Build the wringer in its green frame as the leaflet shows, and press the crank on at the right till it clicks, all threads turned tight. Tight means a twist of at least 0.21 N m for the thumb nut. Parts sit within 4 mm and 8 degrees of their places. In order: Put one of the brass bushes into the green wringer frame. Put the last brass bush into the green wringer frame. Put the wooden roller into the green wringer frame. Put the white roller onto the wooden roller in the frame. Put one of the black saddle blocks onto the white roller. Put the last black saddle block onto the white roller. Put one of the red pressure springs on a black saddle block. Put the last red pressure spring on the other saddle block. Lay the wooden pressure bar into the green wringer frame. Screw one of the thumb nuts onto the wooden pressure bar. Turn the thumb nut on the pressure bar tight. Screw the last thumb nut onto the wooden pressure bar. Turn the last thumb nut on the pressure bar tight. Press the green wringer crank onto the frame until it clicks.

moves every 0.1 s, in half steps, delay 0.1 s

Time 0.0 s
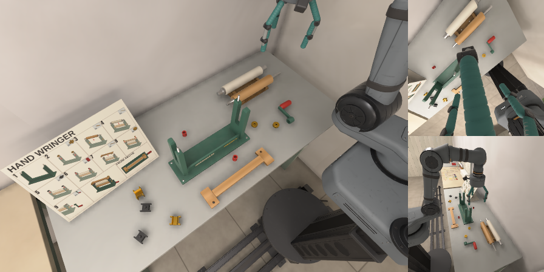C560 R555608398500600499581500558128e588537348

hold
B500504500
B500514500
B500528500
B501541500
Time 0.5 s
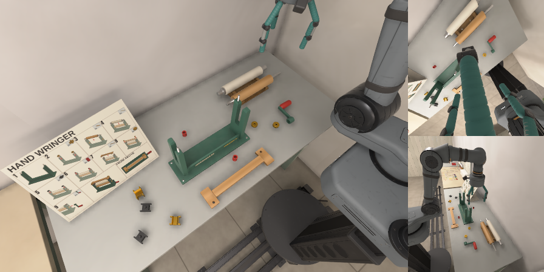C560 R553608396500600499581501558128e586537347

B501550500
B500557500
B500561500
B501560500
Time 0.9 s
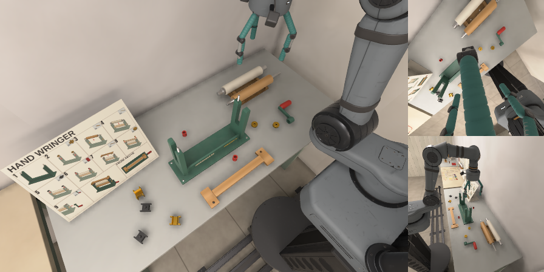C560 R531608381500600499581500558128e563537331

B501556500
B500549500
B500539500
B500527500
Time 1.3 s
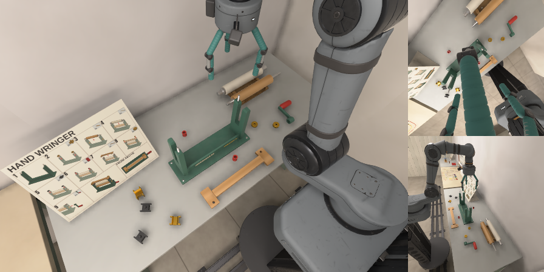C560 R512608368501600500581500558128e545537318

B500513500
hold
hold
hold
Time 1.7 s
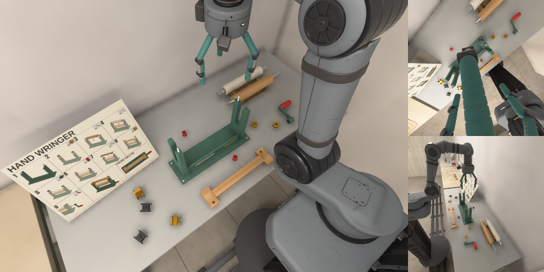C560 R510608366500600499581500558128e542537317

hold
hold
hold
hold
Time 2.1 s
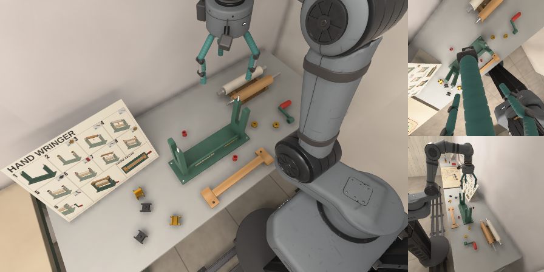C560 R510608366500600499581500558128e542537317

hold
hold
hold
R500506500
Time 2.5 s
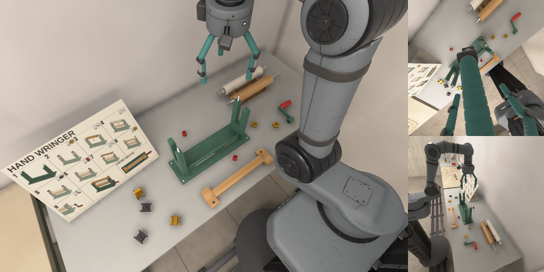C560 R510608366500600499581500558128e542537317

R500518500e500518500
R500534500e500536500
R500546500e500544500
R499550502e500542500
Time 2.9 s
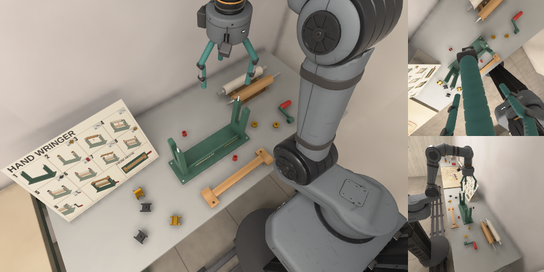C560 R510615366500600499581500558128e542543317

R500548500e500540500
R501540498e500540500
R500538500e500540500
R500532500e500540500
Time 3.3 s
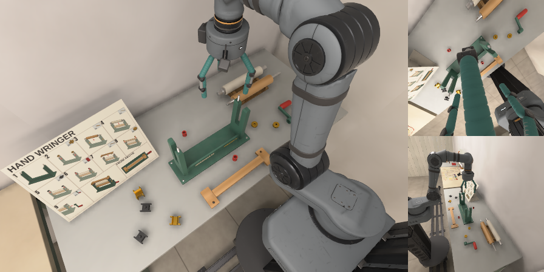C560 R510625366500600499581500558128e542552317

R500518500e500530500
hold
hold
hold
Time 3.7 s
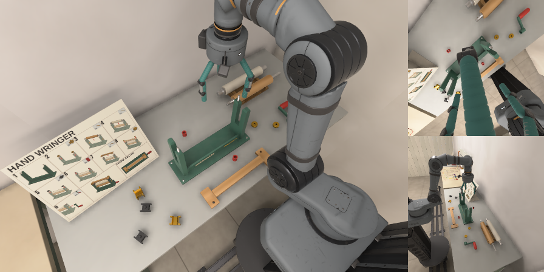C560 R510627366500600499581500558128e542556316

hold
R490496485500496500460
R477492463500492500460
R461500433500486500460
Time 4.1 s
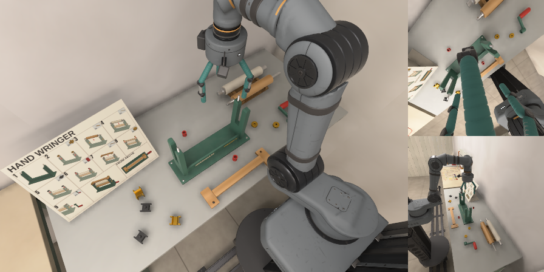C560 R508626363500600499579500561123e542556314

R446512410500478500460
R440522397500472500460
R436526392500466500463
R436528392500458500500
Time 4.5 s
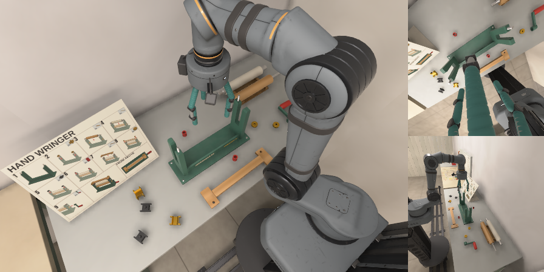C560 R497630344500600500568500573093e540555305

R436528392500450500500
R438534393500444500500
R440544397497440501500
R442556401497436501500
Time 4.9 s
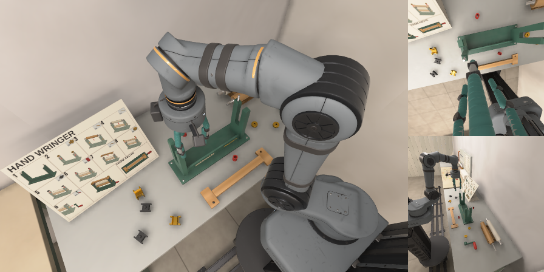C560 R483637321501600501535499594070e536555295

R445568409499436502500
R449582417499438502500
R454592424499440502500
R457598431499446502500
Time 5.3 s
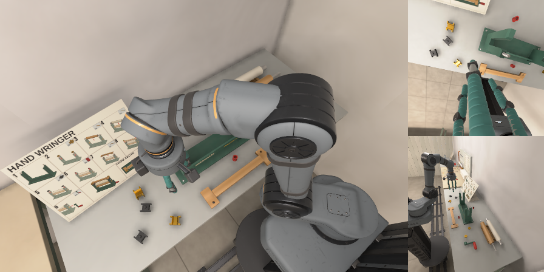C560 R470656299502600501482500598070e522557289

R458602433498452503500
R462604435498460503500
R463606441498466503500
R468602451498474503500
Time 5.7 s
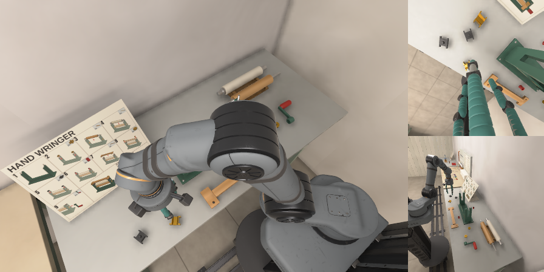C560 R463676286501600500455500589070e509563285

R476590465499480502500
R485568482499488502500
R493544496500494504500
R499522502
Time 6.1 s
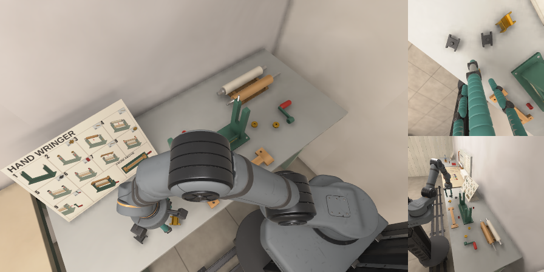C560 R458695280501600500443500582070e494573280

R501510503
hold
hold
hold
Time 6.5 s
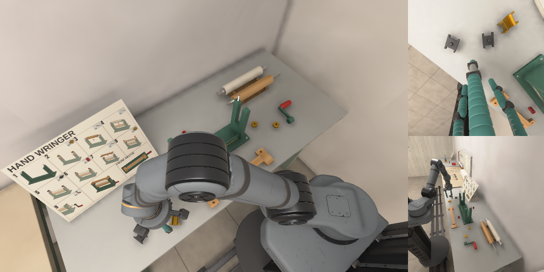C560 R458696280500600500443500582070e494574280

hold
R506526501498512499500
R510552503498520499484
R507560504500516500500
R502548501
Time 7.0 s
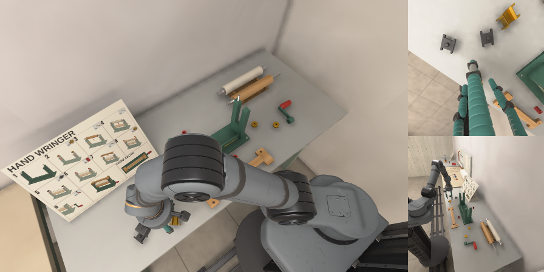C560 R460703280501600500451501587069e489579281

R501528498
hold
hold
R500498500500500500470
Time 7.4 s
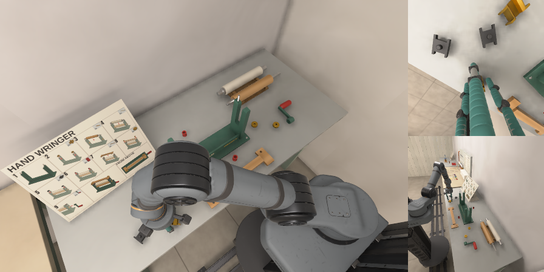C560 R460708280500600500452500588054e487581281

hold
hold
hold
hold
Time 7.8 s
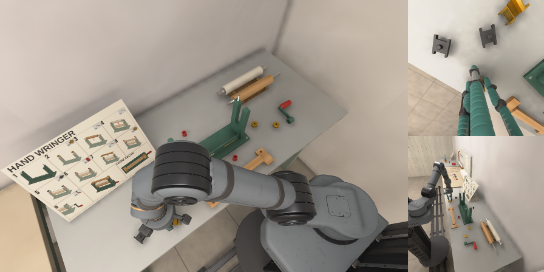C560 R460708280500600500452500588037e487581281

hold
hold
hold
hold
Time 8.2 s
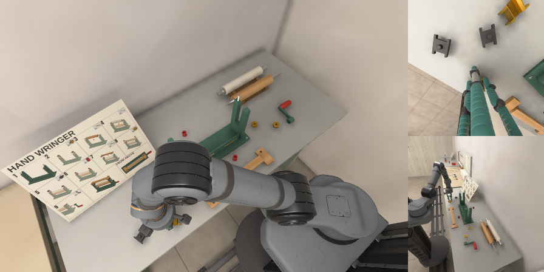C560 R460708280500600500452500588036e487581281

hold
R500462500500502500500
R499422502500508500500
R503390506500514500500
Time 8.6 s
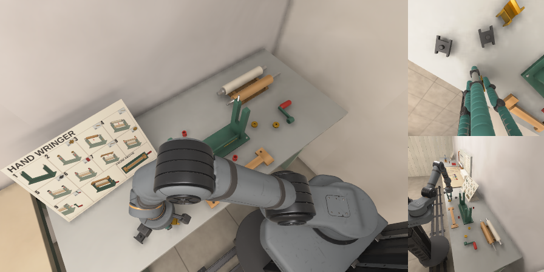C560 R459703280500600500453500588036e489579281

R505380512500522500500
R504378528501528498500e570446507
R506384545499534497500e564458514
R506392564499542497500
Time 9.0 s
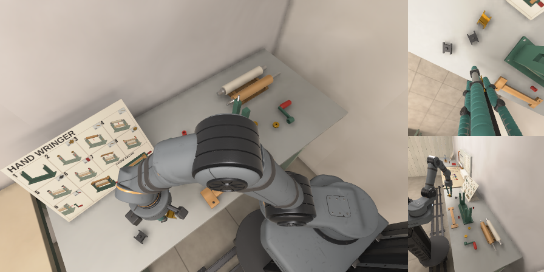C560 R460674286499600499473500596035e508563283

R509402582501548498500
R511414595501550498500
R512422602501550498500
R510424606501546498500
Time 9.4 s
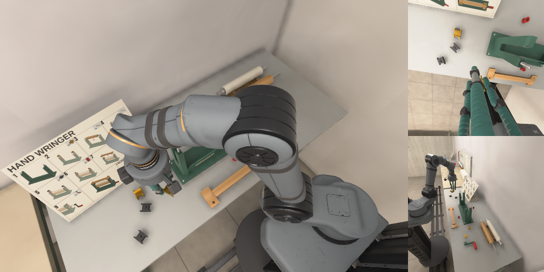C560 R462654306500600500509500600035e517560291

R510426606500542500500
R511430607500536500500
R512440602501528498500
R510464589501520498500
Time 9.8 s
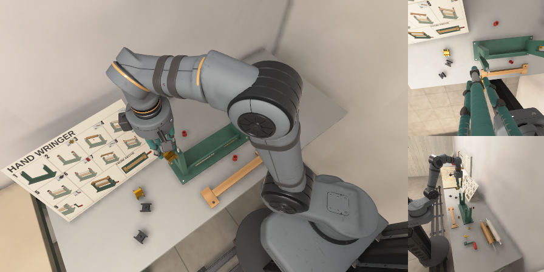C560 R465639328500600500535500594035e518560302

R507492567500514500500
R503520541502510501500
R501538522502506501500
R500544507
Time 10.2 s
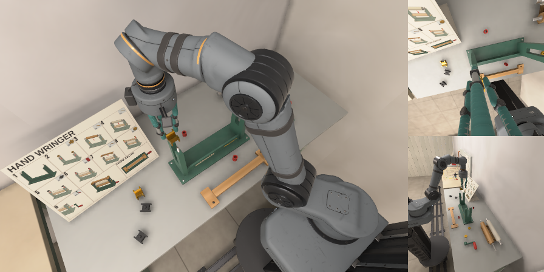C560 R466642338500600500542500591035e517562308

R499538502
R500524500
R502512501
hold
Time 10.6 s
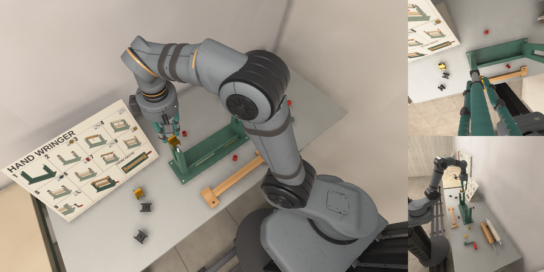C560 R466648338500600500542500591035e516563309

R500500500
hold
hold
R499516497498502499500
R498530496
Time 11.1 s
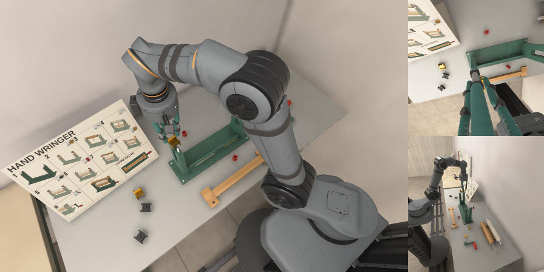C560 R466649338500600500543500590035e516563309

R498536499498502499500
R500536500
R500548500
R501566498
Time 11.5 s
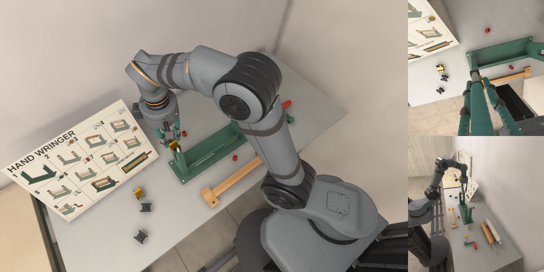C560 R466657338501600499544501590035e514564310

R500584500
R500590500
R500578500
R500560500
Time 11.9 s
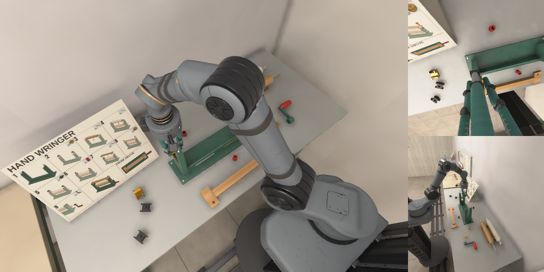C560 R466677338501600499544501590036e507570313

R500542500
R500528500
R500514500
hold
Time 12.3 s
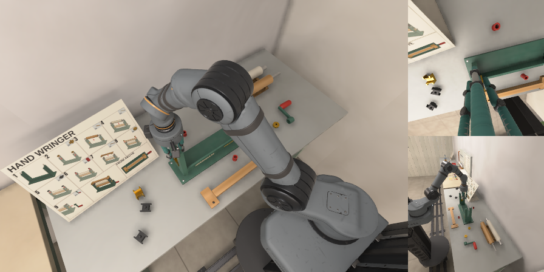C560 R466684338501600499544501590036e505572315

hold
R500500500500500500512
hold
hold
hold
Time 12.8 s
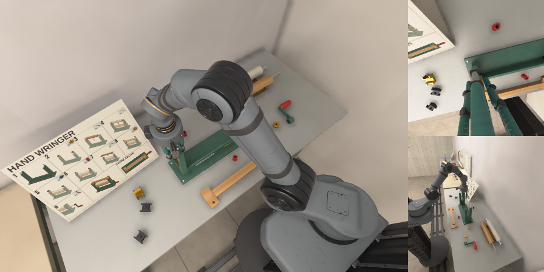C560 R466684338501600499544501590041e505572315

R500494500
R500464500
R501428498
R503400499
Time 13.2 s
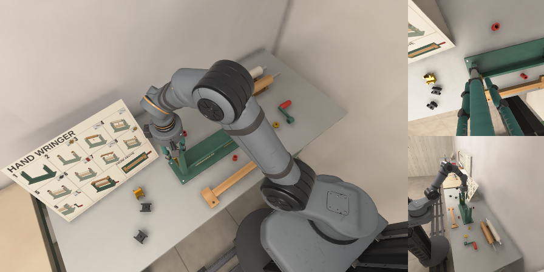C560 R465679338500600499544501590048e508569313

R503384499
R500386500
R500396500
R498418499
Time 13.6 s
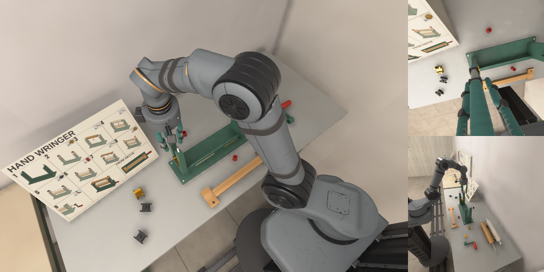C560 R466654338500600499544501590048e516563309

R495444497499500497522
R481472489
R462492478498502499500
R439520462500504500500
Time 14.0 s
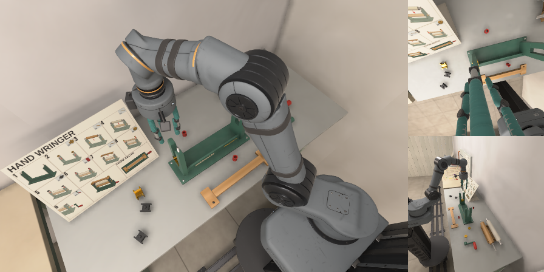C560 R463644336501600499544501590058e514564309

R421542449500506500500
R411556443500508500500
R407564445502512501500
R409572446501512503500
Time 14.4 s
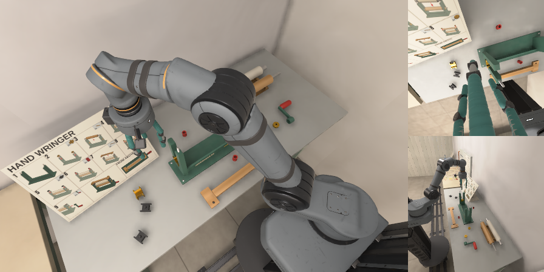C560 R446653326502600499549500587070e498574305

R417578448501512503500
R426590456501512503500
R439602466502510504500
R458610477501508505500
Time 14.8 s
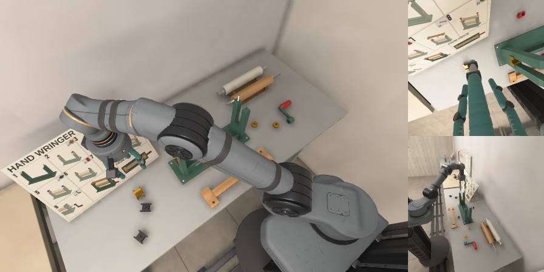C560 R429672316502600500557499582070e483591301

R473610486500506504500
R487590495
R493562500501502503500
R499534502
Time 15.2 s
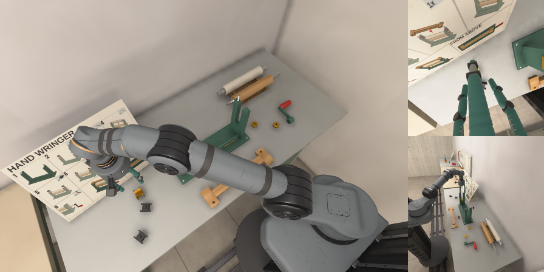C560 R425691313501600500560499580070e479600300

R500514500
hold
hold
hold
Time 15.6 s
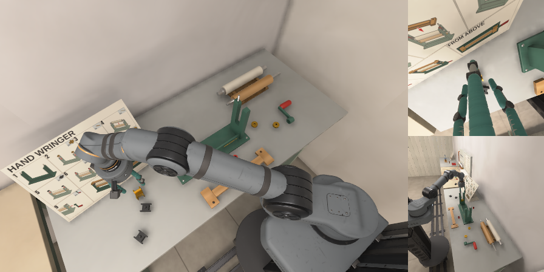C560 R425696313500600500560500580070e478601300

R498524496500484500500
R497550494499468502484
R499560495499476502500e489530496
R498552499500492500460
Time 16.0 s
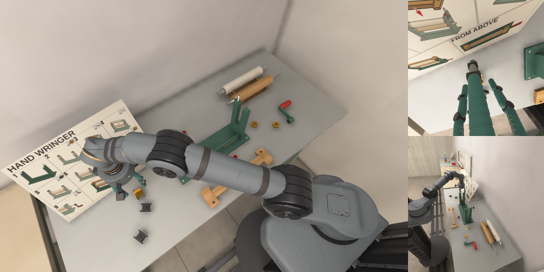C560 R424704312500600500547500588065e477606300

R498530499500498500460
R500510500500500500467
hold
hold
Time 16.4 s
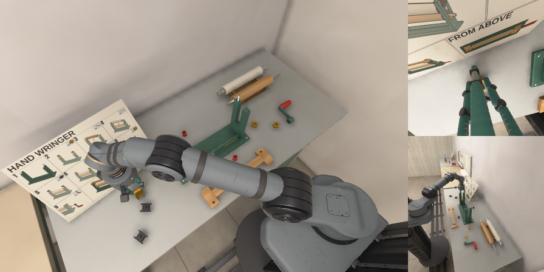C560 R424708312500600500547500588037e476609300

hold
R500500500
hold
hold
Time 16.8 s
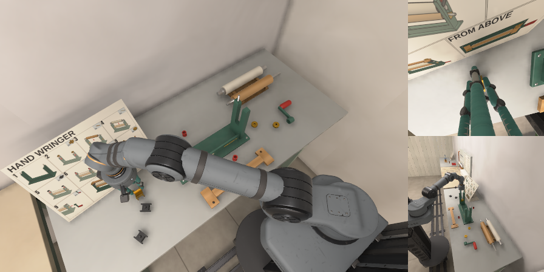C560 R424708312500600500547500588036e476609300

hold
R502478501
R505454503
R517426510
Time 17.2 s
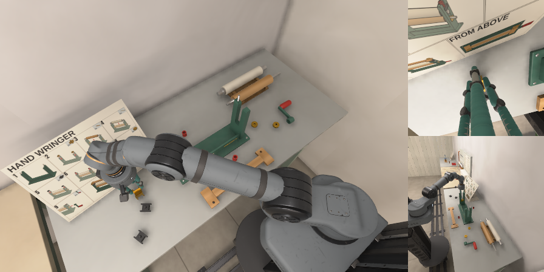C560 R424704312500600500547500588036e477605299

R532406521500500500500
R546394532
R558390539
R563388542499498497500
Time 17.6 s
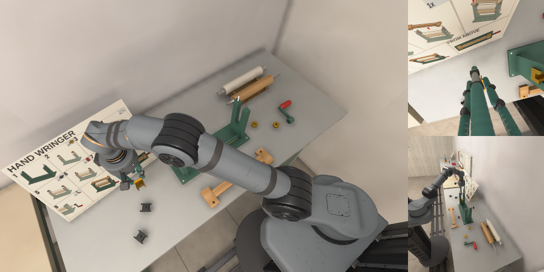C560 R433682318499600500547501588035e487586302

R566390541
R566394541
R565394543
R568396547500498496500
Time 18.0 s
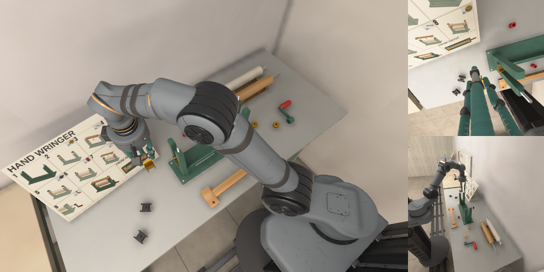C560 R445661326499600500546501589035e498574304

R571402549
R581416555499498497500
R592430561
R599452568
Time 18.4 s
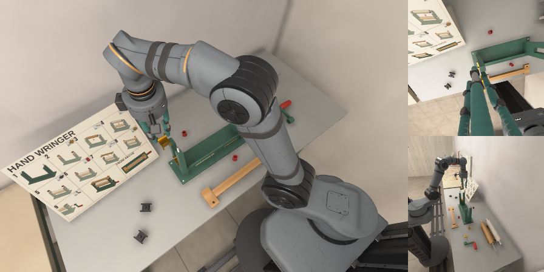C560 R462641337499600500544500590035e513565308

R606472572499498497500e565476520
R611488575
R610496574
R610498577
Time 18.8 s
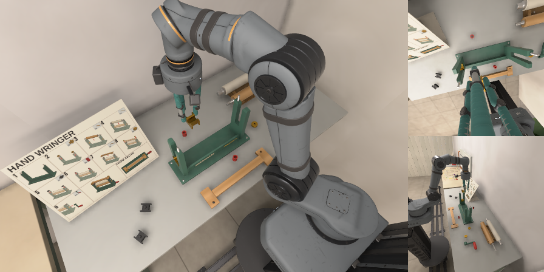C560 R487635354499600500543501590035e531558314

R612500578501498498500
R611500575501498498500
R606502572
R599510568
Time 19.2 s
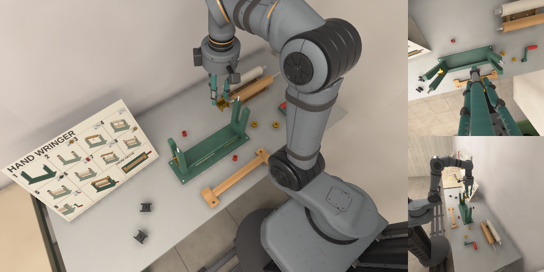C560 R512636371499600500543500590035e544556320

R591520563
R566530546
R537538524
R514540508
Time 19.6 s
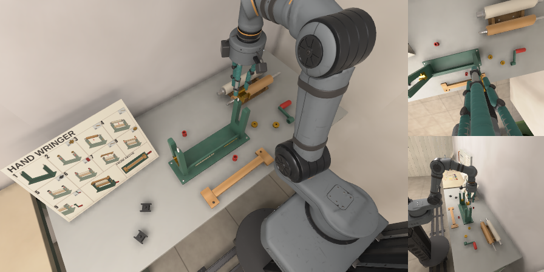C560 R526641381499600499543501590035e549557326

R502538501
R498526499
R500510500
R500502500500498500500
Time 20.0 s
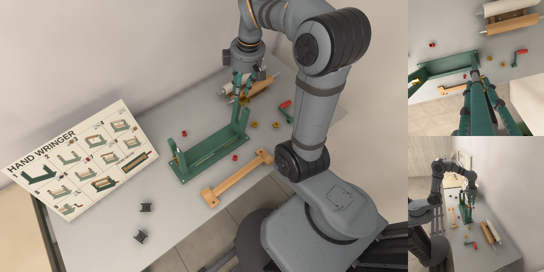C560 R527648381500600500543500590035e549557328

hold
hold
R500500500
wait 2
R500514500498502499500
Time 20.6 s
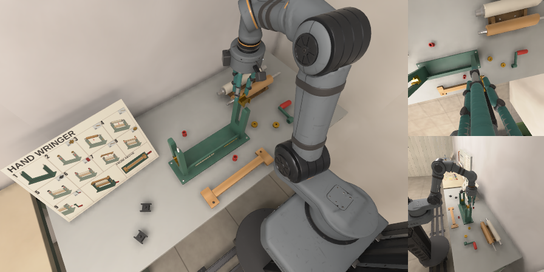C560 R527648381500600500542500591035e549558328

R497530501498504499500
R497536501
R499536502
R500548500
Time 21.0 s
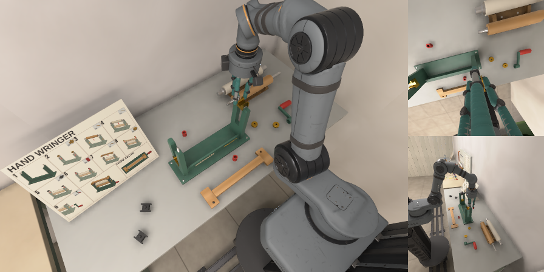C560 R527656381500600499544501590035e547559331

R500566500
R500582500
R500590500
R500578500
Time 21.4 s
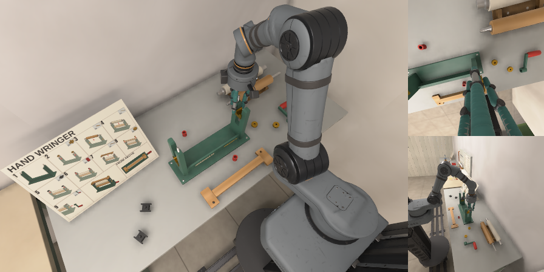C560 R527671381500600499544501590036e545561336

R500560500
R500542500
R500528500
R500514500
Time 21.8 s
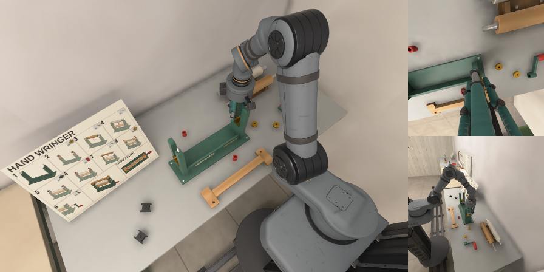C560 R527684381500600499544500590036e541567343

hold
hold
R500502500500500500512
hold
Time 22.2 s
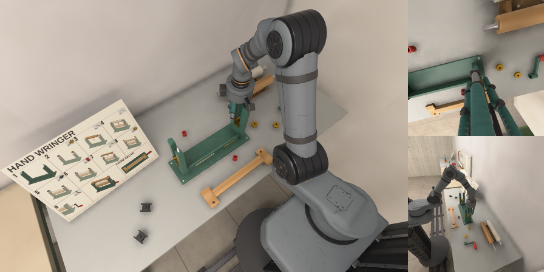C560 R527684381500600499544501590037e541567344

hold
hold
hold
hold
R500480500
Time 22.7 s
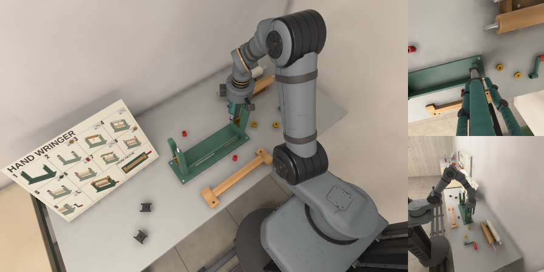C560 R527685381500600499544501590048e541567344

R500444500e509480466
R502410501
R501388498
R500380500
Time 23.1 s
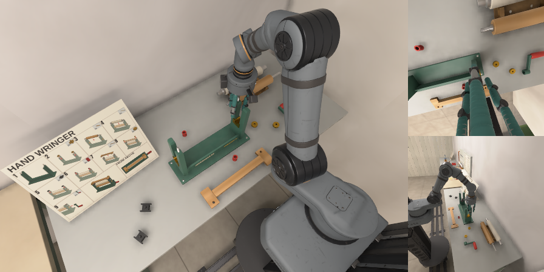C560 R527670381500600500544500590048e543563337

R500386500
R501406498498502499500
R500432500498504499500
R505450508498510499538
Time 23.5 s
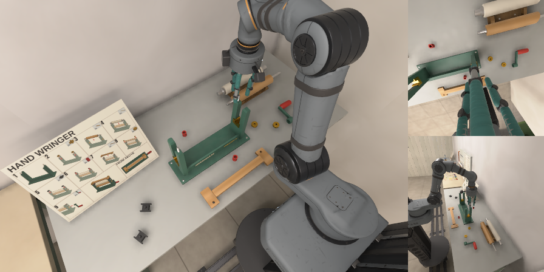C560 R527646381500600500545500589048e549558328

R513460522498516499500
R525476540497526501500
R538502562497538501500
R548528580499556502500
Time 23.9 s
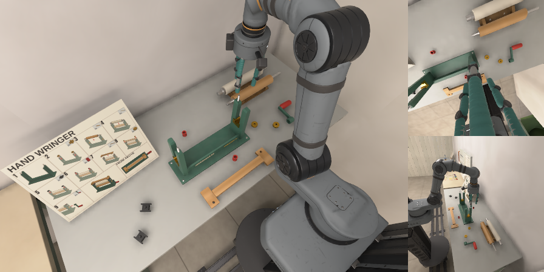C560 R531640387500600499558501582065e550558331

R551544586499572502500
R551550583499584502500
R546550576502588501500
R542546571503588502500
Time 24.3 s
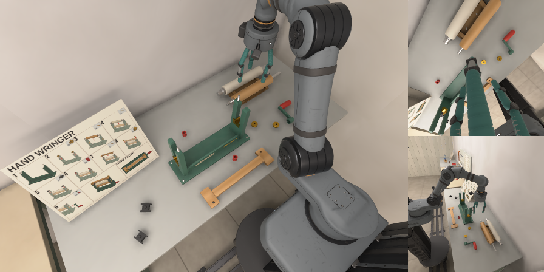C560 R543651407498600498595502531086e554568351

R538544569503588502500
R539546567503586502500
R540552570503586502500
R542566571503586502500
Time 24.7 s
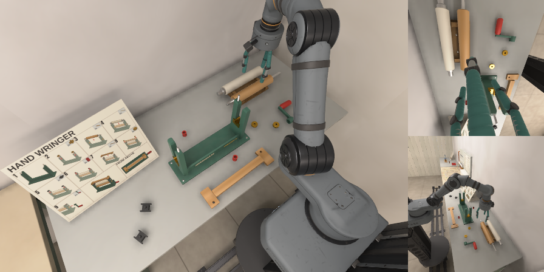C560 R550660419497600499596503474086e557575360

R541584568504582500500
R532596556504570500500
R520598540504552500500
R510584522504536500500
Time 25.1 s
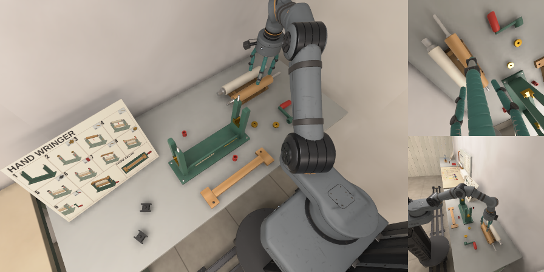C560 R558678432497600501568503426086e561589372

R502556508504518500500e492532505
R501532503504506500500
R499516502
R500510500
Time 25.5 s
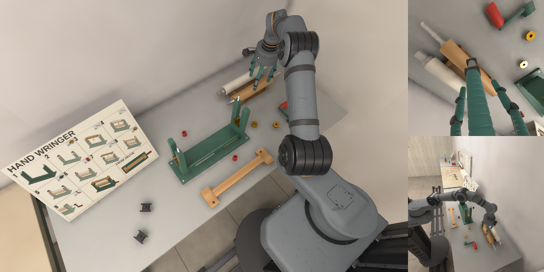C560 R559689434497600504558504419086e561598375

R500504500500500500500
hold
hold
R489522498
R481544496500502500500
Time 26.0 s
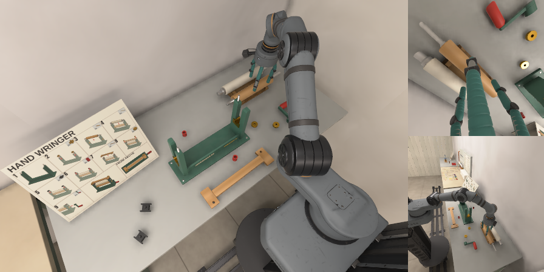C560 R559690434497600504558505418086e560599375

R485554498
R496554500
R501548503
R501540503
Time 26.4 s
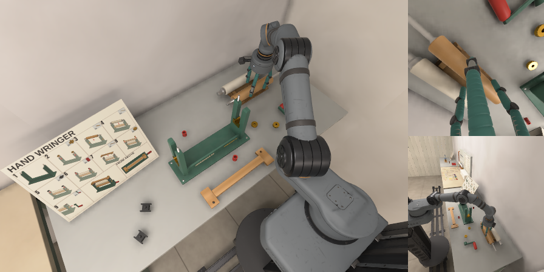C560 R557702433498600503557504418086e559605377

R499524502
hold
hold
R500498500500500500469
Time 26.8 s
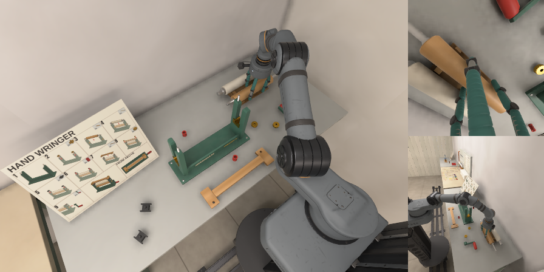C560 R557706434497600503557504418086e559607377

hold
hold
hold
R500500500
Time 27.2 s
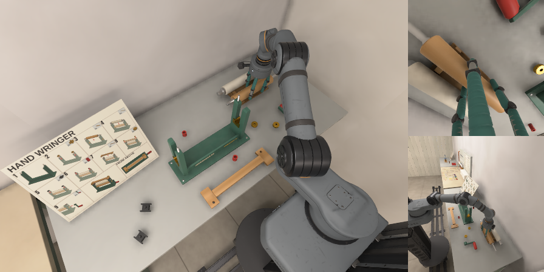C560 R556706434498600503557504418074e559607377

hold
hold
hold
hold
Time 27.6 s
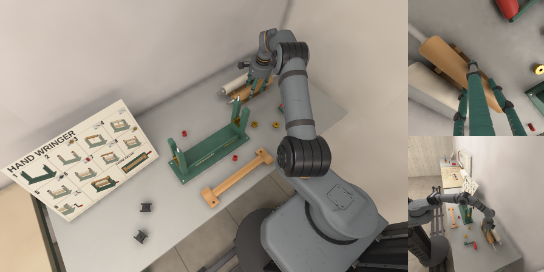C560 R556706434497600503557504418068e559607377

hold
R500470500
R500442500
R498428499
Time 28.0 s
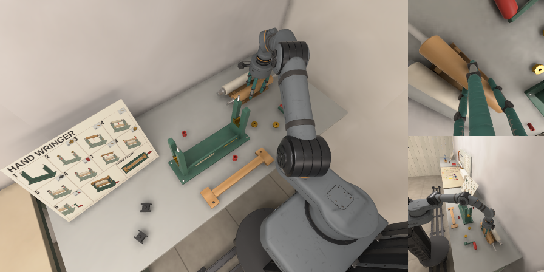C560 R556703434498600503557504418067e559604376

R493426489
R483410474
R472394458
R464388444
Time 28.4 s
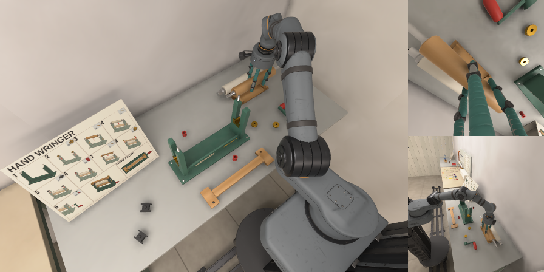C560 R554685430497600504557505418067e556590369

R460388437
R458390433497500498500
R456392430
R450400424
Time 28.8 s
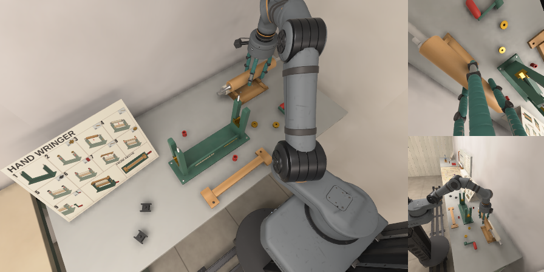C560 R545662417498600503557504418067e551574354

R447410417498500499500
R441426407497500498500
R436442400
R432462395
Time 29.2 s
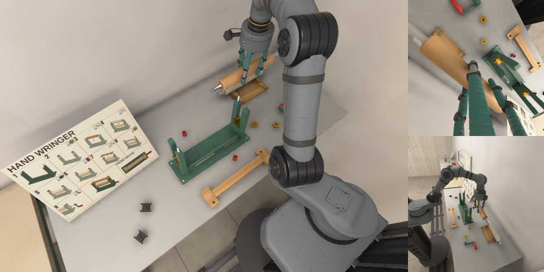C560 R533644398499600502557502418067e544564336

R430476391
R428482390496500500500e465482414
R428486390e467488418
R428492390e473486419
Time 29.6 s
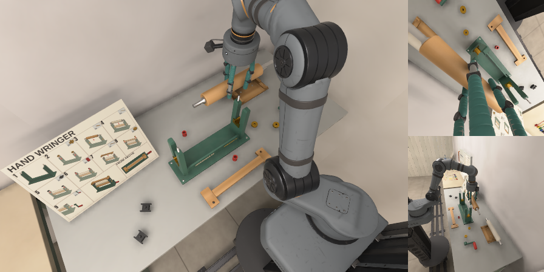C560 R519640378499600501557502418067e539560321

R430498394
R444510414498498499500
R459524436
R477530468
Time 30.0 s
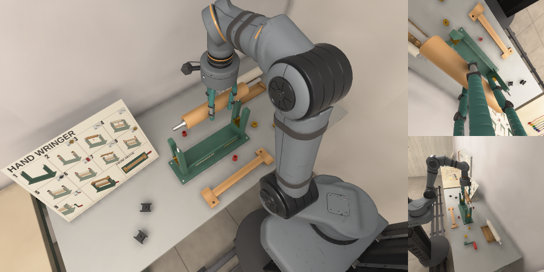C560 R503641355501600500558500418067e533557303

R493526489
R501516498
R501506498
R500500500
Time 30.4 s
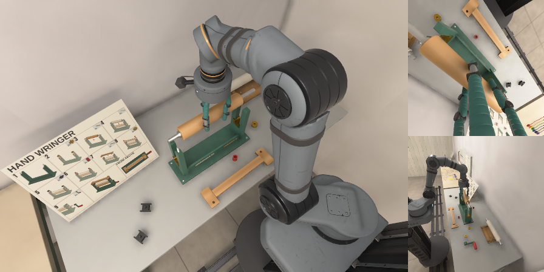C560 R502647352500600500558499418067e532558303

hold
hold
hold
hold
R501496498502500501500
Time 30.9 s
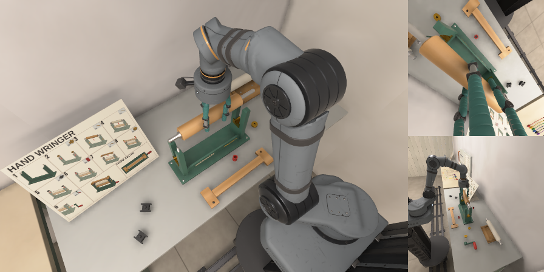C560 R501648352500600500558499418067e532558303

hold
hold
hold
hold
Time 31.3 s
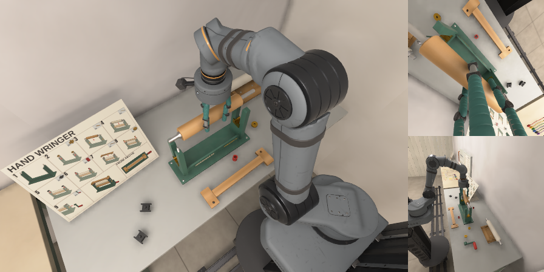C560 R502648352500600500558500418067e532558303

R500522500
R500548500
R498566499
R498574499500500500500
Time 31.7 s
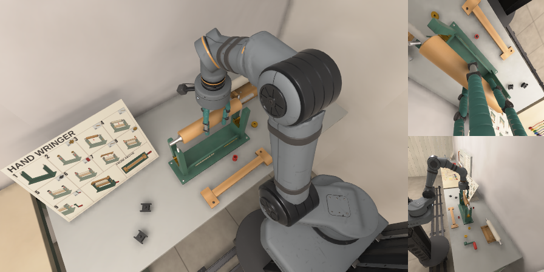C560 R501657352500600500557500418067e530559305

R501588498
R501594498
R501582498
R500558500
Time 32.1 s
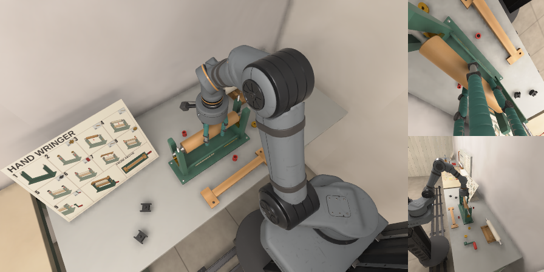C560 R501676352500600499557499418067e526563311

R500538500
R501526498
R501522498
R501520498
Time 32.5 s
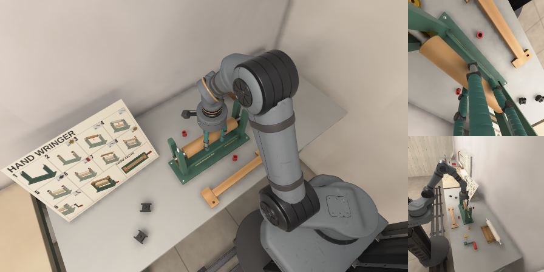C560 R501686352500600500558500418067e522568317

R500510500
hold
hold
R500496500
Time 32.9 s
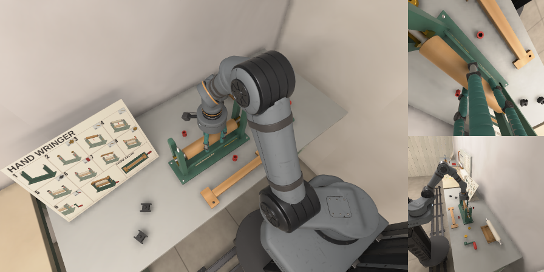C560 R501687352500600500557500418067e522569317

hold
hold
hold
R500500500500500500517
hold
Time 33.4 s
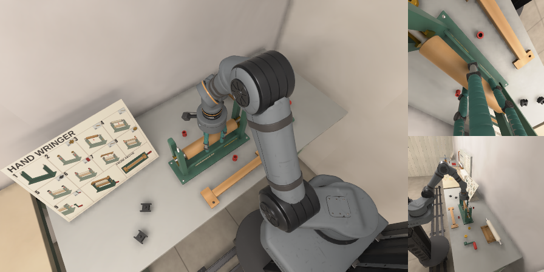C560 R501687352500600500558500418067e522569317

R500500500
hold
hold
hold
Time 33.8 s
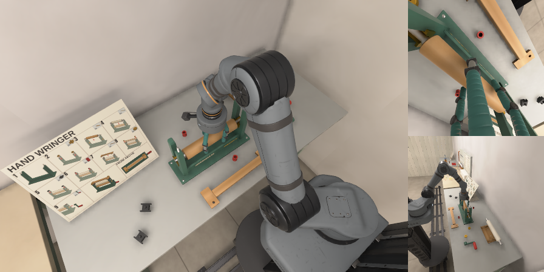C560 R501687352500600500558500418084e522569317

R500488500
R502462501
R502442501
R502440501
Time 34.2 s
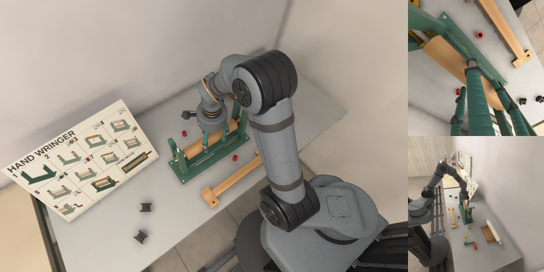C560 R501681352500600500557500418084e524565314

R505442508500500500503
R511430525
R521416543502500501500
R531408558
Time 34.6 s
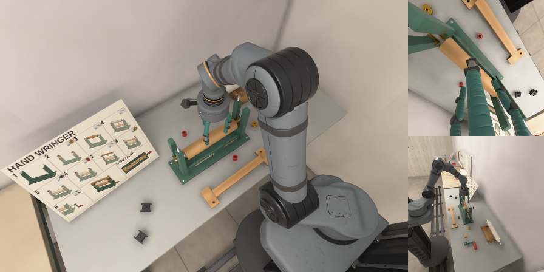C560 R503666356500600501557501418087e529561310

R535406567502500504500
R537408575502500504500
R538416578505500503500
R540428586505500503500
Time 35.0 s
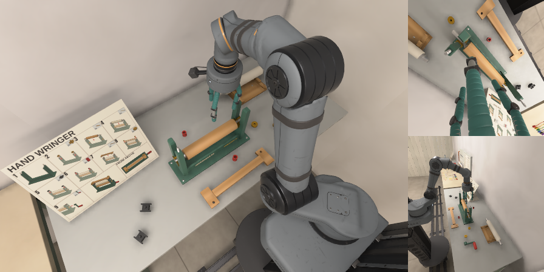C560 R511646370497600504557505418087e537559315

R543448588505500503500
R546476595507500504500
R547506597507500504500
R545538596509500505500
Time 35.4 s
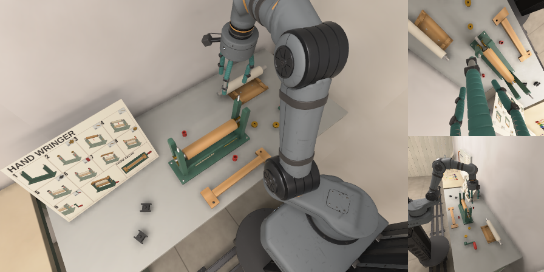C560 R520637390494599508557510419087e542561328

R545560596510500506500
R546570595510500506500
R546574592510500506500
R544576591509502505500
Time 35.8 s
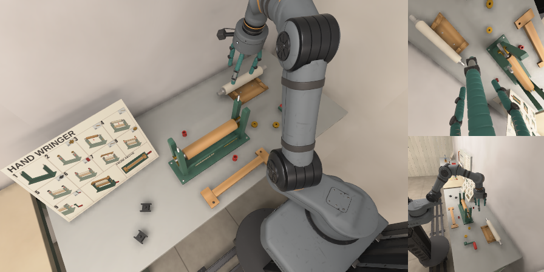C560 R530650410490599513557516419087e547568344

R544576591509500505500
R544576591509500505500
R544578591509500505500
R543580588507500504500
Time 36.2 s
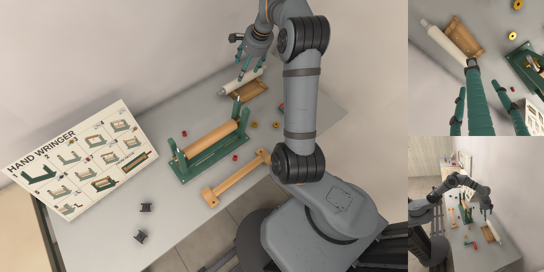C560 R540667429487598518556522420087e554581361

R538582581507500504500
R530584567
R522574545506500501500
R510556522
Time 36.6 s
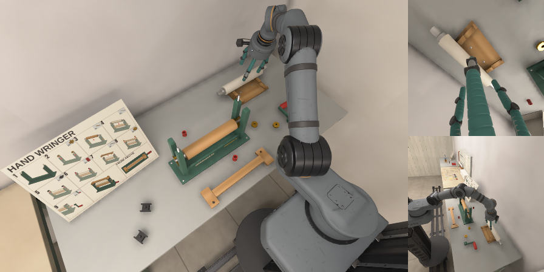C560 R548684445485597519556524421087e560596374

R503536506
R499518502
R499510502502500501500
R499504502
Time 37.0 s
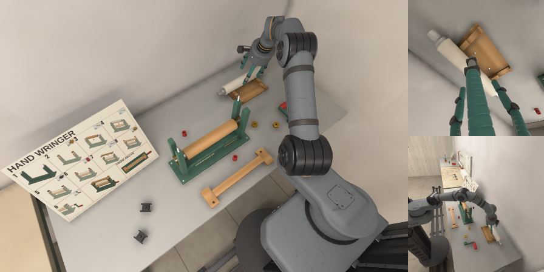C560 R549691446485597521556526421087e560598375

hold
hold
hold
R491522504e492522502
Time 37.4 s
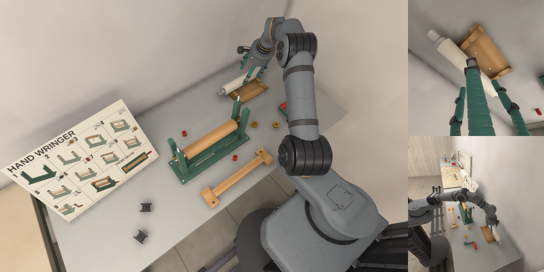C560 R549691446485596522556526421087e560599375

R483542509
R484552511
R490550513
R496544511
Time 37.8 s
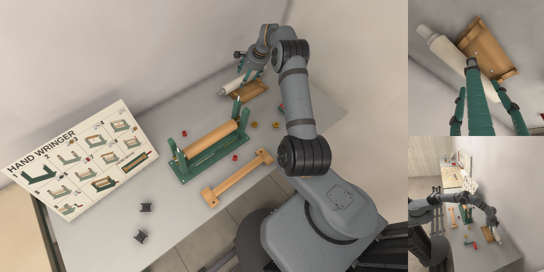C560 R546700448485597521556526421087e559605377

R495538509
R494522506
hold
hold
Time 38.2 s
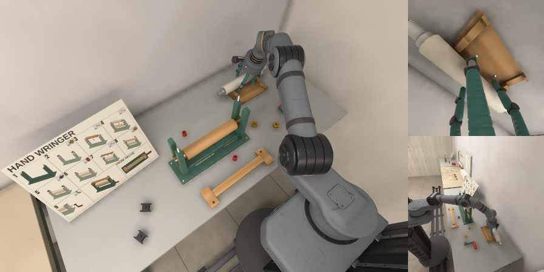C560 R545707450485597521556526421087e558612379

R501498498502500501468
R500500500
hold
hold
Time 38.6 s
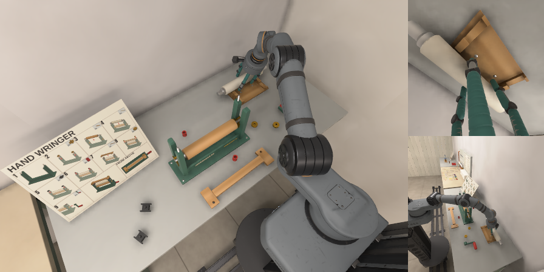C560 R545707450485596522555527421073e559611379

hold
hold
hold
hold
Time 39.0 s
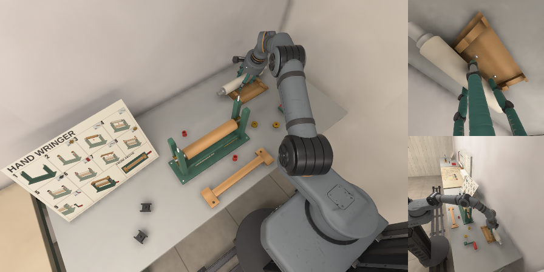C560 R545707449484596522555527421068e559611379

hold
hold
R496470502
R497442501
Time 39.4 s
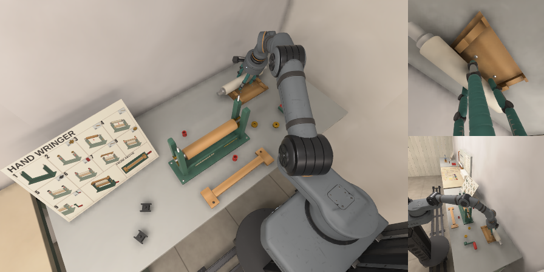C560 R545706449485596522555527421067e559611379

R498426499
R497422489500502500500
R490412473498502499500
R482402457498500499500
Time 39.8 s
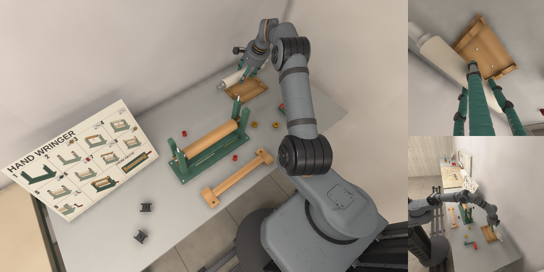C560 R544690447485597521555525420067e557599375

R473392440498498496500
R470390429496500495500
R468392428495500497500
R469398426493500496500
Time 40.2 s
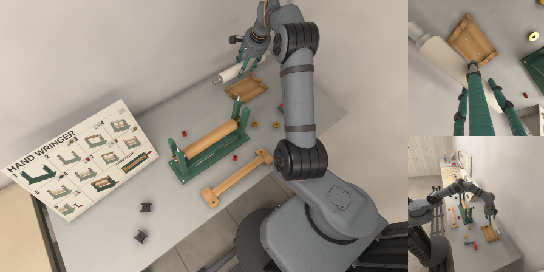C560 R538670435487597519555523420067e553585365

R469400423491500495500
R466408417491500495500
R460420407491498495500
R455432399491498495500
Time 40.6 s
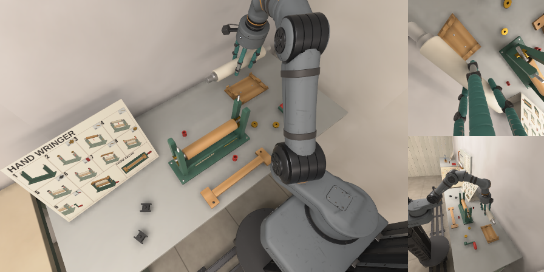C560 R530649416492599513557515419067e547570348

R452446393491500495500
R452460385490500494500
R451474383490500494500
R448480383491500495500
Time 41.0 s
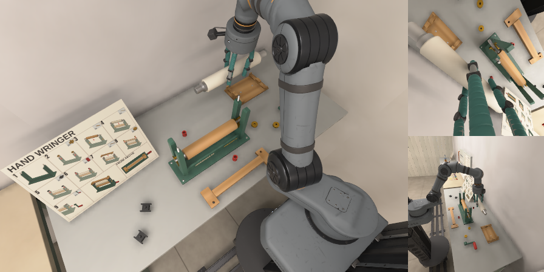C560 R521641395496600507557508418067e542563335

R450482384493500496500
R450484384495498497500
R450488384494498499500
R452496388494500499500
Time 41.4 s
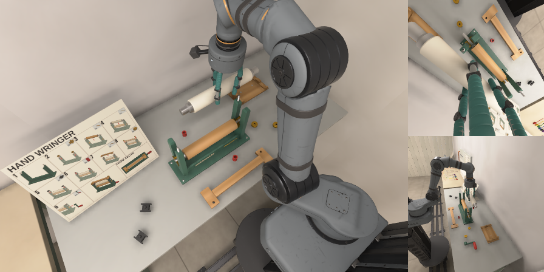C560 R508638367499600502557503418067e536557313

R462510410e482494440
R474520438497500498500e484498460
R485524466
R494524490
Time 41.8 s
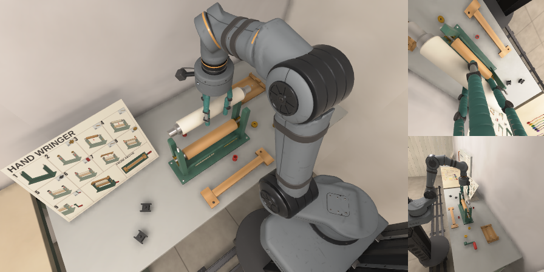C560 R501643353501600500557500418067e533557304

R501516498
R501504498
R501498498
hold
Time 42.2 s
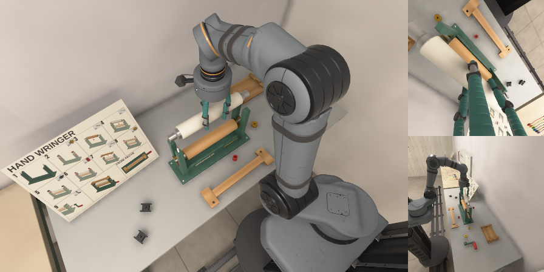C560 R501646353500600500557500418067e533557304

hold
hold
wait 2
R500518496502498501500
R501540491
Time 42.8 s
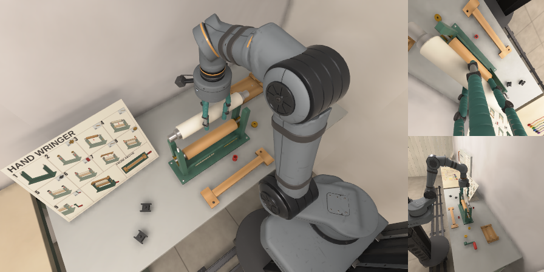C560 R501647353500600500557500418067e532557304

R501544494502500501500
R501536498
R501530498
R501530498
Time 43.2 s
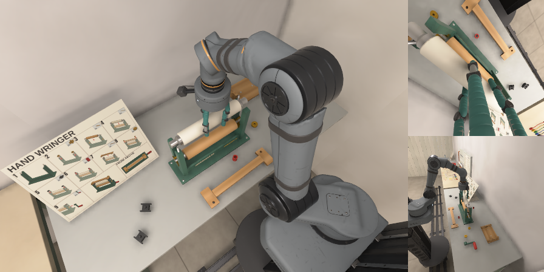C560 R501657352500600500557500418067e530558306

R500540500
R502552501
R500552500
R501542498
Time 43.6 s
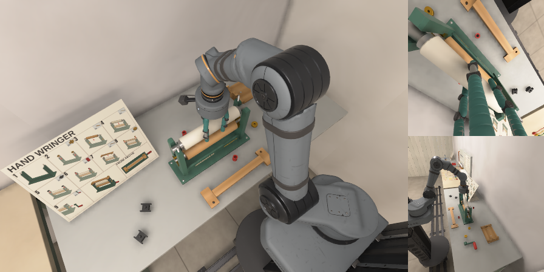C560 R501668352500600500557500418067e527561310

R501530498
R501520498
hold
R501502498
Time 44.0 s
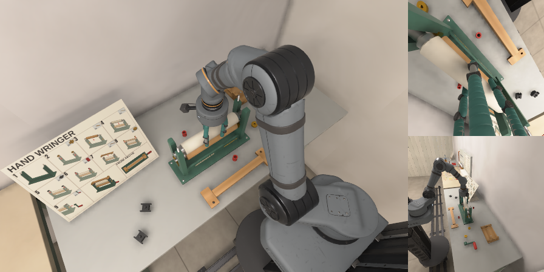C560 R501675352500600501557501418067e526563312

hold
hold
R500496500
hold
R499496502502500501500
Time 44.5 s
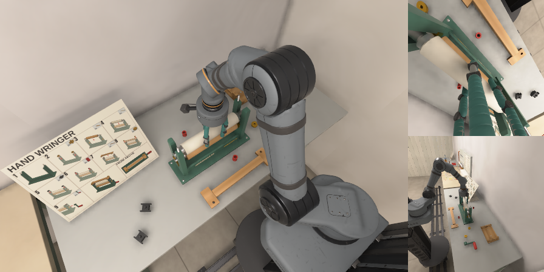C560 R501675352500600501557501418067e526563312

hold
hold
hold
hold
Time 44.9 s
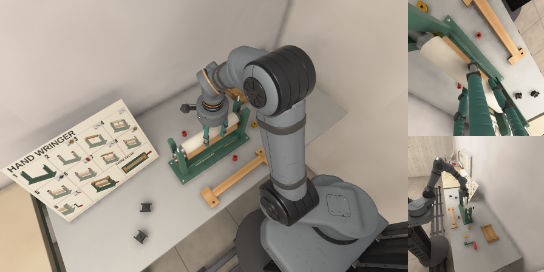C560 R501675352500600501557501418067e526563312

R500494500
hold
hold
hold
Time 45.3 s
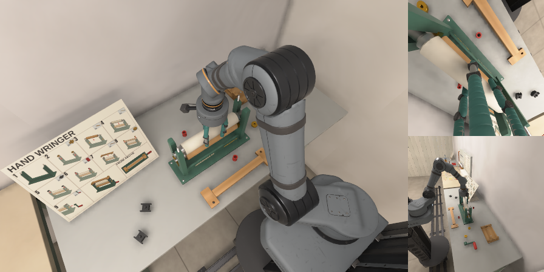C560 R501675352500600501557501418067e526563312

R501500498500500500517
hold
hold
hold
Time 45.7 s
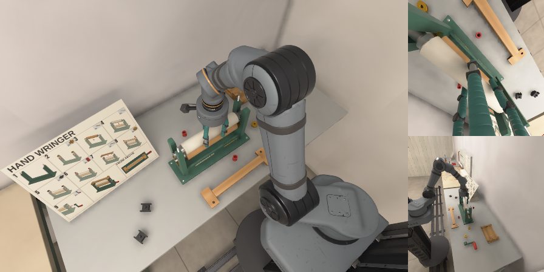C560 R501675352499600501557501418080e526562312

hold
hold
R500494500
R500468500
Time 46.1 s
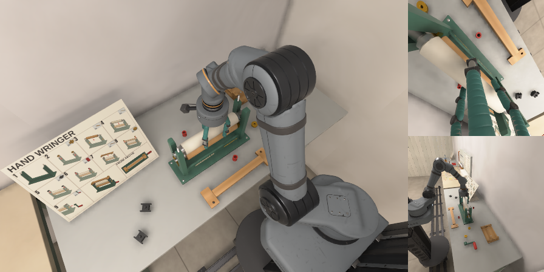C560 R501674352500600501557501418084e526562312

R500442500
R501438498
R495444492497500501486
R475438476
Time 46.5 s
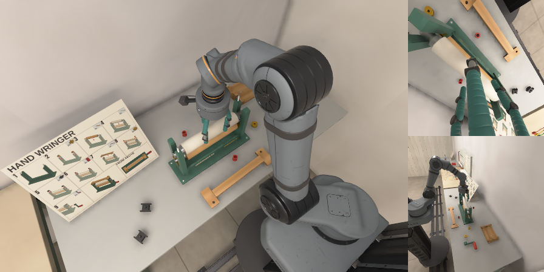C560 R501663351499600501557502418084e529559307

R459430459
R456438453
R456454453
R457468456
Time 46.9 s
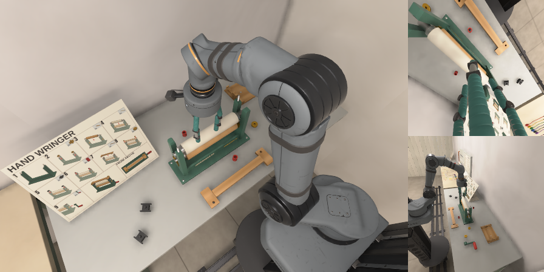C560 R493649343499600501558501418070e530557300

R450476452
R433484433
R417498416
R414522414
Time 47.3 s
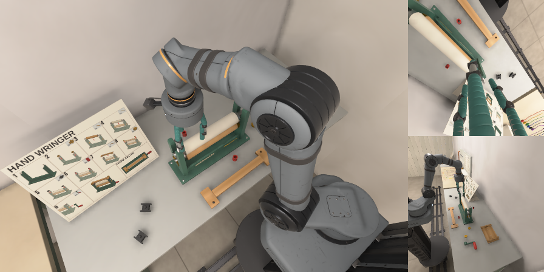C560 R478645328500600500558501418070e524558292

R415542415500500500500
R418554419
R421560421
R422566424
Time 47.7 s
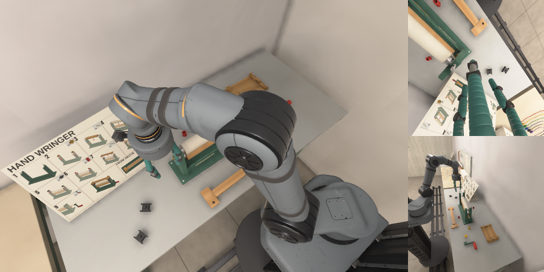C560 R459656310501600501557500418070e511563286

R424574427
R434586438
R448600451498500503500
R464612467
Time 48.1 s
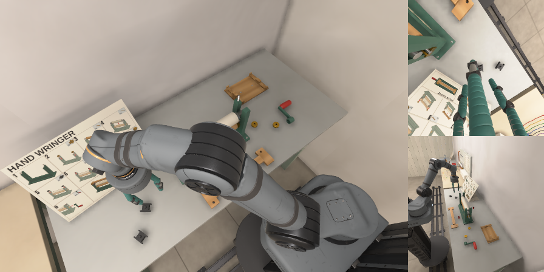C560 R445675296501600500557499418070e496574282

R479614481
R490590494
R497562501
R501532503
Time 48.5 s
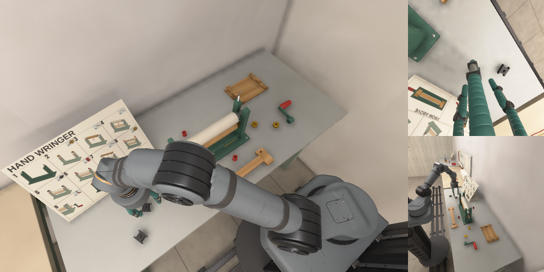C560 R442695293501600500557500418070e488584281

R501512503
hold
R500502500
hold
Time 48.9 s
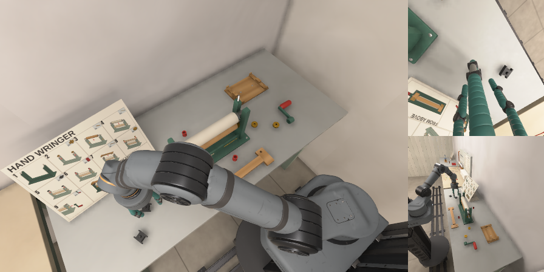C560 R442696293500600500557500418070e487585282

hold
R501526498500508500500
R502550497500514500484
R502556497500512500500
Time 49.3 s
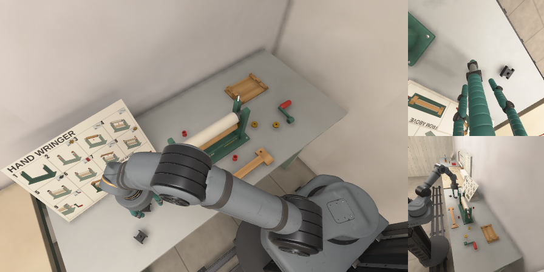C560 R443702292500600500553500415070e485588282

R500546500
R502526501500500500500
hold
R500500500
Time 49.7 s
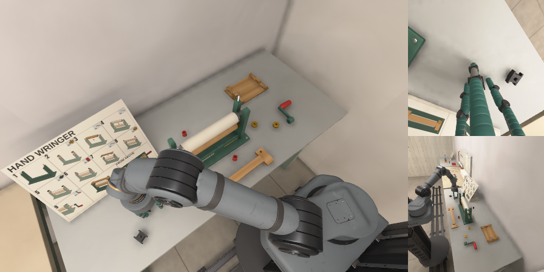C560 R443708293500600500551500414054e483592282

R500500500500500500470
hold
hold
hold
hold
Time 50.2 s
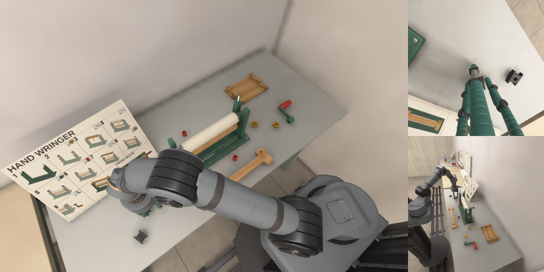C560 R443708293500600500551500414039e483592282

hold
hold
hold
hold
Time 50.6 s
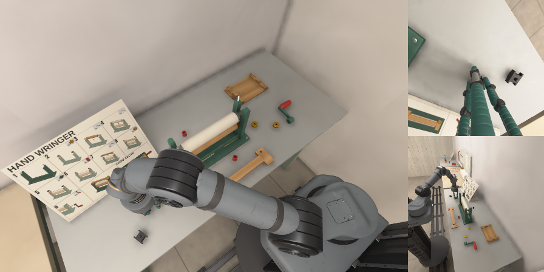C560 R443708293500600500551500414036e483592282

hold
R500460500500504500500
R502418501500510500500
R511388509500520500500
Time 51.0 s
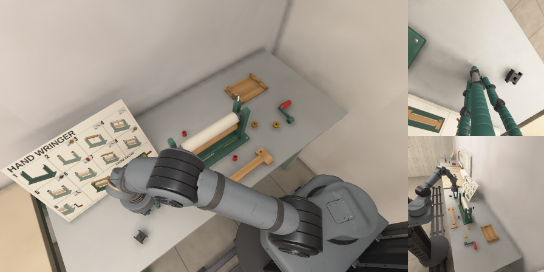C560 R443705293500600500550500414035e485590282

R519378518501528498500e552436494
R527374532499538497500e557440501
R537380543499546497500
R548388556499554497500
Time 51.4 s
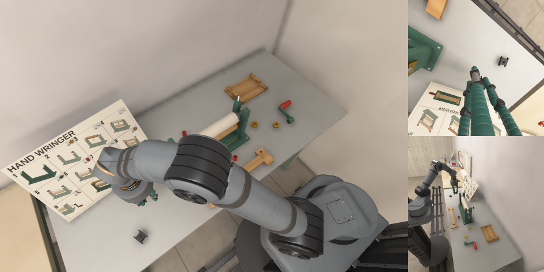C560 R447676297499600500527500404035e499572281

R556396566499560497500
R560402568498558499500
R559404570499554497500
R560408571499546497500
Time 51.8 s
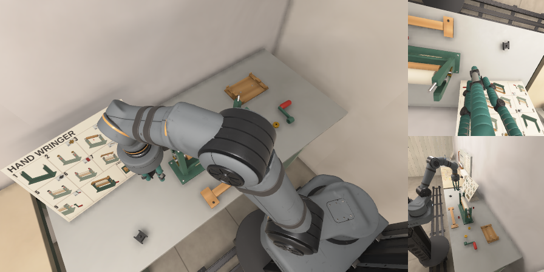C560 R457656309499600500490500400035e510565284

R559418570499536497500
R550446560499524497500
R538478546499516497500
R524512530501512498500
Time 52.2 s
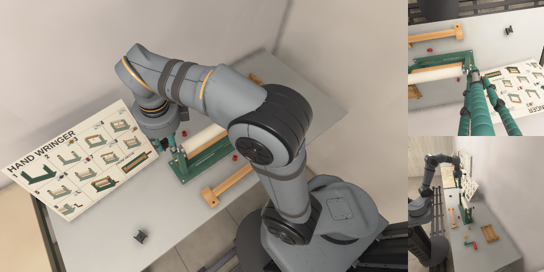C560 R469639323499600500464499407035e519560290

R512536514501508498500
R504544505
R501540503
R500526500
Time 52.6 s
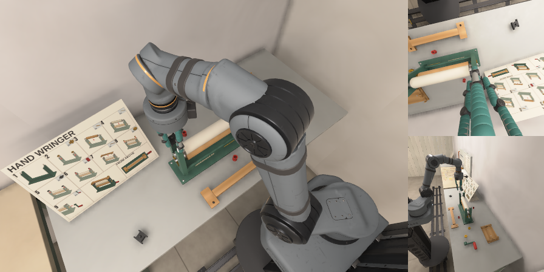C560 R473646327500600500458500409035e519561292

R502514501
hold
hold
R498500499
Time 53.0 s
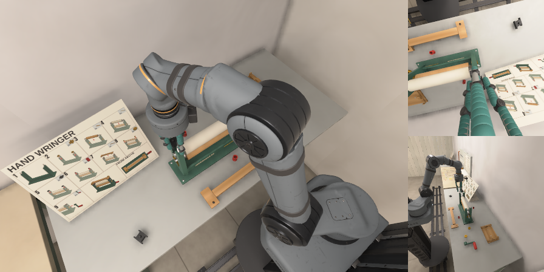C560 R473649328500600500458500409035e519561292

hold
hold
hold
R500516500499506502500
R499532502499510502500
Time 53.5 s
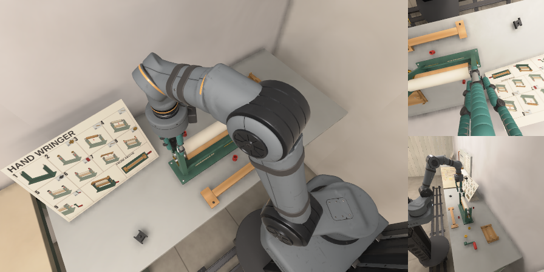C560 R473649328500600500458500409035e518561292

R499536502
R498536499500502500500
R500540500
R500542500
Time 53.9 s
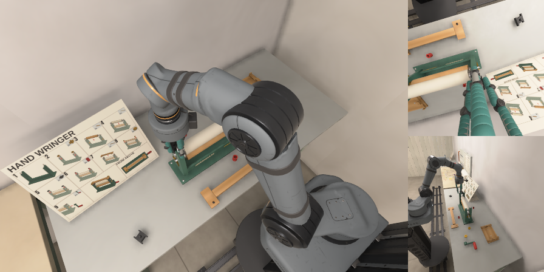C560 R473658328500600499454499411035e516563293

R500534500
R500524500
R500512500
R500504500
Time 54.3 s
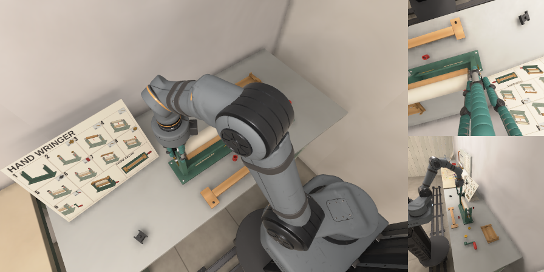C560 R473665327500600499454499411035e515565294

hold
hold
R500502500498500499513
hold
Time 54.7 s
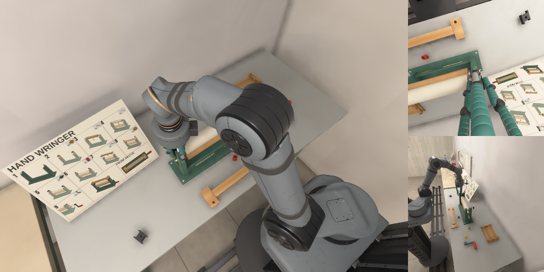C560 R473665328499600500454500411035e515564294

R499500502500500500500
hold
R500480500
R500444500
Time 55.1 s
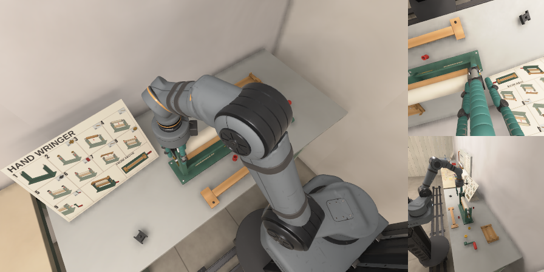C560 R473664328500600499454499411048e515564294

R500420500
R503418499
R499432495498496499522
R492452490498486499500
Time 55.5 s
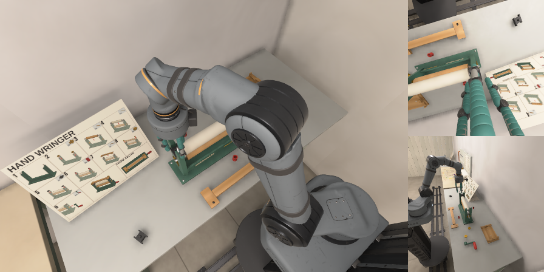C560 R473650328499600500454500411049e519561292

R477470472501472498500
R460490446501454498500
R448506427498436499500
R444518425498424499500
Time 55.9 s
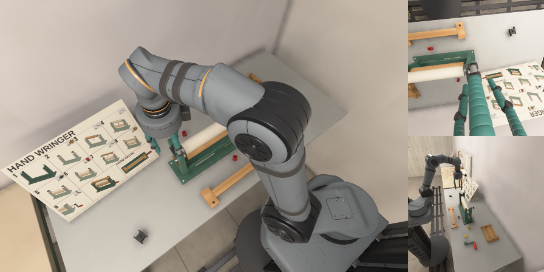C560 R468643321500600500474500403070e518560289

R449524433500416500500
R455524439499412502500
R461522444499412502500
R466522452499414502500
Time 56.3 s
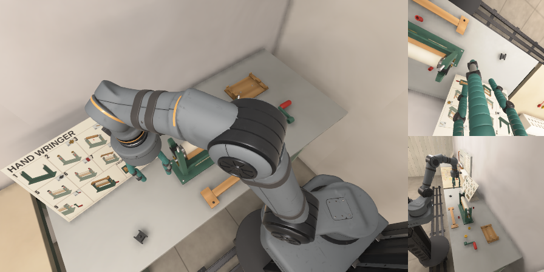C560 R457647306501600500536499407071e511563285

R467524457499414502500
R468526460499414502500
R470526461499414502500
R471528462499412502500
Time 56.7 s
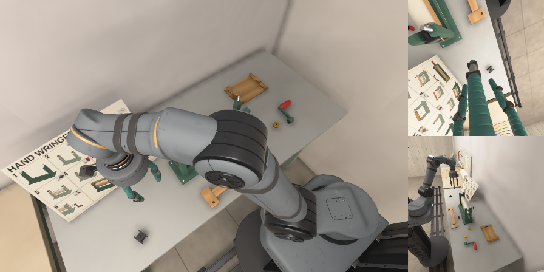C560 R449653296501600500585499448071e505565283

R472530465499414502500e477516484
R474532466499414502500
R475536464502414501500
R474540466502412501500
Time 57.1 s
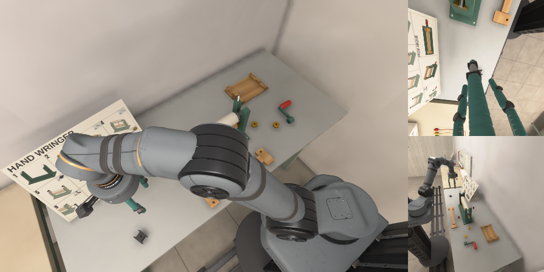C560 R443659288501600500599499512071e499569280

R476540470499420502500
R480536474499434502500
R484532476499446502500
R484530479500454500500
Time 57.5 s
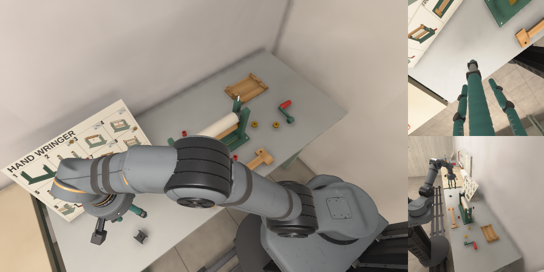C560 R438668281500600500575499566071e494573278

R481540477500448500500
R473560468499432502500
R471578459499426502500
R471588462500432500500
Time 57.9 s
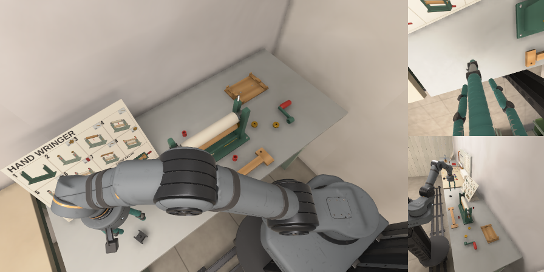C560 R433680275500600500534500594071e486582275

R480578474500448500500
R491556488499470502500
R497530498498490503500
R500514500499498502500
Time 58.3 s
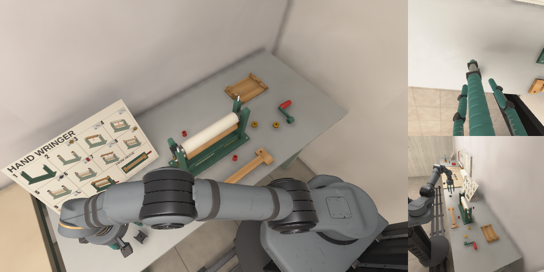C560 R430695270501600500502500600071e481591273

R500506500
hold
hold
R500500500
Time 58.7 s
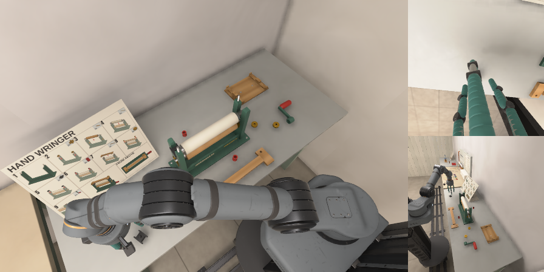C560 R430696270500600500502500600070e480591273

hold
R501514498500502500500
R505540499499508502500
R504556500499508502484
R502554501
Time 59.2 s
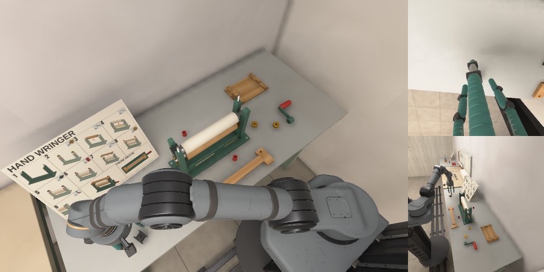C560 R431702270500600500505500600070e479594273

R500538500
R500518500
hold
hold
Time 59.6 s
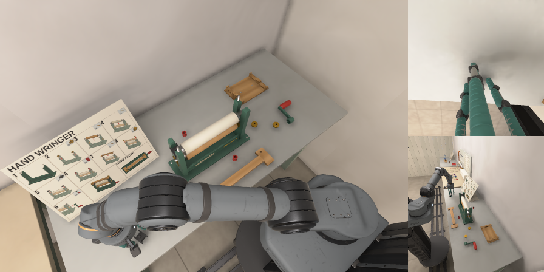C560 R431709270500600500506500600055e477597273

R500498500500500500470
hold
hold
hold
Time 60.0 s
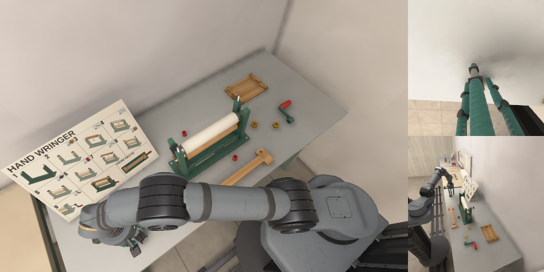C560 R431708270500600500506500600048e477597273

hold
hold
hold
hold
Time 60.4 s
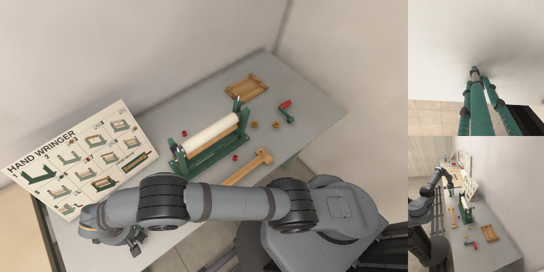C560 R431708270500600500506500600036e477597273

hold
hold
R500480500
R502458504
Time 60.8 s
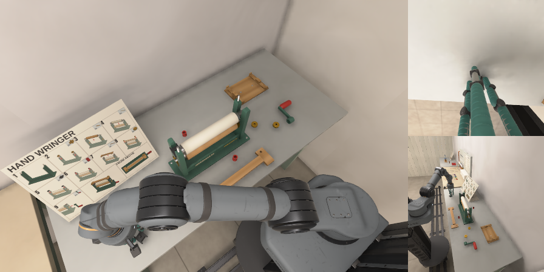C560 R431708270500600500506500600035e477597273

R514434515500502500500
R528420531501504498500
R541410545501504498500
R550408557501504498500
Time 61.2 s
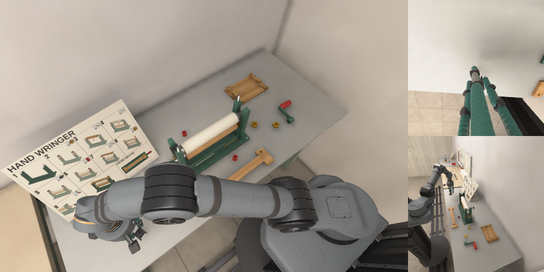C560 R433695273499600500507500600035e483587275

R556406563499506497500
R557408564499508497500
R556410566500508496500
R556412566500508496500
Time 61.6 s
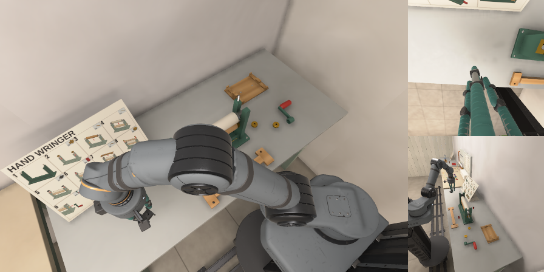C560 R446672288498600500512501599035e501568285

R560412568499508497500e568458526
R560416571501508498500
R564422573502510497500
R569432580500512496500
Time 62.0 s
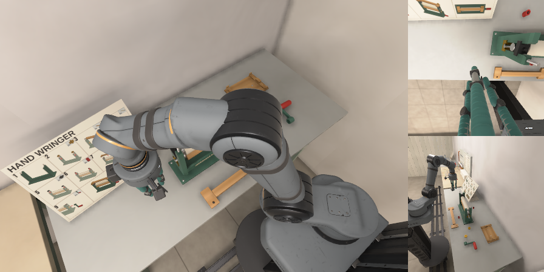C560 R457655300498600499517501599035e513561289

R574446588499512497500
R578458592499512497500
R581474592500512496500
R579484593502512497500
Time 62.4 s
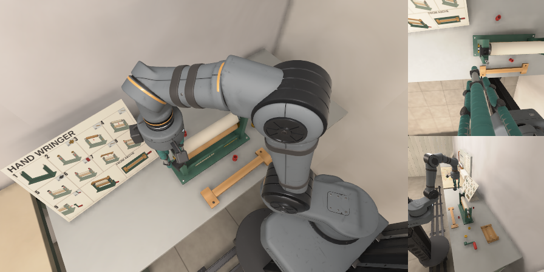C560 R473643318498600500525501597035e528556296

R581488594501510498500
R583490596501510498500
R583490596499510497500
R581492595499510497500
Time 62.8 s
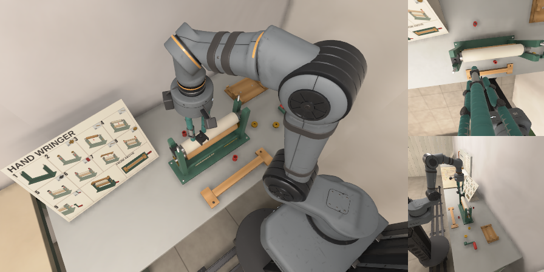C560 R493639341499600500534500594035e540554306

R580492596501508498500
R580492596503506499500
R579492593501506498500
R579494591500506500500
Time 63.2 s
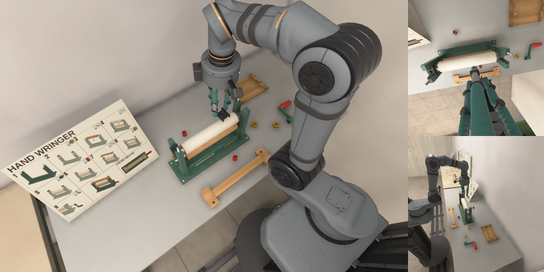C560 R511637362500600500539500592035e547555316

R573506585
R564518573501504498500
R540528547
R518534525503502499500
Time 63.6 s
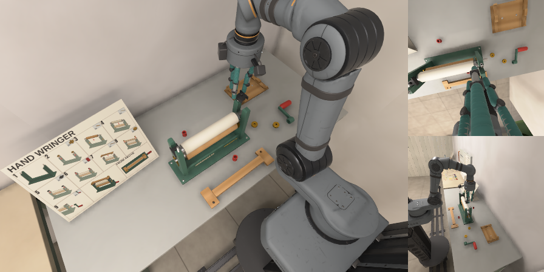C560 R526640379500600499542501591035e551556327

R505540508
R502536501
R500524500
R498512499
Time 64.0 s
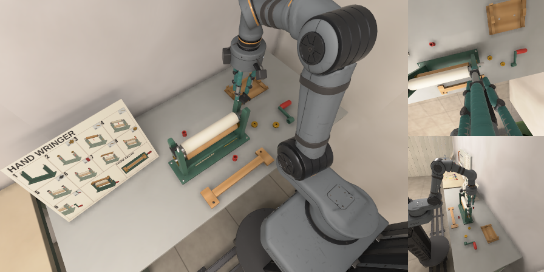C560 R527648381500600500542500591035e550557329

R498506499
hold
hold
hold
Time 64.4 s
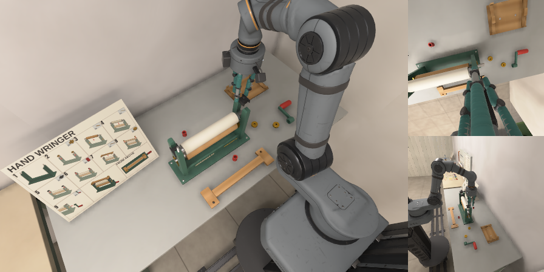C560 R527649381500600500542500591035e550557329

R500514500
R500530500499498502500
R499536502
R499536502
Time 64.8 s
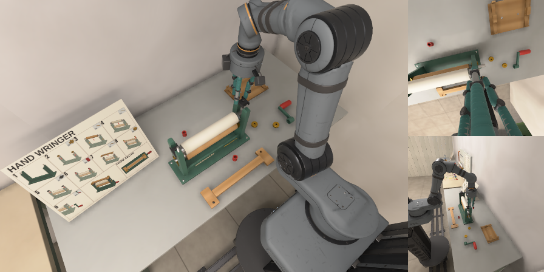C560 R527654381499600499542501591035e550558331

R500540500
R498542499
R500536500
R500524500
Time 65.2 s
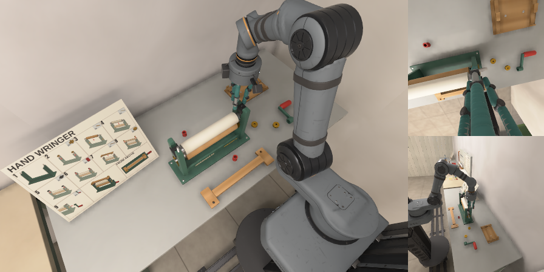C560 R527663381499600499542501591035e548559334

R500510500
R500504500
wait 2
R500500500
hold
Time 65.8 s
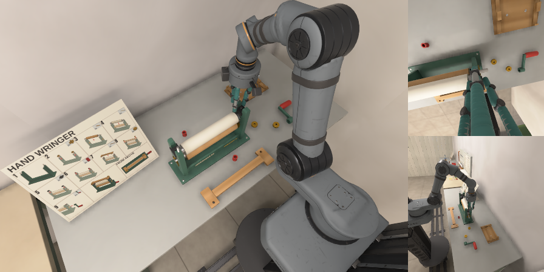C560 R527664381499600500542501591035e548559334

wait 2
R500500500500500500513
R500494500
R501464498
R501430498
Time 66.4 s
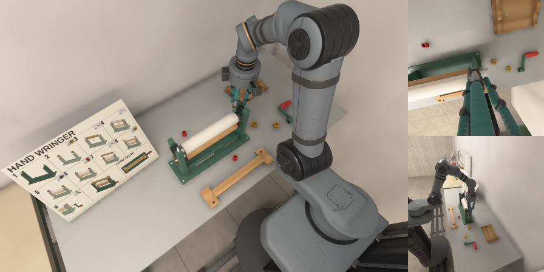C560 R527663381499600499542501591047e549559333

R501418498
R501424498500500500508
R500442493
R501462479498500499500
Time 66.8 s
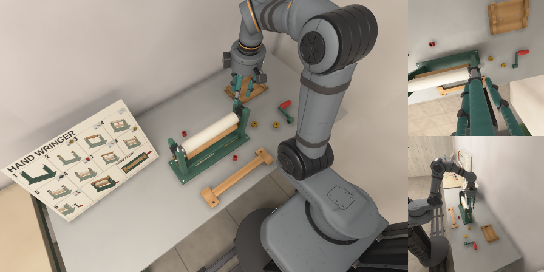C560 R527646380499600500541500591055e552556327

R500482449
R501500424
R502512422
R502520434
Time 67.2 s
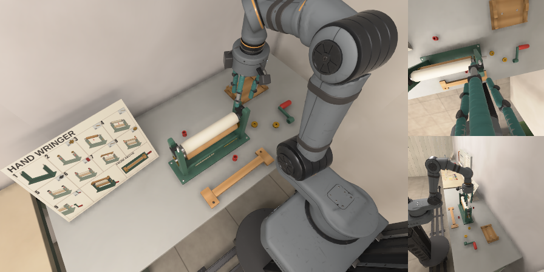C560 R527643368499600500542500591057e554554315

R500528437
R502540434
R501564428
R501588431
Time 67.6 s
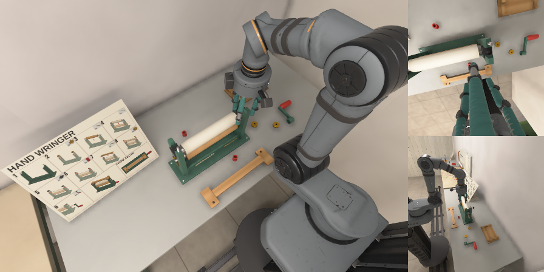C560 R527649356499600500542500591057e555553307

R500606449
R500612472e445506542
R500592488500500500500e434512545
R499566495e445516535
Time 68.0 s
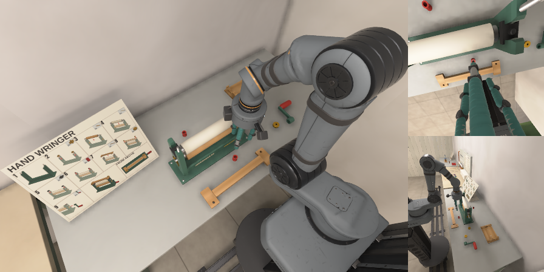C560 R528674344500600499542501591057e545555313

R500550500e458518531
R501550503e467522536
R501552503e471526541
R499554502e473530542
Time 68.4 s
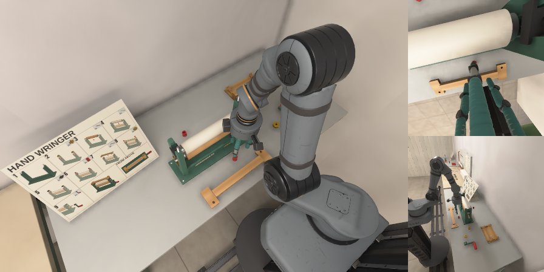C560 R528687344500600499542501591057e537560321

R499544502e481528533
R500524500
R502508501
hold
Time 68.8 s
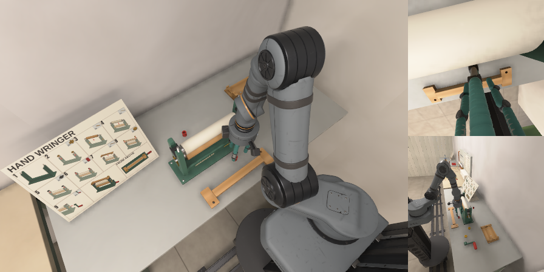C560 R527694344500600500542501591057e534564327

hold
hold
R498526499501502498500e487520511
R497552501501502498482e478542529
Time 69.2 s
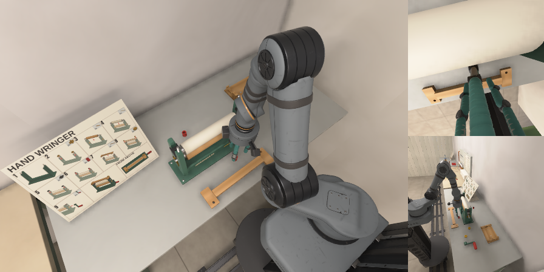C560 R528697344500600500542500591057e533566328

R496558500e481550528
R499548502e489544519
R500526500e495524509
Re498506499
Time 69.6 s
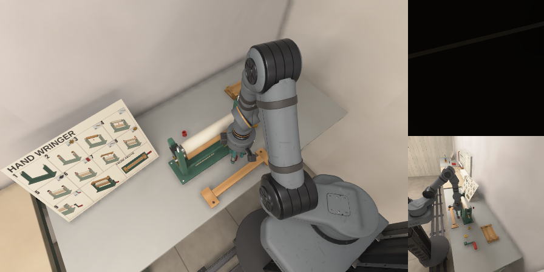C560 R527707344501600500543500590039e530574333

hold
R500498500500500500470
hold
hold
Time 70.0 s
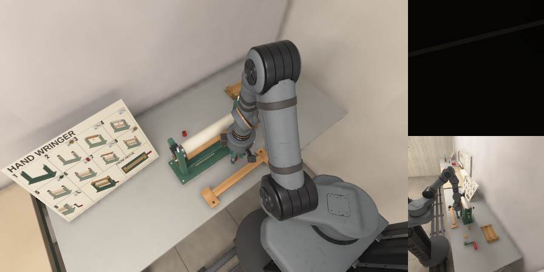C560 R527707344500600500543500590035e530574333

hold
hold
hold
hold
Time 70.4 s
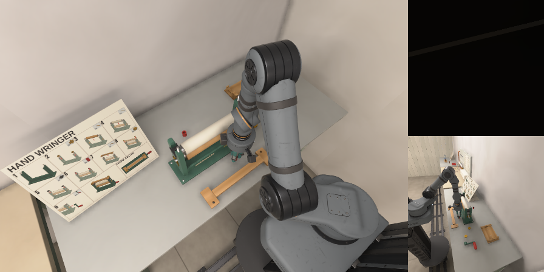C560 R527707344500600500543500590020e530574333

hold
hold
hold
R502464501500502500500e512472460
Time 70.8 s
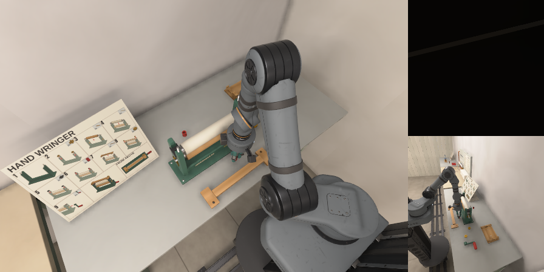C560 R527707344500600500543500590019e530574333

R502424501500506500500e522448420
R501392498500512500500
R501380498500518500500
R502376501498526499500
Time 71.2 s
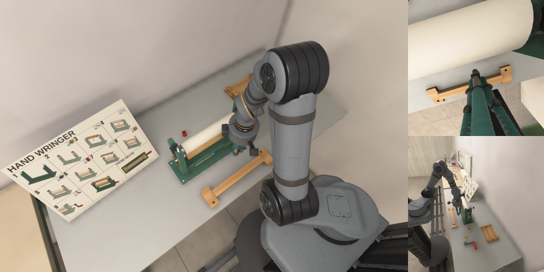C560 R527686344500600501550499587019e536561313

R502376508498532499500
R502380520497534501500
R503384534497536501500
R505398554498536499500
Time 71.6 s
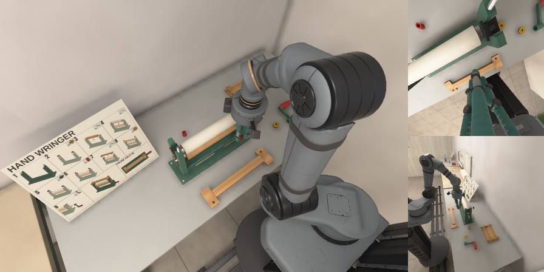C560 R528659348500600501570500571019e541554298

R508414565498532499500
R508440558498522499500
R506458552500516500500
R507464560500514500500
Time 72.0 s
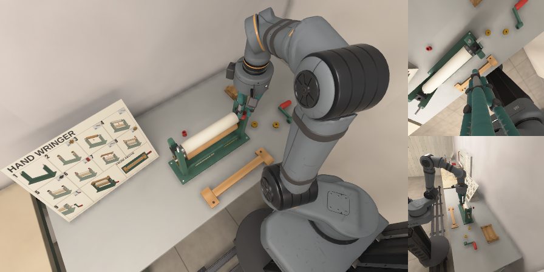C560 R529644361500600500582500558019e543555305

R508462570500512500500
R507478567500510500500
R506498552502508501500
R503520530
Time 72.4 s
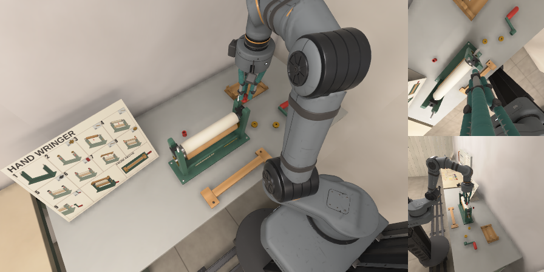C560 R531640374501600499586500551019e543557317

R500536512502502501500
R501546503
R500546500
R500532500
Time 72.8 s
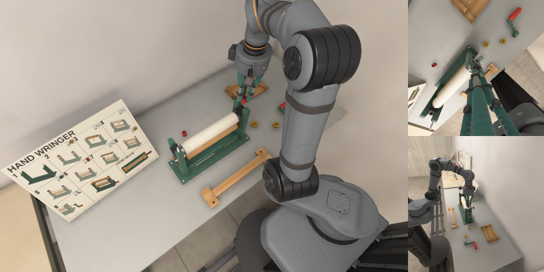C560 R531648376500600500587500550019e542558319

R500514500
R500504500
hold
hold
R500500500
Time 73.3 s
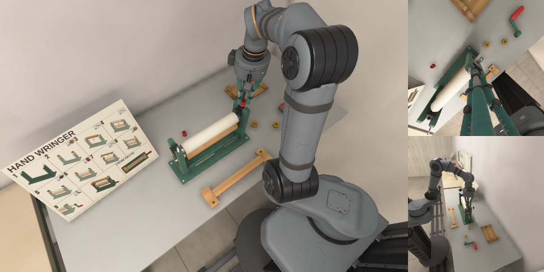C560 R531651376500600500586500550019e542559320

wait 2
R500510500
R498520499500502500500
R499524502
R500520500
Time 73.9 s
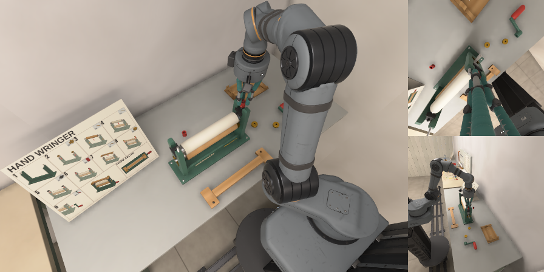C560 R531654376500600500587500549019e542559321

R500510500
R500502500
hold
hold
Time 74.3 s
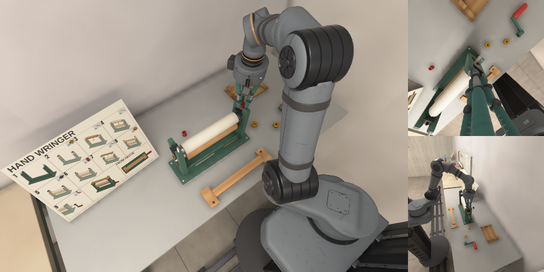C560 R531656376500600500587500549019e541560321

R500500500498500499510
R500500500498500499509
hold
hold
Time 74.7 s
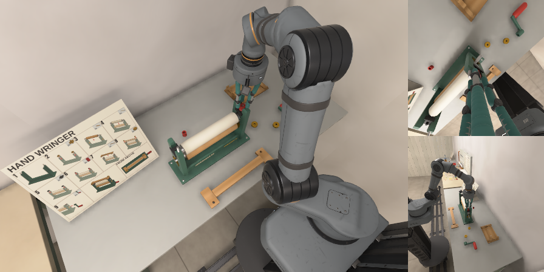C560 R531656376501600499587500549028e541560322

R500492500
R500464500
R500440500
R498438499
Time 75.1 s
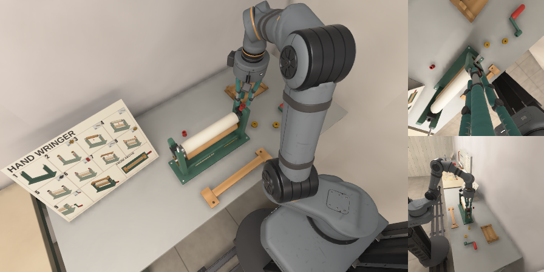C560 R531650376501600500587500550029e542559321

R491450499500500500528
R477466500
R461484500500498500500
R437512500
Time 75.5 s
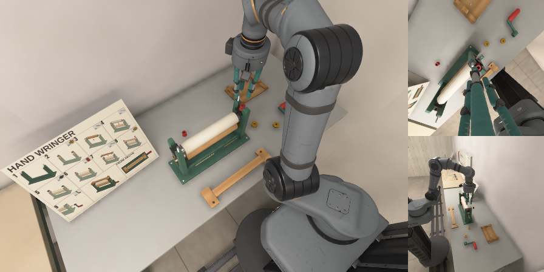C560 R527641376500600500587500550038e542558318

R416538501500498500500e453524516
R404560501500496500500
R401570499500494500500
R400574501501494503500
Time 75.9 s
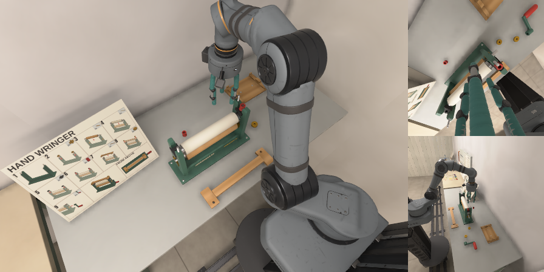C560 R506652376501600499585499552057e530564324

R400576501
R400576501502496504500
R400580501503494502500
R408586502503494502500
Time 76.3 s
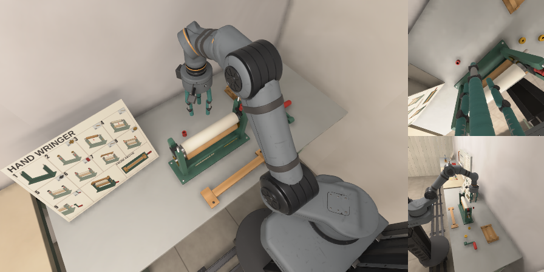C560 R485669376501600499583499555057e516576330

R418592501
R439592501501498503500
R461582503501498503500
R482560503
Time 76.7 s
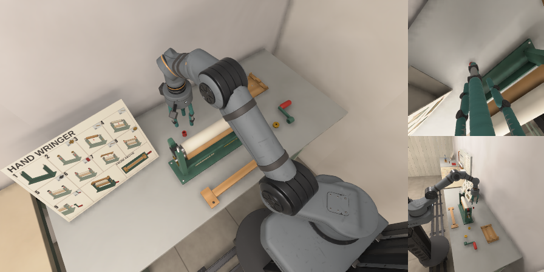C560 R471689376502600499582499557057e505590336

R496538502
R502520501
R499508502
R499502502
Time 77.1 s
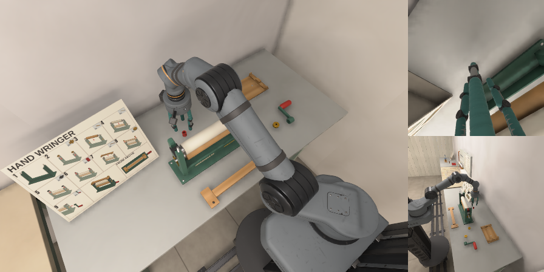C560 R470694376501600500582500557057e504592336

hold
hold
R500528496501498503500
R500554493501498503482
R500560496e490538501
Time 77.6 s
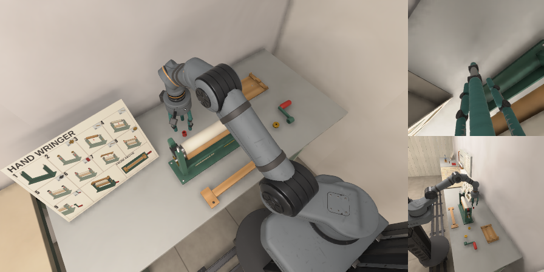C560 R470697376500600500582500558057e504593336

R500550500
R500528500
R499508502
hold
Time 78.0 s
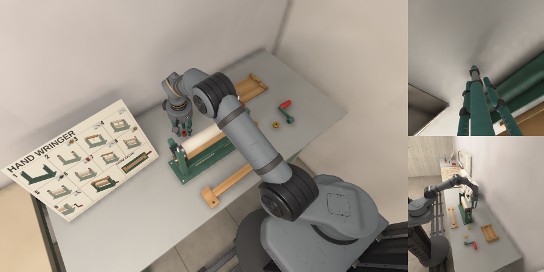C560 R470707375499600500582500558039e502600337

R500500500500500500470
hold
R500500500
hold
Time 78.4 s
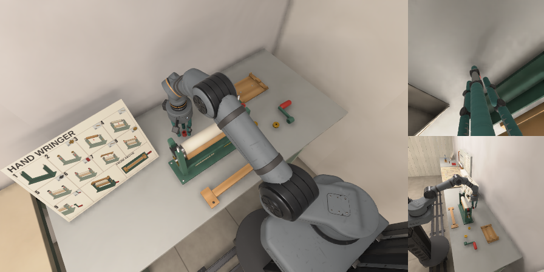C560 R470707375499600500582501558031e502600337

hold
hold
hold
hold
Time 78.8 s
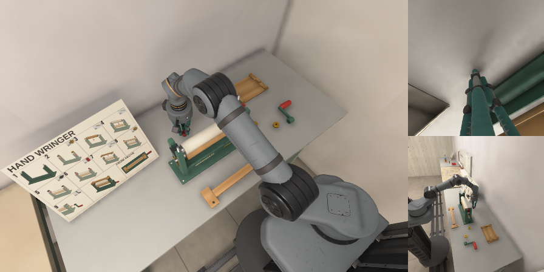C560 R470707375499600500582501558020e502600337

hold
hold
R500460500
R500416500
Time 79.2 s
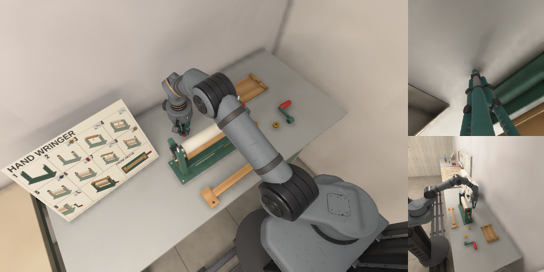C560 R470707375499600500582501558019e502600337

R502386497500498500500
R503374495499496497500
R500370484
R499374469498496499500
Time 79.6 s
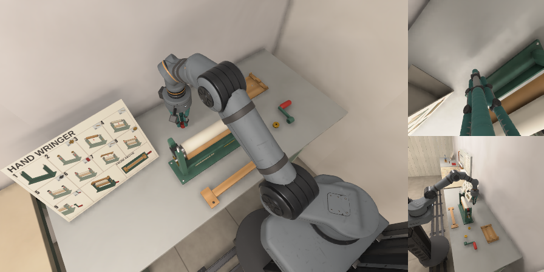C560 R470681375499600501581500559019e507583331

R500384449498494499500
R501390428499494497500
R498404408
R497416396497496498500
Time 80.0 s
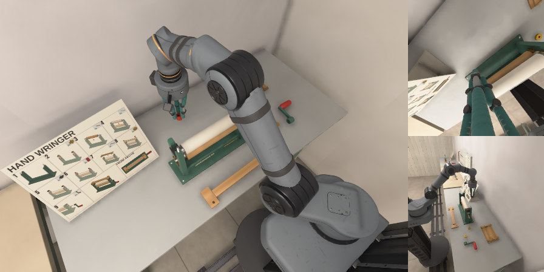C560 R470658365499600501579500562019e511573322

R499426392498494496500
R500436393
R499460411
R499486432498498499500
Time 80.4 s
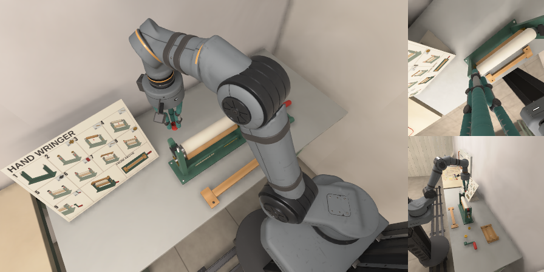C560 R470640340499600501577500564019e517562302

R499516462
R500536484
R499546495e490510494
R498548499e489510496
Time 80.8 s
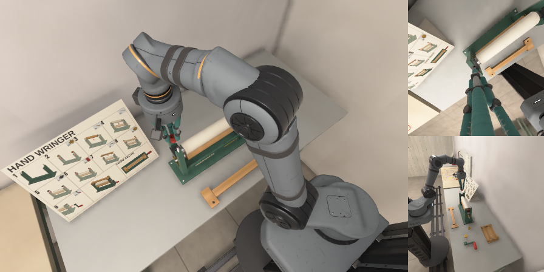C560 R470645333500600500577500564019e517562298

R498534499e492506498
R500514500
R502504501
hold
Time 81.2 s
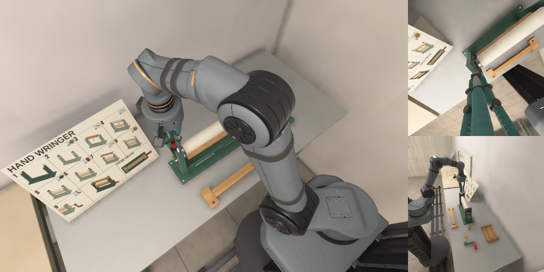C560 R469651333500600500577500564019e516562298

hold
R499512497
R499522497499500502500
R501524498
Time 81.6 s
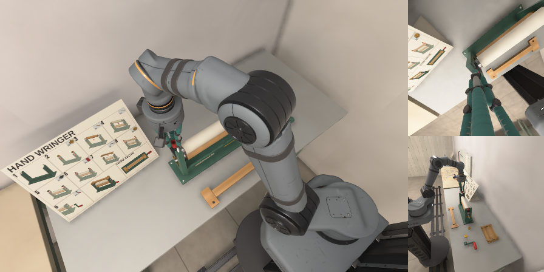C560 R469653332500600500576500564019e515563298

R500518500
R500510500
hold
R500500500
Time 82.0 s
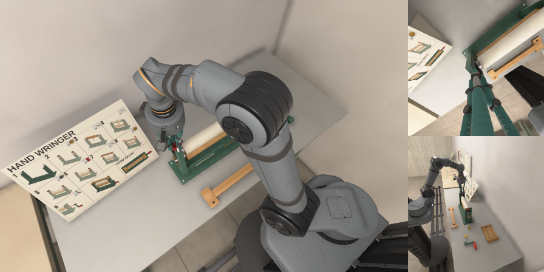C560 R469656332499600500577501564019e515563298

hold
R500500500500500500510
R500500500500500500509
hold
hold
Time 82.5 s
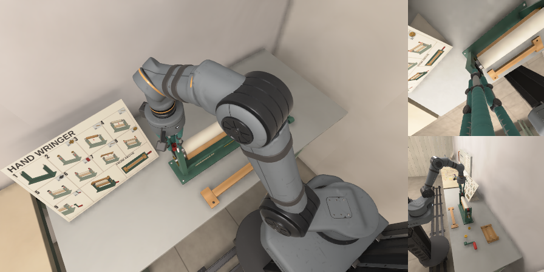C560 R469656333499600500577501564024e515563298

R501496498
R500472500
R500446500
R500442500
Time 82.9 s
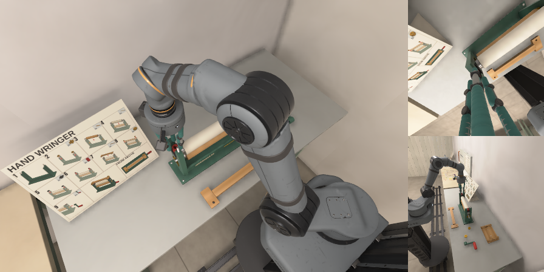C560 R469652333499600500576501564029e517562298

R500452500
R500474500
hold
R500500500
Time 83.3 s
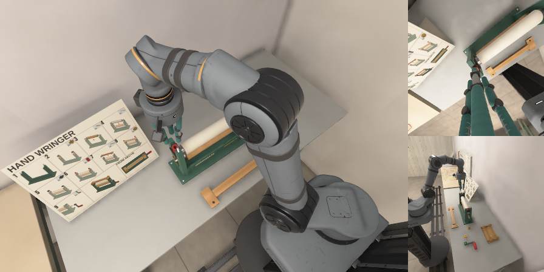C560 R469643332499600500577501564029e518561297

hold
B500499500
B500491500
R500500500 B500476500
B500460500
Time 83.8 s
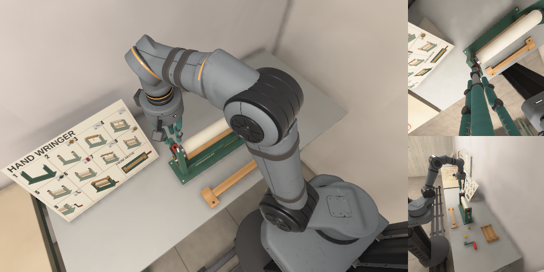C560 R471644333500600500576500564029e521561300

B500451500
B499449500
B499456500
B500469500
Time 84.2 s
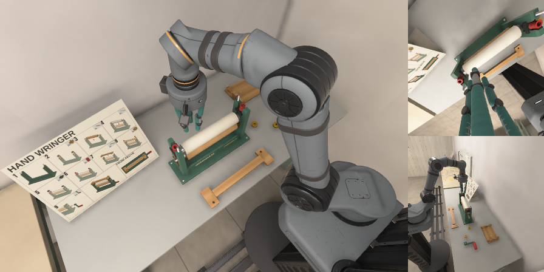C560 R489643346499600500577501564029e539561312

B500485500
hold
hold
hold
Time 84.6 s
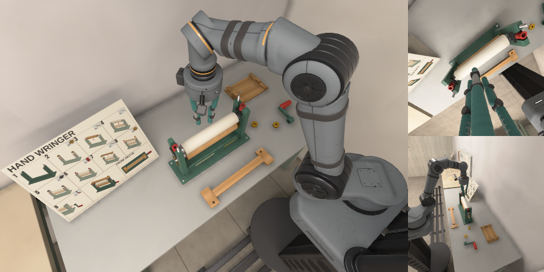C560 R494643349499600500577501564029e542561314

hold
hold
hold
hold
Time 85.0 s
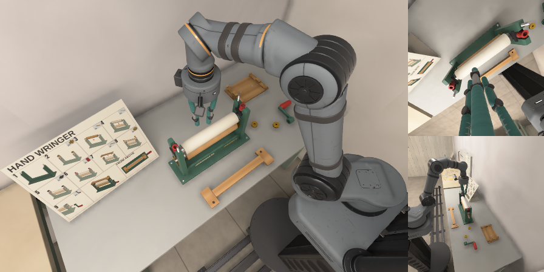C560 R493643349499600500577501564029e542561314

R515506490500494500540
R534516478500484500540
R555538463500466500540
R571562451501448498540
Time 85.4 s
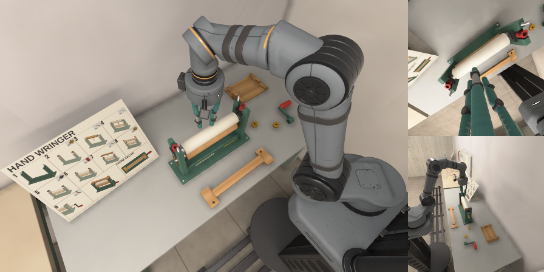C560 R498646346499600500570501571036e547558310

R575572447501430498536
R572572449501416498500
R570574453499410497500
R562574458499410497500
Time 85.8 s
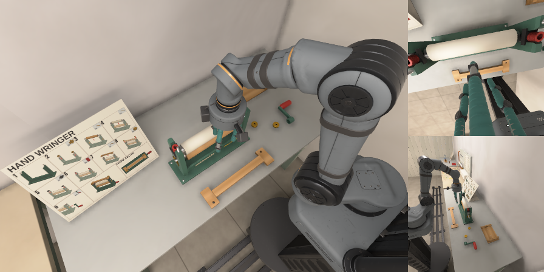C560 R512660336499600500530500595066e553556304

R557586462501412498500e491504504
R553598466501416498500e466516515
R537602473501434498500e445530530
R524598484501452498500e438546538
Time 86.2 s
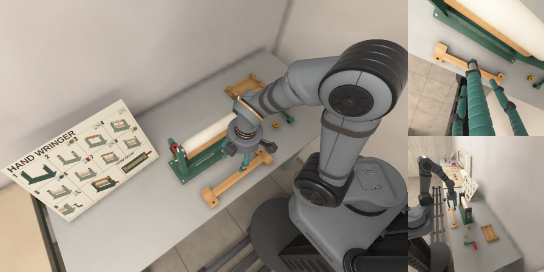C560 R525679327499600500464500593076e551557305

R511576493500472500500e453546533
R504548498500488500500e472534520
R499522502502496501500e490518506
R499510502
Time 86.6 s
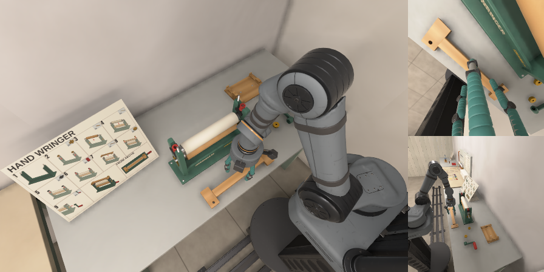C560 R528697325500600499442501582076e541566313

hold
R500500500
hold
hold
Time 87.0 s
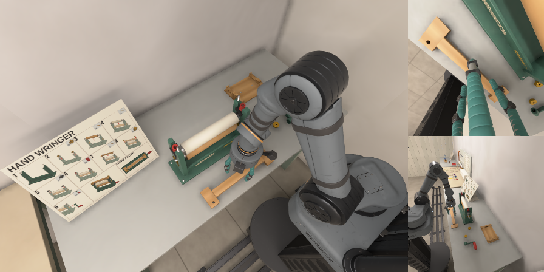C560 R528698325499600500442500582076e541567313

R499526502501498498500e487524506
R500552504501498498496e476546516
R501558503e477550519
R500548500500500500500
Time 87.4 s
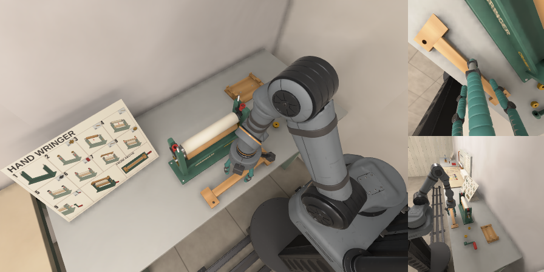C560 R528703325500600500441500581076e538572315

R500526500
hold
hold
R501500498500500500463
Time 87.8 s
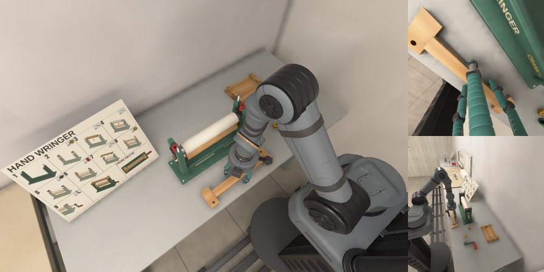C560 R528710326500600500441500581072e535577317

R500500500
hold
hold
hold
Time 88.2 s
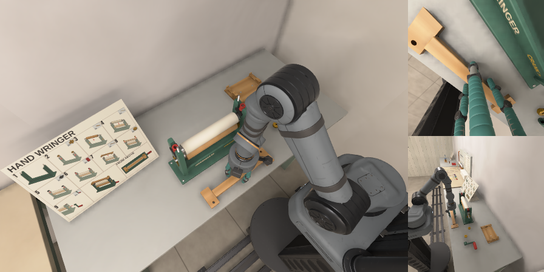C560 R528710325500600500441500581054e535577317

hold
hold
hold
hold
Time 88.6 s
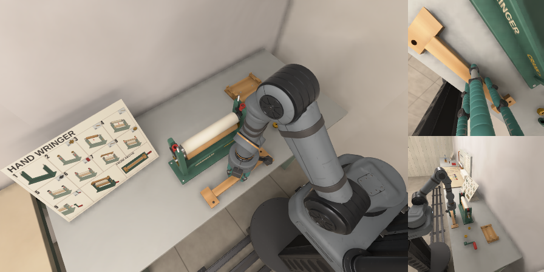C560 R528710325500600500441500581047e535577317

hold
R500480500e520484474
R499456502e537466457
R498428503
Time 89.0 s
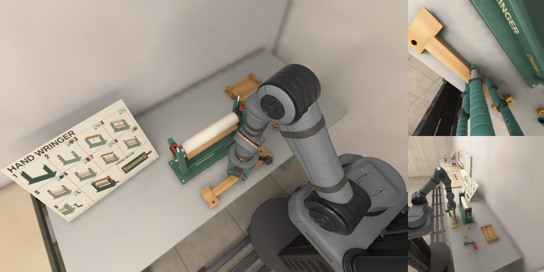C560 R528707326500600500441500581046e539574313

R492406509
R483392518
R476384521
R471380525
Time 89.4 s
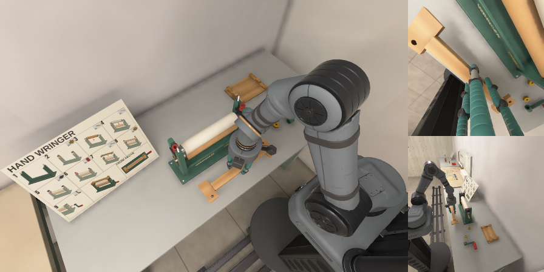C560 R526689328500600500441500581046e547564305

R468382527500502500500
R466384531
R466384531
R466382531
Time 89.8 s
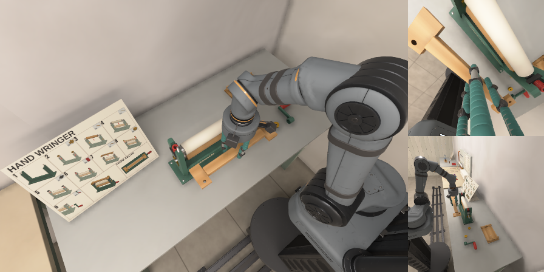C560 R518659334500600500442500581046e556556297

R466386531
R462402536
R459420541500502500500
R458456547
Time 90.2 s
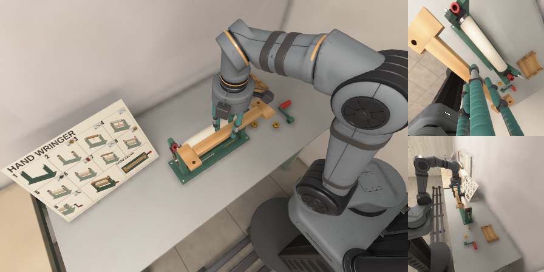C560 R511636341500600500442500581046e554556302

R458492552
R458526554
R460546553
R471546537501500503500
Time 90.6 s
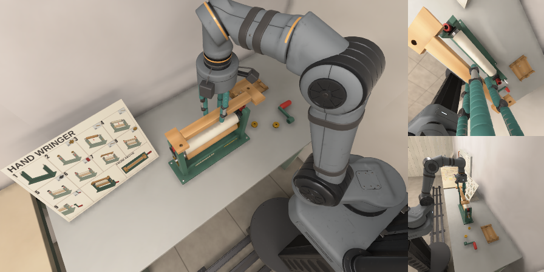C560 R502636352501600500442501582046e545561314

R487532518
R497518505
R500508500
R499504502
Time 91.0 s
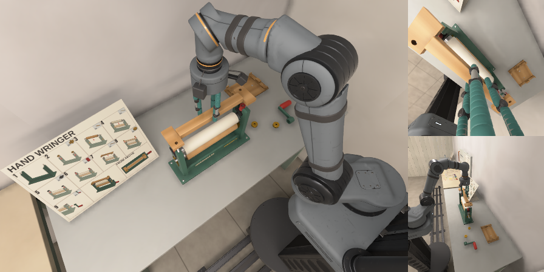C560 R499643356500600500442500582046e543562316

R501502503
hold
hold
hold
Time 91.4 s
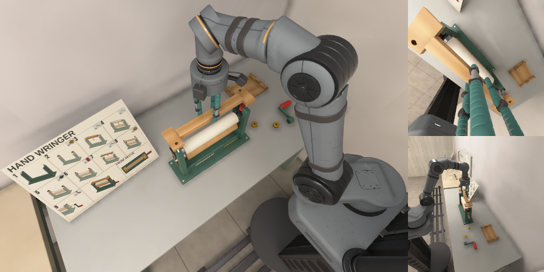C560 R499643356500600500442500582046e543562316

hold
R500502500
R500506500
R500510500
R500510500498502499500
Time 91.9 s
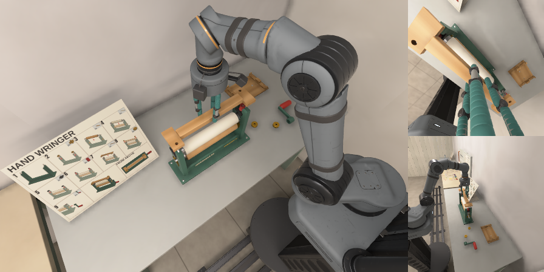C560 R499644356500600500442500582046e543562316

R500510500
R500510500
R499510497e494506494
R500510500
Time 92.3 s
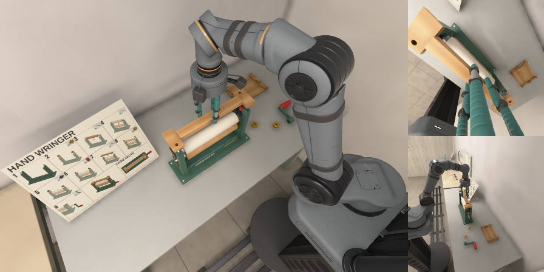C560 R499647356500600499443501582046e542563316

R500512500
R500510500
R502510501
R502510501
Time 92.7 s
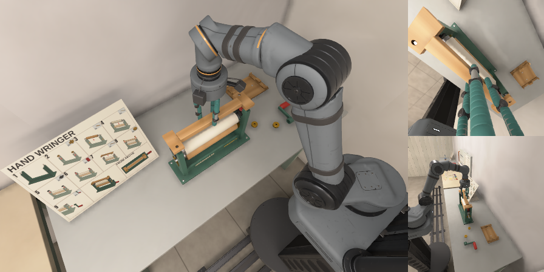C560 R499649356500600499443501582046e541564316

R500510500
R498510499
R500510500
R500510500
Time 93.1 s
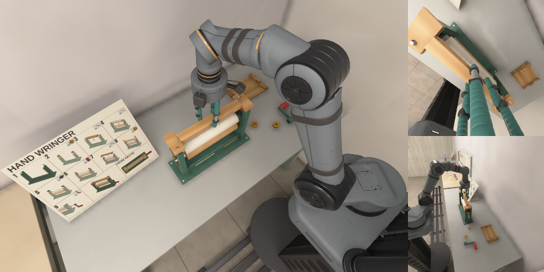C560 R499652356500600499443501582046e541564316

R500510500
R500510500
R500506500
hold
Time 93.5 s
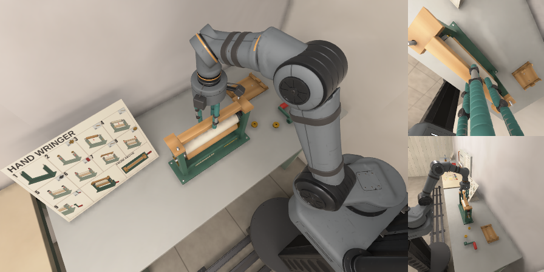C560 R499654356501600500443501582046e540564316

R500500500
R500500500500500500500
hold
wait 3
R499500502500500500518
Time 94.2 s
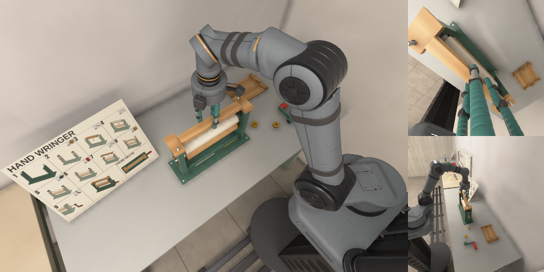C560 R499654356501600499443501582046e540564316

hold
hold
hold
hold
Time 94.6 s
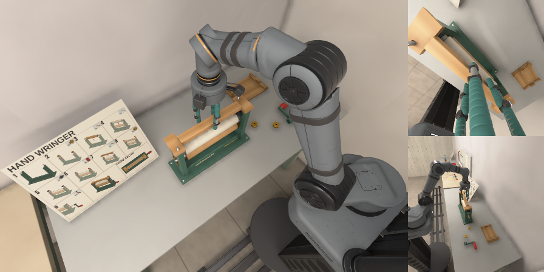C560 R499654356501600499443501582065e540565316

hold
R499486497
R501462498
R505448503
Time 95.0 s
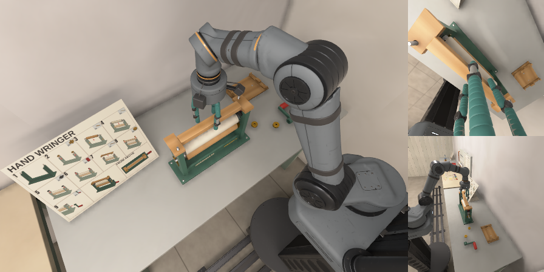C560 R499650356500600500443500582065e541564316

R514452508500500500497
R533460522
R565470539
R591478554
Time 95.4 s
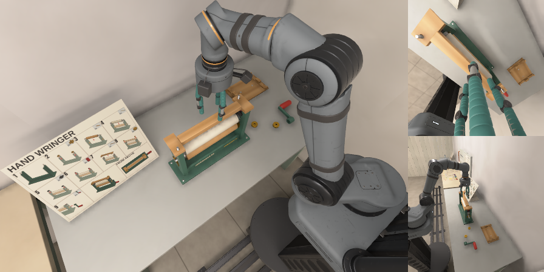C560 R507641360500600500443500582062e547560317

R603488558
R606498560
R607500563
R605506562
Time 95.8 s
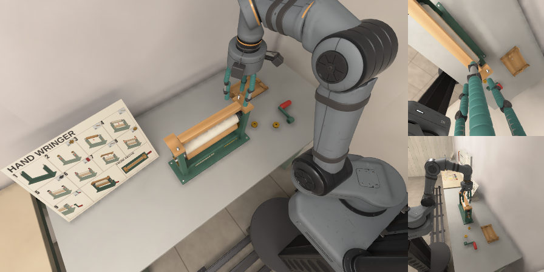C560 R530639373499600500443500582061e558557321

R603516561e529502533
R590536553
R571556542
R548578529
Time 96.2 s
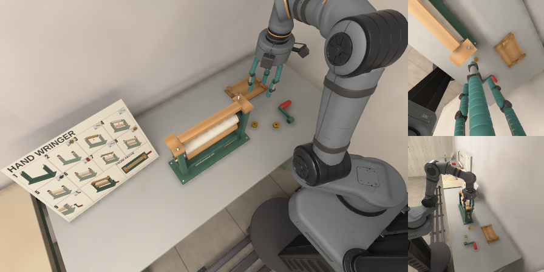C560 R548645384499600499443500582062e563558327

R531602518
R513616510503498499500
R502622504
R498622499
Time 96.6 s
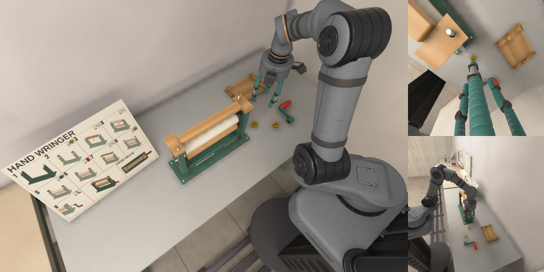C560 R554671388500600499442501582062e563564340

R498620499e485552545
R497606501
R496578500
R496546500
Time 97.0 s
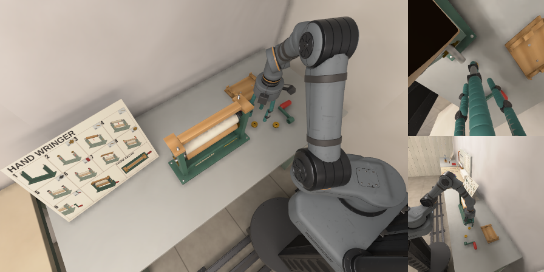C560 R554692388500600499442501582062e561573348

R497524498
hold
R500502500
hold
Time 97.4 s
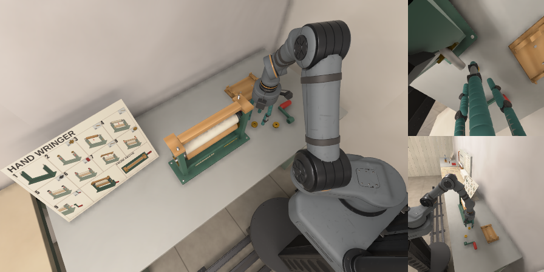C560 R554697387500600500442500582061e560576351

R500500500
hold
R498514499
R497540501
R497556501500502500485
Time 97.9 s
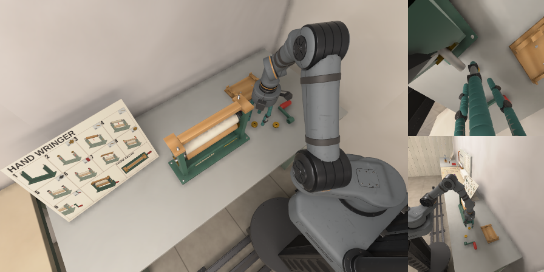C560 R554699387500600500442500582062e560577351

R497554501
R500538500
R500516500
hold
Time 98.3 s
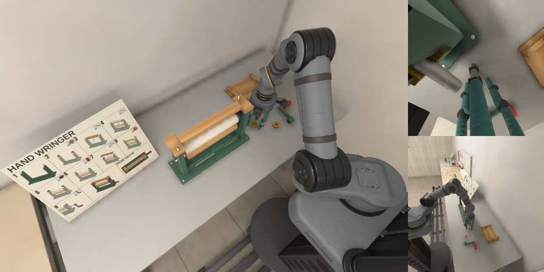C560 R554709387500600500443500582047e559584357

hold
R500500500500500500469
hold
hold
hold
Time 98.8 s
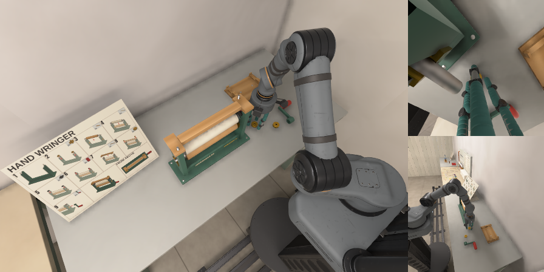C560 R553709387500600500443500582040e559584357

hold
hold
hold
hold
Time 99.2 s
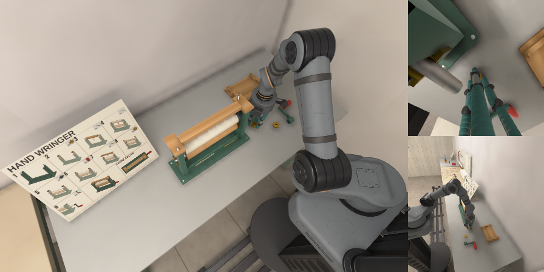C560 R553709387500600500443500582028e559584357

hold
hold
R500460500500496500500
R500418500500494500500
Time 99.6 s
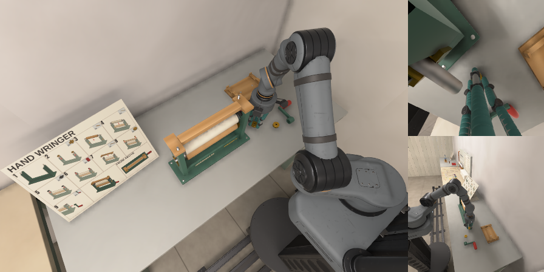C560 R553709387500600500443500582027e559582355

R502388497498490499500
R501374498498486499500
R501370498498484499500
R499368497498482499500
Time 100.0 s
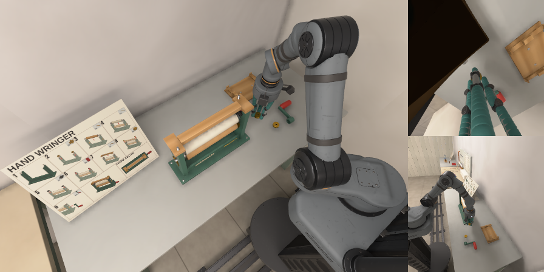C560 R554683387500600501436499577027e562566342

R496372495498478499500
R487372490498474499500e507470446
R469384477497472501500
R450400463497472501500
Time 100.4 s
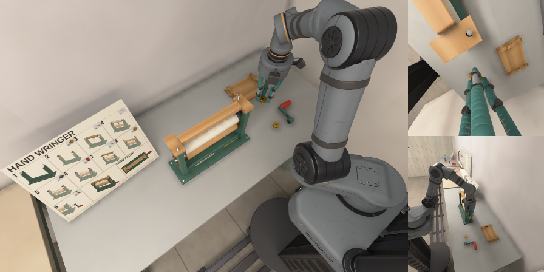C560 R552658387500600501425500566027e563560332

R429424447498468499500
R411444434498464499500
R400460425498464499500
R395470422497464501500
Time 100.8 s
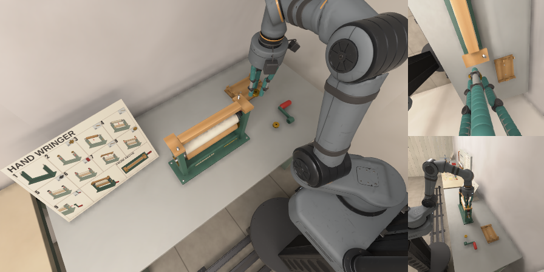C560 R538641376500600501411500546027e561557321

R398476421499464502500
R396476420499466502500
R397474423499468502500e458508473
R395474422499470502500
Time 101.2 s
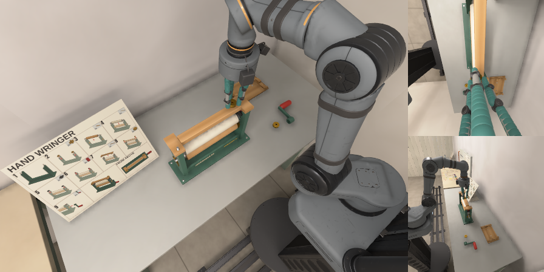C560 R515635359501600500402501521027e554557314

R395476422499476502500
R399478424499480502500
R397480423499480502500
R400486425499484502500
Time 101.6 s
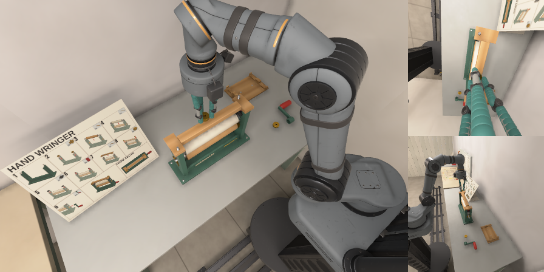C560 R490629340501600500400501500027e538562310

R417502439498488503500
R441518458498492503500
R468524479
R488526493501498503500
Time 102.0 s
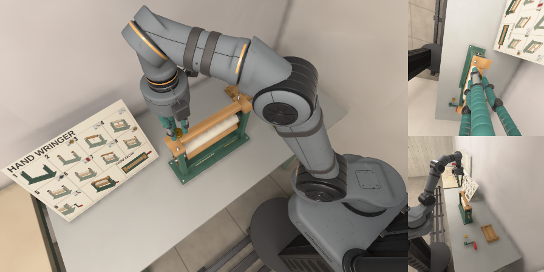C560 R474629328501600500400501492027e529566308

R499518502e502502489
R501510503e500502493
R501506503500500500500
R501504503
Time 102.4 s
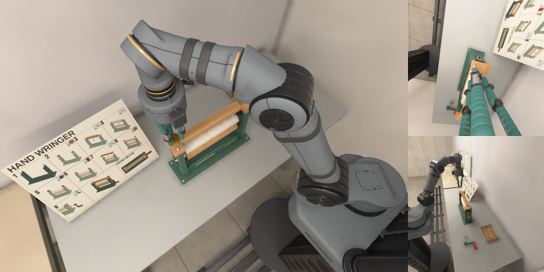C560 R473634327500600500400500491027e528567307

hold
R500502500
hold
hold
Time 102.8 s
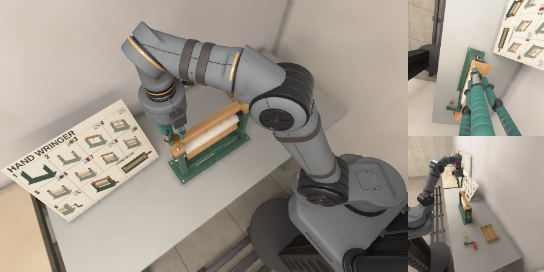C560 R473634327500600500400500491027e528567307

hold
R501522498500502500500
R503544499
R501548498
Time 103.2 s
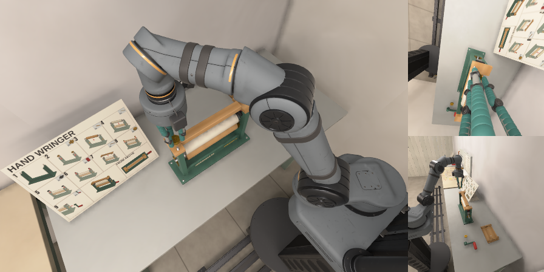C560 R473639327500600500400500492027e528567306

R500538500
R500522500
R500506500
hold
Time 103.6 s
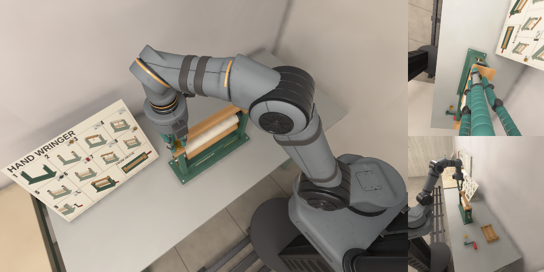C560 R473645327500600500400500492027e528568305

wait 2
R500504500
R500510500499500502500
R502512501
R502510501
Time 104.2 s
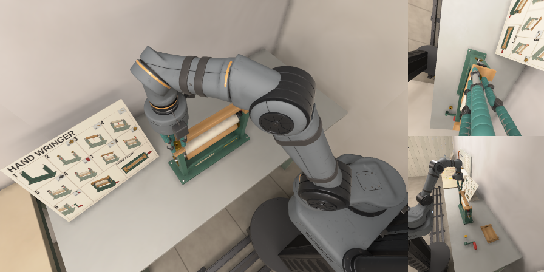C560 R473646327500600500400500492027e528568305

R500510500
R500512500
R500510500
R500506500
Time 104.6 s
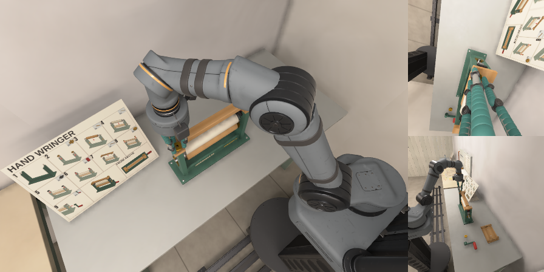C560 R473649327499600499400499492027e528568305

hold
R500500500
hold
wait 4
R500500500500546500504
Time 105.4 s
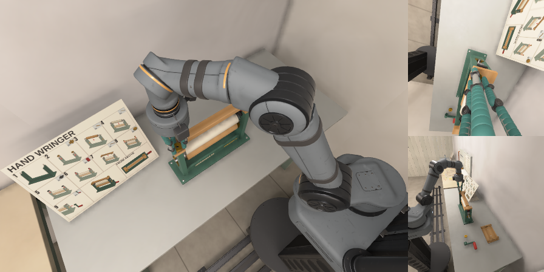C560 R473649327499600499400499492027e528568305

R500500500500592500500
R500500500498610499500
R500500500498610499500
R500500500498608499500
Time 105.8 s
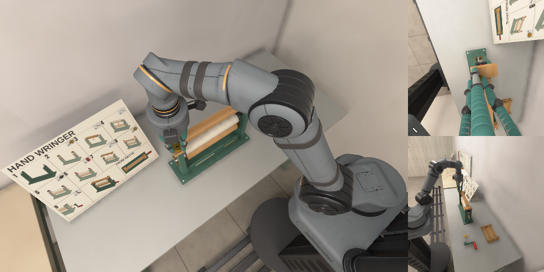C560 R473649327500600500411500545027e528569304

R499500502499610502500e496512491
R499500502499610502500
R499498502499610502500
R499498502499610502500
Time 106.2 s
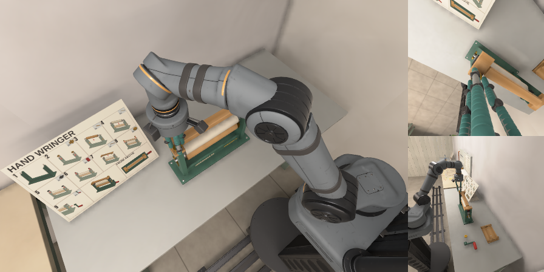C560 R473649327500600500484500599028e527571302

R499498502499610502500
R499498502499610502500
R499498502499610502500e495516492
R499498502499608502500
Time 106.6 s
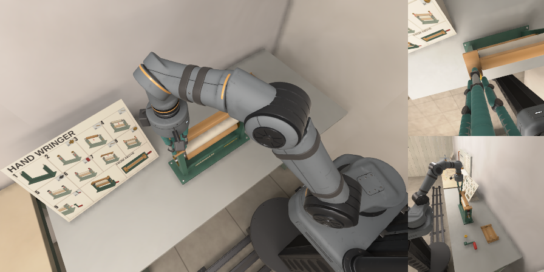C560 R473649327500600499562500578028e526574301

R499498502500608500500
R498498503500610500500
R500498504499610502500
R500498504499612502500
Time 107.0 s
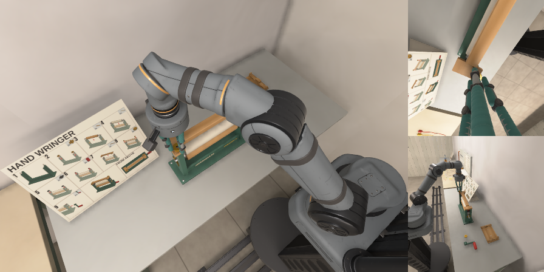C560 R473649327500600499598500518028e526575300

R500498504500612500500e498518496
R500498504500610500500
R500498504500610500500
R500498504500608500500
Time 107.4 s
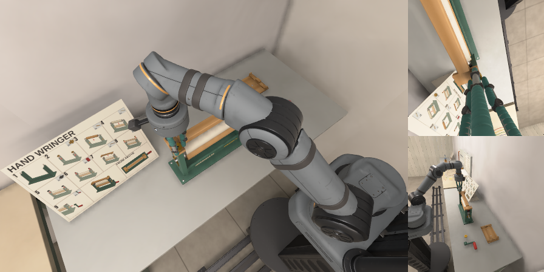C560 R473649327500600499572499431028e525579299

R502498504500610500500
R502496504500610500500e497522498
R502496504500612500500
R502496504500610500500
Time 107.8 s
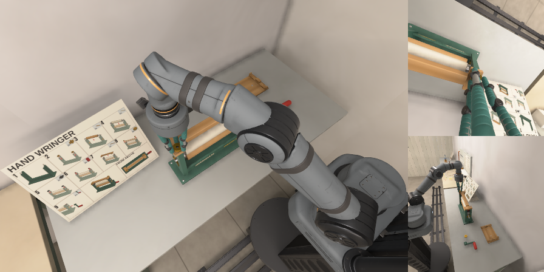C560 R473649327500600499508499400028e525582299

R502496504500602500500
R502496504500564500500
R502496504500522500500
R502496504500504500500
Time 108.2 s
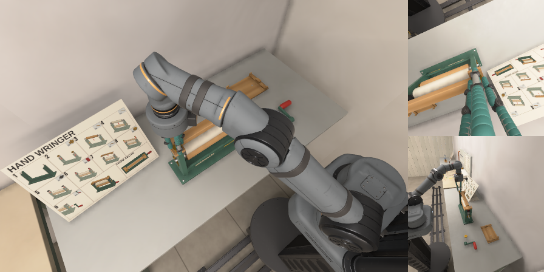C560 R473649327500600500442500418028e524586299

hold
hold
R502498501
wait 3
R500500500
hold
hold
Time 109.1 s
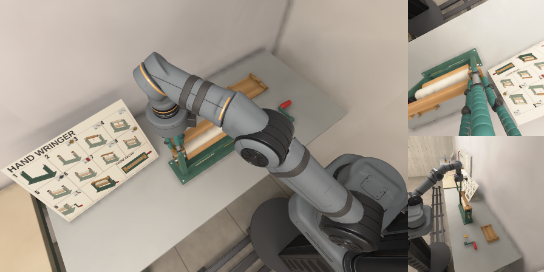C560 R473649327500600500441500419028e524586299

hold
R502498501500492500510
R502498501500450500508
R500498500500406500500
R498498499500386500500
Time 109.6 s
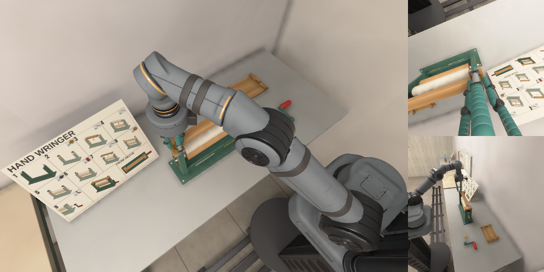C560 R473649327500600500464500407036e524583299

R498500499500382500500
R500500500500380500500
R500500500502380501500e505486499
R500500500502382501500
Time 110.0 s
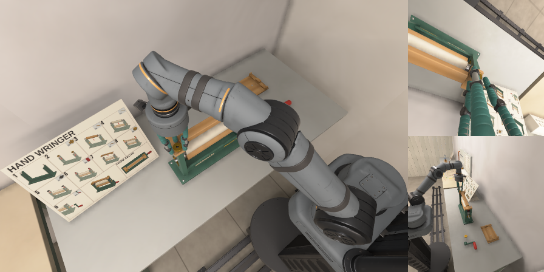C560 R473649327500600499550499413036e525579299

R501500498500384500500
R500498500500384500500
R499500502500382500500
R500500500500382500500e505488503
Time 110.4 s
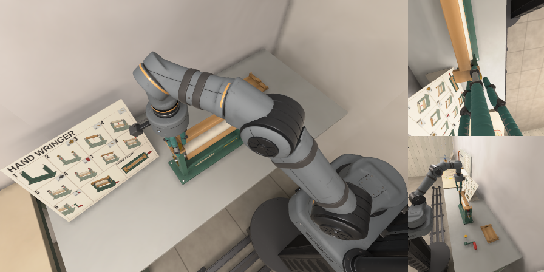C560 R473649327500600500599500485036e526575300

R501500498500384500500
R501500498500382500500
R499500502502384501500
R499500502502382501500e502492504
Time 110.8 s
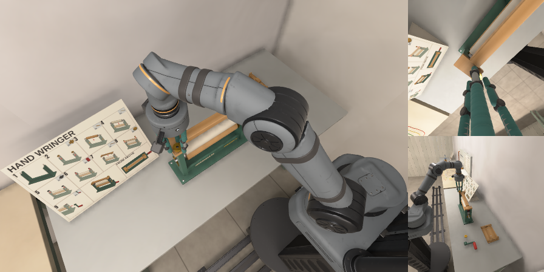C560 R473649327500600500574501568036e527572301

R500498500500384500500
R501500498501382498500
R500500500501384498500
R500500500500384500500
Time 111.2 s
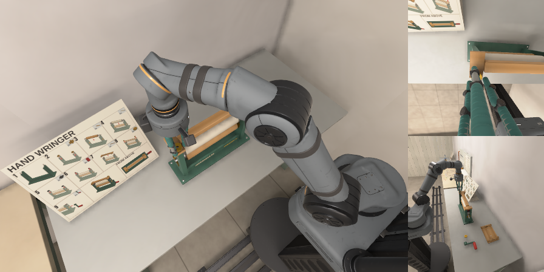C560 R473649327500600500504500600036e527571302

R500500500500382500500e501494505
R500500500500382500500
R500500500500384500500
R499500502500384500500
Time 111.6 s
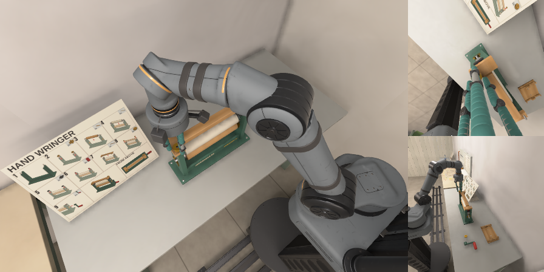C560 R473649327500600499418500557036e528568304

R500500500502382501500
R501500498502382501500e502494504
R501500498501392498500
R500500500501432498500
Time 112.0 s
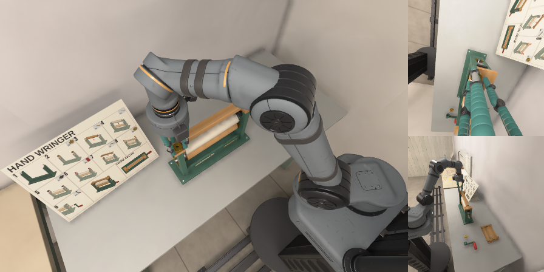C560 R473649327499600500404499473036e528567306

R499500502500476500500
hold
R501500498
R500500500
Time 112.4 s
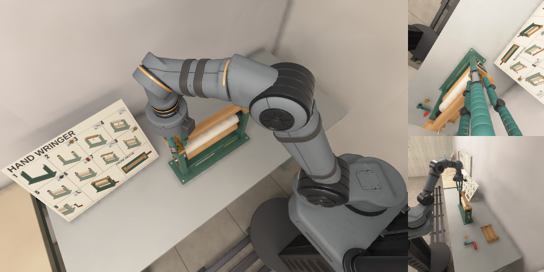C560 R473649327500600500411500454036e528567306

R499500502500510500486
R499500502500550500500
R500500500500594500500
R501500498500614500500
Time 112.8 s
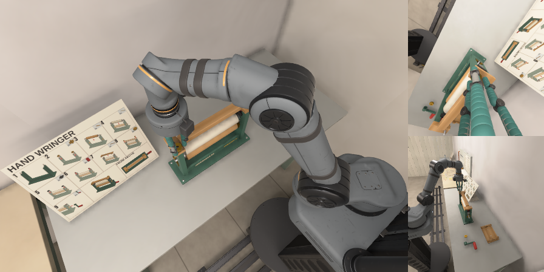C560 R473649327500600500405500469031e528567306

R500500500497618501500
R500500500497618501500e495512488
R500500500500616500500
R498500499500618500500
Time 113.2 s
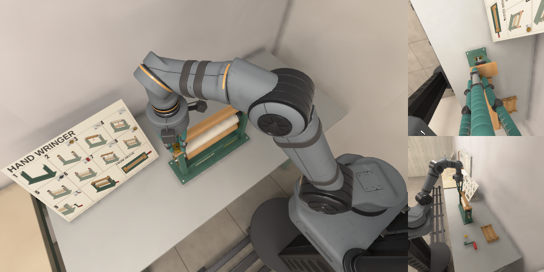C560 R473649327500600499416500553028e528569304

R498500499498618499500
R498500499497618501500
R498500499499618502500
R498498499499618502500e499514490
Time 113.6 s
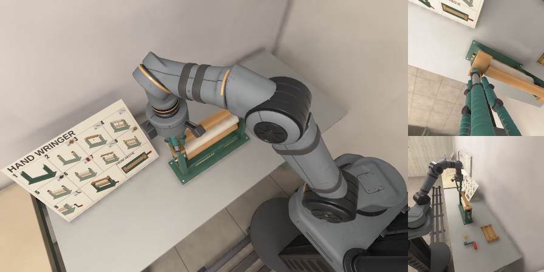C560 R473649327500600499489501599028e527571302

R498498499499618502500
R498498499499618502500
R497498501499616502500
R497498501500618500500
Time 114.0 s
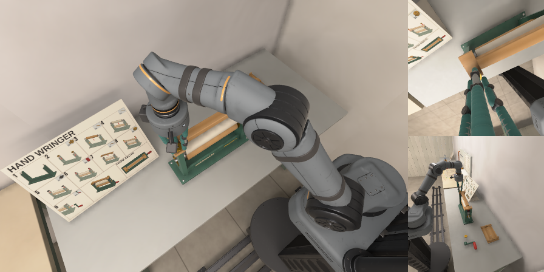C560 R473649327500600499578500563028e526574300

R499498502500618500500
R499498502499616502500e499516495
R499498502499616502500
R499498502500618500500
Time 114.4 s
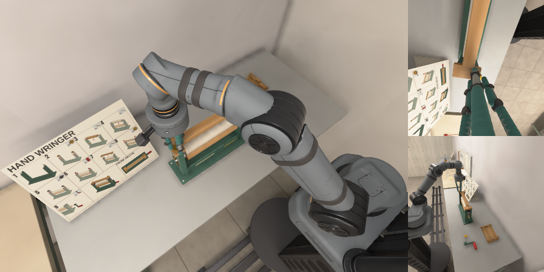C560 R473649327500600499599500489028e526576300

R499498502500620500500
R499498502500618500500e500518496
R501498503500616500500
R501498503500618500500
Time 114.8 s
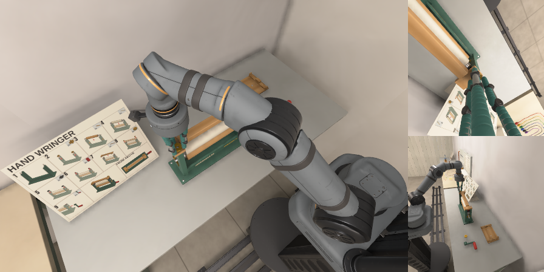C560 R473649327500600499545499410028e525581299

R501498503500618500500
R501498503500618500500e496520500
R501496503500610500500
R502496501500568500500
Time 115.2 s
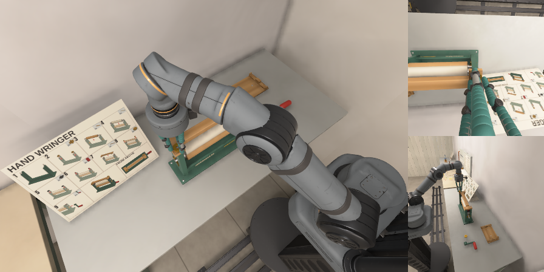C560 R473649327500600499458499409028e524585299

hold
hold
R502496501500500500500
hold
R502496501500492500510
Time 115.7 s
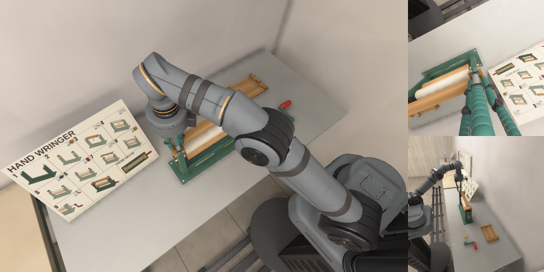C560 R473649327500600500441500419028e524585299

R502496501500450500508
R502498501500406500500e504486500
R499502497500384500500
R498502499500382500500
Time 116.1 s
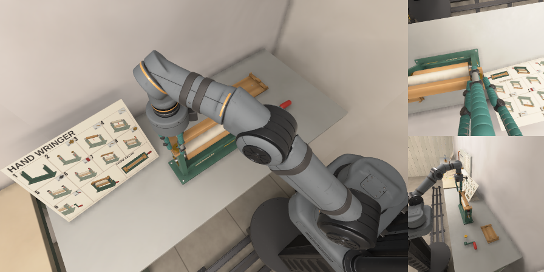C560 R473649327500600500485499401036e525582299

R498500499500382500500
R500500500502382501500e505486499
R500500500502382501500
R501498498500380500500
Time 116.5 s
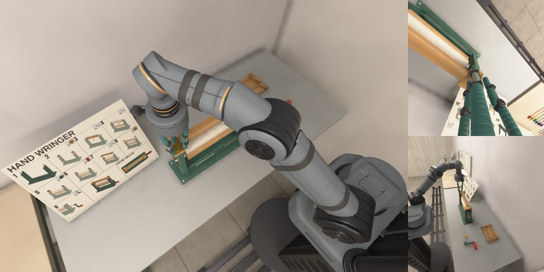C560 R473649327500600500558500419036e525579299

R500500500500382500500
R500502500500382500500
R501500498500384500500e500490504
R500498500500384500500
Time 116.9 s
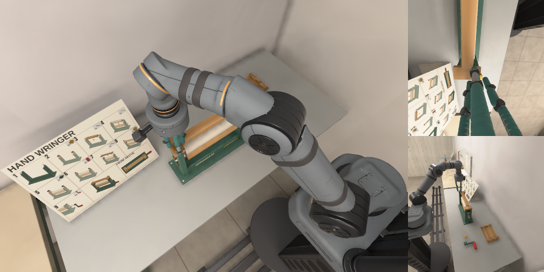C560 R473649327500600499600500507036e526575300

R500500500502382501500
R499500502502382501500
R500500500500382500500
R500500500501382498500e499494506
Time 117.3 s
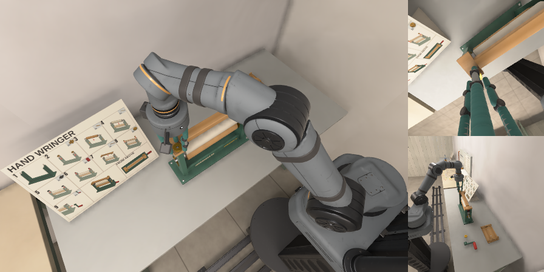C560 R473649327499600500557501582036e527572301

R500500500501382498500
R501500498500382500500
R502500501500384500500
R499500502500382500500
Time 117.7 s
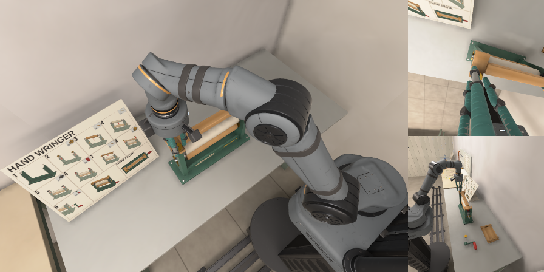C560 R473649327500600500472500596036e527570303

R498500499500382500500e500496507
R500500500500384500500
R501500498502382501500
R500500500502382501500
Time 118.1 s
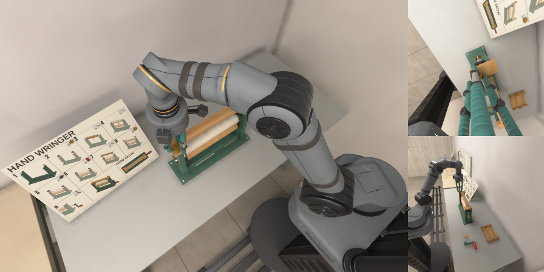C560 R473649327500600499412500548036e528569304

R499500502501382498500
R500500500501390498500
R500500500500434500500e502498501
R500498500499478502500
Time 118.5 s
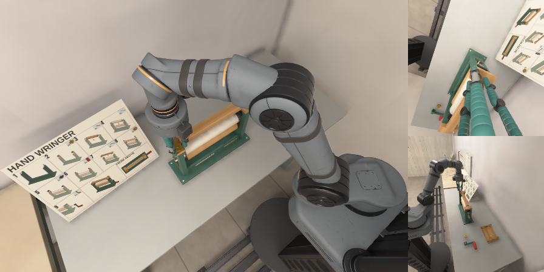C560 R473649327500600500407500463036e528567307

hold
hold
hold
hold
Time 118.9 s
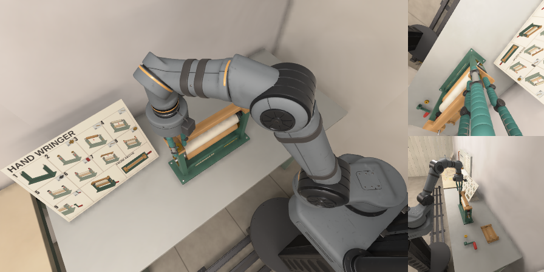C560 R473649327499600499411499454036e528567306

R501500498500550500486
R500500500500600500500
R500500500498618499500
R500500500498616499500
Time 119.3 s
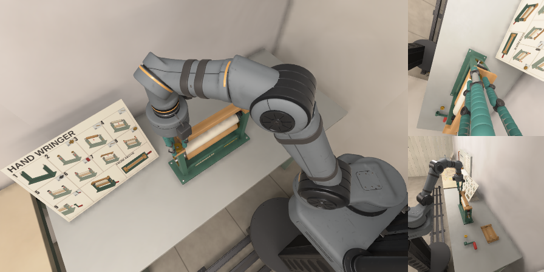C560 R473649327499600500400499501029e528568305

R498500499500616500500e495510485
R498500499500618500500
R498500499500618500500
R498500499499618502500
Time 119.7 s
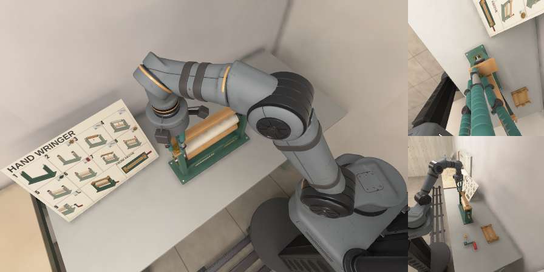C560 R473649327500600500437500578028e527569303

R498500499499618502500
R498500499497616501500e497514494
R498500499497618501500
R498500499499620502500
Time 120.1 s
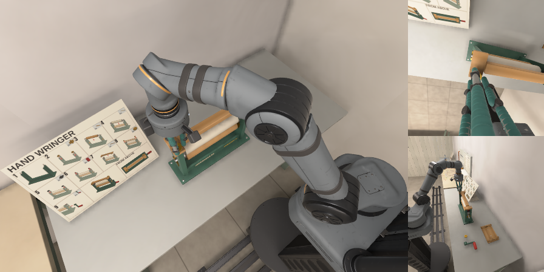C560 R473649327500600500510500599028e527571302

R497500501499618502500
R497500501499618502500
R497498501500618500500e498518492
R497498501500618500500
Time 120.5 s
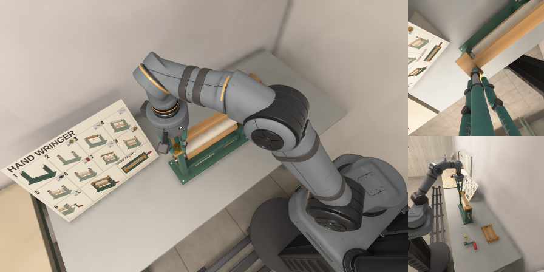C560 R473649327500600499590500544028e526575300

R499498502499618502500
R499498502499616502500
R499498502500618500500
R499498502500618500500e499518495
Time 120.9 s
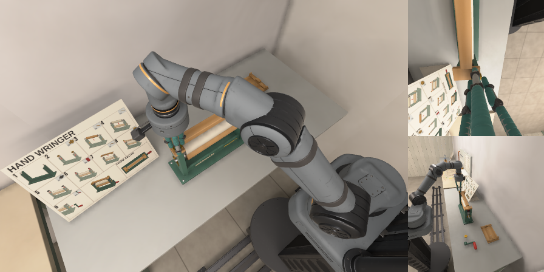C560 R473649327500600499591500458028e525577300

R499498502500618500500
R499498502500618500500
R500498500500618500500
R500498500500618500500e495524497
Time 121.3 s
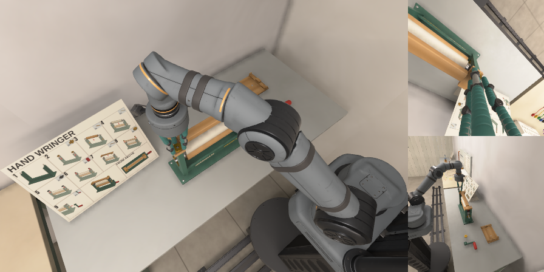C560 R473649327500600499523499403028e525581299

R502498501500618500500
R502498501500610500500
R500498500500568500500
hold
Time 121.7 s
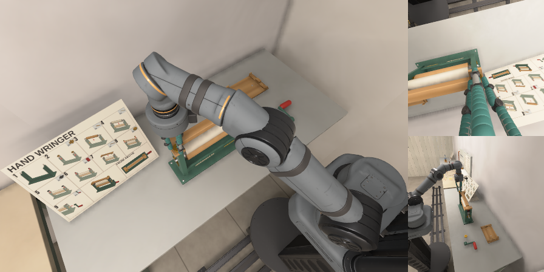C560 R473649327500600500450500414028e524585299

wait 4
R500496500
hold
hold
R500496500500452500510
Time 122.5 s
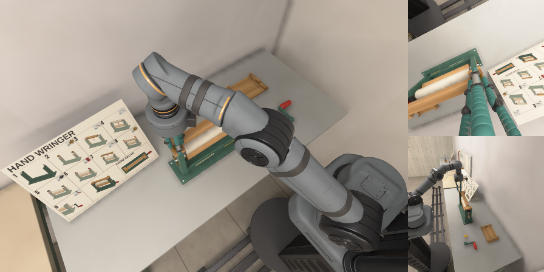C560 R473649327500600500441500419028e524585299

R503496499500402500508
R503496499500384500500
R501500498500382500500
R500500500500382500500e503488502
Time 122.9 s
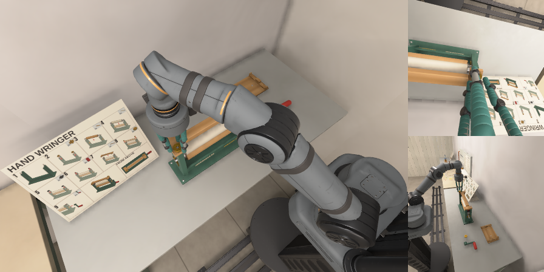C560 R473648327500600499518500402036e525580299

R500500500500380500500
R500500500500382500500
R499500502502382501500
R500500500502382501500
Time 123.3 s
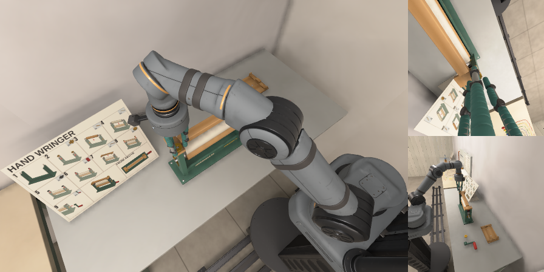C560 R473648327500600499582500443036e525578299

R501500498500382500500
R500500500500382500500e499492506
R499500502500382500500
R501500498500384500500
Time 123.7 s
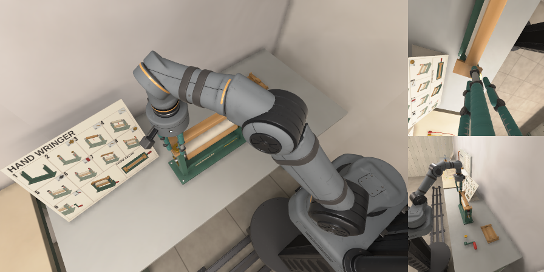C560 R473648327500600499592501540036e526574300

R500500500502384501500
R500500500502382501500
R500500500501382498500
R500500500501382498500e499494506
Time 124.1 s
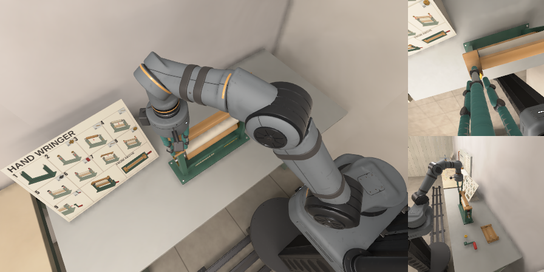C560 R473648327500600500526500596036e527571302

R500500500500384500500
R501500498500382500500
R502500501500384500500
R499500502500382500500
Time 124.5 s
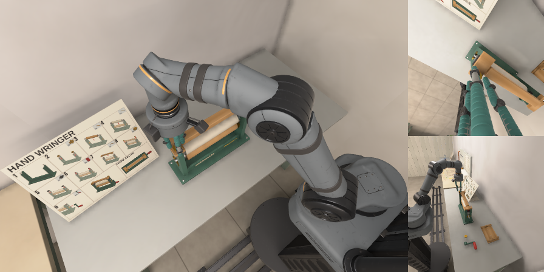C560 R473649327500600500442500581036e528569303

R499500502500382500500e500496507
R500500500501384498500
R501500498502382501500
R500500500502380501500
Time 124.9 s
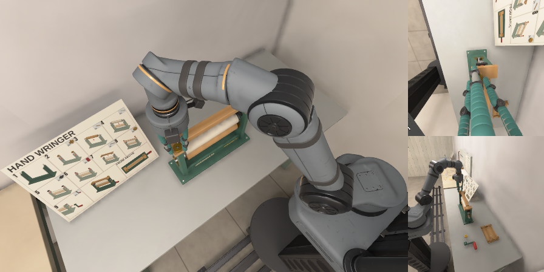C560 R473648327500600500401500517036e528568304

R499500502500390500500
R500500500500432500500
hold
R501498498500498500500
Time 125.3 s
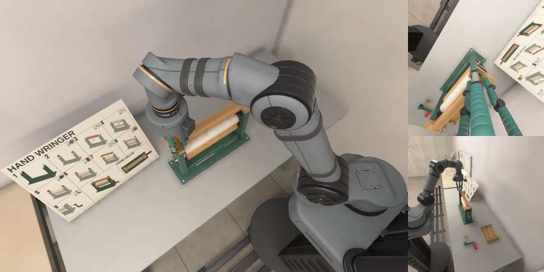C560 R473649327500600500411499454036e529566307

hold
hold
hold
hold
R500502500
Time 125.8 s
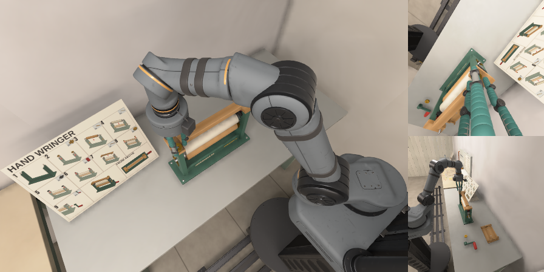C560 R473648327500600500411499454036e529566307

hold
hold
hold
R500500500500550500486
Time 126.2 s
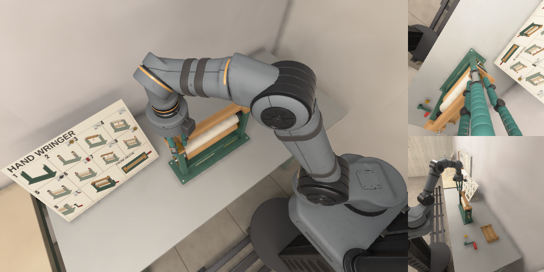C560 R473649327500600499411499454036e529566307

R500500500500600500500e496510486
R500500500500618500500
R499500497500616500500
R498500499497618501500
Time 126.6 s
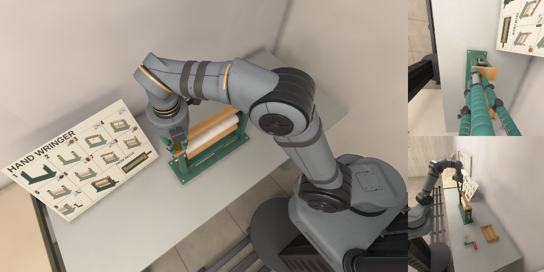C560 R473649327500600500406500533028e528568304

R500500500497618501500
R500500500500618500500e495510488
R500500500500618500500
R500498500500620500500
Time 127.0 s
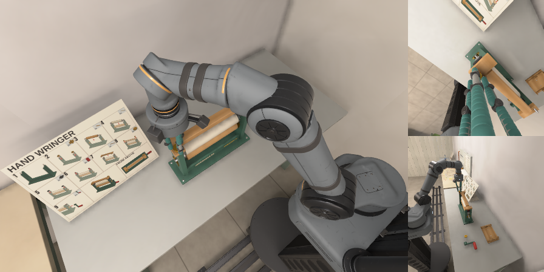C560 R473649327500600500467500594028e527570302

R500498500500618500500
R500498500499616502500
R500498500497618501500e497516494
R502498501497616501500
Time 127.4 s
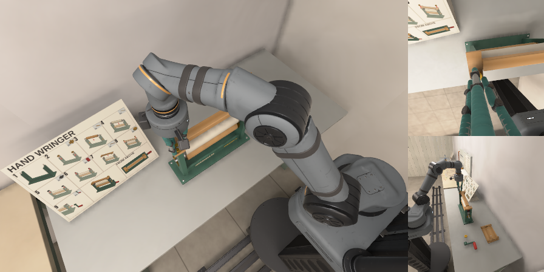C560 R473649327500600499553501585028e526572301

R502498501500618500500
R502498501500618500500
R503498499500618500500
R503498499500618500500e497516494
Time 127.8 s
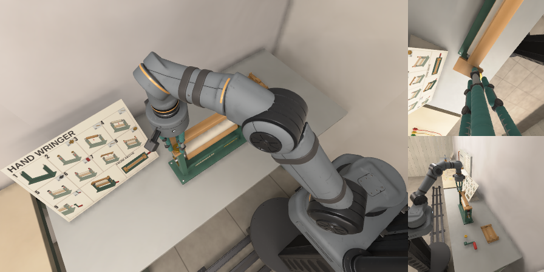C560 R473649327500600499597500523028e526574300

R501498498500620500500
R501498498500616500500
R501498498497616501500
R501498498497618501500e496518500
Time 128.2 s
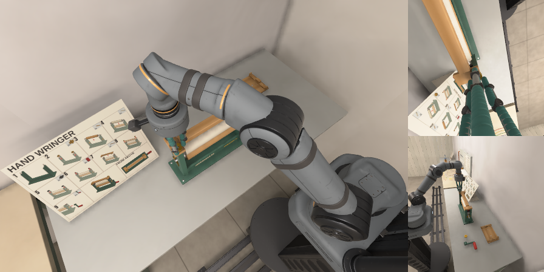C560 R473649327500600500579500438028e526578299

R501498498500618500500
R501496498500616500500
R501496498500618500500
R501496498500618500500e494520499
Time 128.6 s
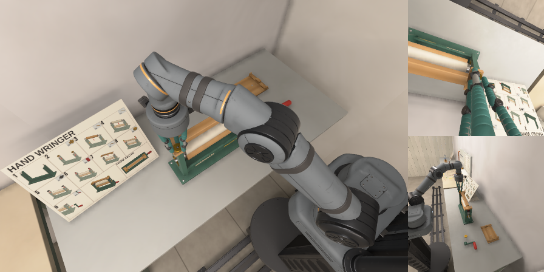C560 R473649327500600500490500400028e525582298

R500496500497610501500
R500496500499568502500
hold
hold
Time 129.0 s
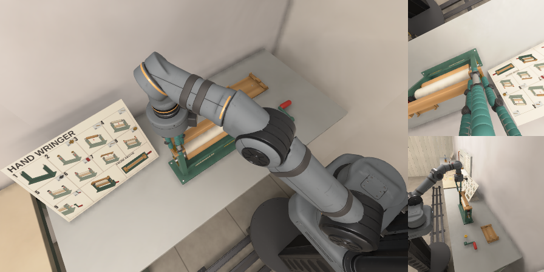C560 R473649327500600500441500419028e524585298

R500496500500500500500
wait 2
R500496500500450500510
R501496498500400500508
R500498500500384500500
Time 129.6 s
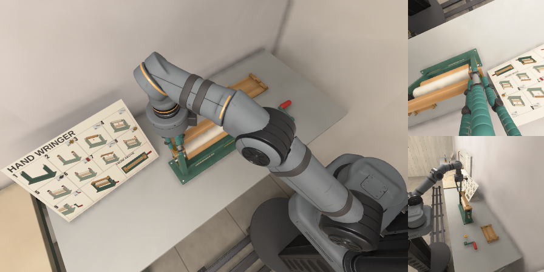C560 R473649327500600500453500412029e524584299

R500502500500382500500e503486502
R500502500500380500500
R502500501502380501500
R501500498502384501500
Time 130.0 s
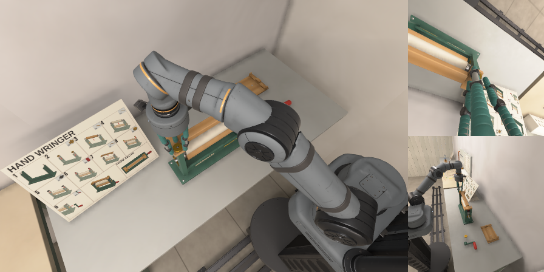C560 R473649327500600499550499413036e525579299

R501500498500382500500
R500500500500382500500e502490504
R499500502500384500500
R500500500500382500500
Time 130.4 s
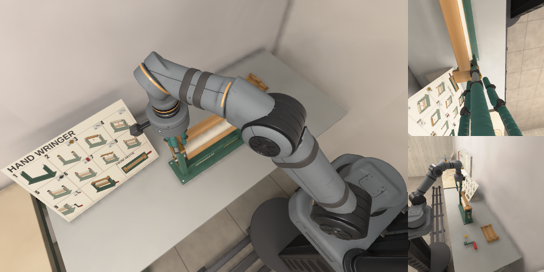C560 R473649327500600499599500485036e526576300

R500500500502382501500
R500500500502382501500
R501498498500384500500
R500500500501384498500e499494506
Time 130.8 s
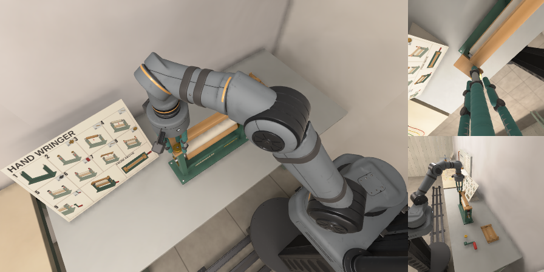C560 R473649327499600500581501559036e527573300

R499500502501382498500
R500500500500382500500
R500500500500382500500
R500500500500382500500
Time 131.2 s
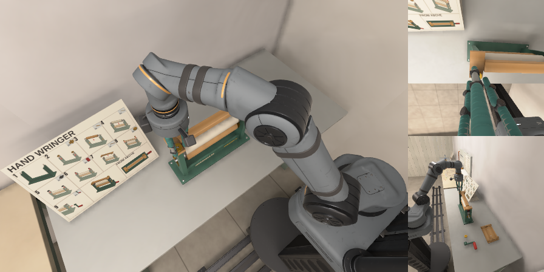C560 R473649327500600500505500600036e527571302

R500500500500384500500e501494505
R500500500500382500500
R501500498500384500500
R500500500502384501500
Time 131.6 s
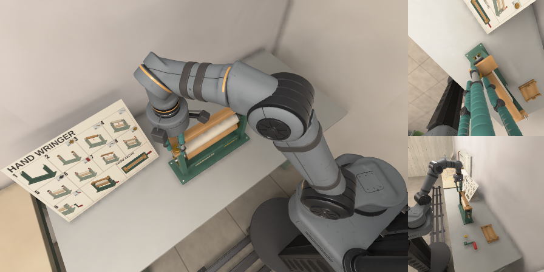C560 R473649327500600499418500557036e528568304

R499500502502382501500
R500500500501382498500e500498507
R500500500501390498500
R498500499500432500500
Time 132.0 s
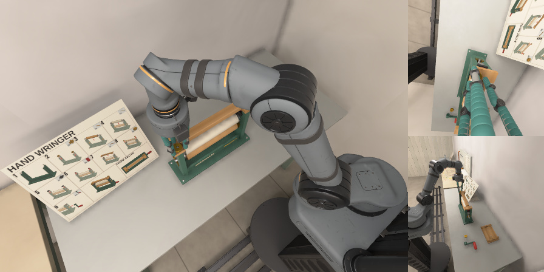C560 R473649327500600500404500473036e528567306

hold
hold
hold
R500500500500550500481
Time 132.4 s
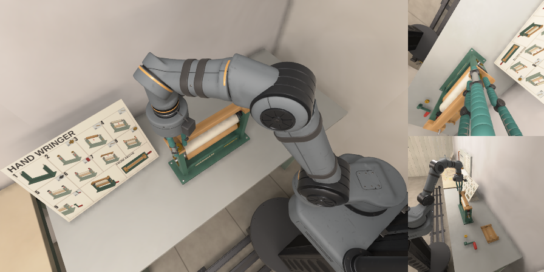C560 R473649327500600500411500454036e528567306

R500500500500600500500
R501500498500616500500
R500500500500618500500e496510486
R502500501497620501500
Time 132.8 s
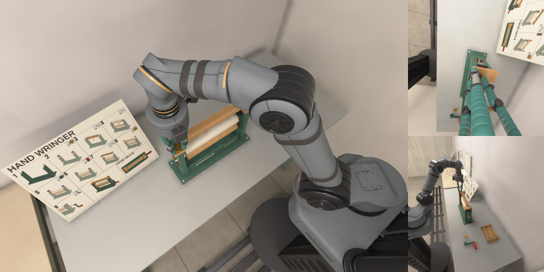C560 R473649327500600500402500522028e528568304

R503498499497618501500
R503498499498618499500
R503498499498618499500
R503498499498618499500e494516490
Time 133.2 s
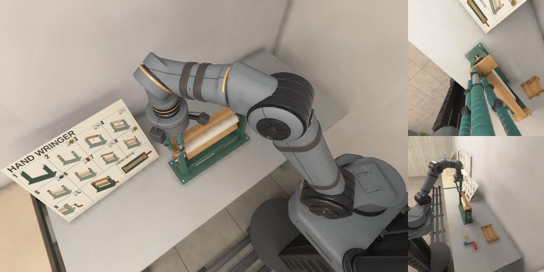C560 R473649327500600500457500590028e527569303

R503498499498618499500
R501498498500616500500
R501498498500616500500
R501498498499618502500
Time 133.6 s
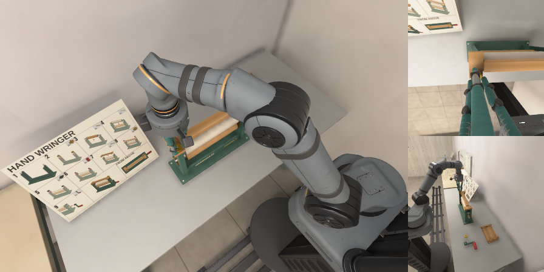C560 R473649327500600500533500595027e527572301

R501498498499618502500
R501498498497618501500
R501498498497618501500e499518495
R501498498499616502500
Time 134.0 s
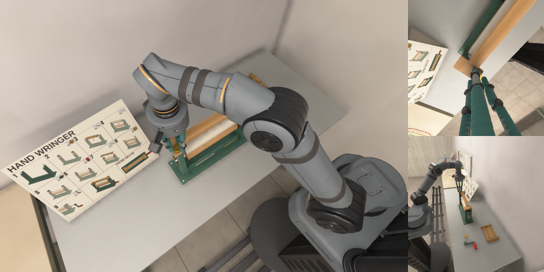C560 R473649327500600500594500533027e526574300

R501498498500616500500
R501496498499618502500
R501496498499618502500
R500496500499620502500e497520498
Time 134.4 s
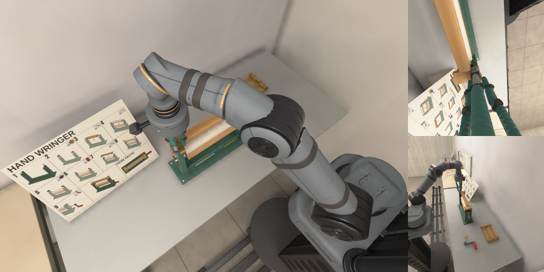C560 R473649327500600500585500448027e526577299

R500496500499614502500
R501500498500480500500
hold
R501500498
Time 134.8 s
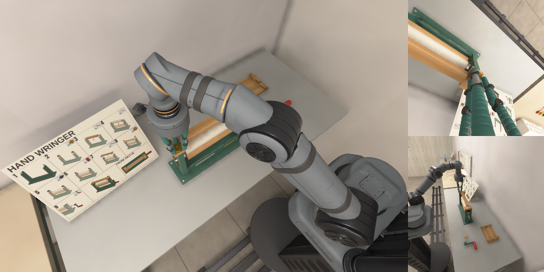C560 R473649327499600500560500420028e526579299

hold
hold
R503500499500504500500
R503500499500510500500
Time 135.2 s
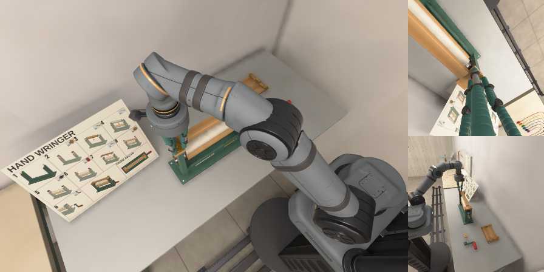C560 R473649327500600500561500421027e526579299

R503500499500514500500
R503500499498516499500
hold
hold
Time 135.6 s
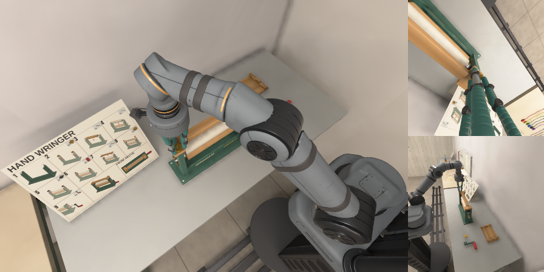C560 R473649327500600500556500417027e526579299

R501500498500506500512
hold
hold
hold
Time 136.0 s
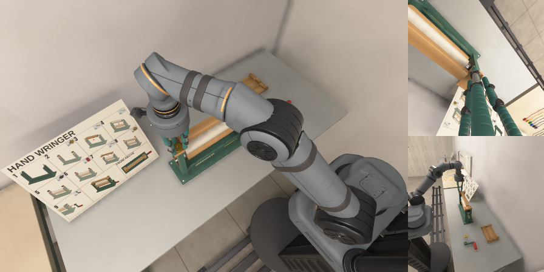C560 R473649327500600500554500416039e526579299

hold
hold
R502496501
R502480501500498500500
R505462503500496500522
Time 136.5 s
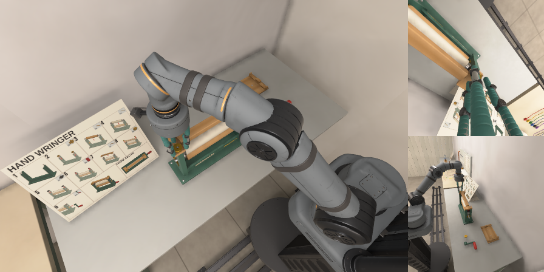C560 R473648327500600500554500416040e526578299

R522456510500490500500
R545458522500484500500
R575464538500474500500
R596472550499466497500
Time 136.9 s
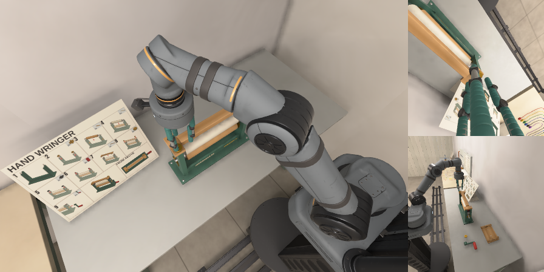C560 R478640330499600500560500420050e530574300

R606482556499458497500
R610488558499452497500
R609492555499444497500
R610492558502436497500
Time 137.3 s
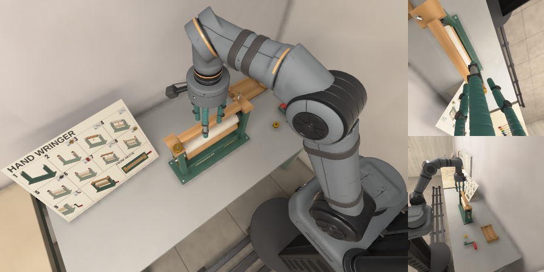C560 R500635341499600499581501441062e544565301

R610492558502428497500
R610492558500424496500
R610502558499418497500e535496519
R605514555499416497500e529500522
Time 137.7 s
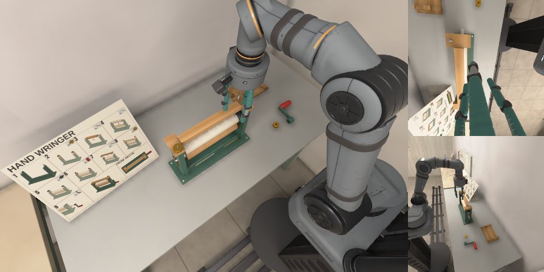C560 R524633353499600500600501491062e556559302

R598530551500416496500
R591548551500418496500
R585568548499416497500
R578580541501418498500
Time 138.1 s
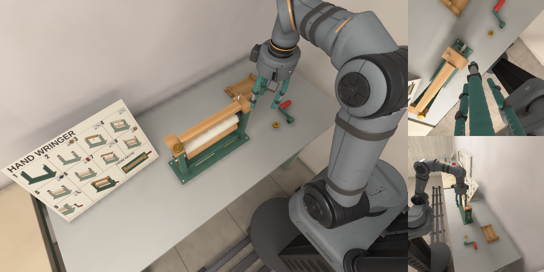C560 R548642366500600499581501559062e563560310

R571588537503424499500
R567594535501430498500
R566598537501438498500
R566596537501446498500e526540555
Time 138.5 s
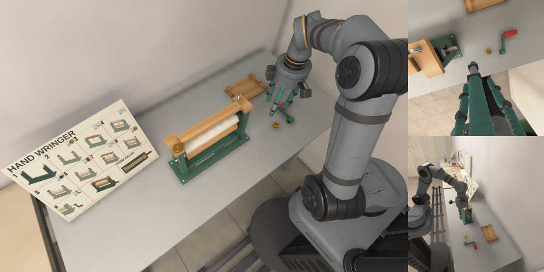C560 R564662374500600499537501593062e568565322

R564598533503454499500
R559598530503460499500
R548594529503468499500
R533584522503474499500
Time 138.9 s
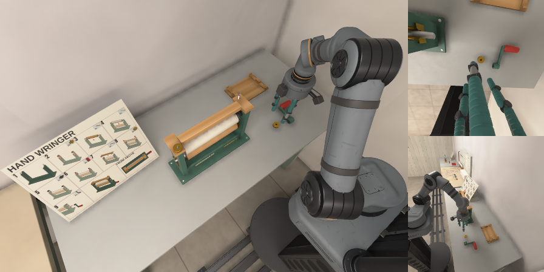C560 R578683381500600499504501600062e574575335

R519564511503484499500
R507540504503494499500
R500520500501498498500
R498510499
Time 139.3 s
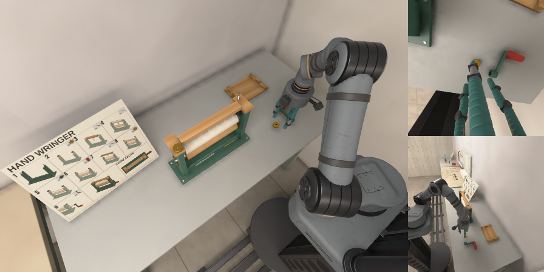C560 R582696383500600500494500600062e576581340

R499504502
hold
hold
hold
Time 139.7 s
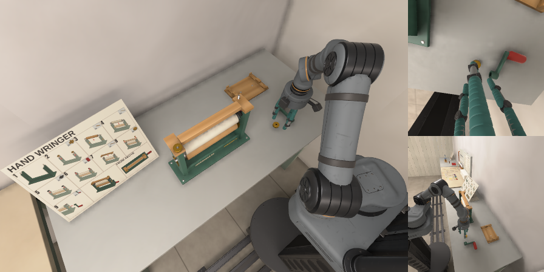C560 R581697383500600500494500600062e576581340

R489524514502496501500
R480548526502494501484
R484558519e494548529
R495554509
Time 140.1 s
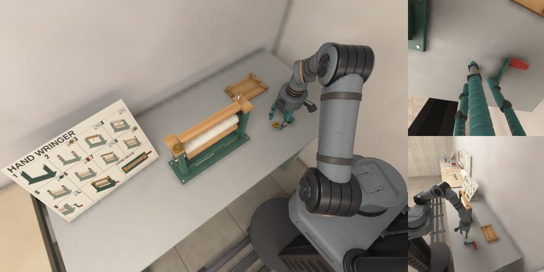C560 R579705386500600500491500600056e575588345

R500534500
hold
hold
R500500500500500500470
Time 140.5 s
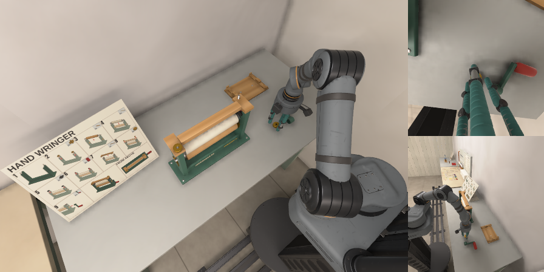C560 R579709386500600500491500600046e575591346

hold
R500500500
hold
hold
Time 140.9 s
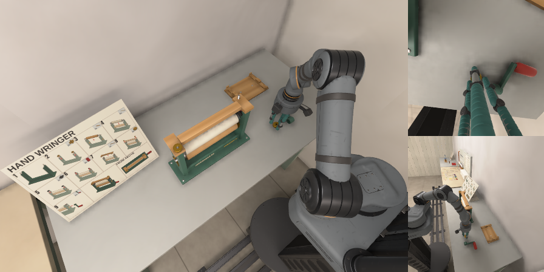C560 R579709386500600500491500600029e575591347

hold
hold
hold
hold
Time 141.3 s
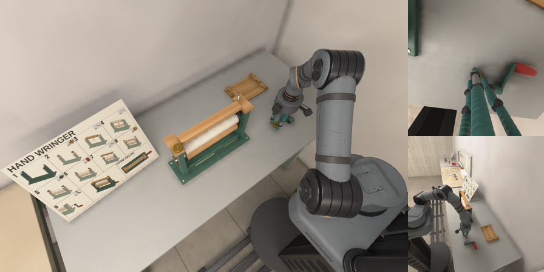C560 R579709386500600500491500600028e575591347

hold
R500464500500498500500
R498426499500494500500
R490398497500492500500
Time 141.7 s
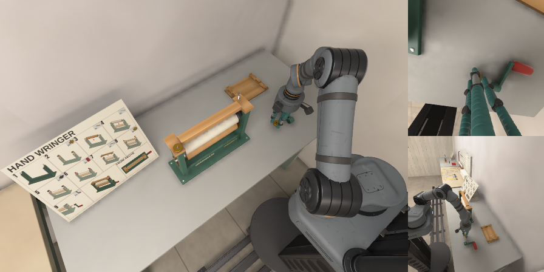C560 R579704387500600501490499600027e575589346

R480388495497488501500
R465384496498484499500
R452388495498480499500e473454456
R438396491498476499500
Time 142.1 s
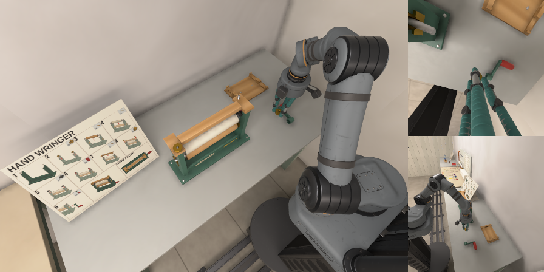C560 R573680386500600501480499598027e572575336

R427404489497474501500
R419408492497474501500
R415412491500474500500
R413412490500474500500
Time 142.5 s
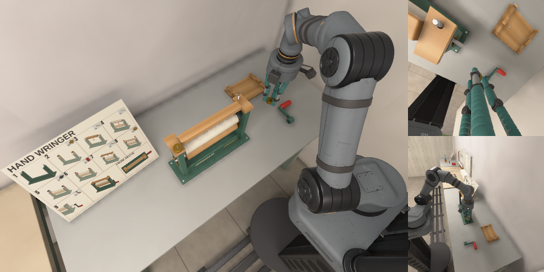C560 R555657384501600501459500591027e563566326

R412412488499476502500
R413416490499480502500
R415418491499484502500
R423432492497490501500
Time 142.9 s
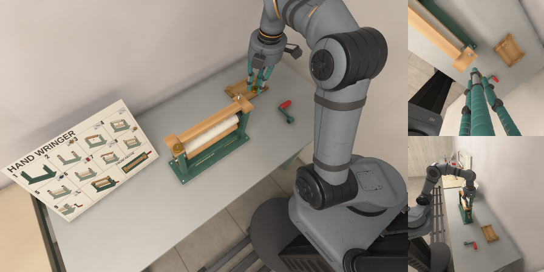C560 R536638381501600501446500584027e556563325

R439452494499494502500
R464482497499496502500
R484502500
R493510500
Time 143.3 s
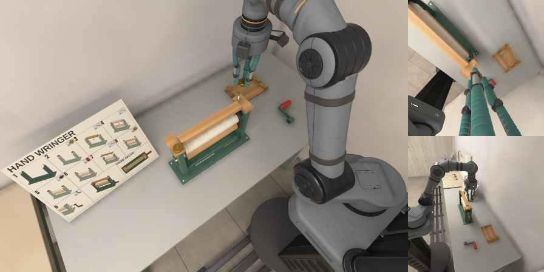C560 R528632381501600500443500582027e552563327

R497508501
R500506500
R501504498
hold
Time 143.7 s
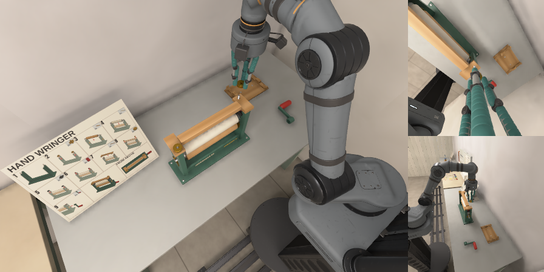C560 R527634381500600500443500582027e552564327

hold
hold
R499524502502498501500
R499546502e496514495
R498550499
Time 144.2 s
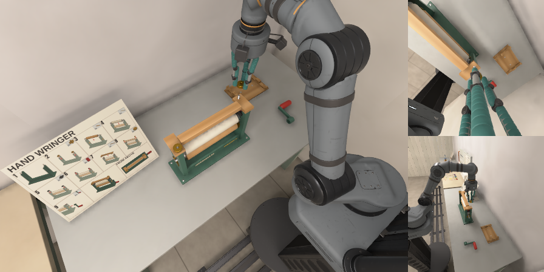C560 R527638381500600500442500582027e552565326

R498540499
R500524500
hold
hold
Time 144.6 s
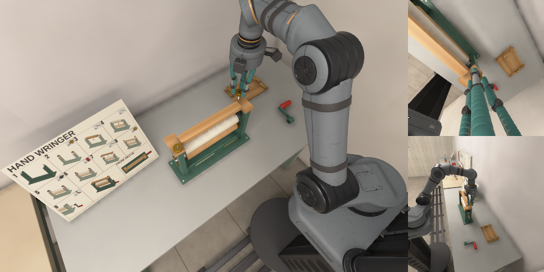C560 R527645381500600501442499582027e551567326

hold
R500500500
R500504500
R500508500
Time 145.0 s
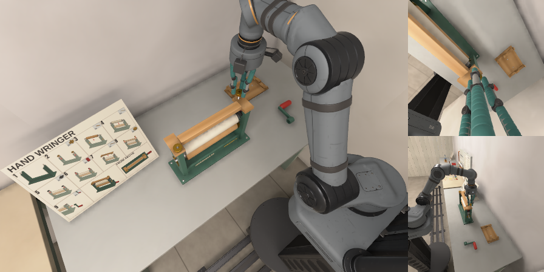C560 R527645381500600501442499582027e551567326

R500510500
R500512500
R500512500
R500510500
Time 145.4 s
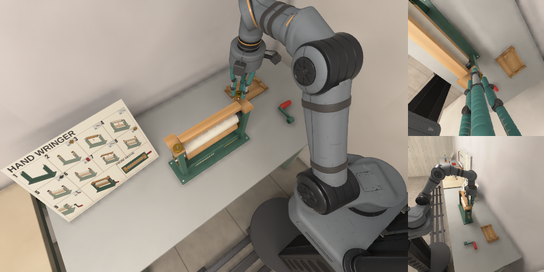C560 R527648381500600501442499582027e551567326

R500508500
hold
R500500500
hold
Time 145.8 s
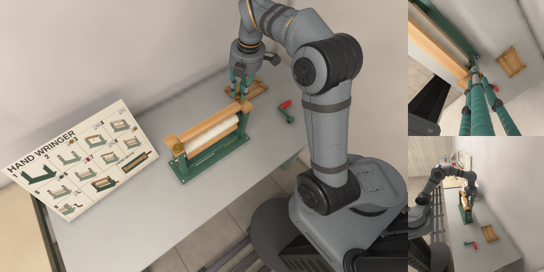C560 R527649381500600500443499582027e551567326

hold
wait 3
R500500500500548500504
R500500500500594500500
R500500500499612502500
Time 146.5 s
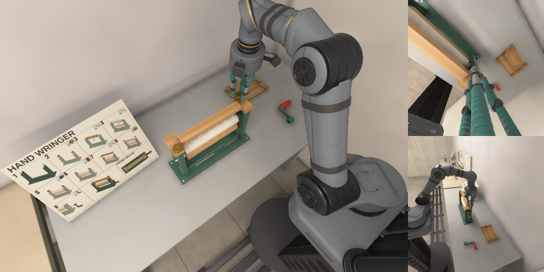C560 R527649381500600501465499594028e551568326

R500500500499612502500
R500500500499614502500e499516497
R500500500499614502500
R498500499501612503500
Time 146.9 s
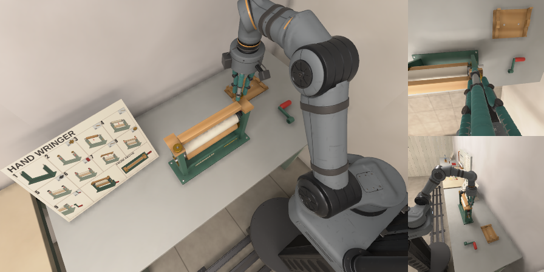C560 R527649381500600500547500588028e550570326

R498500499501612503500
R498500499501612503500
R498498499501612503500
R498498499501614503500e501510498
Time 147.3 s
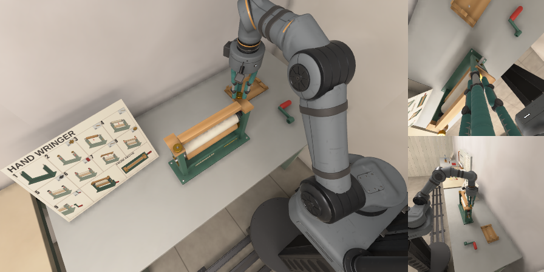C560 R527649381501600500597499522028e550572326

R498498499501612503500
R498498499501612503500
R498498499502612501500
R498498499502612501500
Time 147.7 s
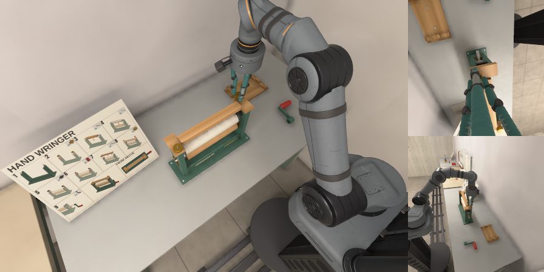C560 R527649381500600500586500450028e550573326

R498498499501614503500e498518499
R498498499501614503500
R498498499502612501500
R497498501502612501500
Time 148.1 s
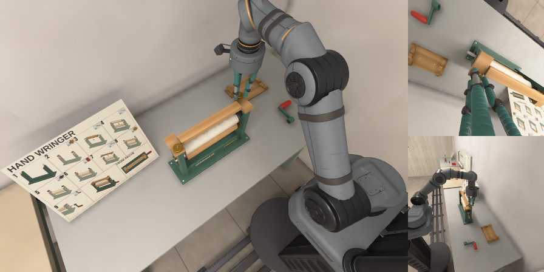C560 R527649381500600500509500400028e550577326

R497498501501614503500
R497498501501614503500
R497498501502614501500e501518498
R497498501502614501500
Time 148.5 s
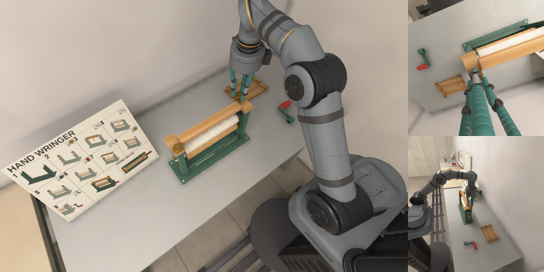C560 R527649381500600500430500429028e550579326

R499498502501604503500
R499498502502564501500
R499498502502522501500
hold
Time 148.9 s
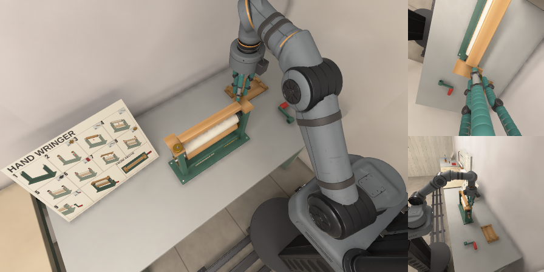C560 R527649380500600500402500481028e550581326

hold
R499498502500450500510
R500498500500400500508e502490497
R500498500502382501500
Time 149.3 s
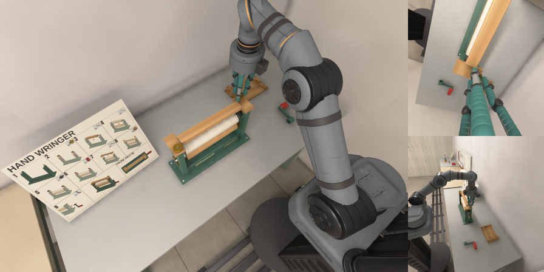C560 R527649381500600500405500468028e550580327

R500500500500382500500
R500500500501384498500
R500502500501384498500e499490497
R501500498500382500500
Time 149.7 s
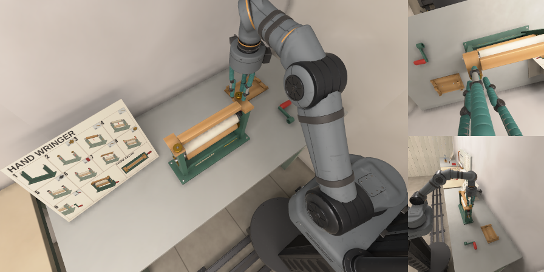C560 R527649381500600500476500403036e550577326

R501500498500382500500
R501500503501382498500
R499500502499382497500e497496501
R500500500498382499500
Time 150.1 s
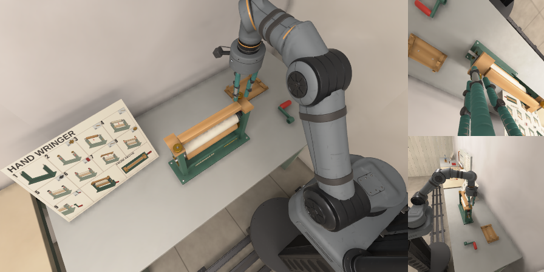C560 R527649381500600501561500421036e550574326

R499500497500382500500
R500500500500382500500
R502500501500384500500
R500500500498382499500
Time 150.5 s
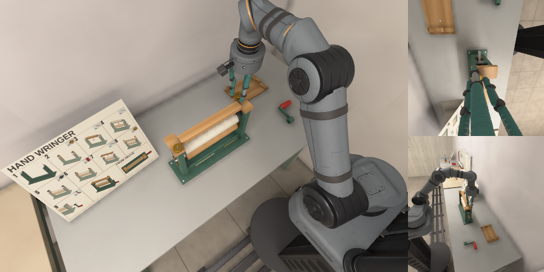C560 R527649380500600500600500498036e551571326

R500500500501382498500e498496503
R500500500501382498500
R500500500501380498500
R500500500498382499500
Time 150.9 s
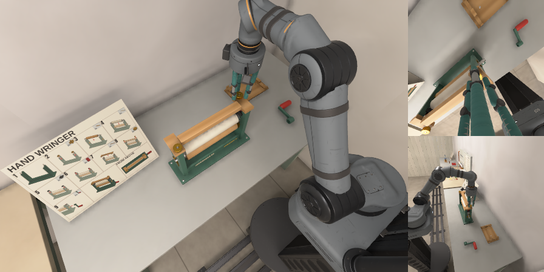C560 R527649380500600501564500577036e551570326

R500500500498384499500
R499500502501384498500
R500500500501382498500e499498502
R500500500500382500500
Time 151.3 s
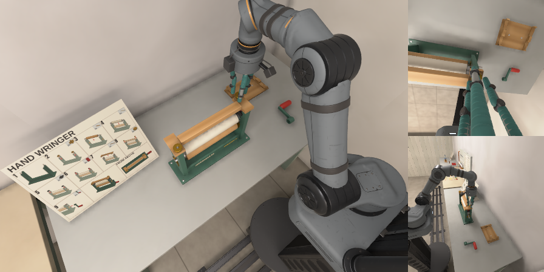C560 R527649381500600501480499598036e551568326

R500500500498382499500
R502500501499382497500
R500500500501390498500
R498500499500432500500
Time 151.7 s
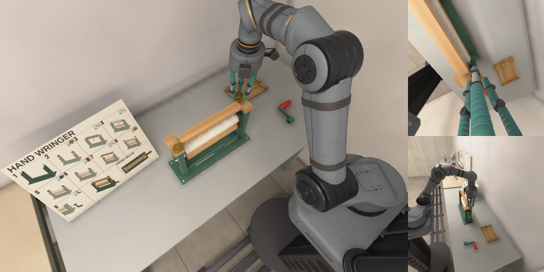C560 R527649381500600500417500555036e551566327

R499500497500476500500
R500500500
hold
R500500500500510500486
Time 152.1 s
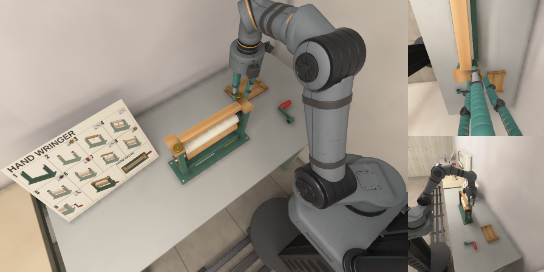C560 R527649381500600500404500527036e551565327

R502500501500550500500e497508501
R502500501499594502500
R500500500499616502500
R500500500500620500500
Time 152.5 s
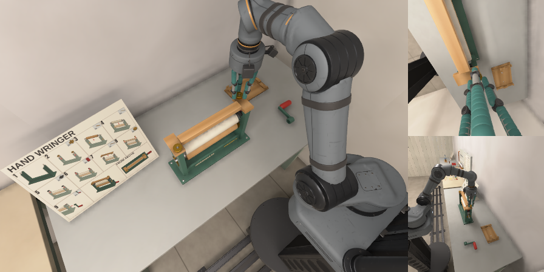C560 R527649381500600500427500569028e551567327

R501500498500618500500e498510496
R501498498501616503500
R501498498501618503500
R499498497499618502500e498512499
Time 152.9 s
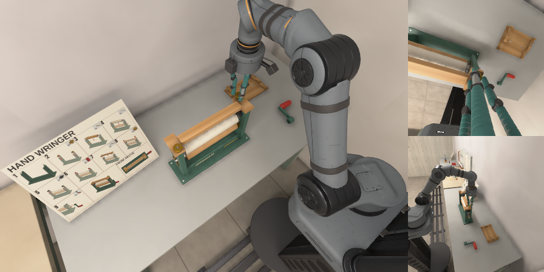C560 R527649381500600500497500600028e551568326

R499498497499618502500
R499498497501616503500
R499498497499620502500
R499498497499618502500e500510500
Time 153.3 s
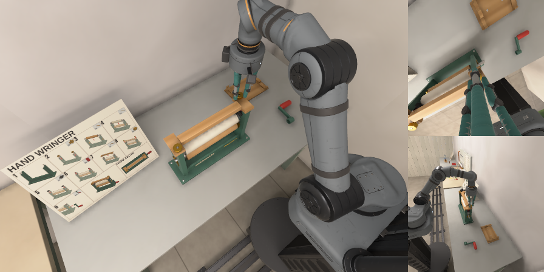C560 R527649381501600500583499556028e550571326

R499498497501616503500
R499498497501618503500
R499498497501620503500e500512500
R498498499501618503500
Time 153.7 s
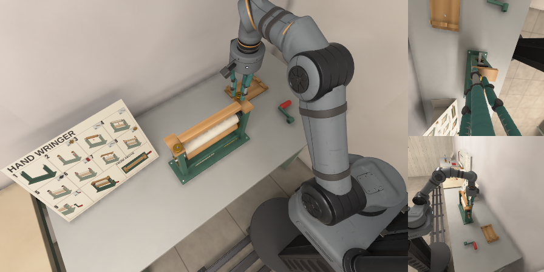C560 R527649381500600500598500481028e551572326

R498498499501618503500
R498498499502616501500
R498498499502616501500
R498498499501616503500
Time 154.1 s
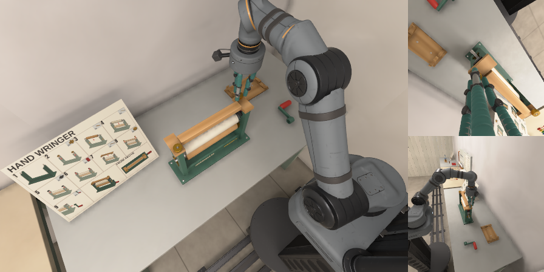C560 R527649381500600500537500407028e550575326

R498498499501620503500
R498496499501618503500
R498496499501618503500
R499496502501618503500
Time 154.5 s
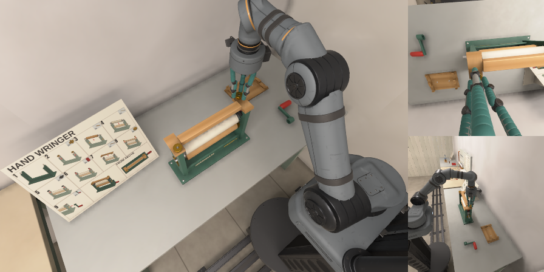C560 R527649381500600500460500408028e550576326

R499496502501618503500
R500496500502610501500
R500496500500568500500e501532503
R500496500500524500500
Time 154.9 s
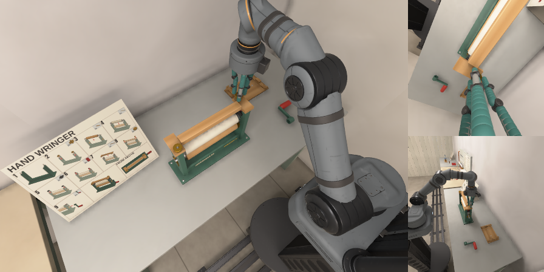C560 R527649380500600500404500472028e550578326

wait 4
R500494500
hold
hold
R502492501502450501510
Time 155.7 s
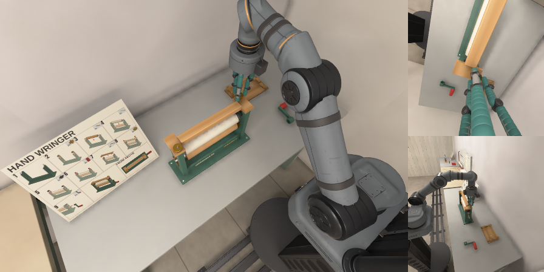C560 R527649380500600500402500482028e550582326

R502492501500400500508
R500494500500382500500
R500502500501384498500
R501502498501382498500e500492500
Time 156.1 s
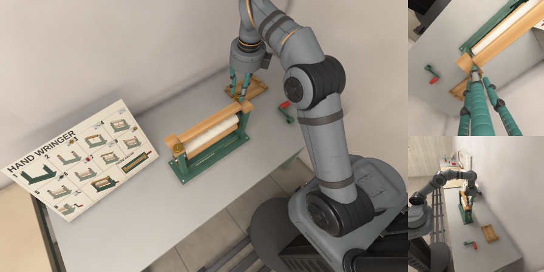C560 R527648381500600500428500430036e550578326

R501500498500380500500
R501502498498382499500
R500502500501382498500
R497500501501384498500
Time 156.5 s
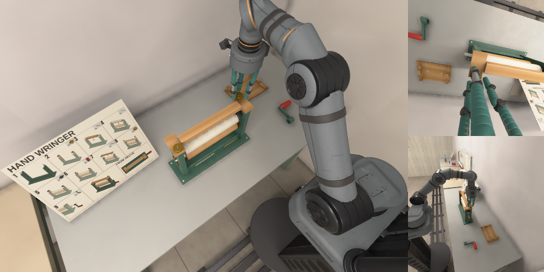C560 R527648380500600500510500401036e551576326

R498498499500384500500
R503500499498382499500e502494501
R502500501499382497500
R500500500501384498500
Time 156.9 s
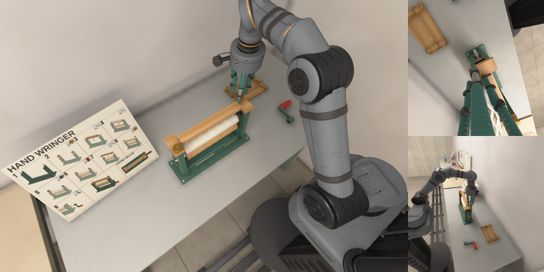C560 R527648381500600500590500456036e551573326

R498500499500384500500
R500500500498382499500
R500500500498382499500e500494504
R500500500500384500500
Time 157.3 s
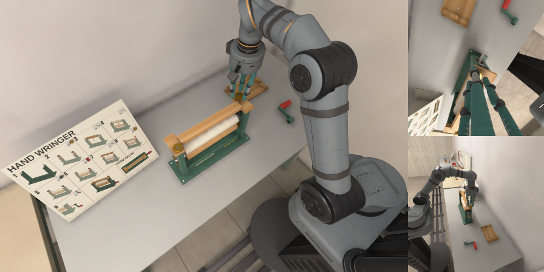C560 R527648381500600500591500542036e551570326

R501500498500382500500
R500500500501384498500
R499500502499382497500e499494502
R500500500499382497500
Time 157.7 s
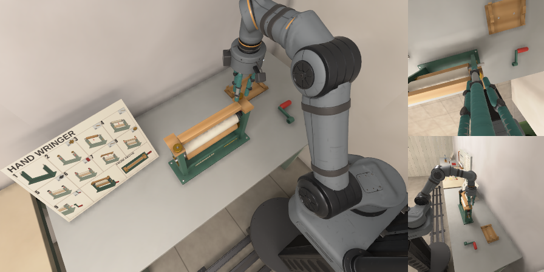C560 R527648380500600501535500594036e551568326

R500500500500382500500
R500500500500384500500
R502500501499382497500e499498502
R500500500499380497500
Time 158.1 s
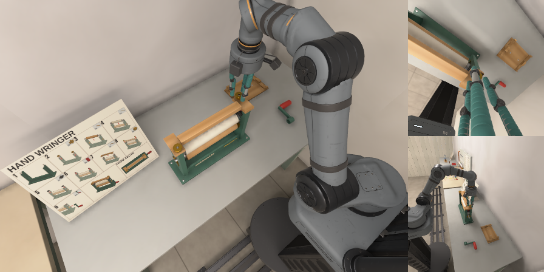C560 R527648381500600500440499580036e551567326

R499500497500390500500
R500500500500434500500
R502500501500476500500
hold
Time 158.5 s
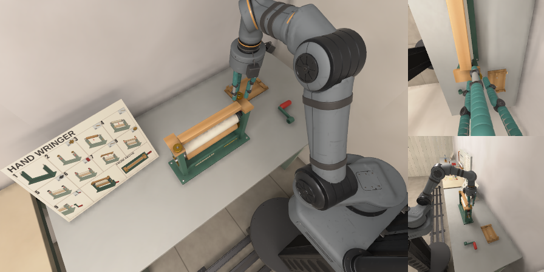C560 R527648381500600500404500528036e552565327

hold
hold
hold
R499502502
hold
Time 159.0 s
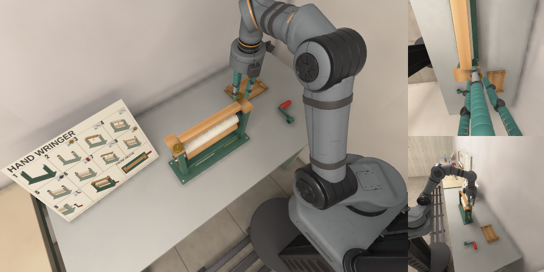C560 R527648381500600500404500528036e552565327

R498502499
hold
R500500500
hold
R500500500500526500486
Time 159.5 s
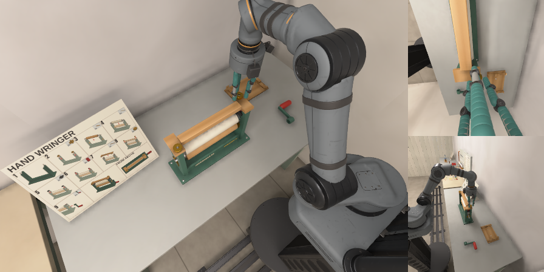C560 R527649380500600500404500528036e551566327

R500500500500574500500
R500500500500608500500e498512496
R500500500500618500500
R499500497499620502500
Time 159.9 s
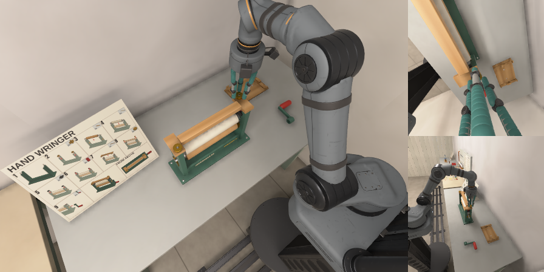C560 R527649381500600500436500577028e551567326

R499500497499618502500
R499500497499618502500
R499500497499618502500e499514497
R499500497501618503500
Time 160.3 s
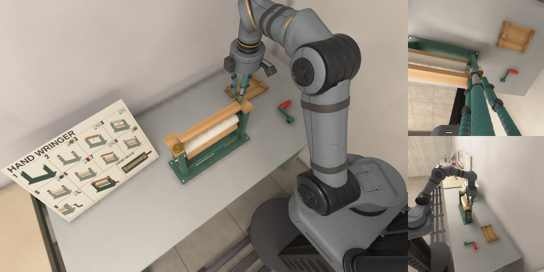C560 R527649381500600500520500598028e551569326

R499500497501618503500
R498500499499618502500
R498500499499618502500
R498500499501618503500e500512500
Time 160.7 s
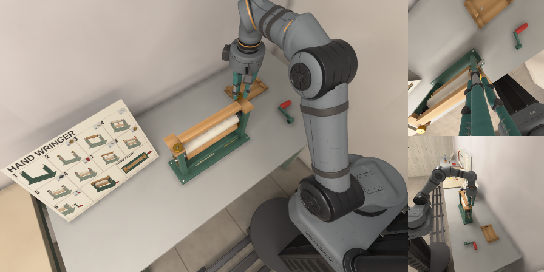C560 R527649381501600500589499546028e550571326

R498500499501618503500
R498500499501616503500
R498498499501618503500
R498498499501618503500e500516496
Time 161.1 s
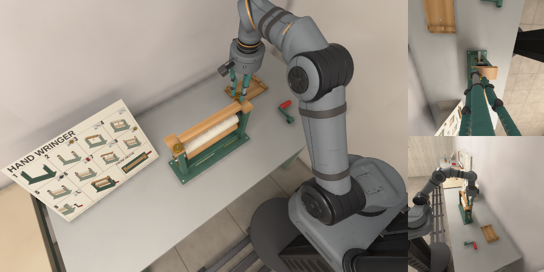C560 R527649381500600500592499460028e550573326

R498498499502618501500
R500498500502616501500
R500498500501618503500
R500498500502618501500
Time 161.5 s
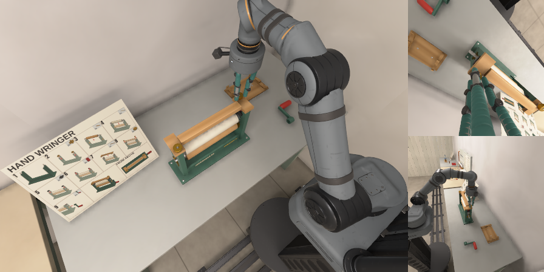C560 R527649381500600500525500403028e550576326

R500498500502616501500e501514498
R500498500502616501500
R500498500502618501500
R500498500501618503500
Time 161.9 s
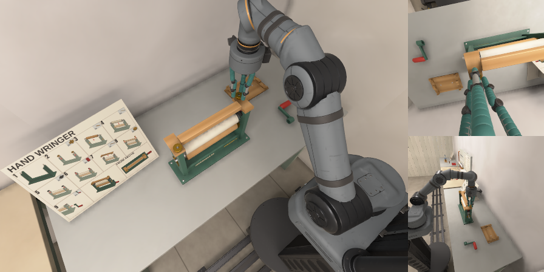C560 R527649381500600500450500413028e550578326

R500498500501618503500
R500498500500592500500
R500498500500544500500
Re501512503
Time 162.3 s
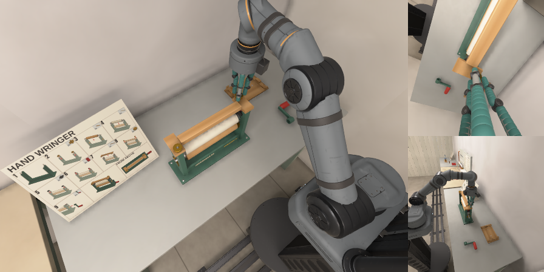C560 R527649381500600500402500480028e550580326

R501498498500502500500
hold
hold
R500498500500450500510
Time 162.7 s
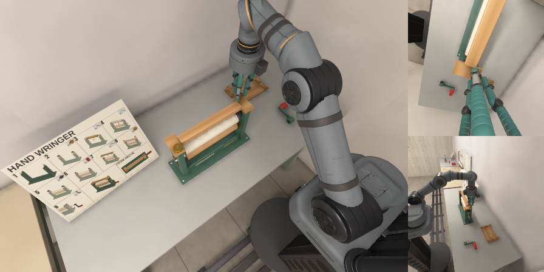C560 R527649381500600500402500482028e551582326

R500498500500400500508
R499498502501382498500
R499500502499382497500
R500500500499384497500e497488501
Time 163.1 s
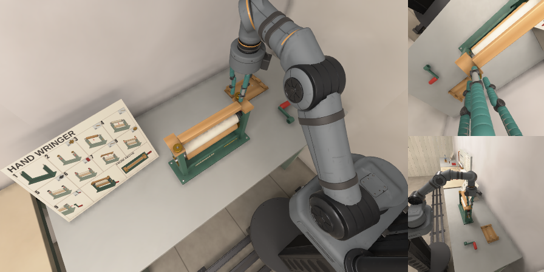C560 R527649381500600501437500422036e550578326

R500500500500384500500
R501500498500384500500
R500500500500382500500
R500500500500382500500e498492499
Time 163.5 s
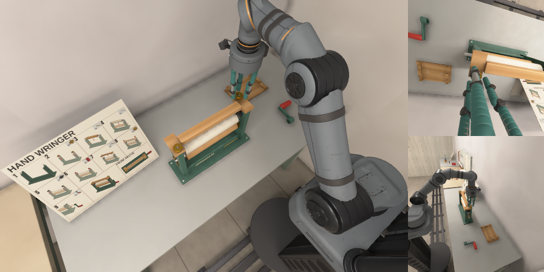C560 R527649381500600500521500402036e550575326

R500500500501382498500
R502500501501382498500
R500500500498382499500
R500500500498384499500e500492504
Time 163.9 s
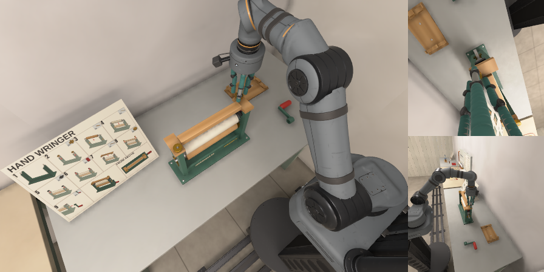C560 R527649381500600501590500456036e550572326

R500500500500384500500
R500500500500382500500
R500500500501382498500
R500500500501382498500e499494502
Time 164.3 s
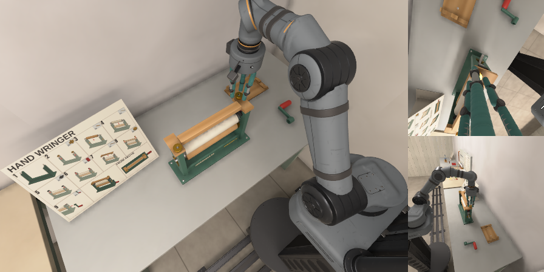C560 R527649381500600500591500542036e551570326

R500500500499384497500
R501500498499384497500
R500500500498382499500
R499500502500382500500
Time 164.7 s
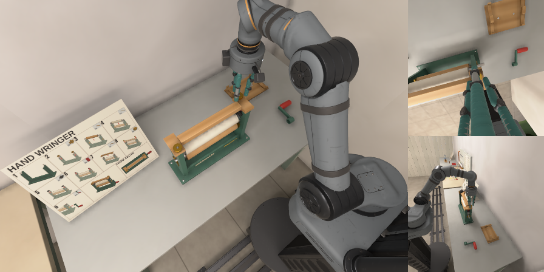C560 R527649381500600500524500597036e551568326

R500500500500384500500e501498498
R501500498501382498500
R501500498501380498500
R499500502499380497500
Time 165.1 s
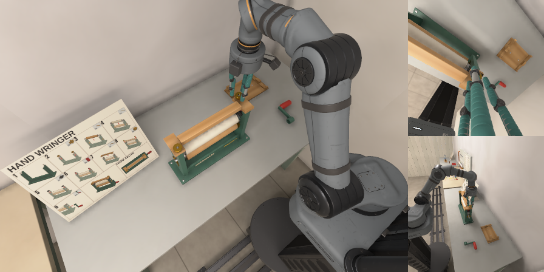C560 R527649381500600501440499580036e551567326

R499500502499390497500
R500500500500432500500
R501500498500476500500
R500498500500496500500
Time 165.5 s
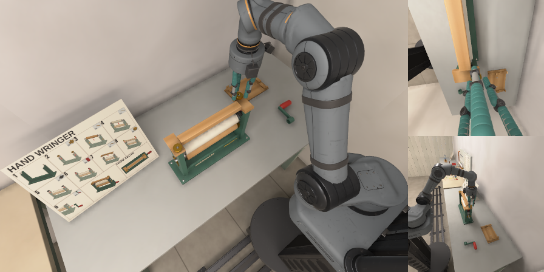C560 R527649381500600500404500529036e551565327

hold
hold
R500500500500550500486
R500500500499600502500e499512497
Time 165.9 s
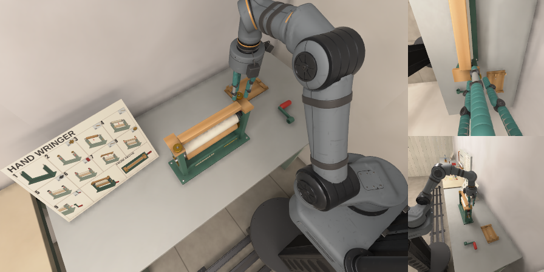C560 R527649381500600500404500527036e551565327

R500500500499618502500
R498500499502618501500
R498500499500620500500
R497500501499618502500
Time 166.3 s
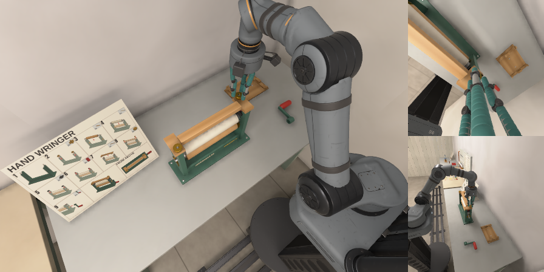C560 R527649381500600500464500593028e551567327

R497500501501618503500e500514496
R497500501501616503500
R497500501501616503500
R497500501501618503500
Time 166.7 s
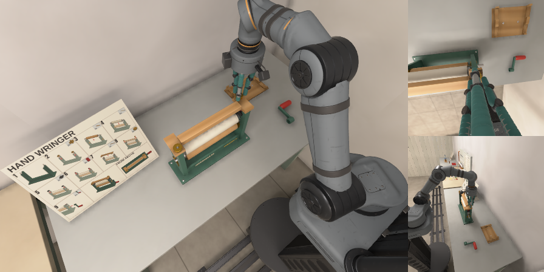C560 R527649381501600500551500586028e550570326

R497500501501618503500
R497500501501618503500e501514498
R497498501502618501500
R497498501502618501500
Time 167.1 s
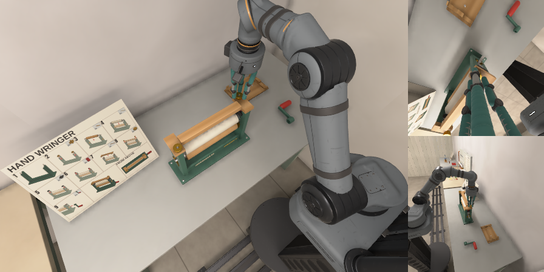C560 R527649381501600499597500525028e550571326

R499498502501618503500
R499498502502618504500e502512497
R499498502502618501500
R499498502502618501500
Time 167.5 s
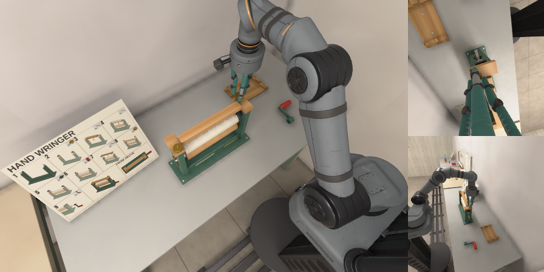C560 R527649381500600499580500440028e550574326

R499498502502618501500
R499498502502618501500
R499498502502618501500
R499498502502620501500e502522501
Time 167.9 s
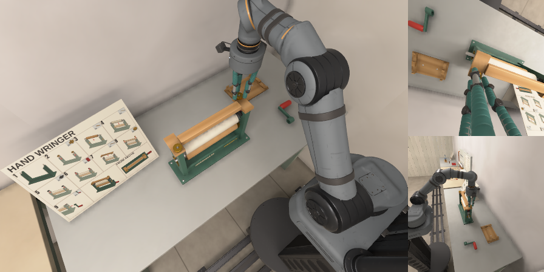C560 R527649381500600500493500400028e550576326

R500498500502618501500
R500498500502618501500
R500498500502618501500
R500498500501610503500
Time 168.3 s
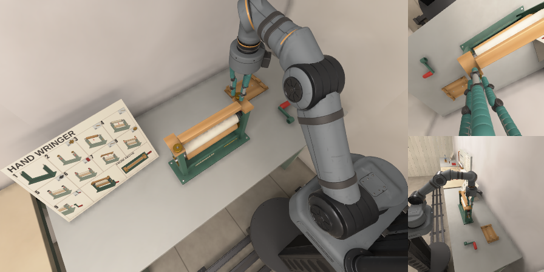C560 R527649381500600500424500435028e550579326

R500498500499568502500
R500498500500524500500
R500498500500504500500
hold
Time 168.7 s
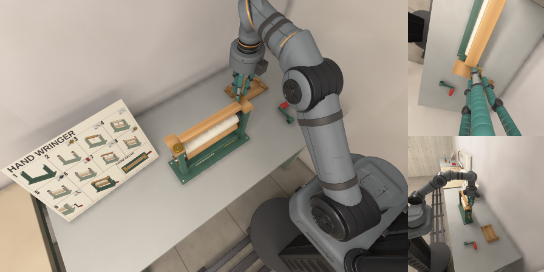C560 R527649381500600500402500482028e551581326

R500498500500492500510
R500498500500450500508e500498500
R500498500500406500500
R500500500499386497500
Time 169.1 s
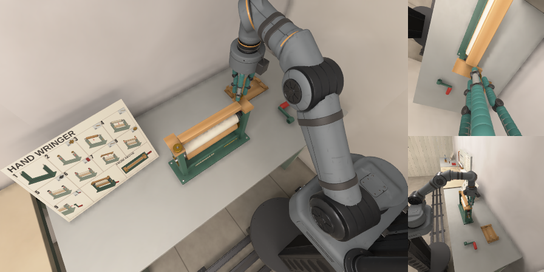C560 R527649381500600500410500457035e551580326

R500500500501382498500
R500500500500382500500e502490501
R500500500500380500500
R500500500501382498500
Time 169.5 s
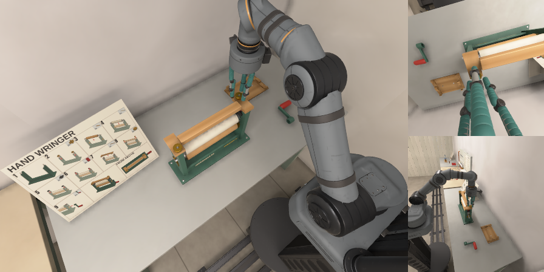C560 R527648381500600500476500403036e550577326

R500502500501382498500
R498500499500384500500
R500498500498384499500e501496503
R502500501499384497500
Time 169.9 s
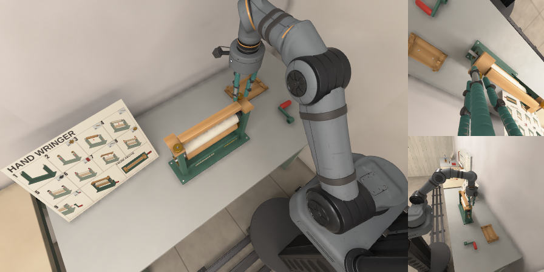C560 R527649381500600500552501415036e550574326

R500500500501382498500
R498500499500380500500
R501500498498382499500
R502500501498382499500
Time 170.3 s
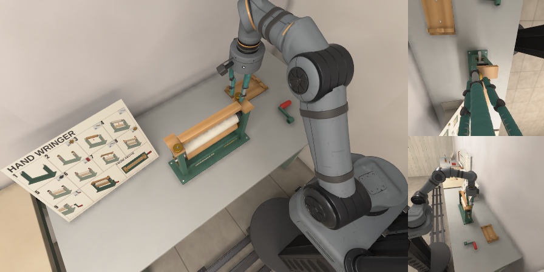C560 R527649381500600501599500487036e550572326

R500500500500382500500e502494501
R500500500500382500500
R501500498501382498500
R500500500501382498500
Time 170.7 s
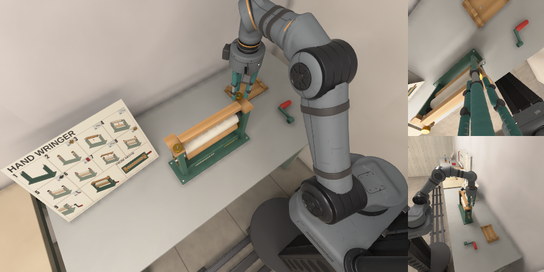C560 R527649381500600500572500569036e551570326

R499500502499382497500
R500500500499382497500e498498503
R500500500500382500500
R499500497500382500500
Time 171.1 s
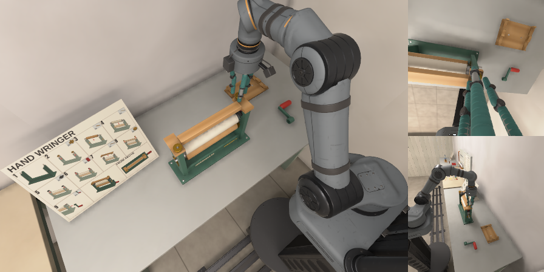C560 R527649381500600500492500600036e551568326

R500500500501382498500
R499500502499382497500
R499500502499390497500
R500500500500434500500
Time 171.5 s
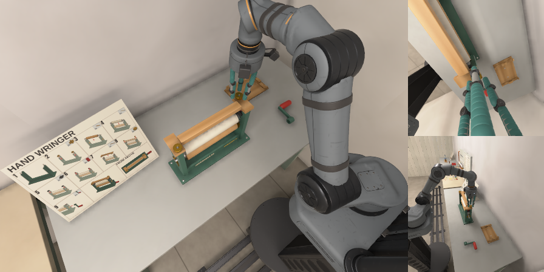C560 R527649381500600500416500555036e551566327

R501500498500476500500
hold
R500500500
R499500502500508500481e498508499
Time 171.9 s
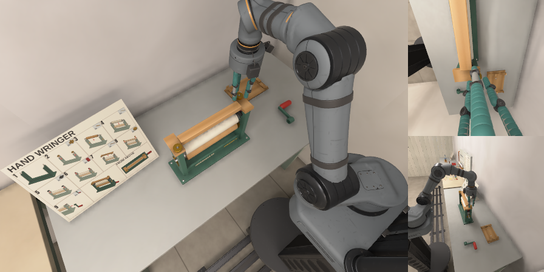C560 R527649381500600500404500528036e551565327

R500500500499550502500e498514499
R501500498499594502500
R498498499502614501500
R498498499500618500500
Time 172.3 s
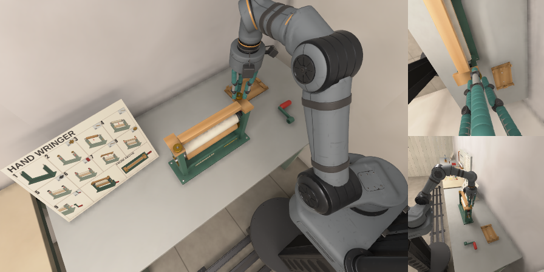C560 R527649381500600500427500569028e551567326

R498498499499618502500
R498498499499618502500
R498498499501618503500e500512496
R498498499501618503500
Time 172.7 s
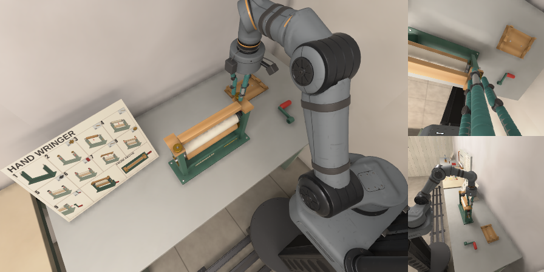C560 R527649381501600500509500600027e550569326

R498498499501616503500
R497498501501616503500
R497498501501620503500
R497498501502618504500e501512498
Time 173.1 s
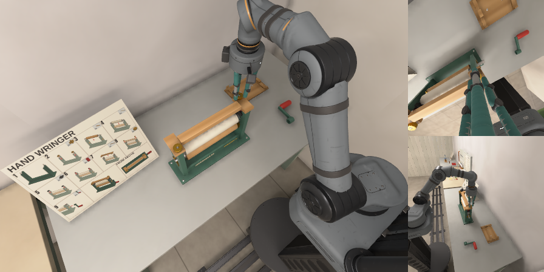C560 R527649381501600500576500565027e550570327

R497498501502618504500
R497498501502618504500
R497496501502618501500
R497496501502620501500
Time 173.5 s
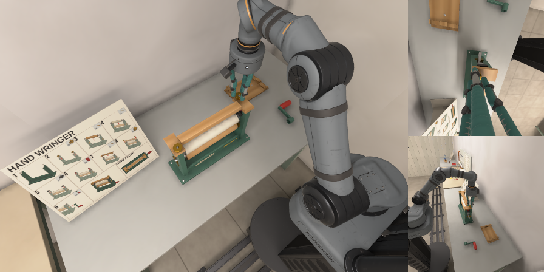C560 R527649381501600499596499471027e550573326

R497496501502620501500
R497496501502618501500
R499496502503616502500
R499496502503618502500
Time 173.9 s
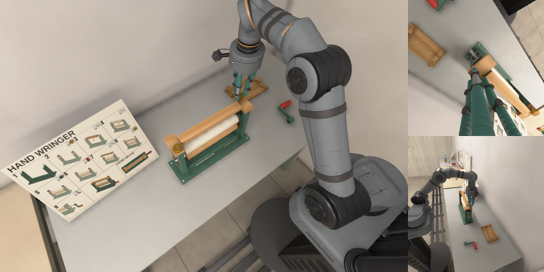C560 R527649381500600499536499407027e550574326

R499496502502618501500
R499496502502616501500
R500500500500466500500
hold
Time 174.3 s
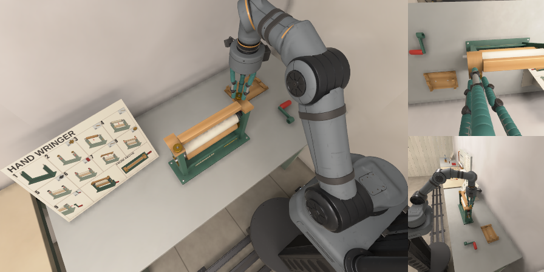C560 R527649381500600500464500407028e550575326

hold
hold
hold
R498500499500502500500
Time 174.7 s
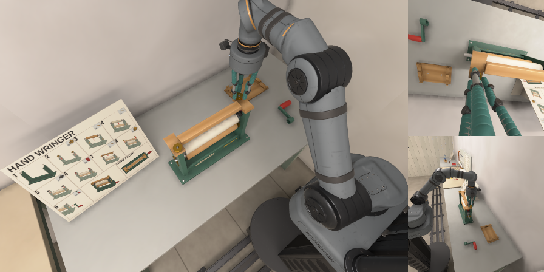C560 R527649381500600499497499400027e550574326

R498500499500510500500
R498500499500514500500
R498500499500514500500
hold
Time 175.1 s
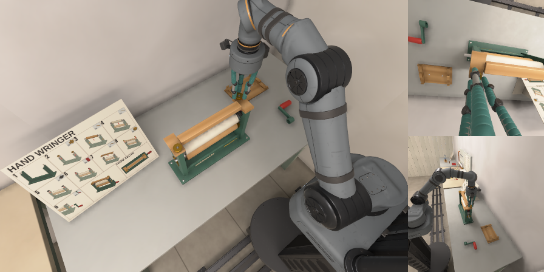C560 R527649381500600500492500400028e550574326

hold
R500500500500504500512
hold
hold
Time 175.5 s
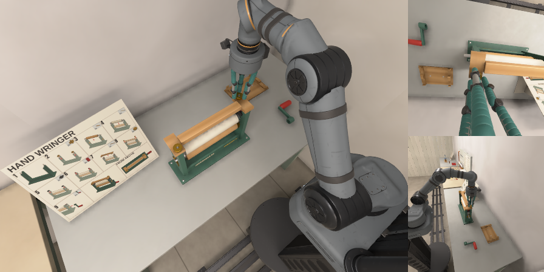C560 R527649380501600500489500401031e550574326

hold
R502498501
R502480501
R504464500500500500517
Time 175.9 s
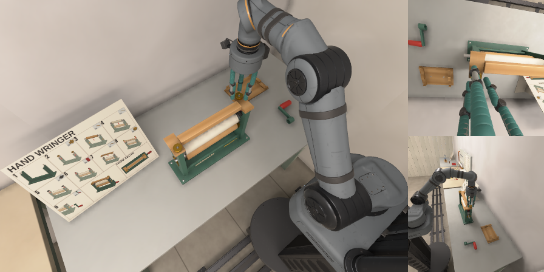C560 R527649380501600499488500401040e550573326

R522464506
R546472513
R577488520500498500500
R603504526e547498511
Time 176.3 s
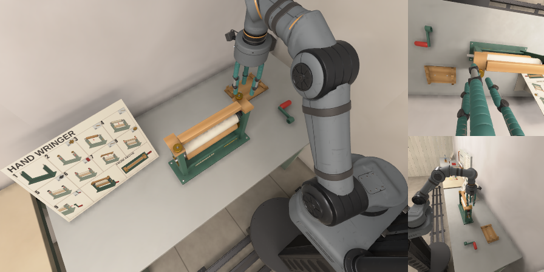C560 R534641382500600500489500401057e555569326

R614518528500496500500
R615526529500494500500
R611538528498494499500
R608552526498494499500
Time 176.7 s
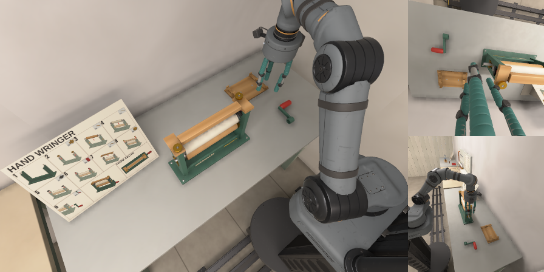C560 R556645388500600500492500400057e564570329

R599568526500494500500
R589578522501494498500e541536524
R579590519501494498500
R569598517503494499500
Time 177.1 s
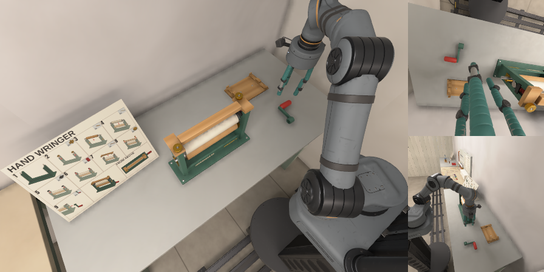C560 R578659393499600499497499400057e574575335

R562604518503496499500
R555606516501496498500
R544600512
R532588509503498499500e522552522
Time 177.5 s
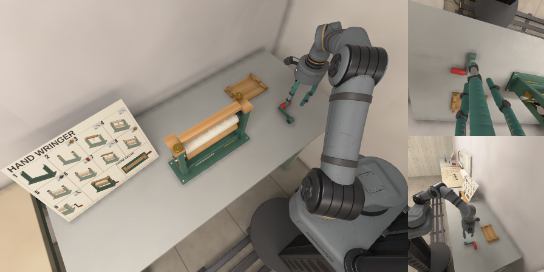C560 R593685397500600499501499400057e583589345

R518564506e514544508
R503540502e504524505
R499522502e500512500
R499512502
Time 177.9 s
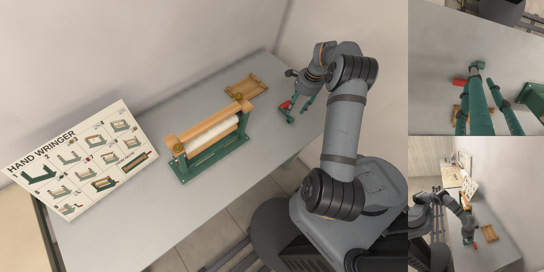C560 R597696397499600499501500400057e585595347

hold
hold
R498500499
hold
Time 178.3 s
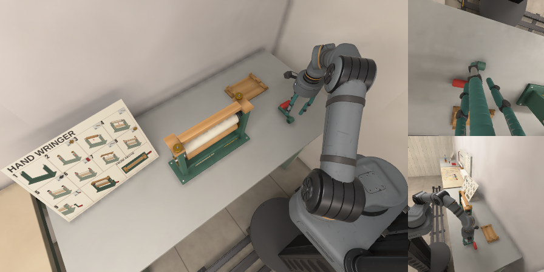C560 R597698398500600500502500400057e585596346

R499504502
R495526509500496500500
R489548514500494500483
R491556511500494500500
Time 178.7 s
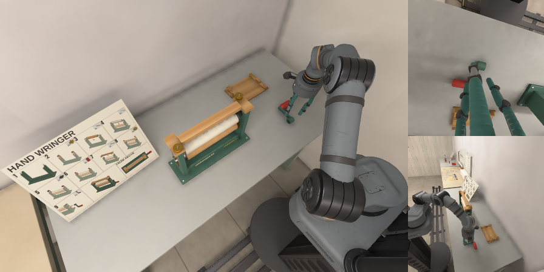C560 R596702398500600500503500400057e584600349

R495550504
R500530500
hold
hold
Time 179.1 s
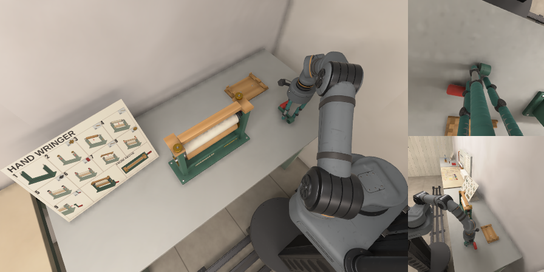C560 R595711399500600500505500400040e584604351

R498498499500500500468
hold
R500500500
hold
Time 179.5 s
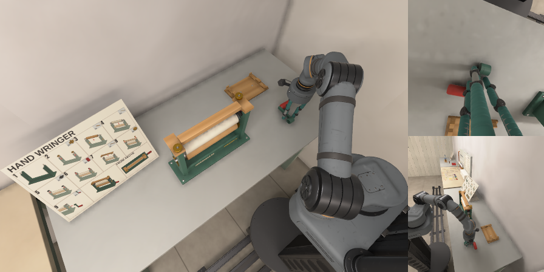C560 R595710399500600500505500400033e584604351

hold
hold
hold
hold
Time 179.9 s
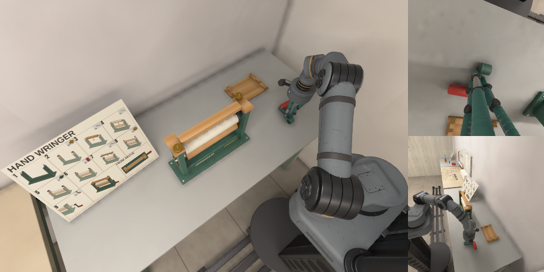C560 R595710399500600500505500400017e584604351

hold
hold
R498482499
R494460499499500497500
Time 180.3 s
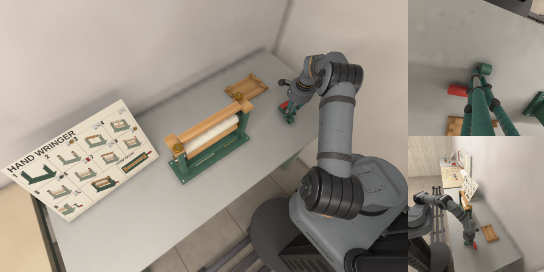C560 R595710399500600499505499400016e584603351

R474446496496500495500
R449442493491500495500
R420446490485498491500
R400450488479498485500e421492520
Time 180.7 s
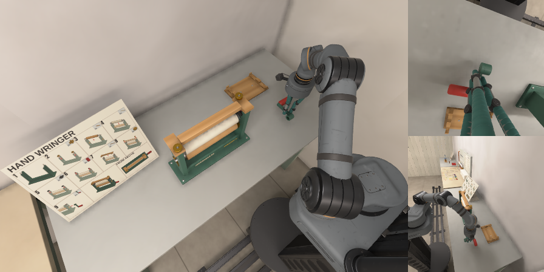C560 R587698398503600495505495400016e576596350

R389456488474498480500
R388462485472498481500
R388466485474498485500
R392468487478498487500
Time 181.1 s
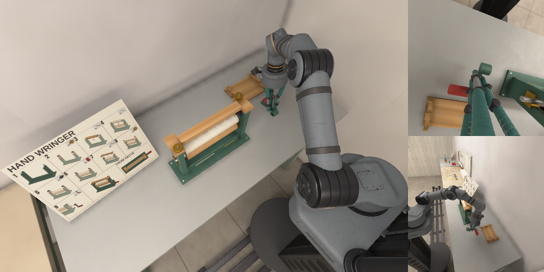C560 R563689395517596476505475403016e556597359

R408478487485498491500
R427490489490500497500
R456504495
R481514500499500502500
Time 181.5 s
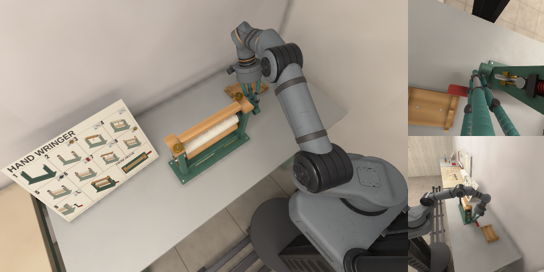C560 R545685393524591467504465406016e546600364

R495516501
R500510500
R501504498
hold
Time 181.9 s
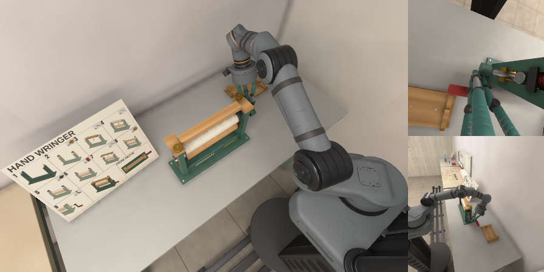C560 R544688393523591466504465407016e546602365

hold
hold
R494502499
R489502498502500501500
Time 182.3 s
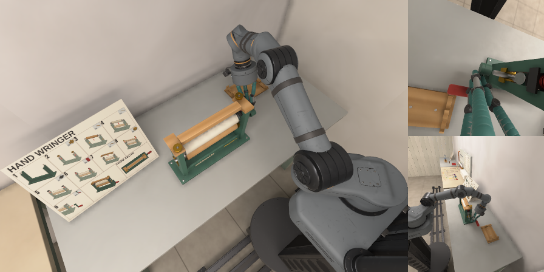C560 R544688393523591467504465407016e546602364

R492502498
hold
hold
hold
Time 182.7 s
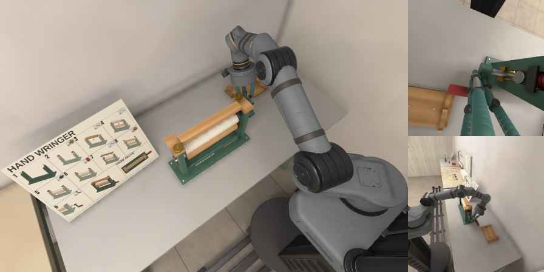C560 R542689393522592467504465406016e545602364

R498498499500498500500
R495498497
R491498495
R490500494
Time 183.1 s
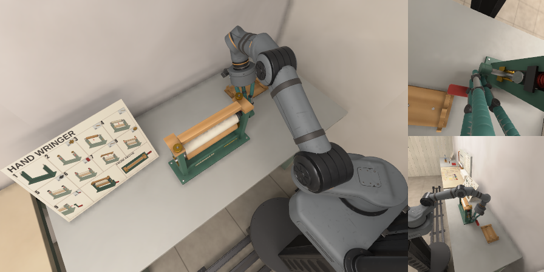C560 R542688392523592467505465406016e545602364

R490500494
R491498492
R489498491
R490500494
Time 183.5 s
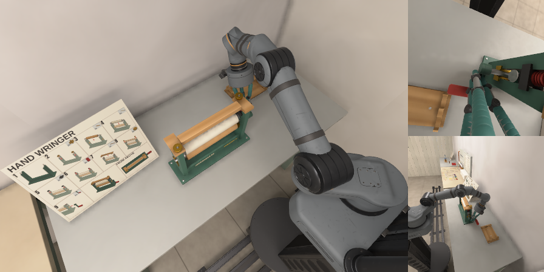C560 R539688391523592467505465406016e543602363

R491500495
R491500495
R491498492
R491498492
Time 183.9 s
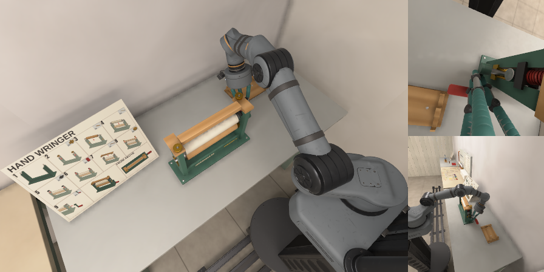C560 R537688389523592467505465406016e542602361

R489500491
R486500489
R484500488
R487500490
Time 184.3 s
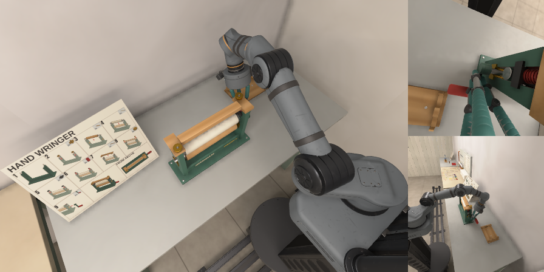C560 R537688389523592467505465406016e542602361

hold
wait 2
R492500493
R495500497
R498500499
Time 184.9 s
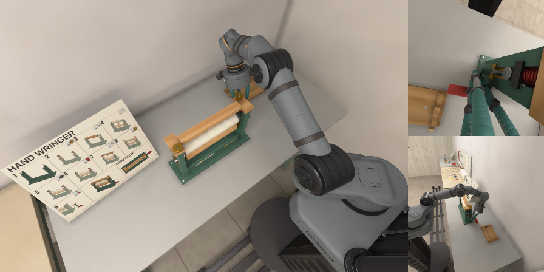C560 R537688389523592467505466406016e542602361

R502500501e502508501
R506500506
R509500508
R513500510
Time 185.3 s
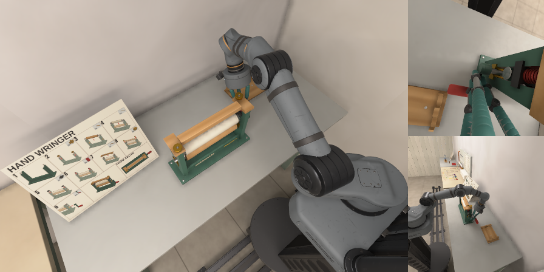C560 R537688389523592467505465406016e542603361

R518500513
R516500512
R514500511
hold
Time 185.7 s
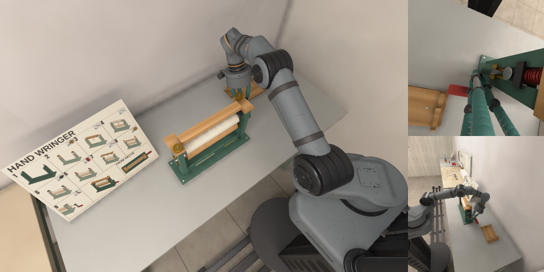C560 R537688389522592467505465407016e543603362

hold
R508500507501500498514
R501496503500500500500
R497476505
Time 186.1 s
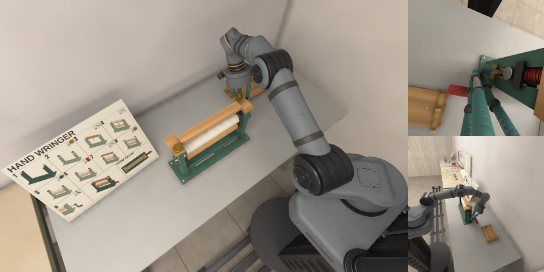C560 R538688390523591466504465407019e542603362

R498454508502500501539
R510448515512500507500
R528452523521502515500
R547446530532504521500
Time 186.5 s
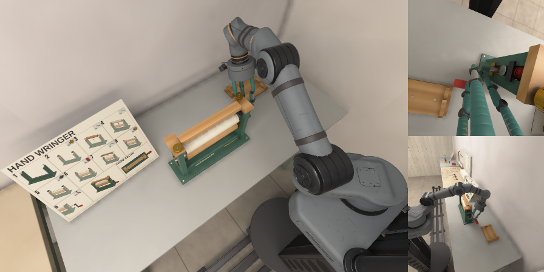C560 R539679393518594472506471405050e544597360

R557440538537504524500
R550446534534504520500
R539460525526502515500
R518480513512502507500
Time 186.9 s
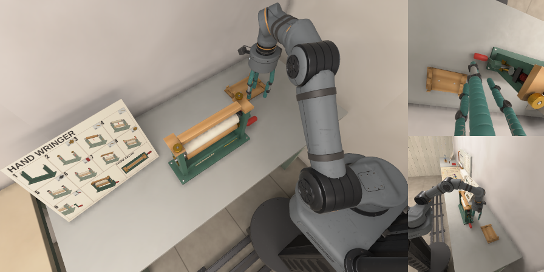C560 R549668400502600497506497400060e557584346

hold
R499502502
hold
hold
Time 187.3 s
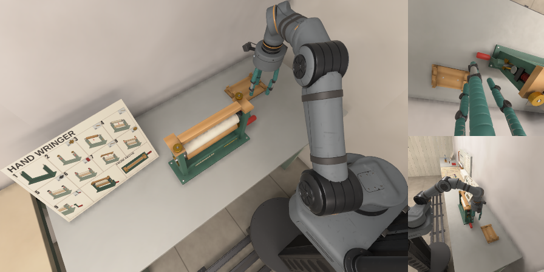C560 R551666401500600500505500400060e560582343

hold
hold
hold
hold
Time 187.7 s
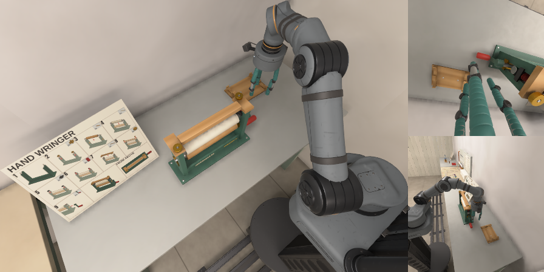C560 R551666401500600500505500400060e560582343

hold
hold
hold
hold
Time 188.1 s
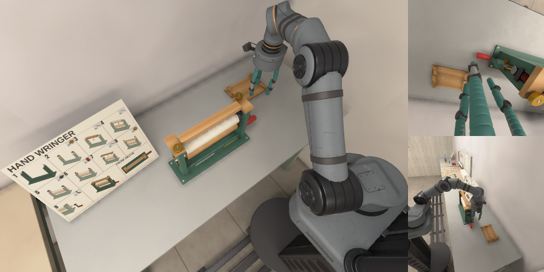C560 R551666401500600500505500400060e560582343

hold
hold
hold
hold
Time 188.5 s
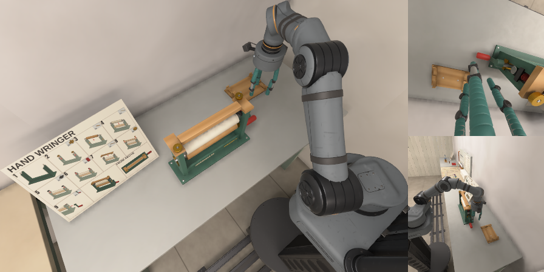C560 R551666401500600500505500400060e560582343

done
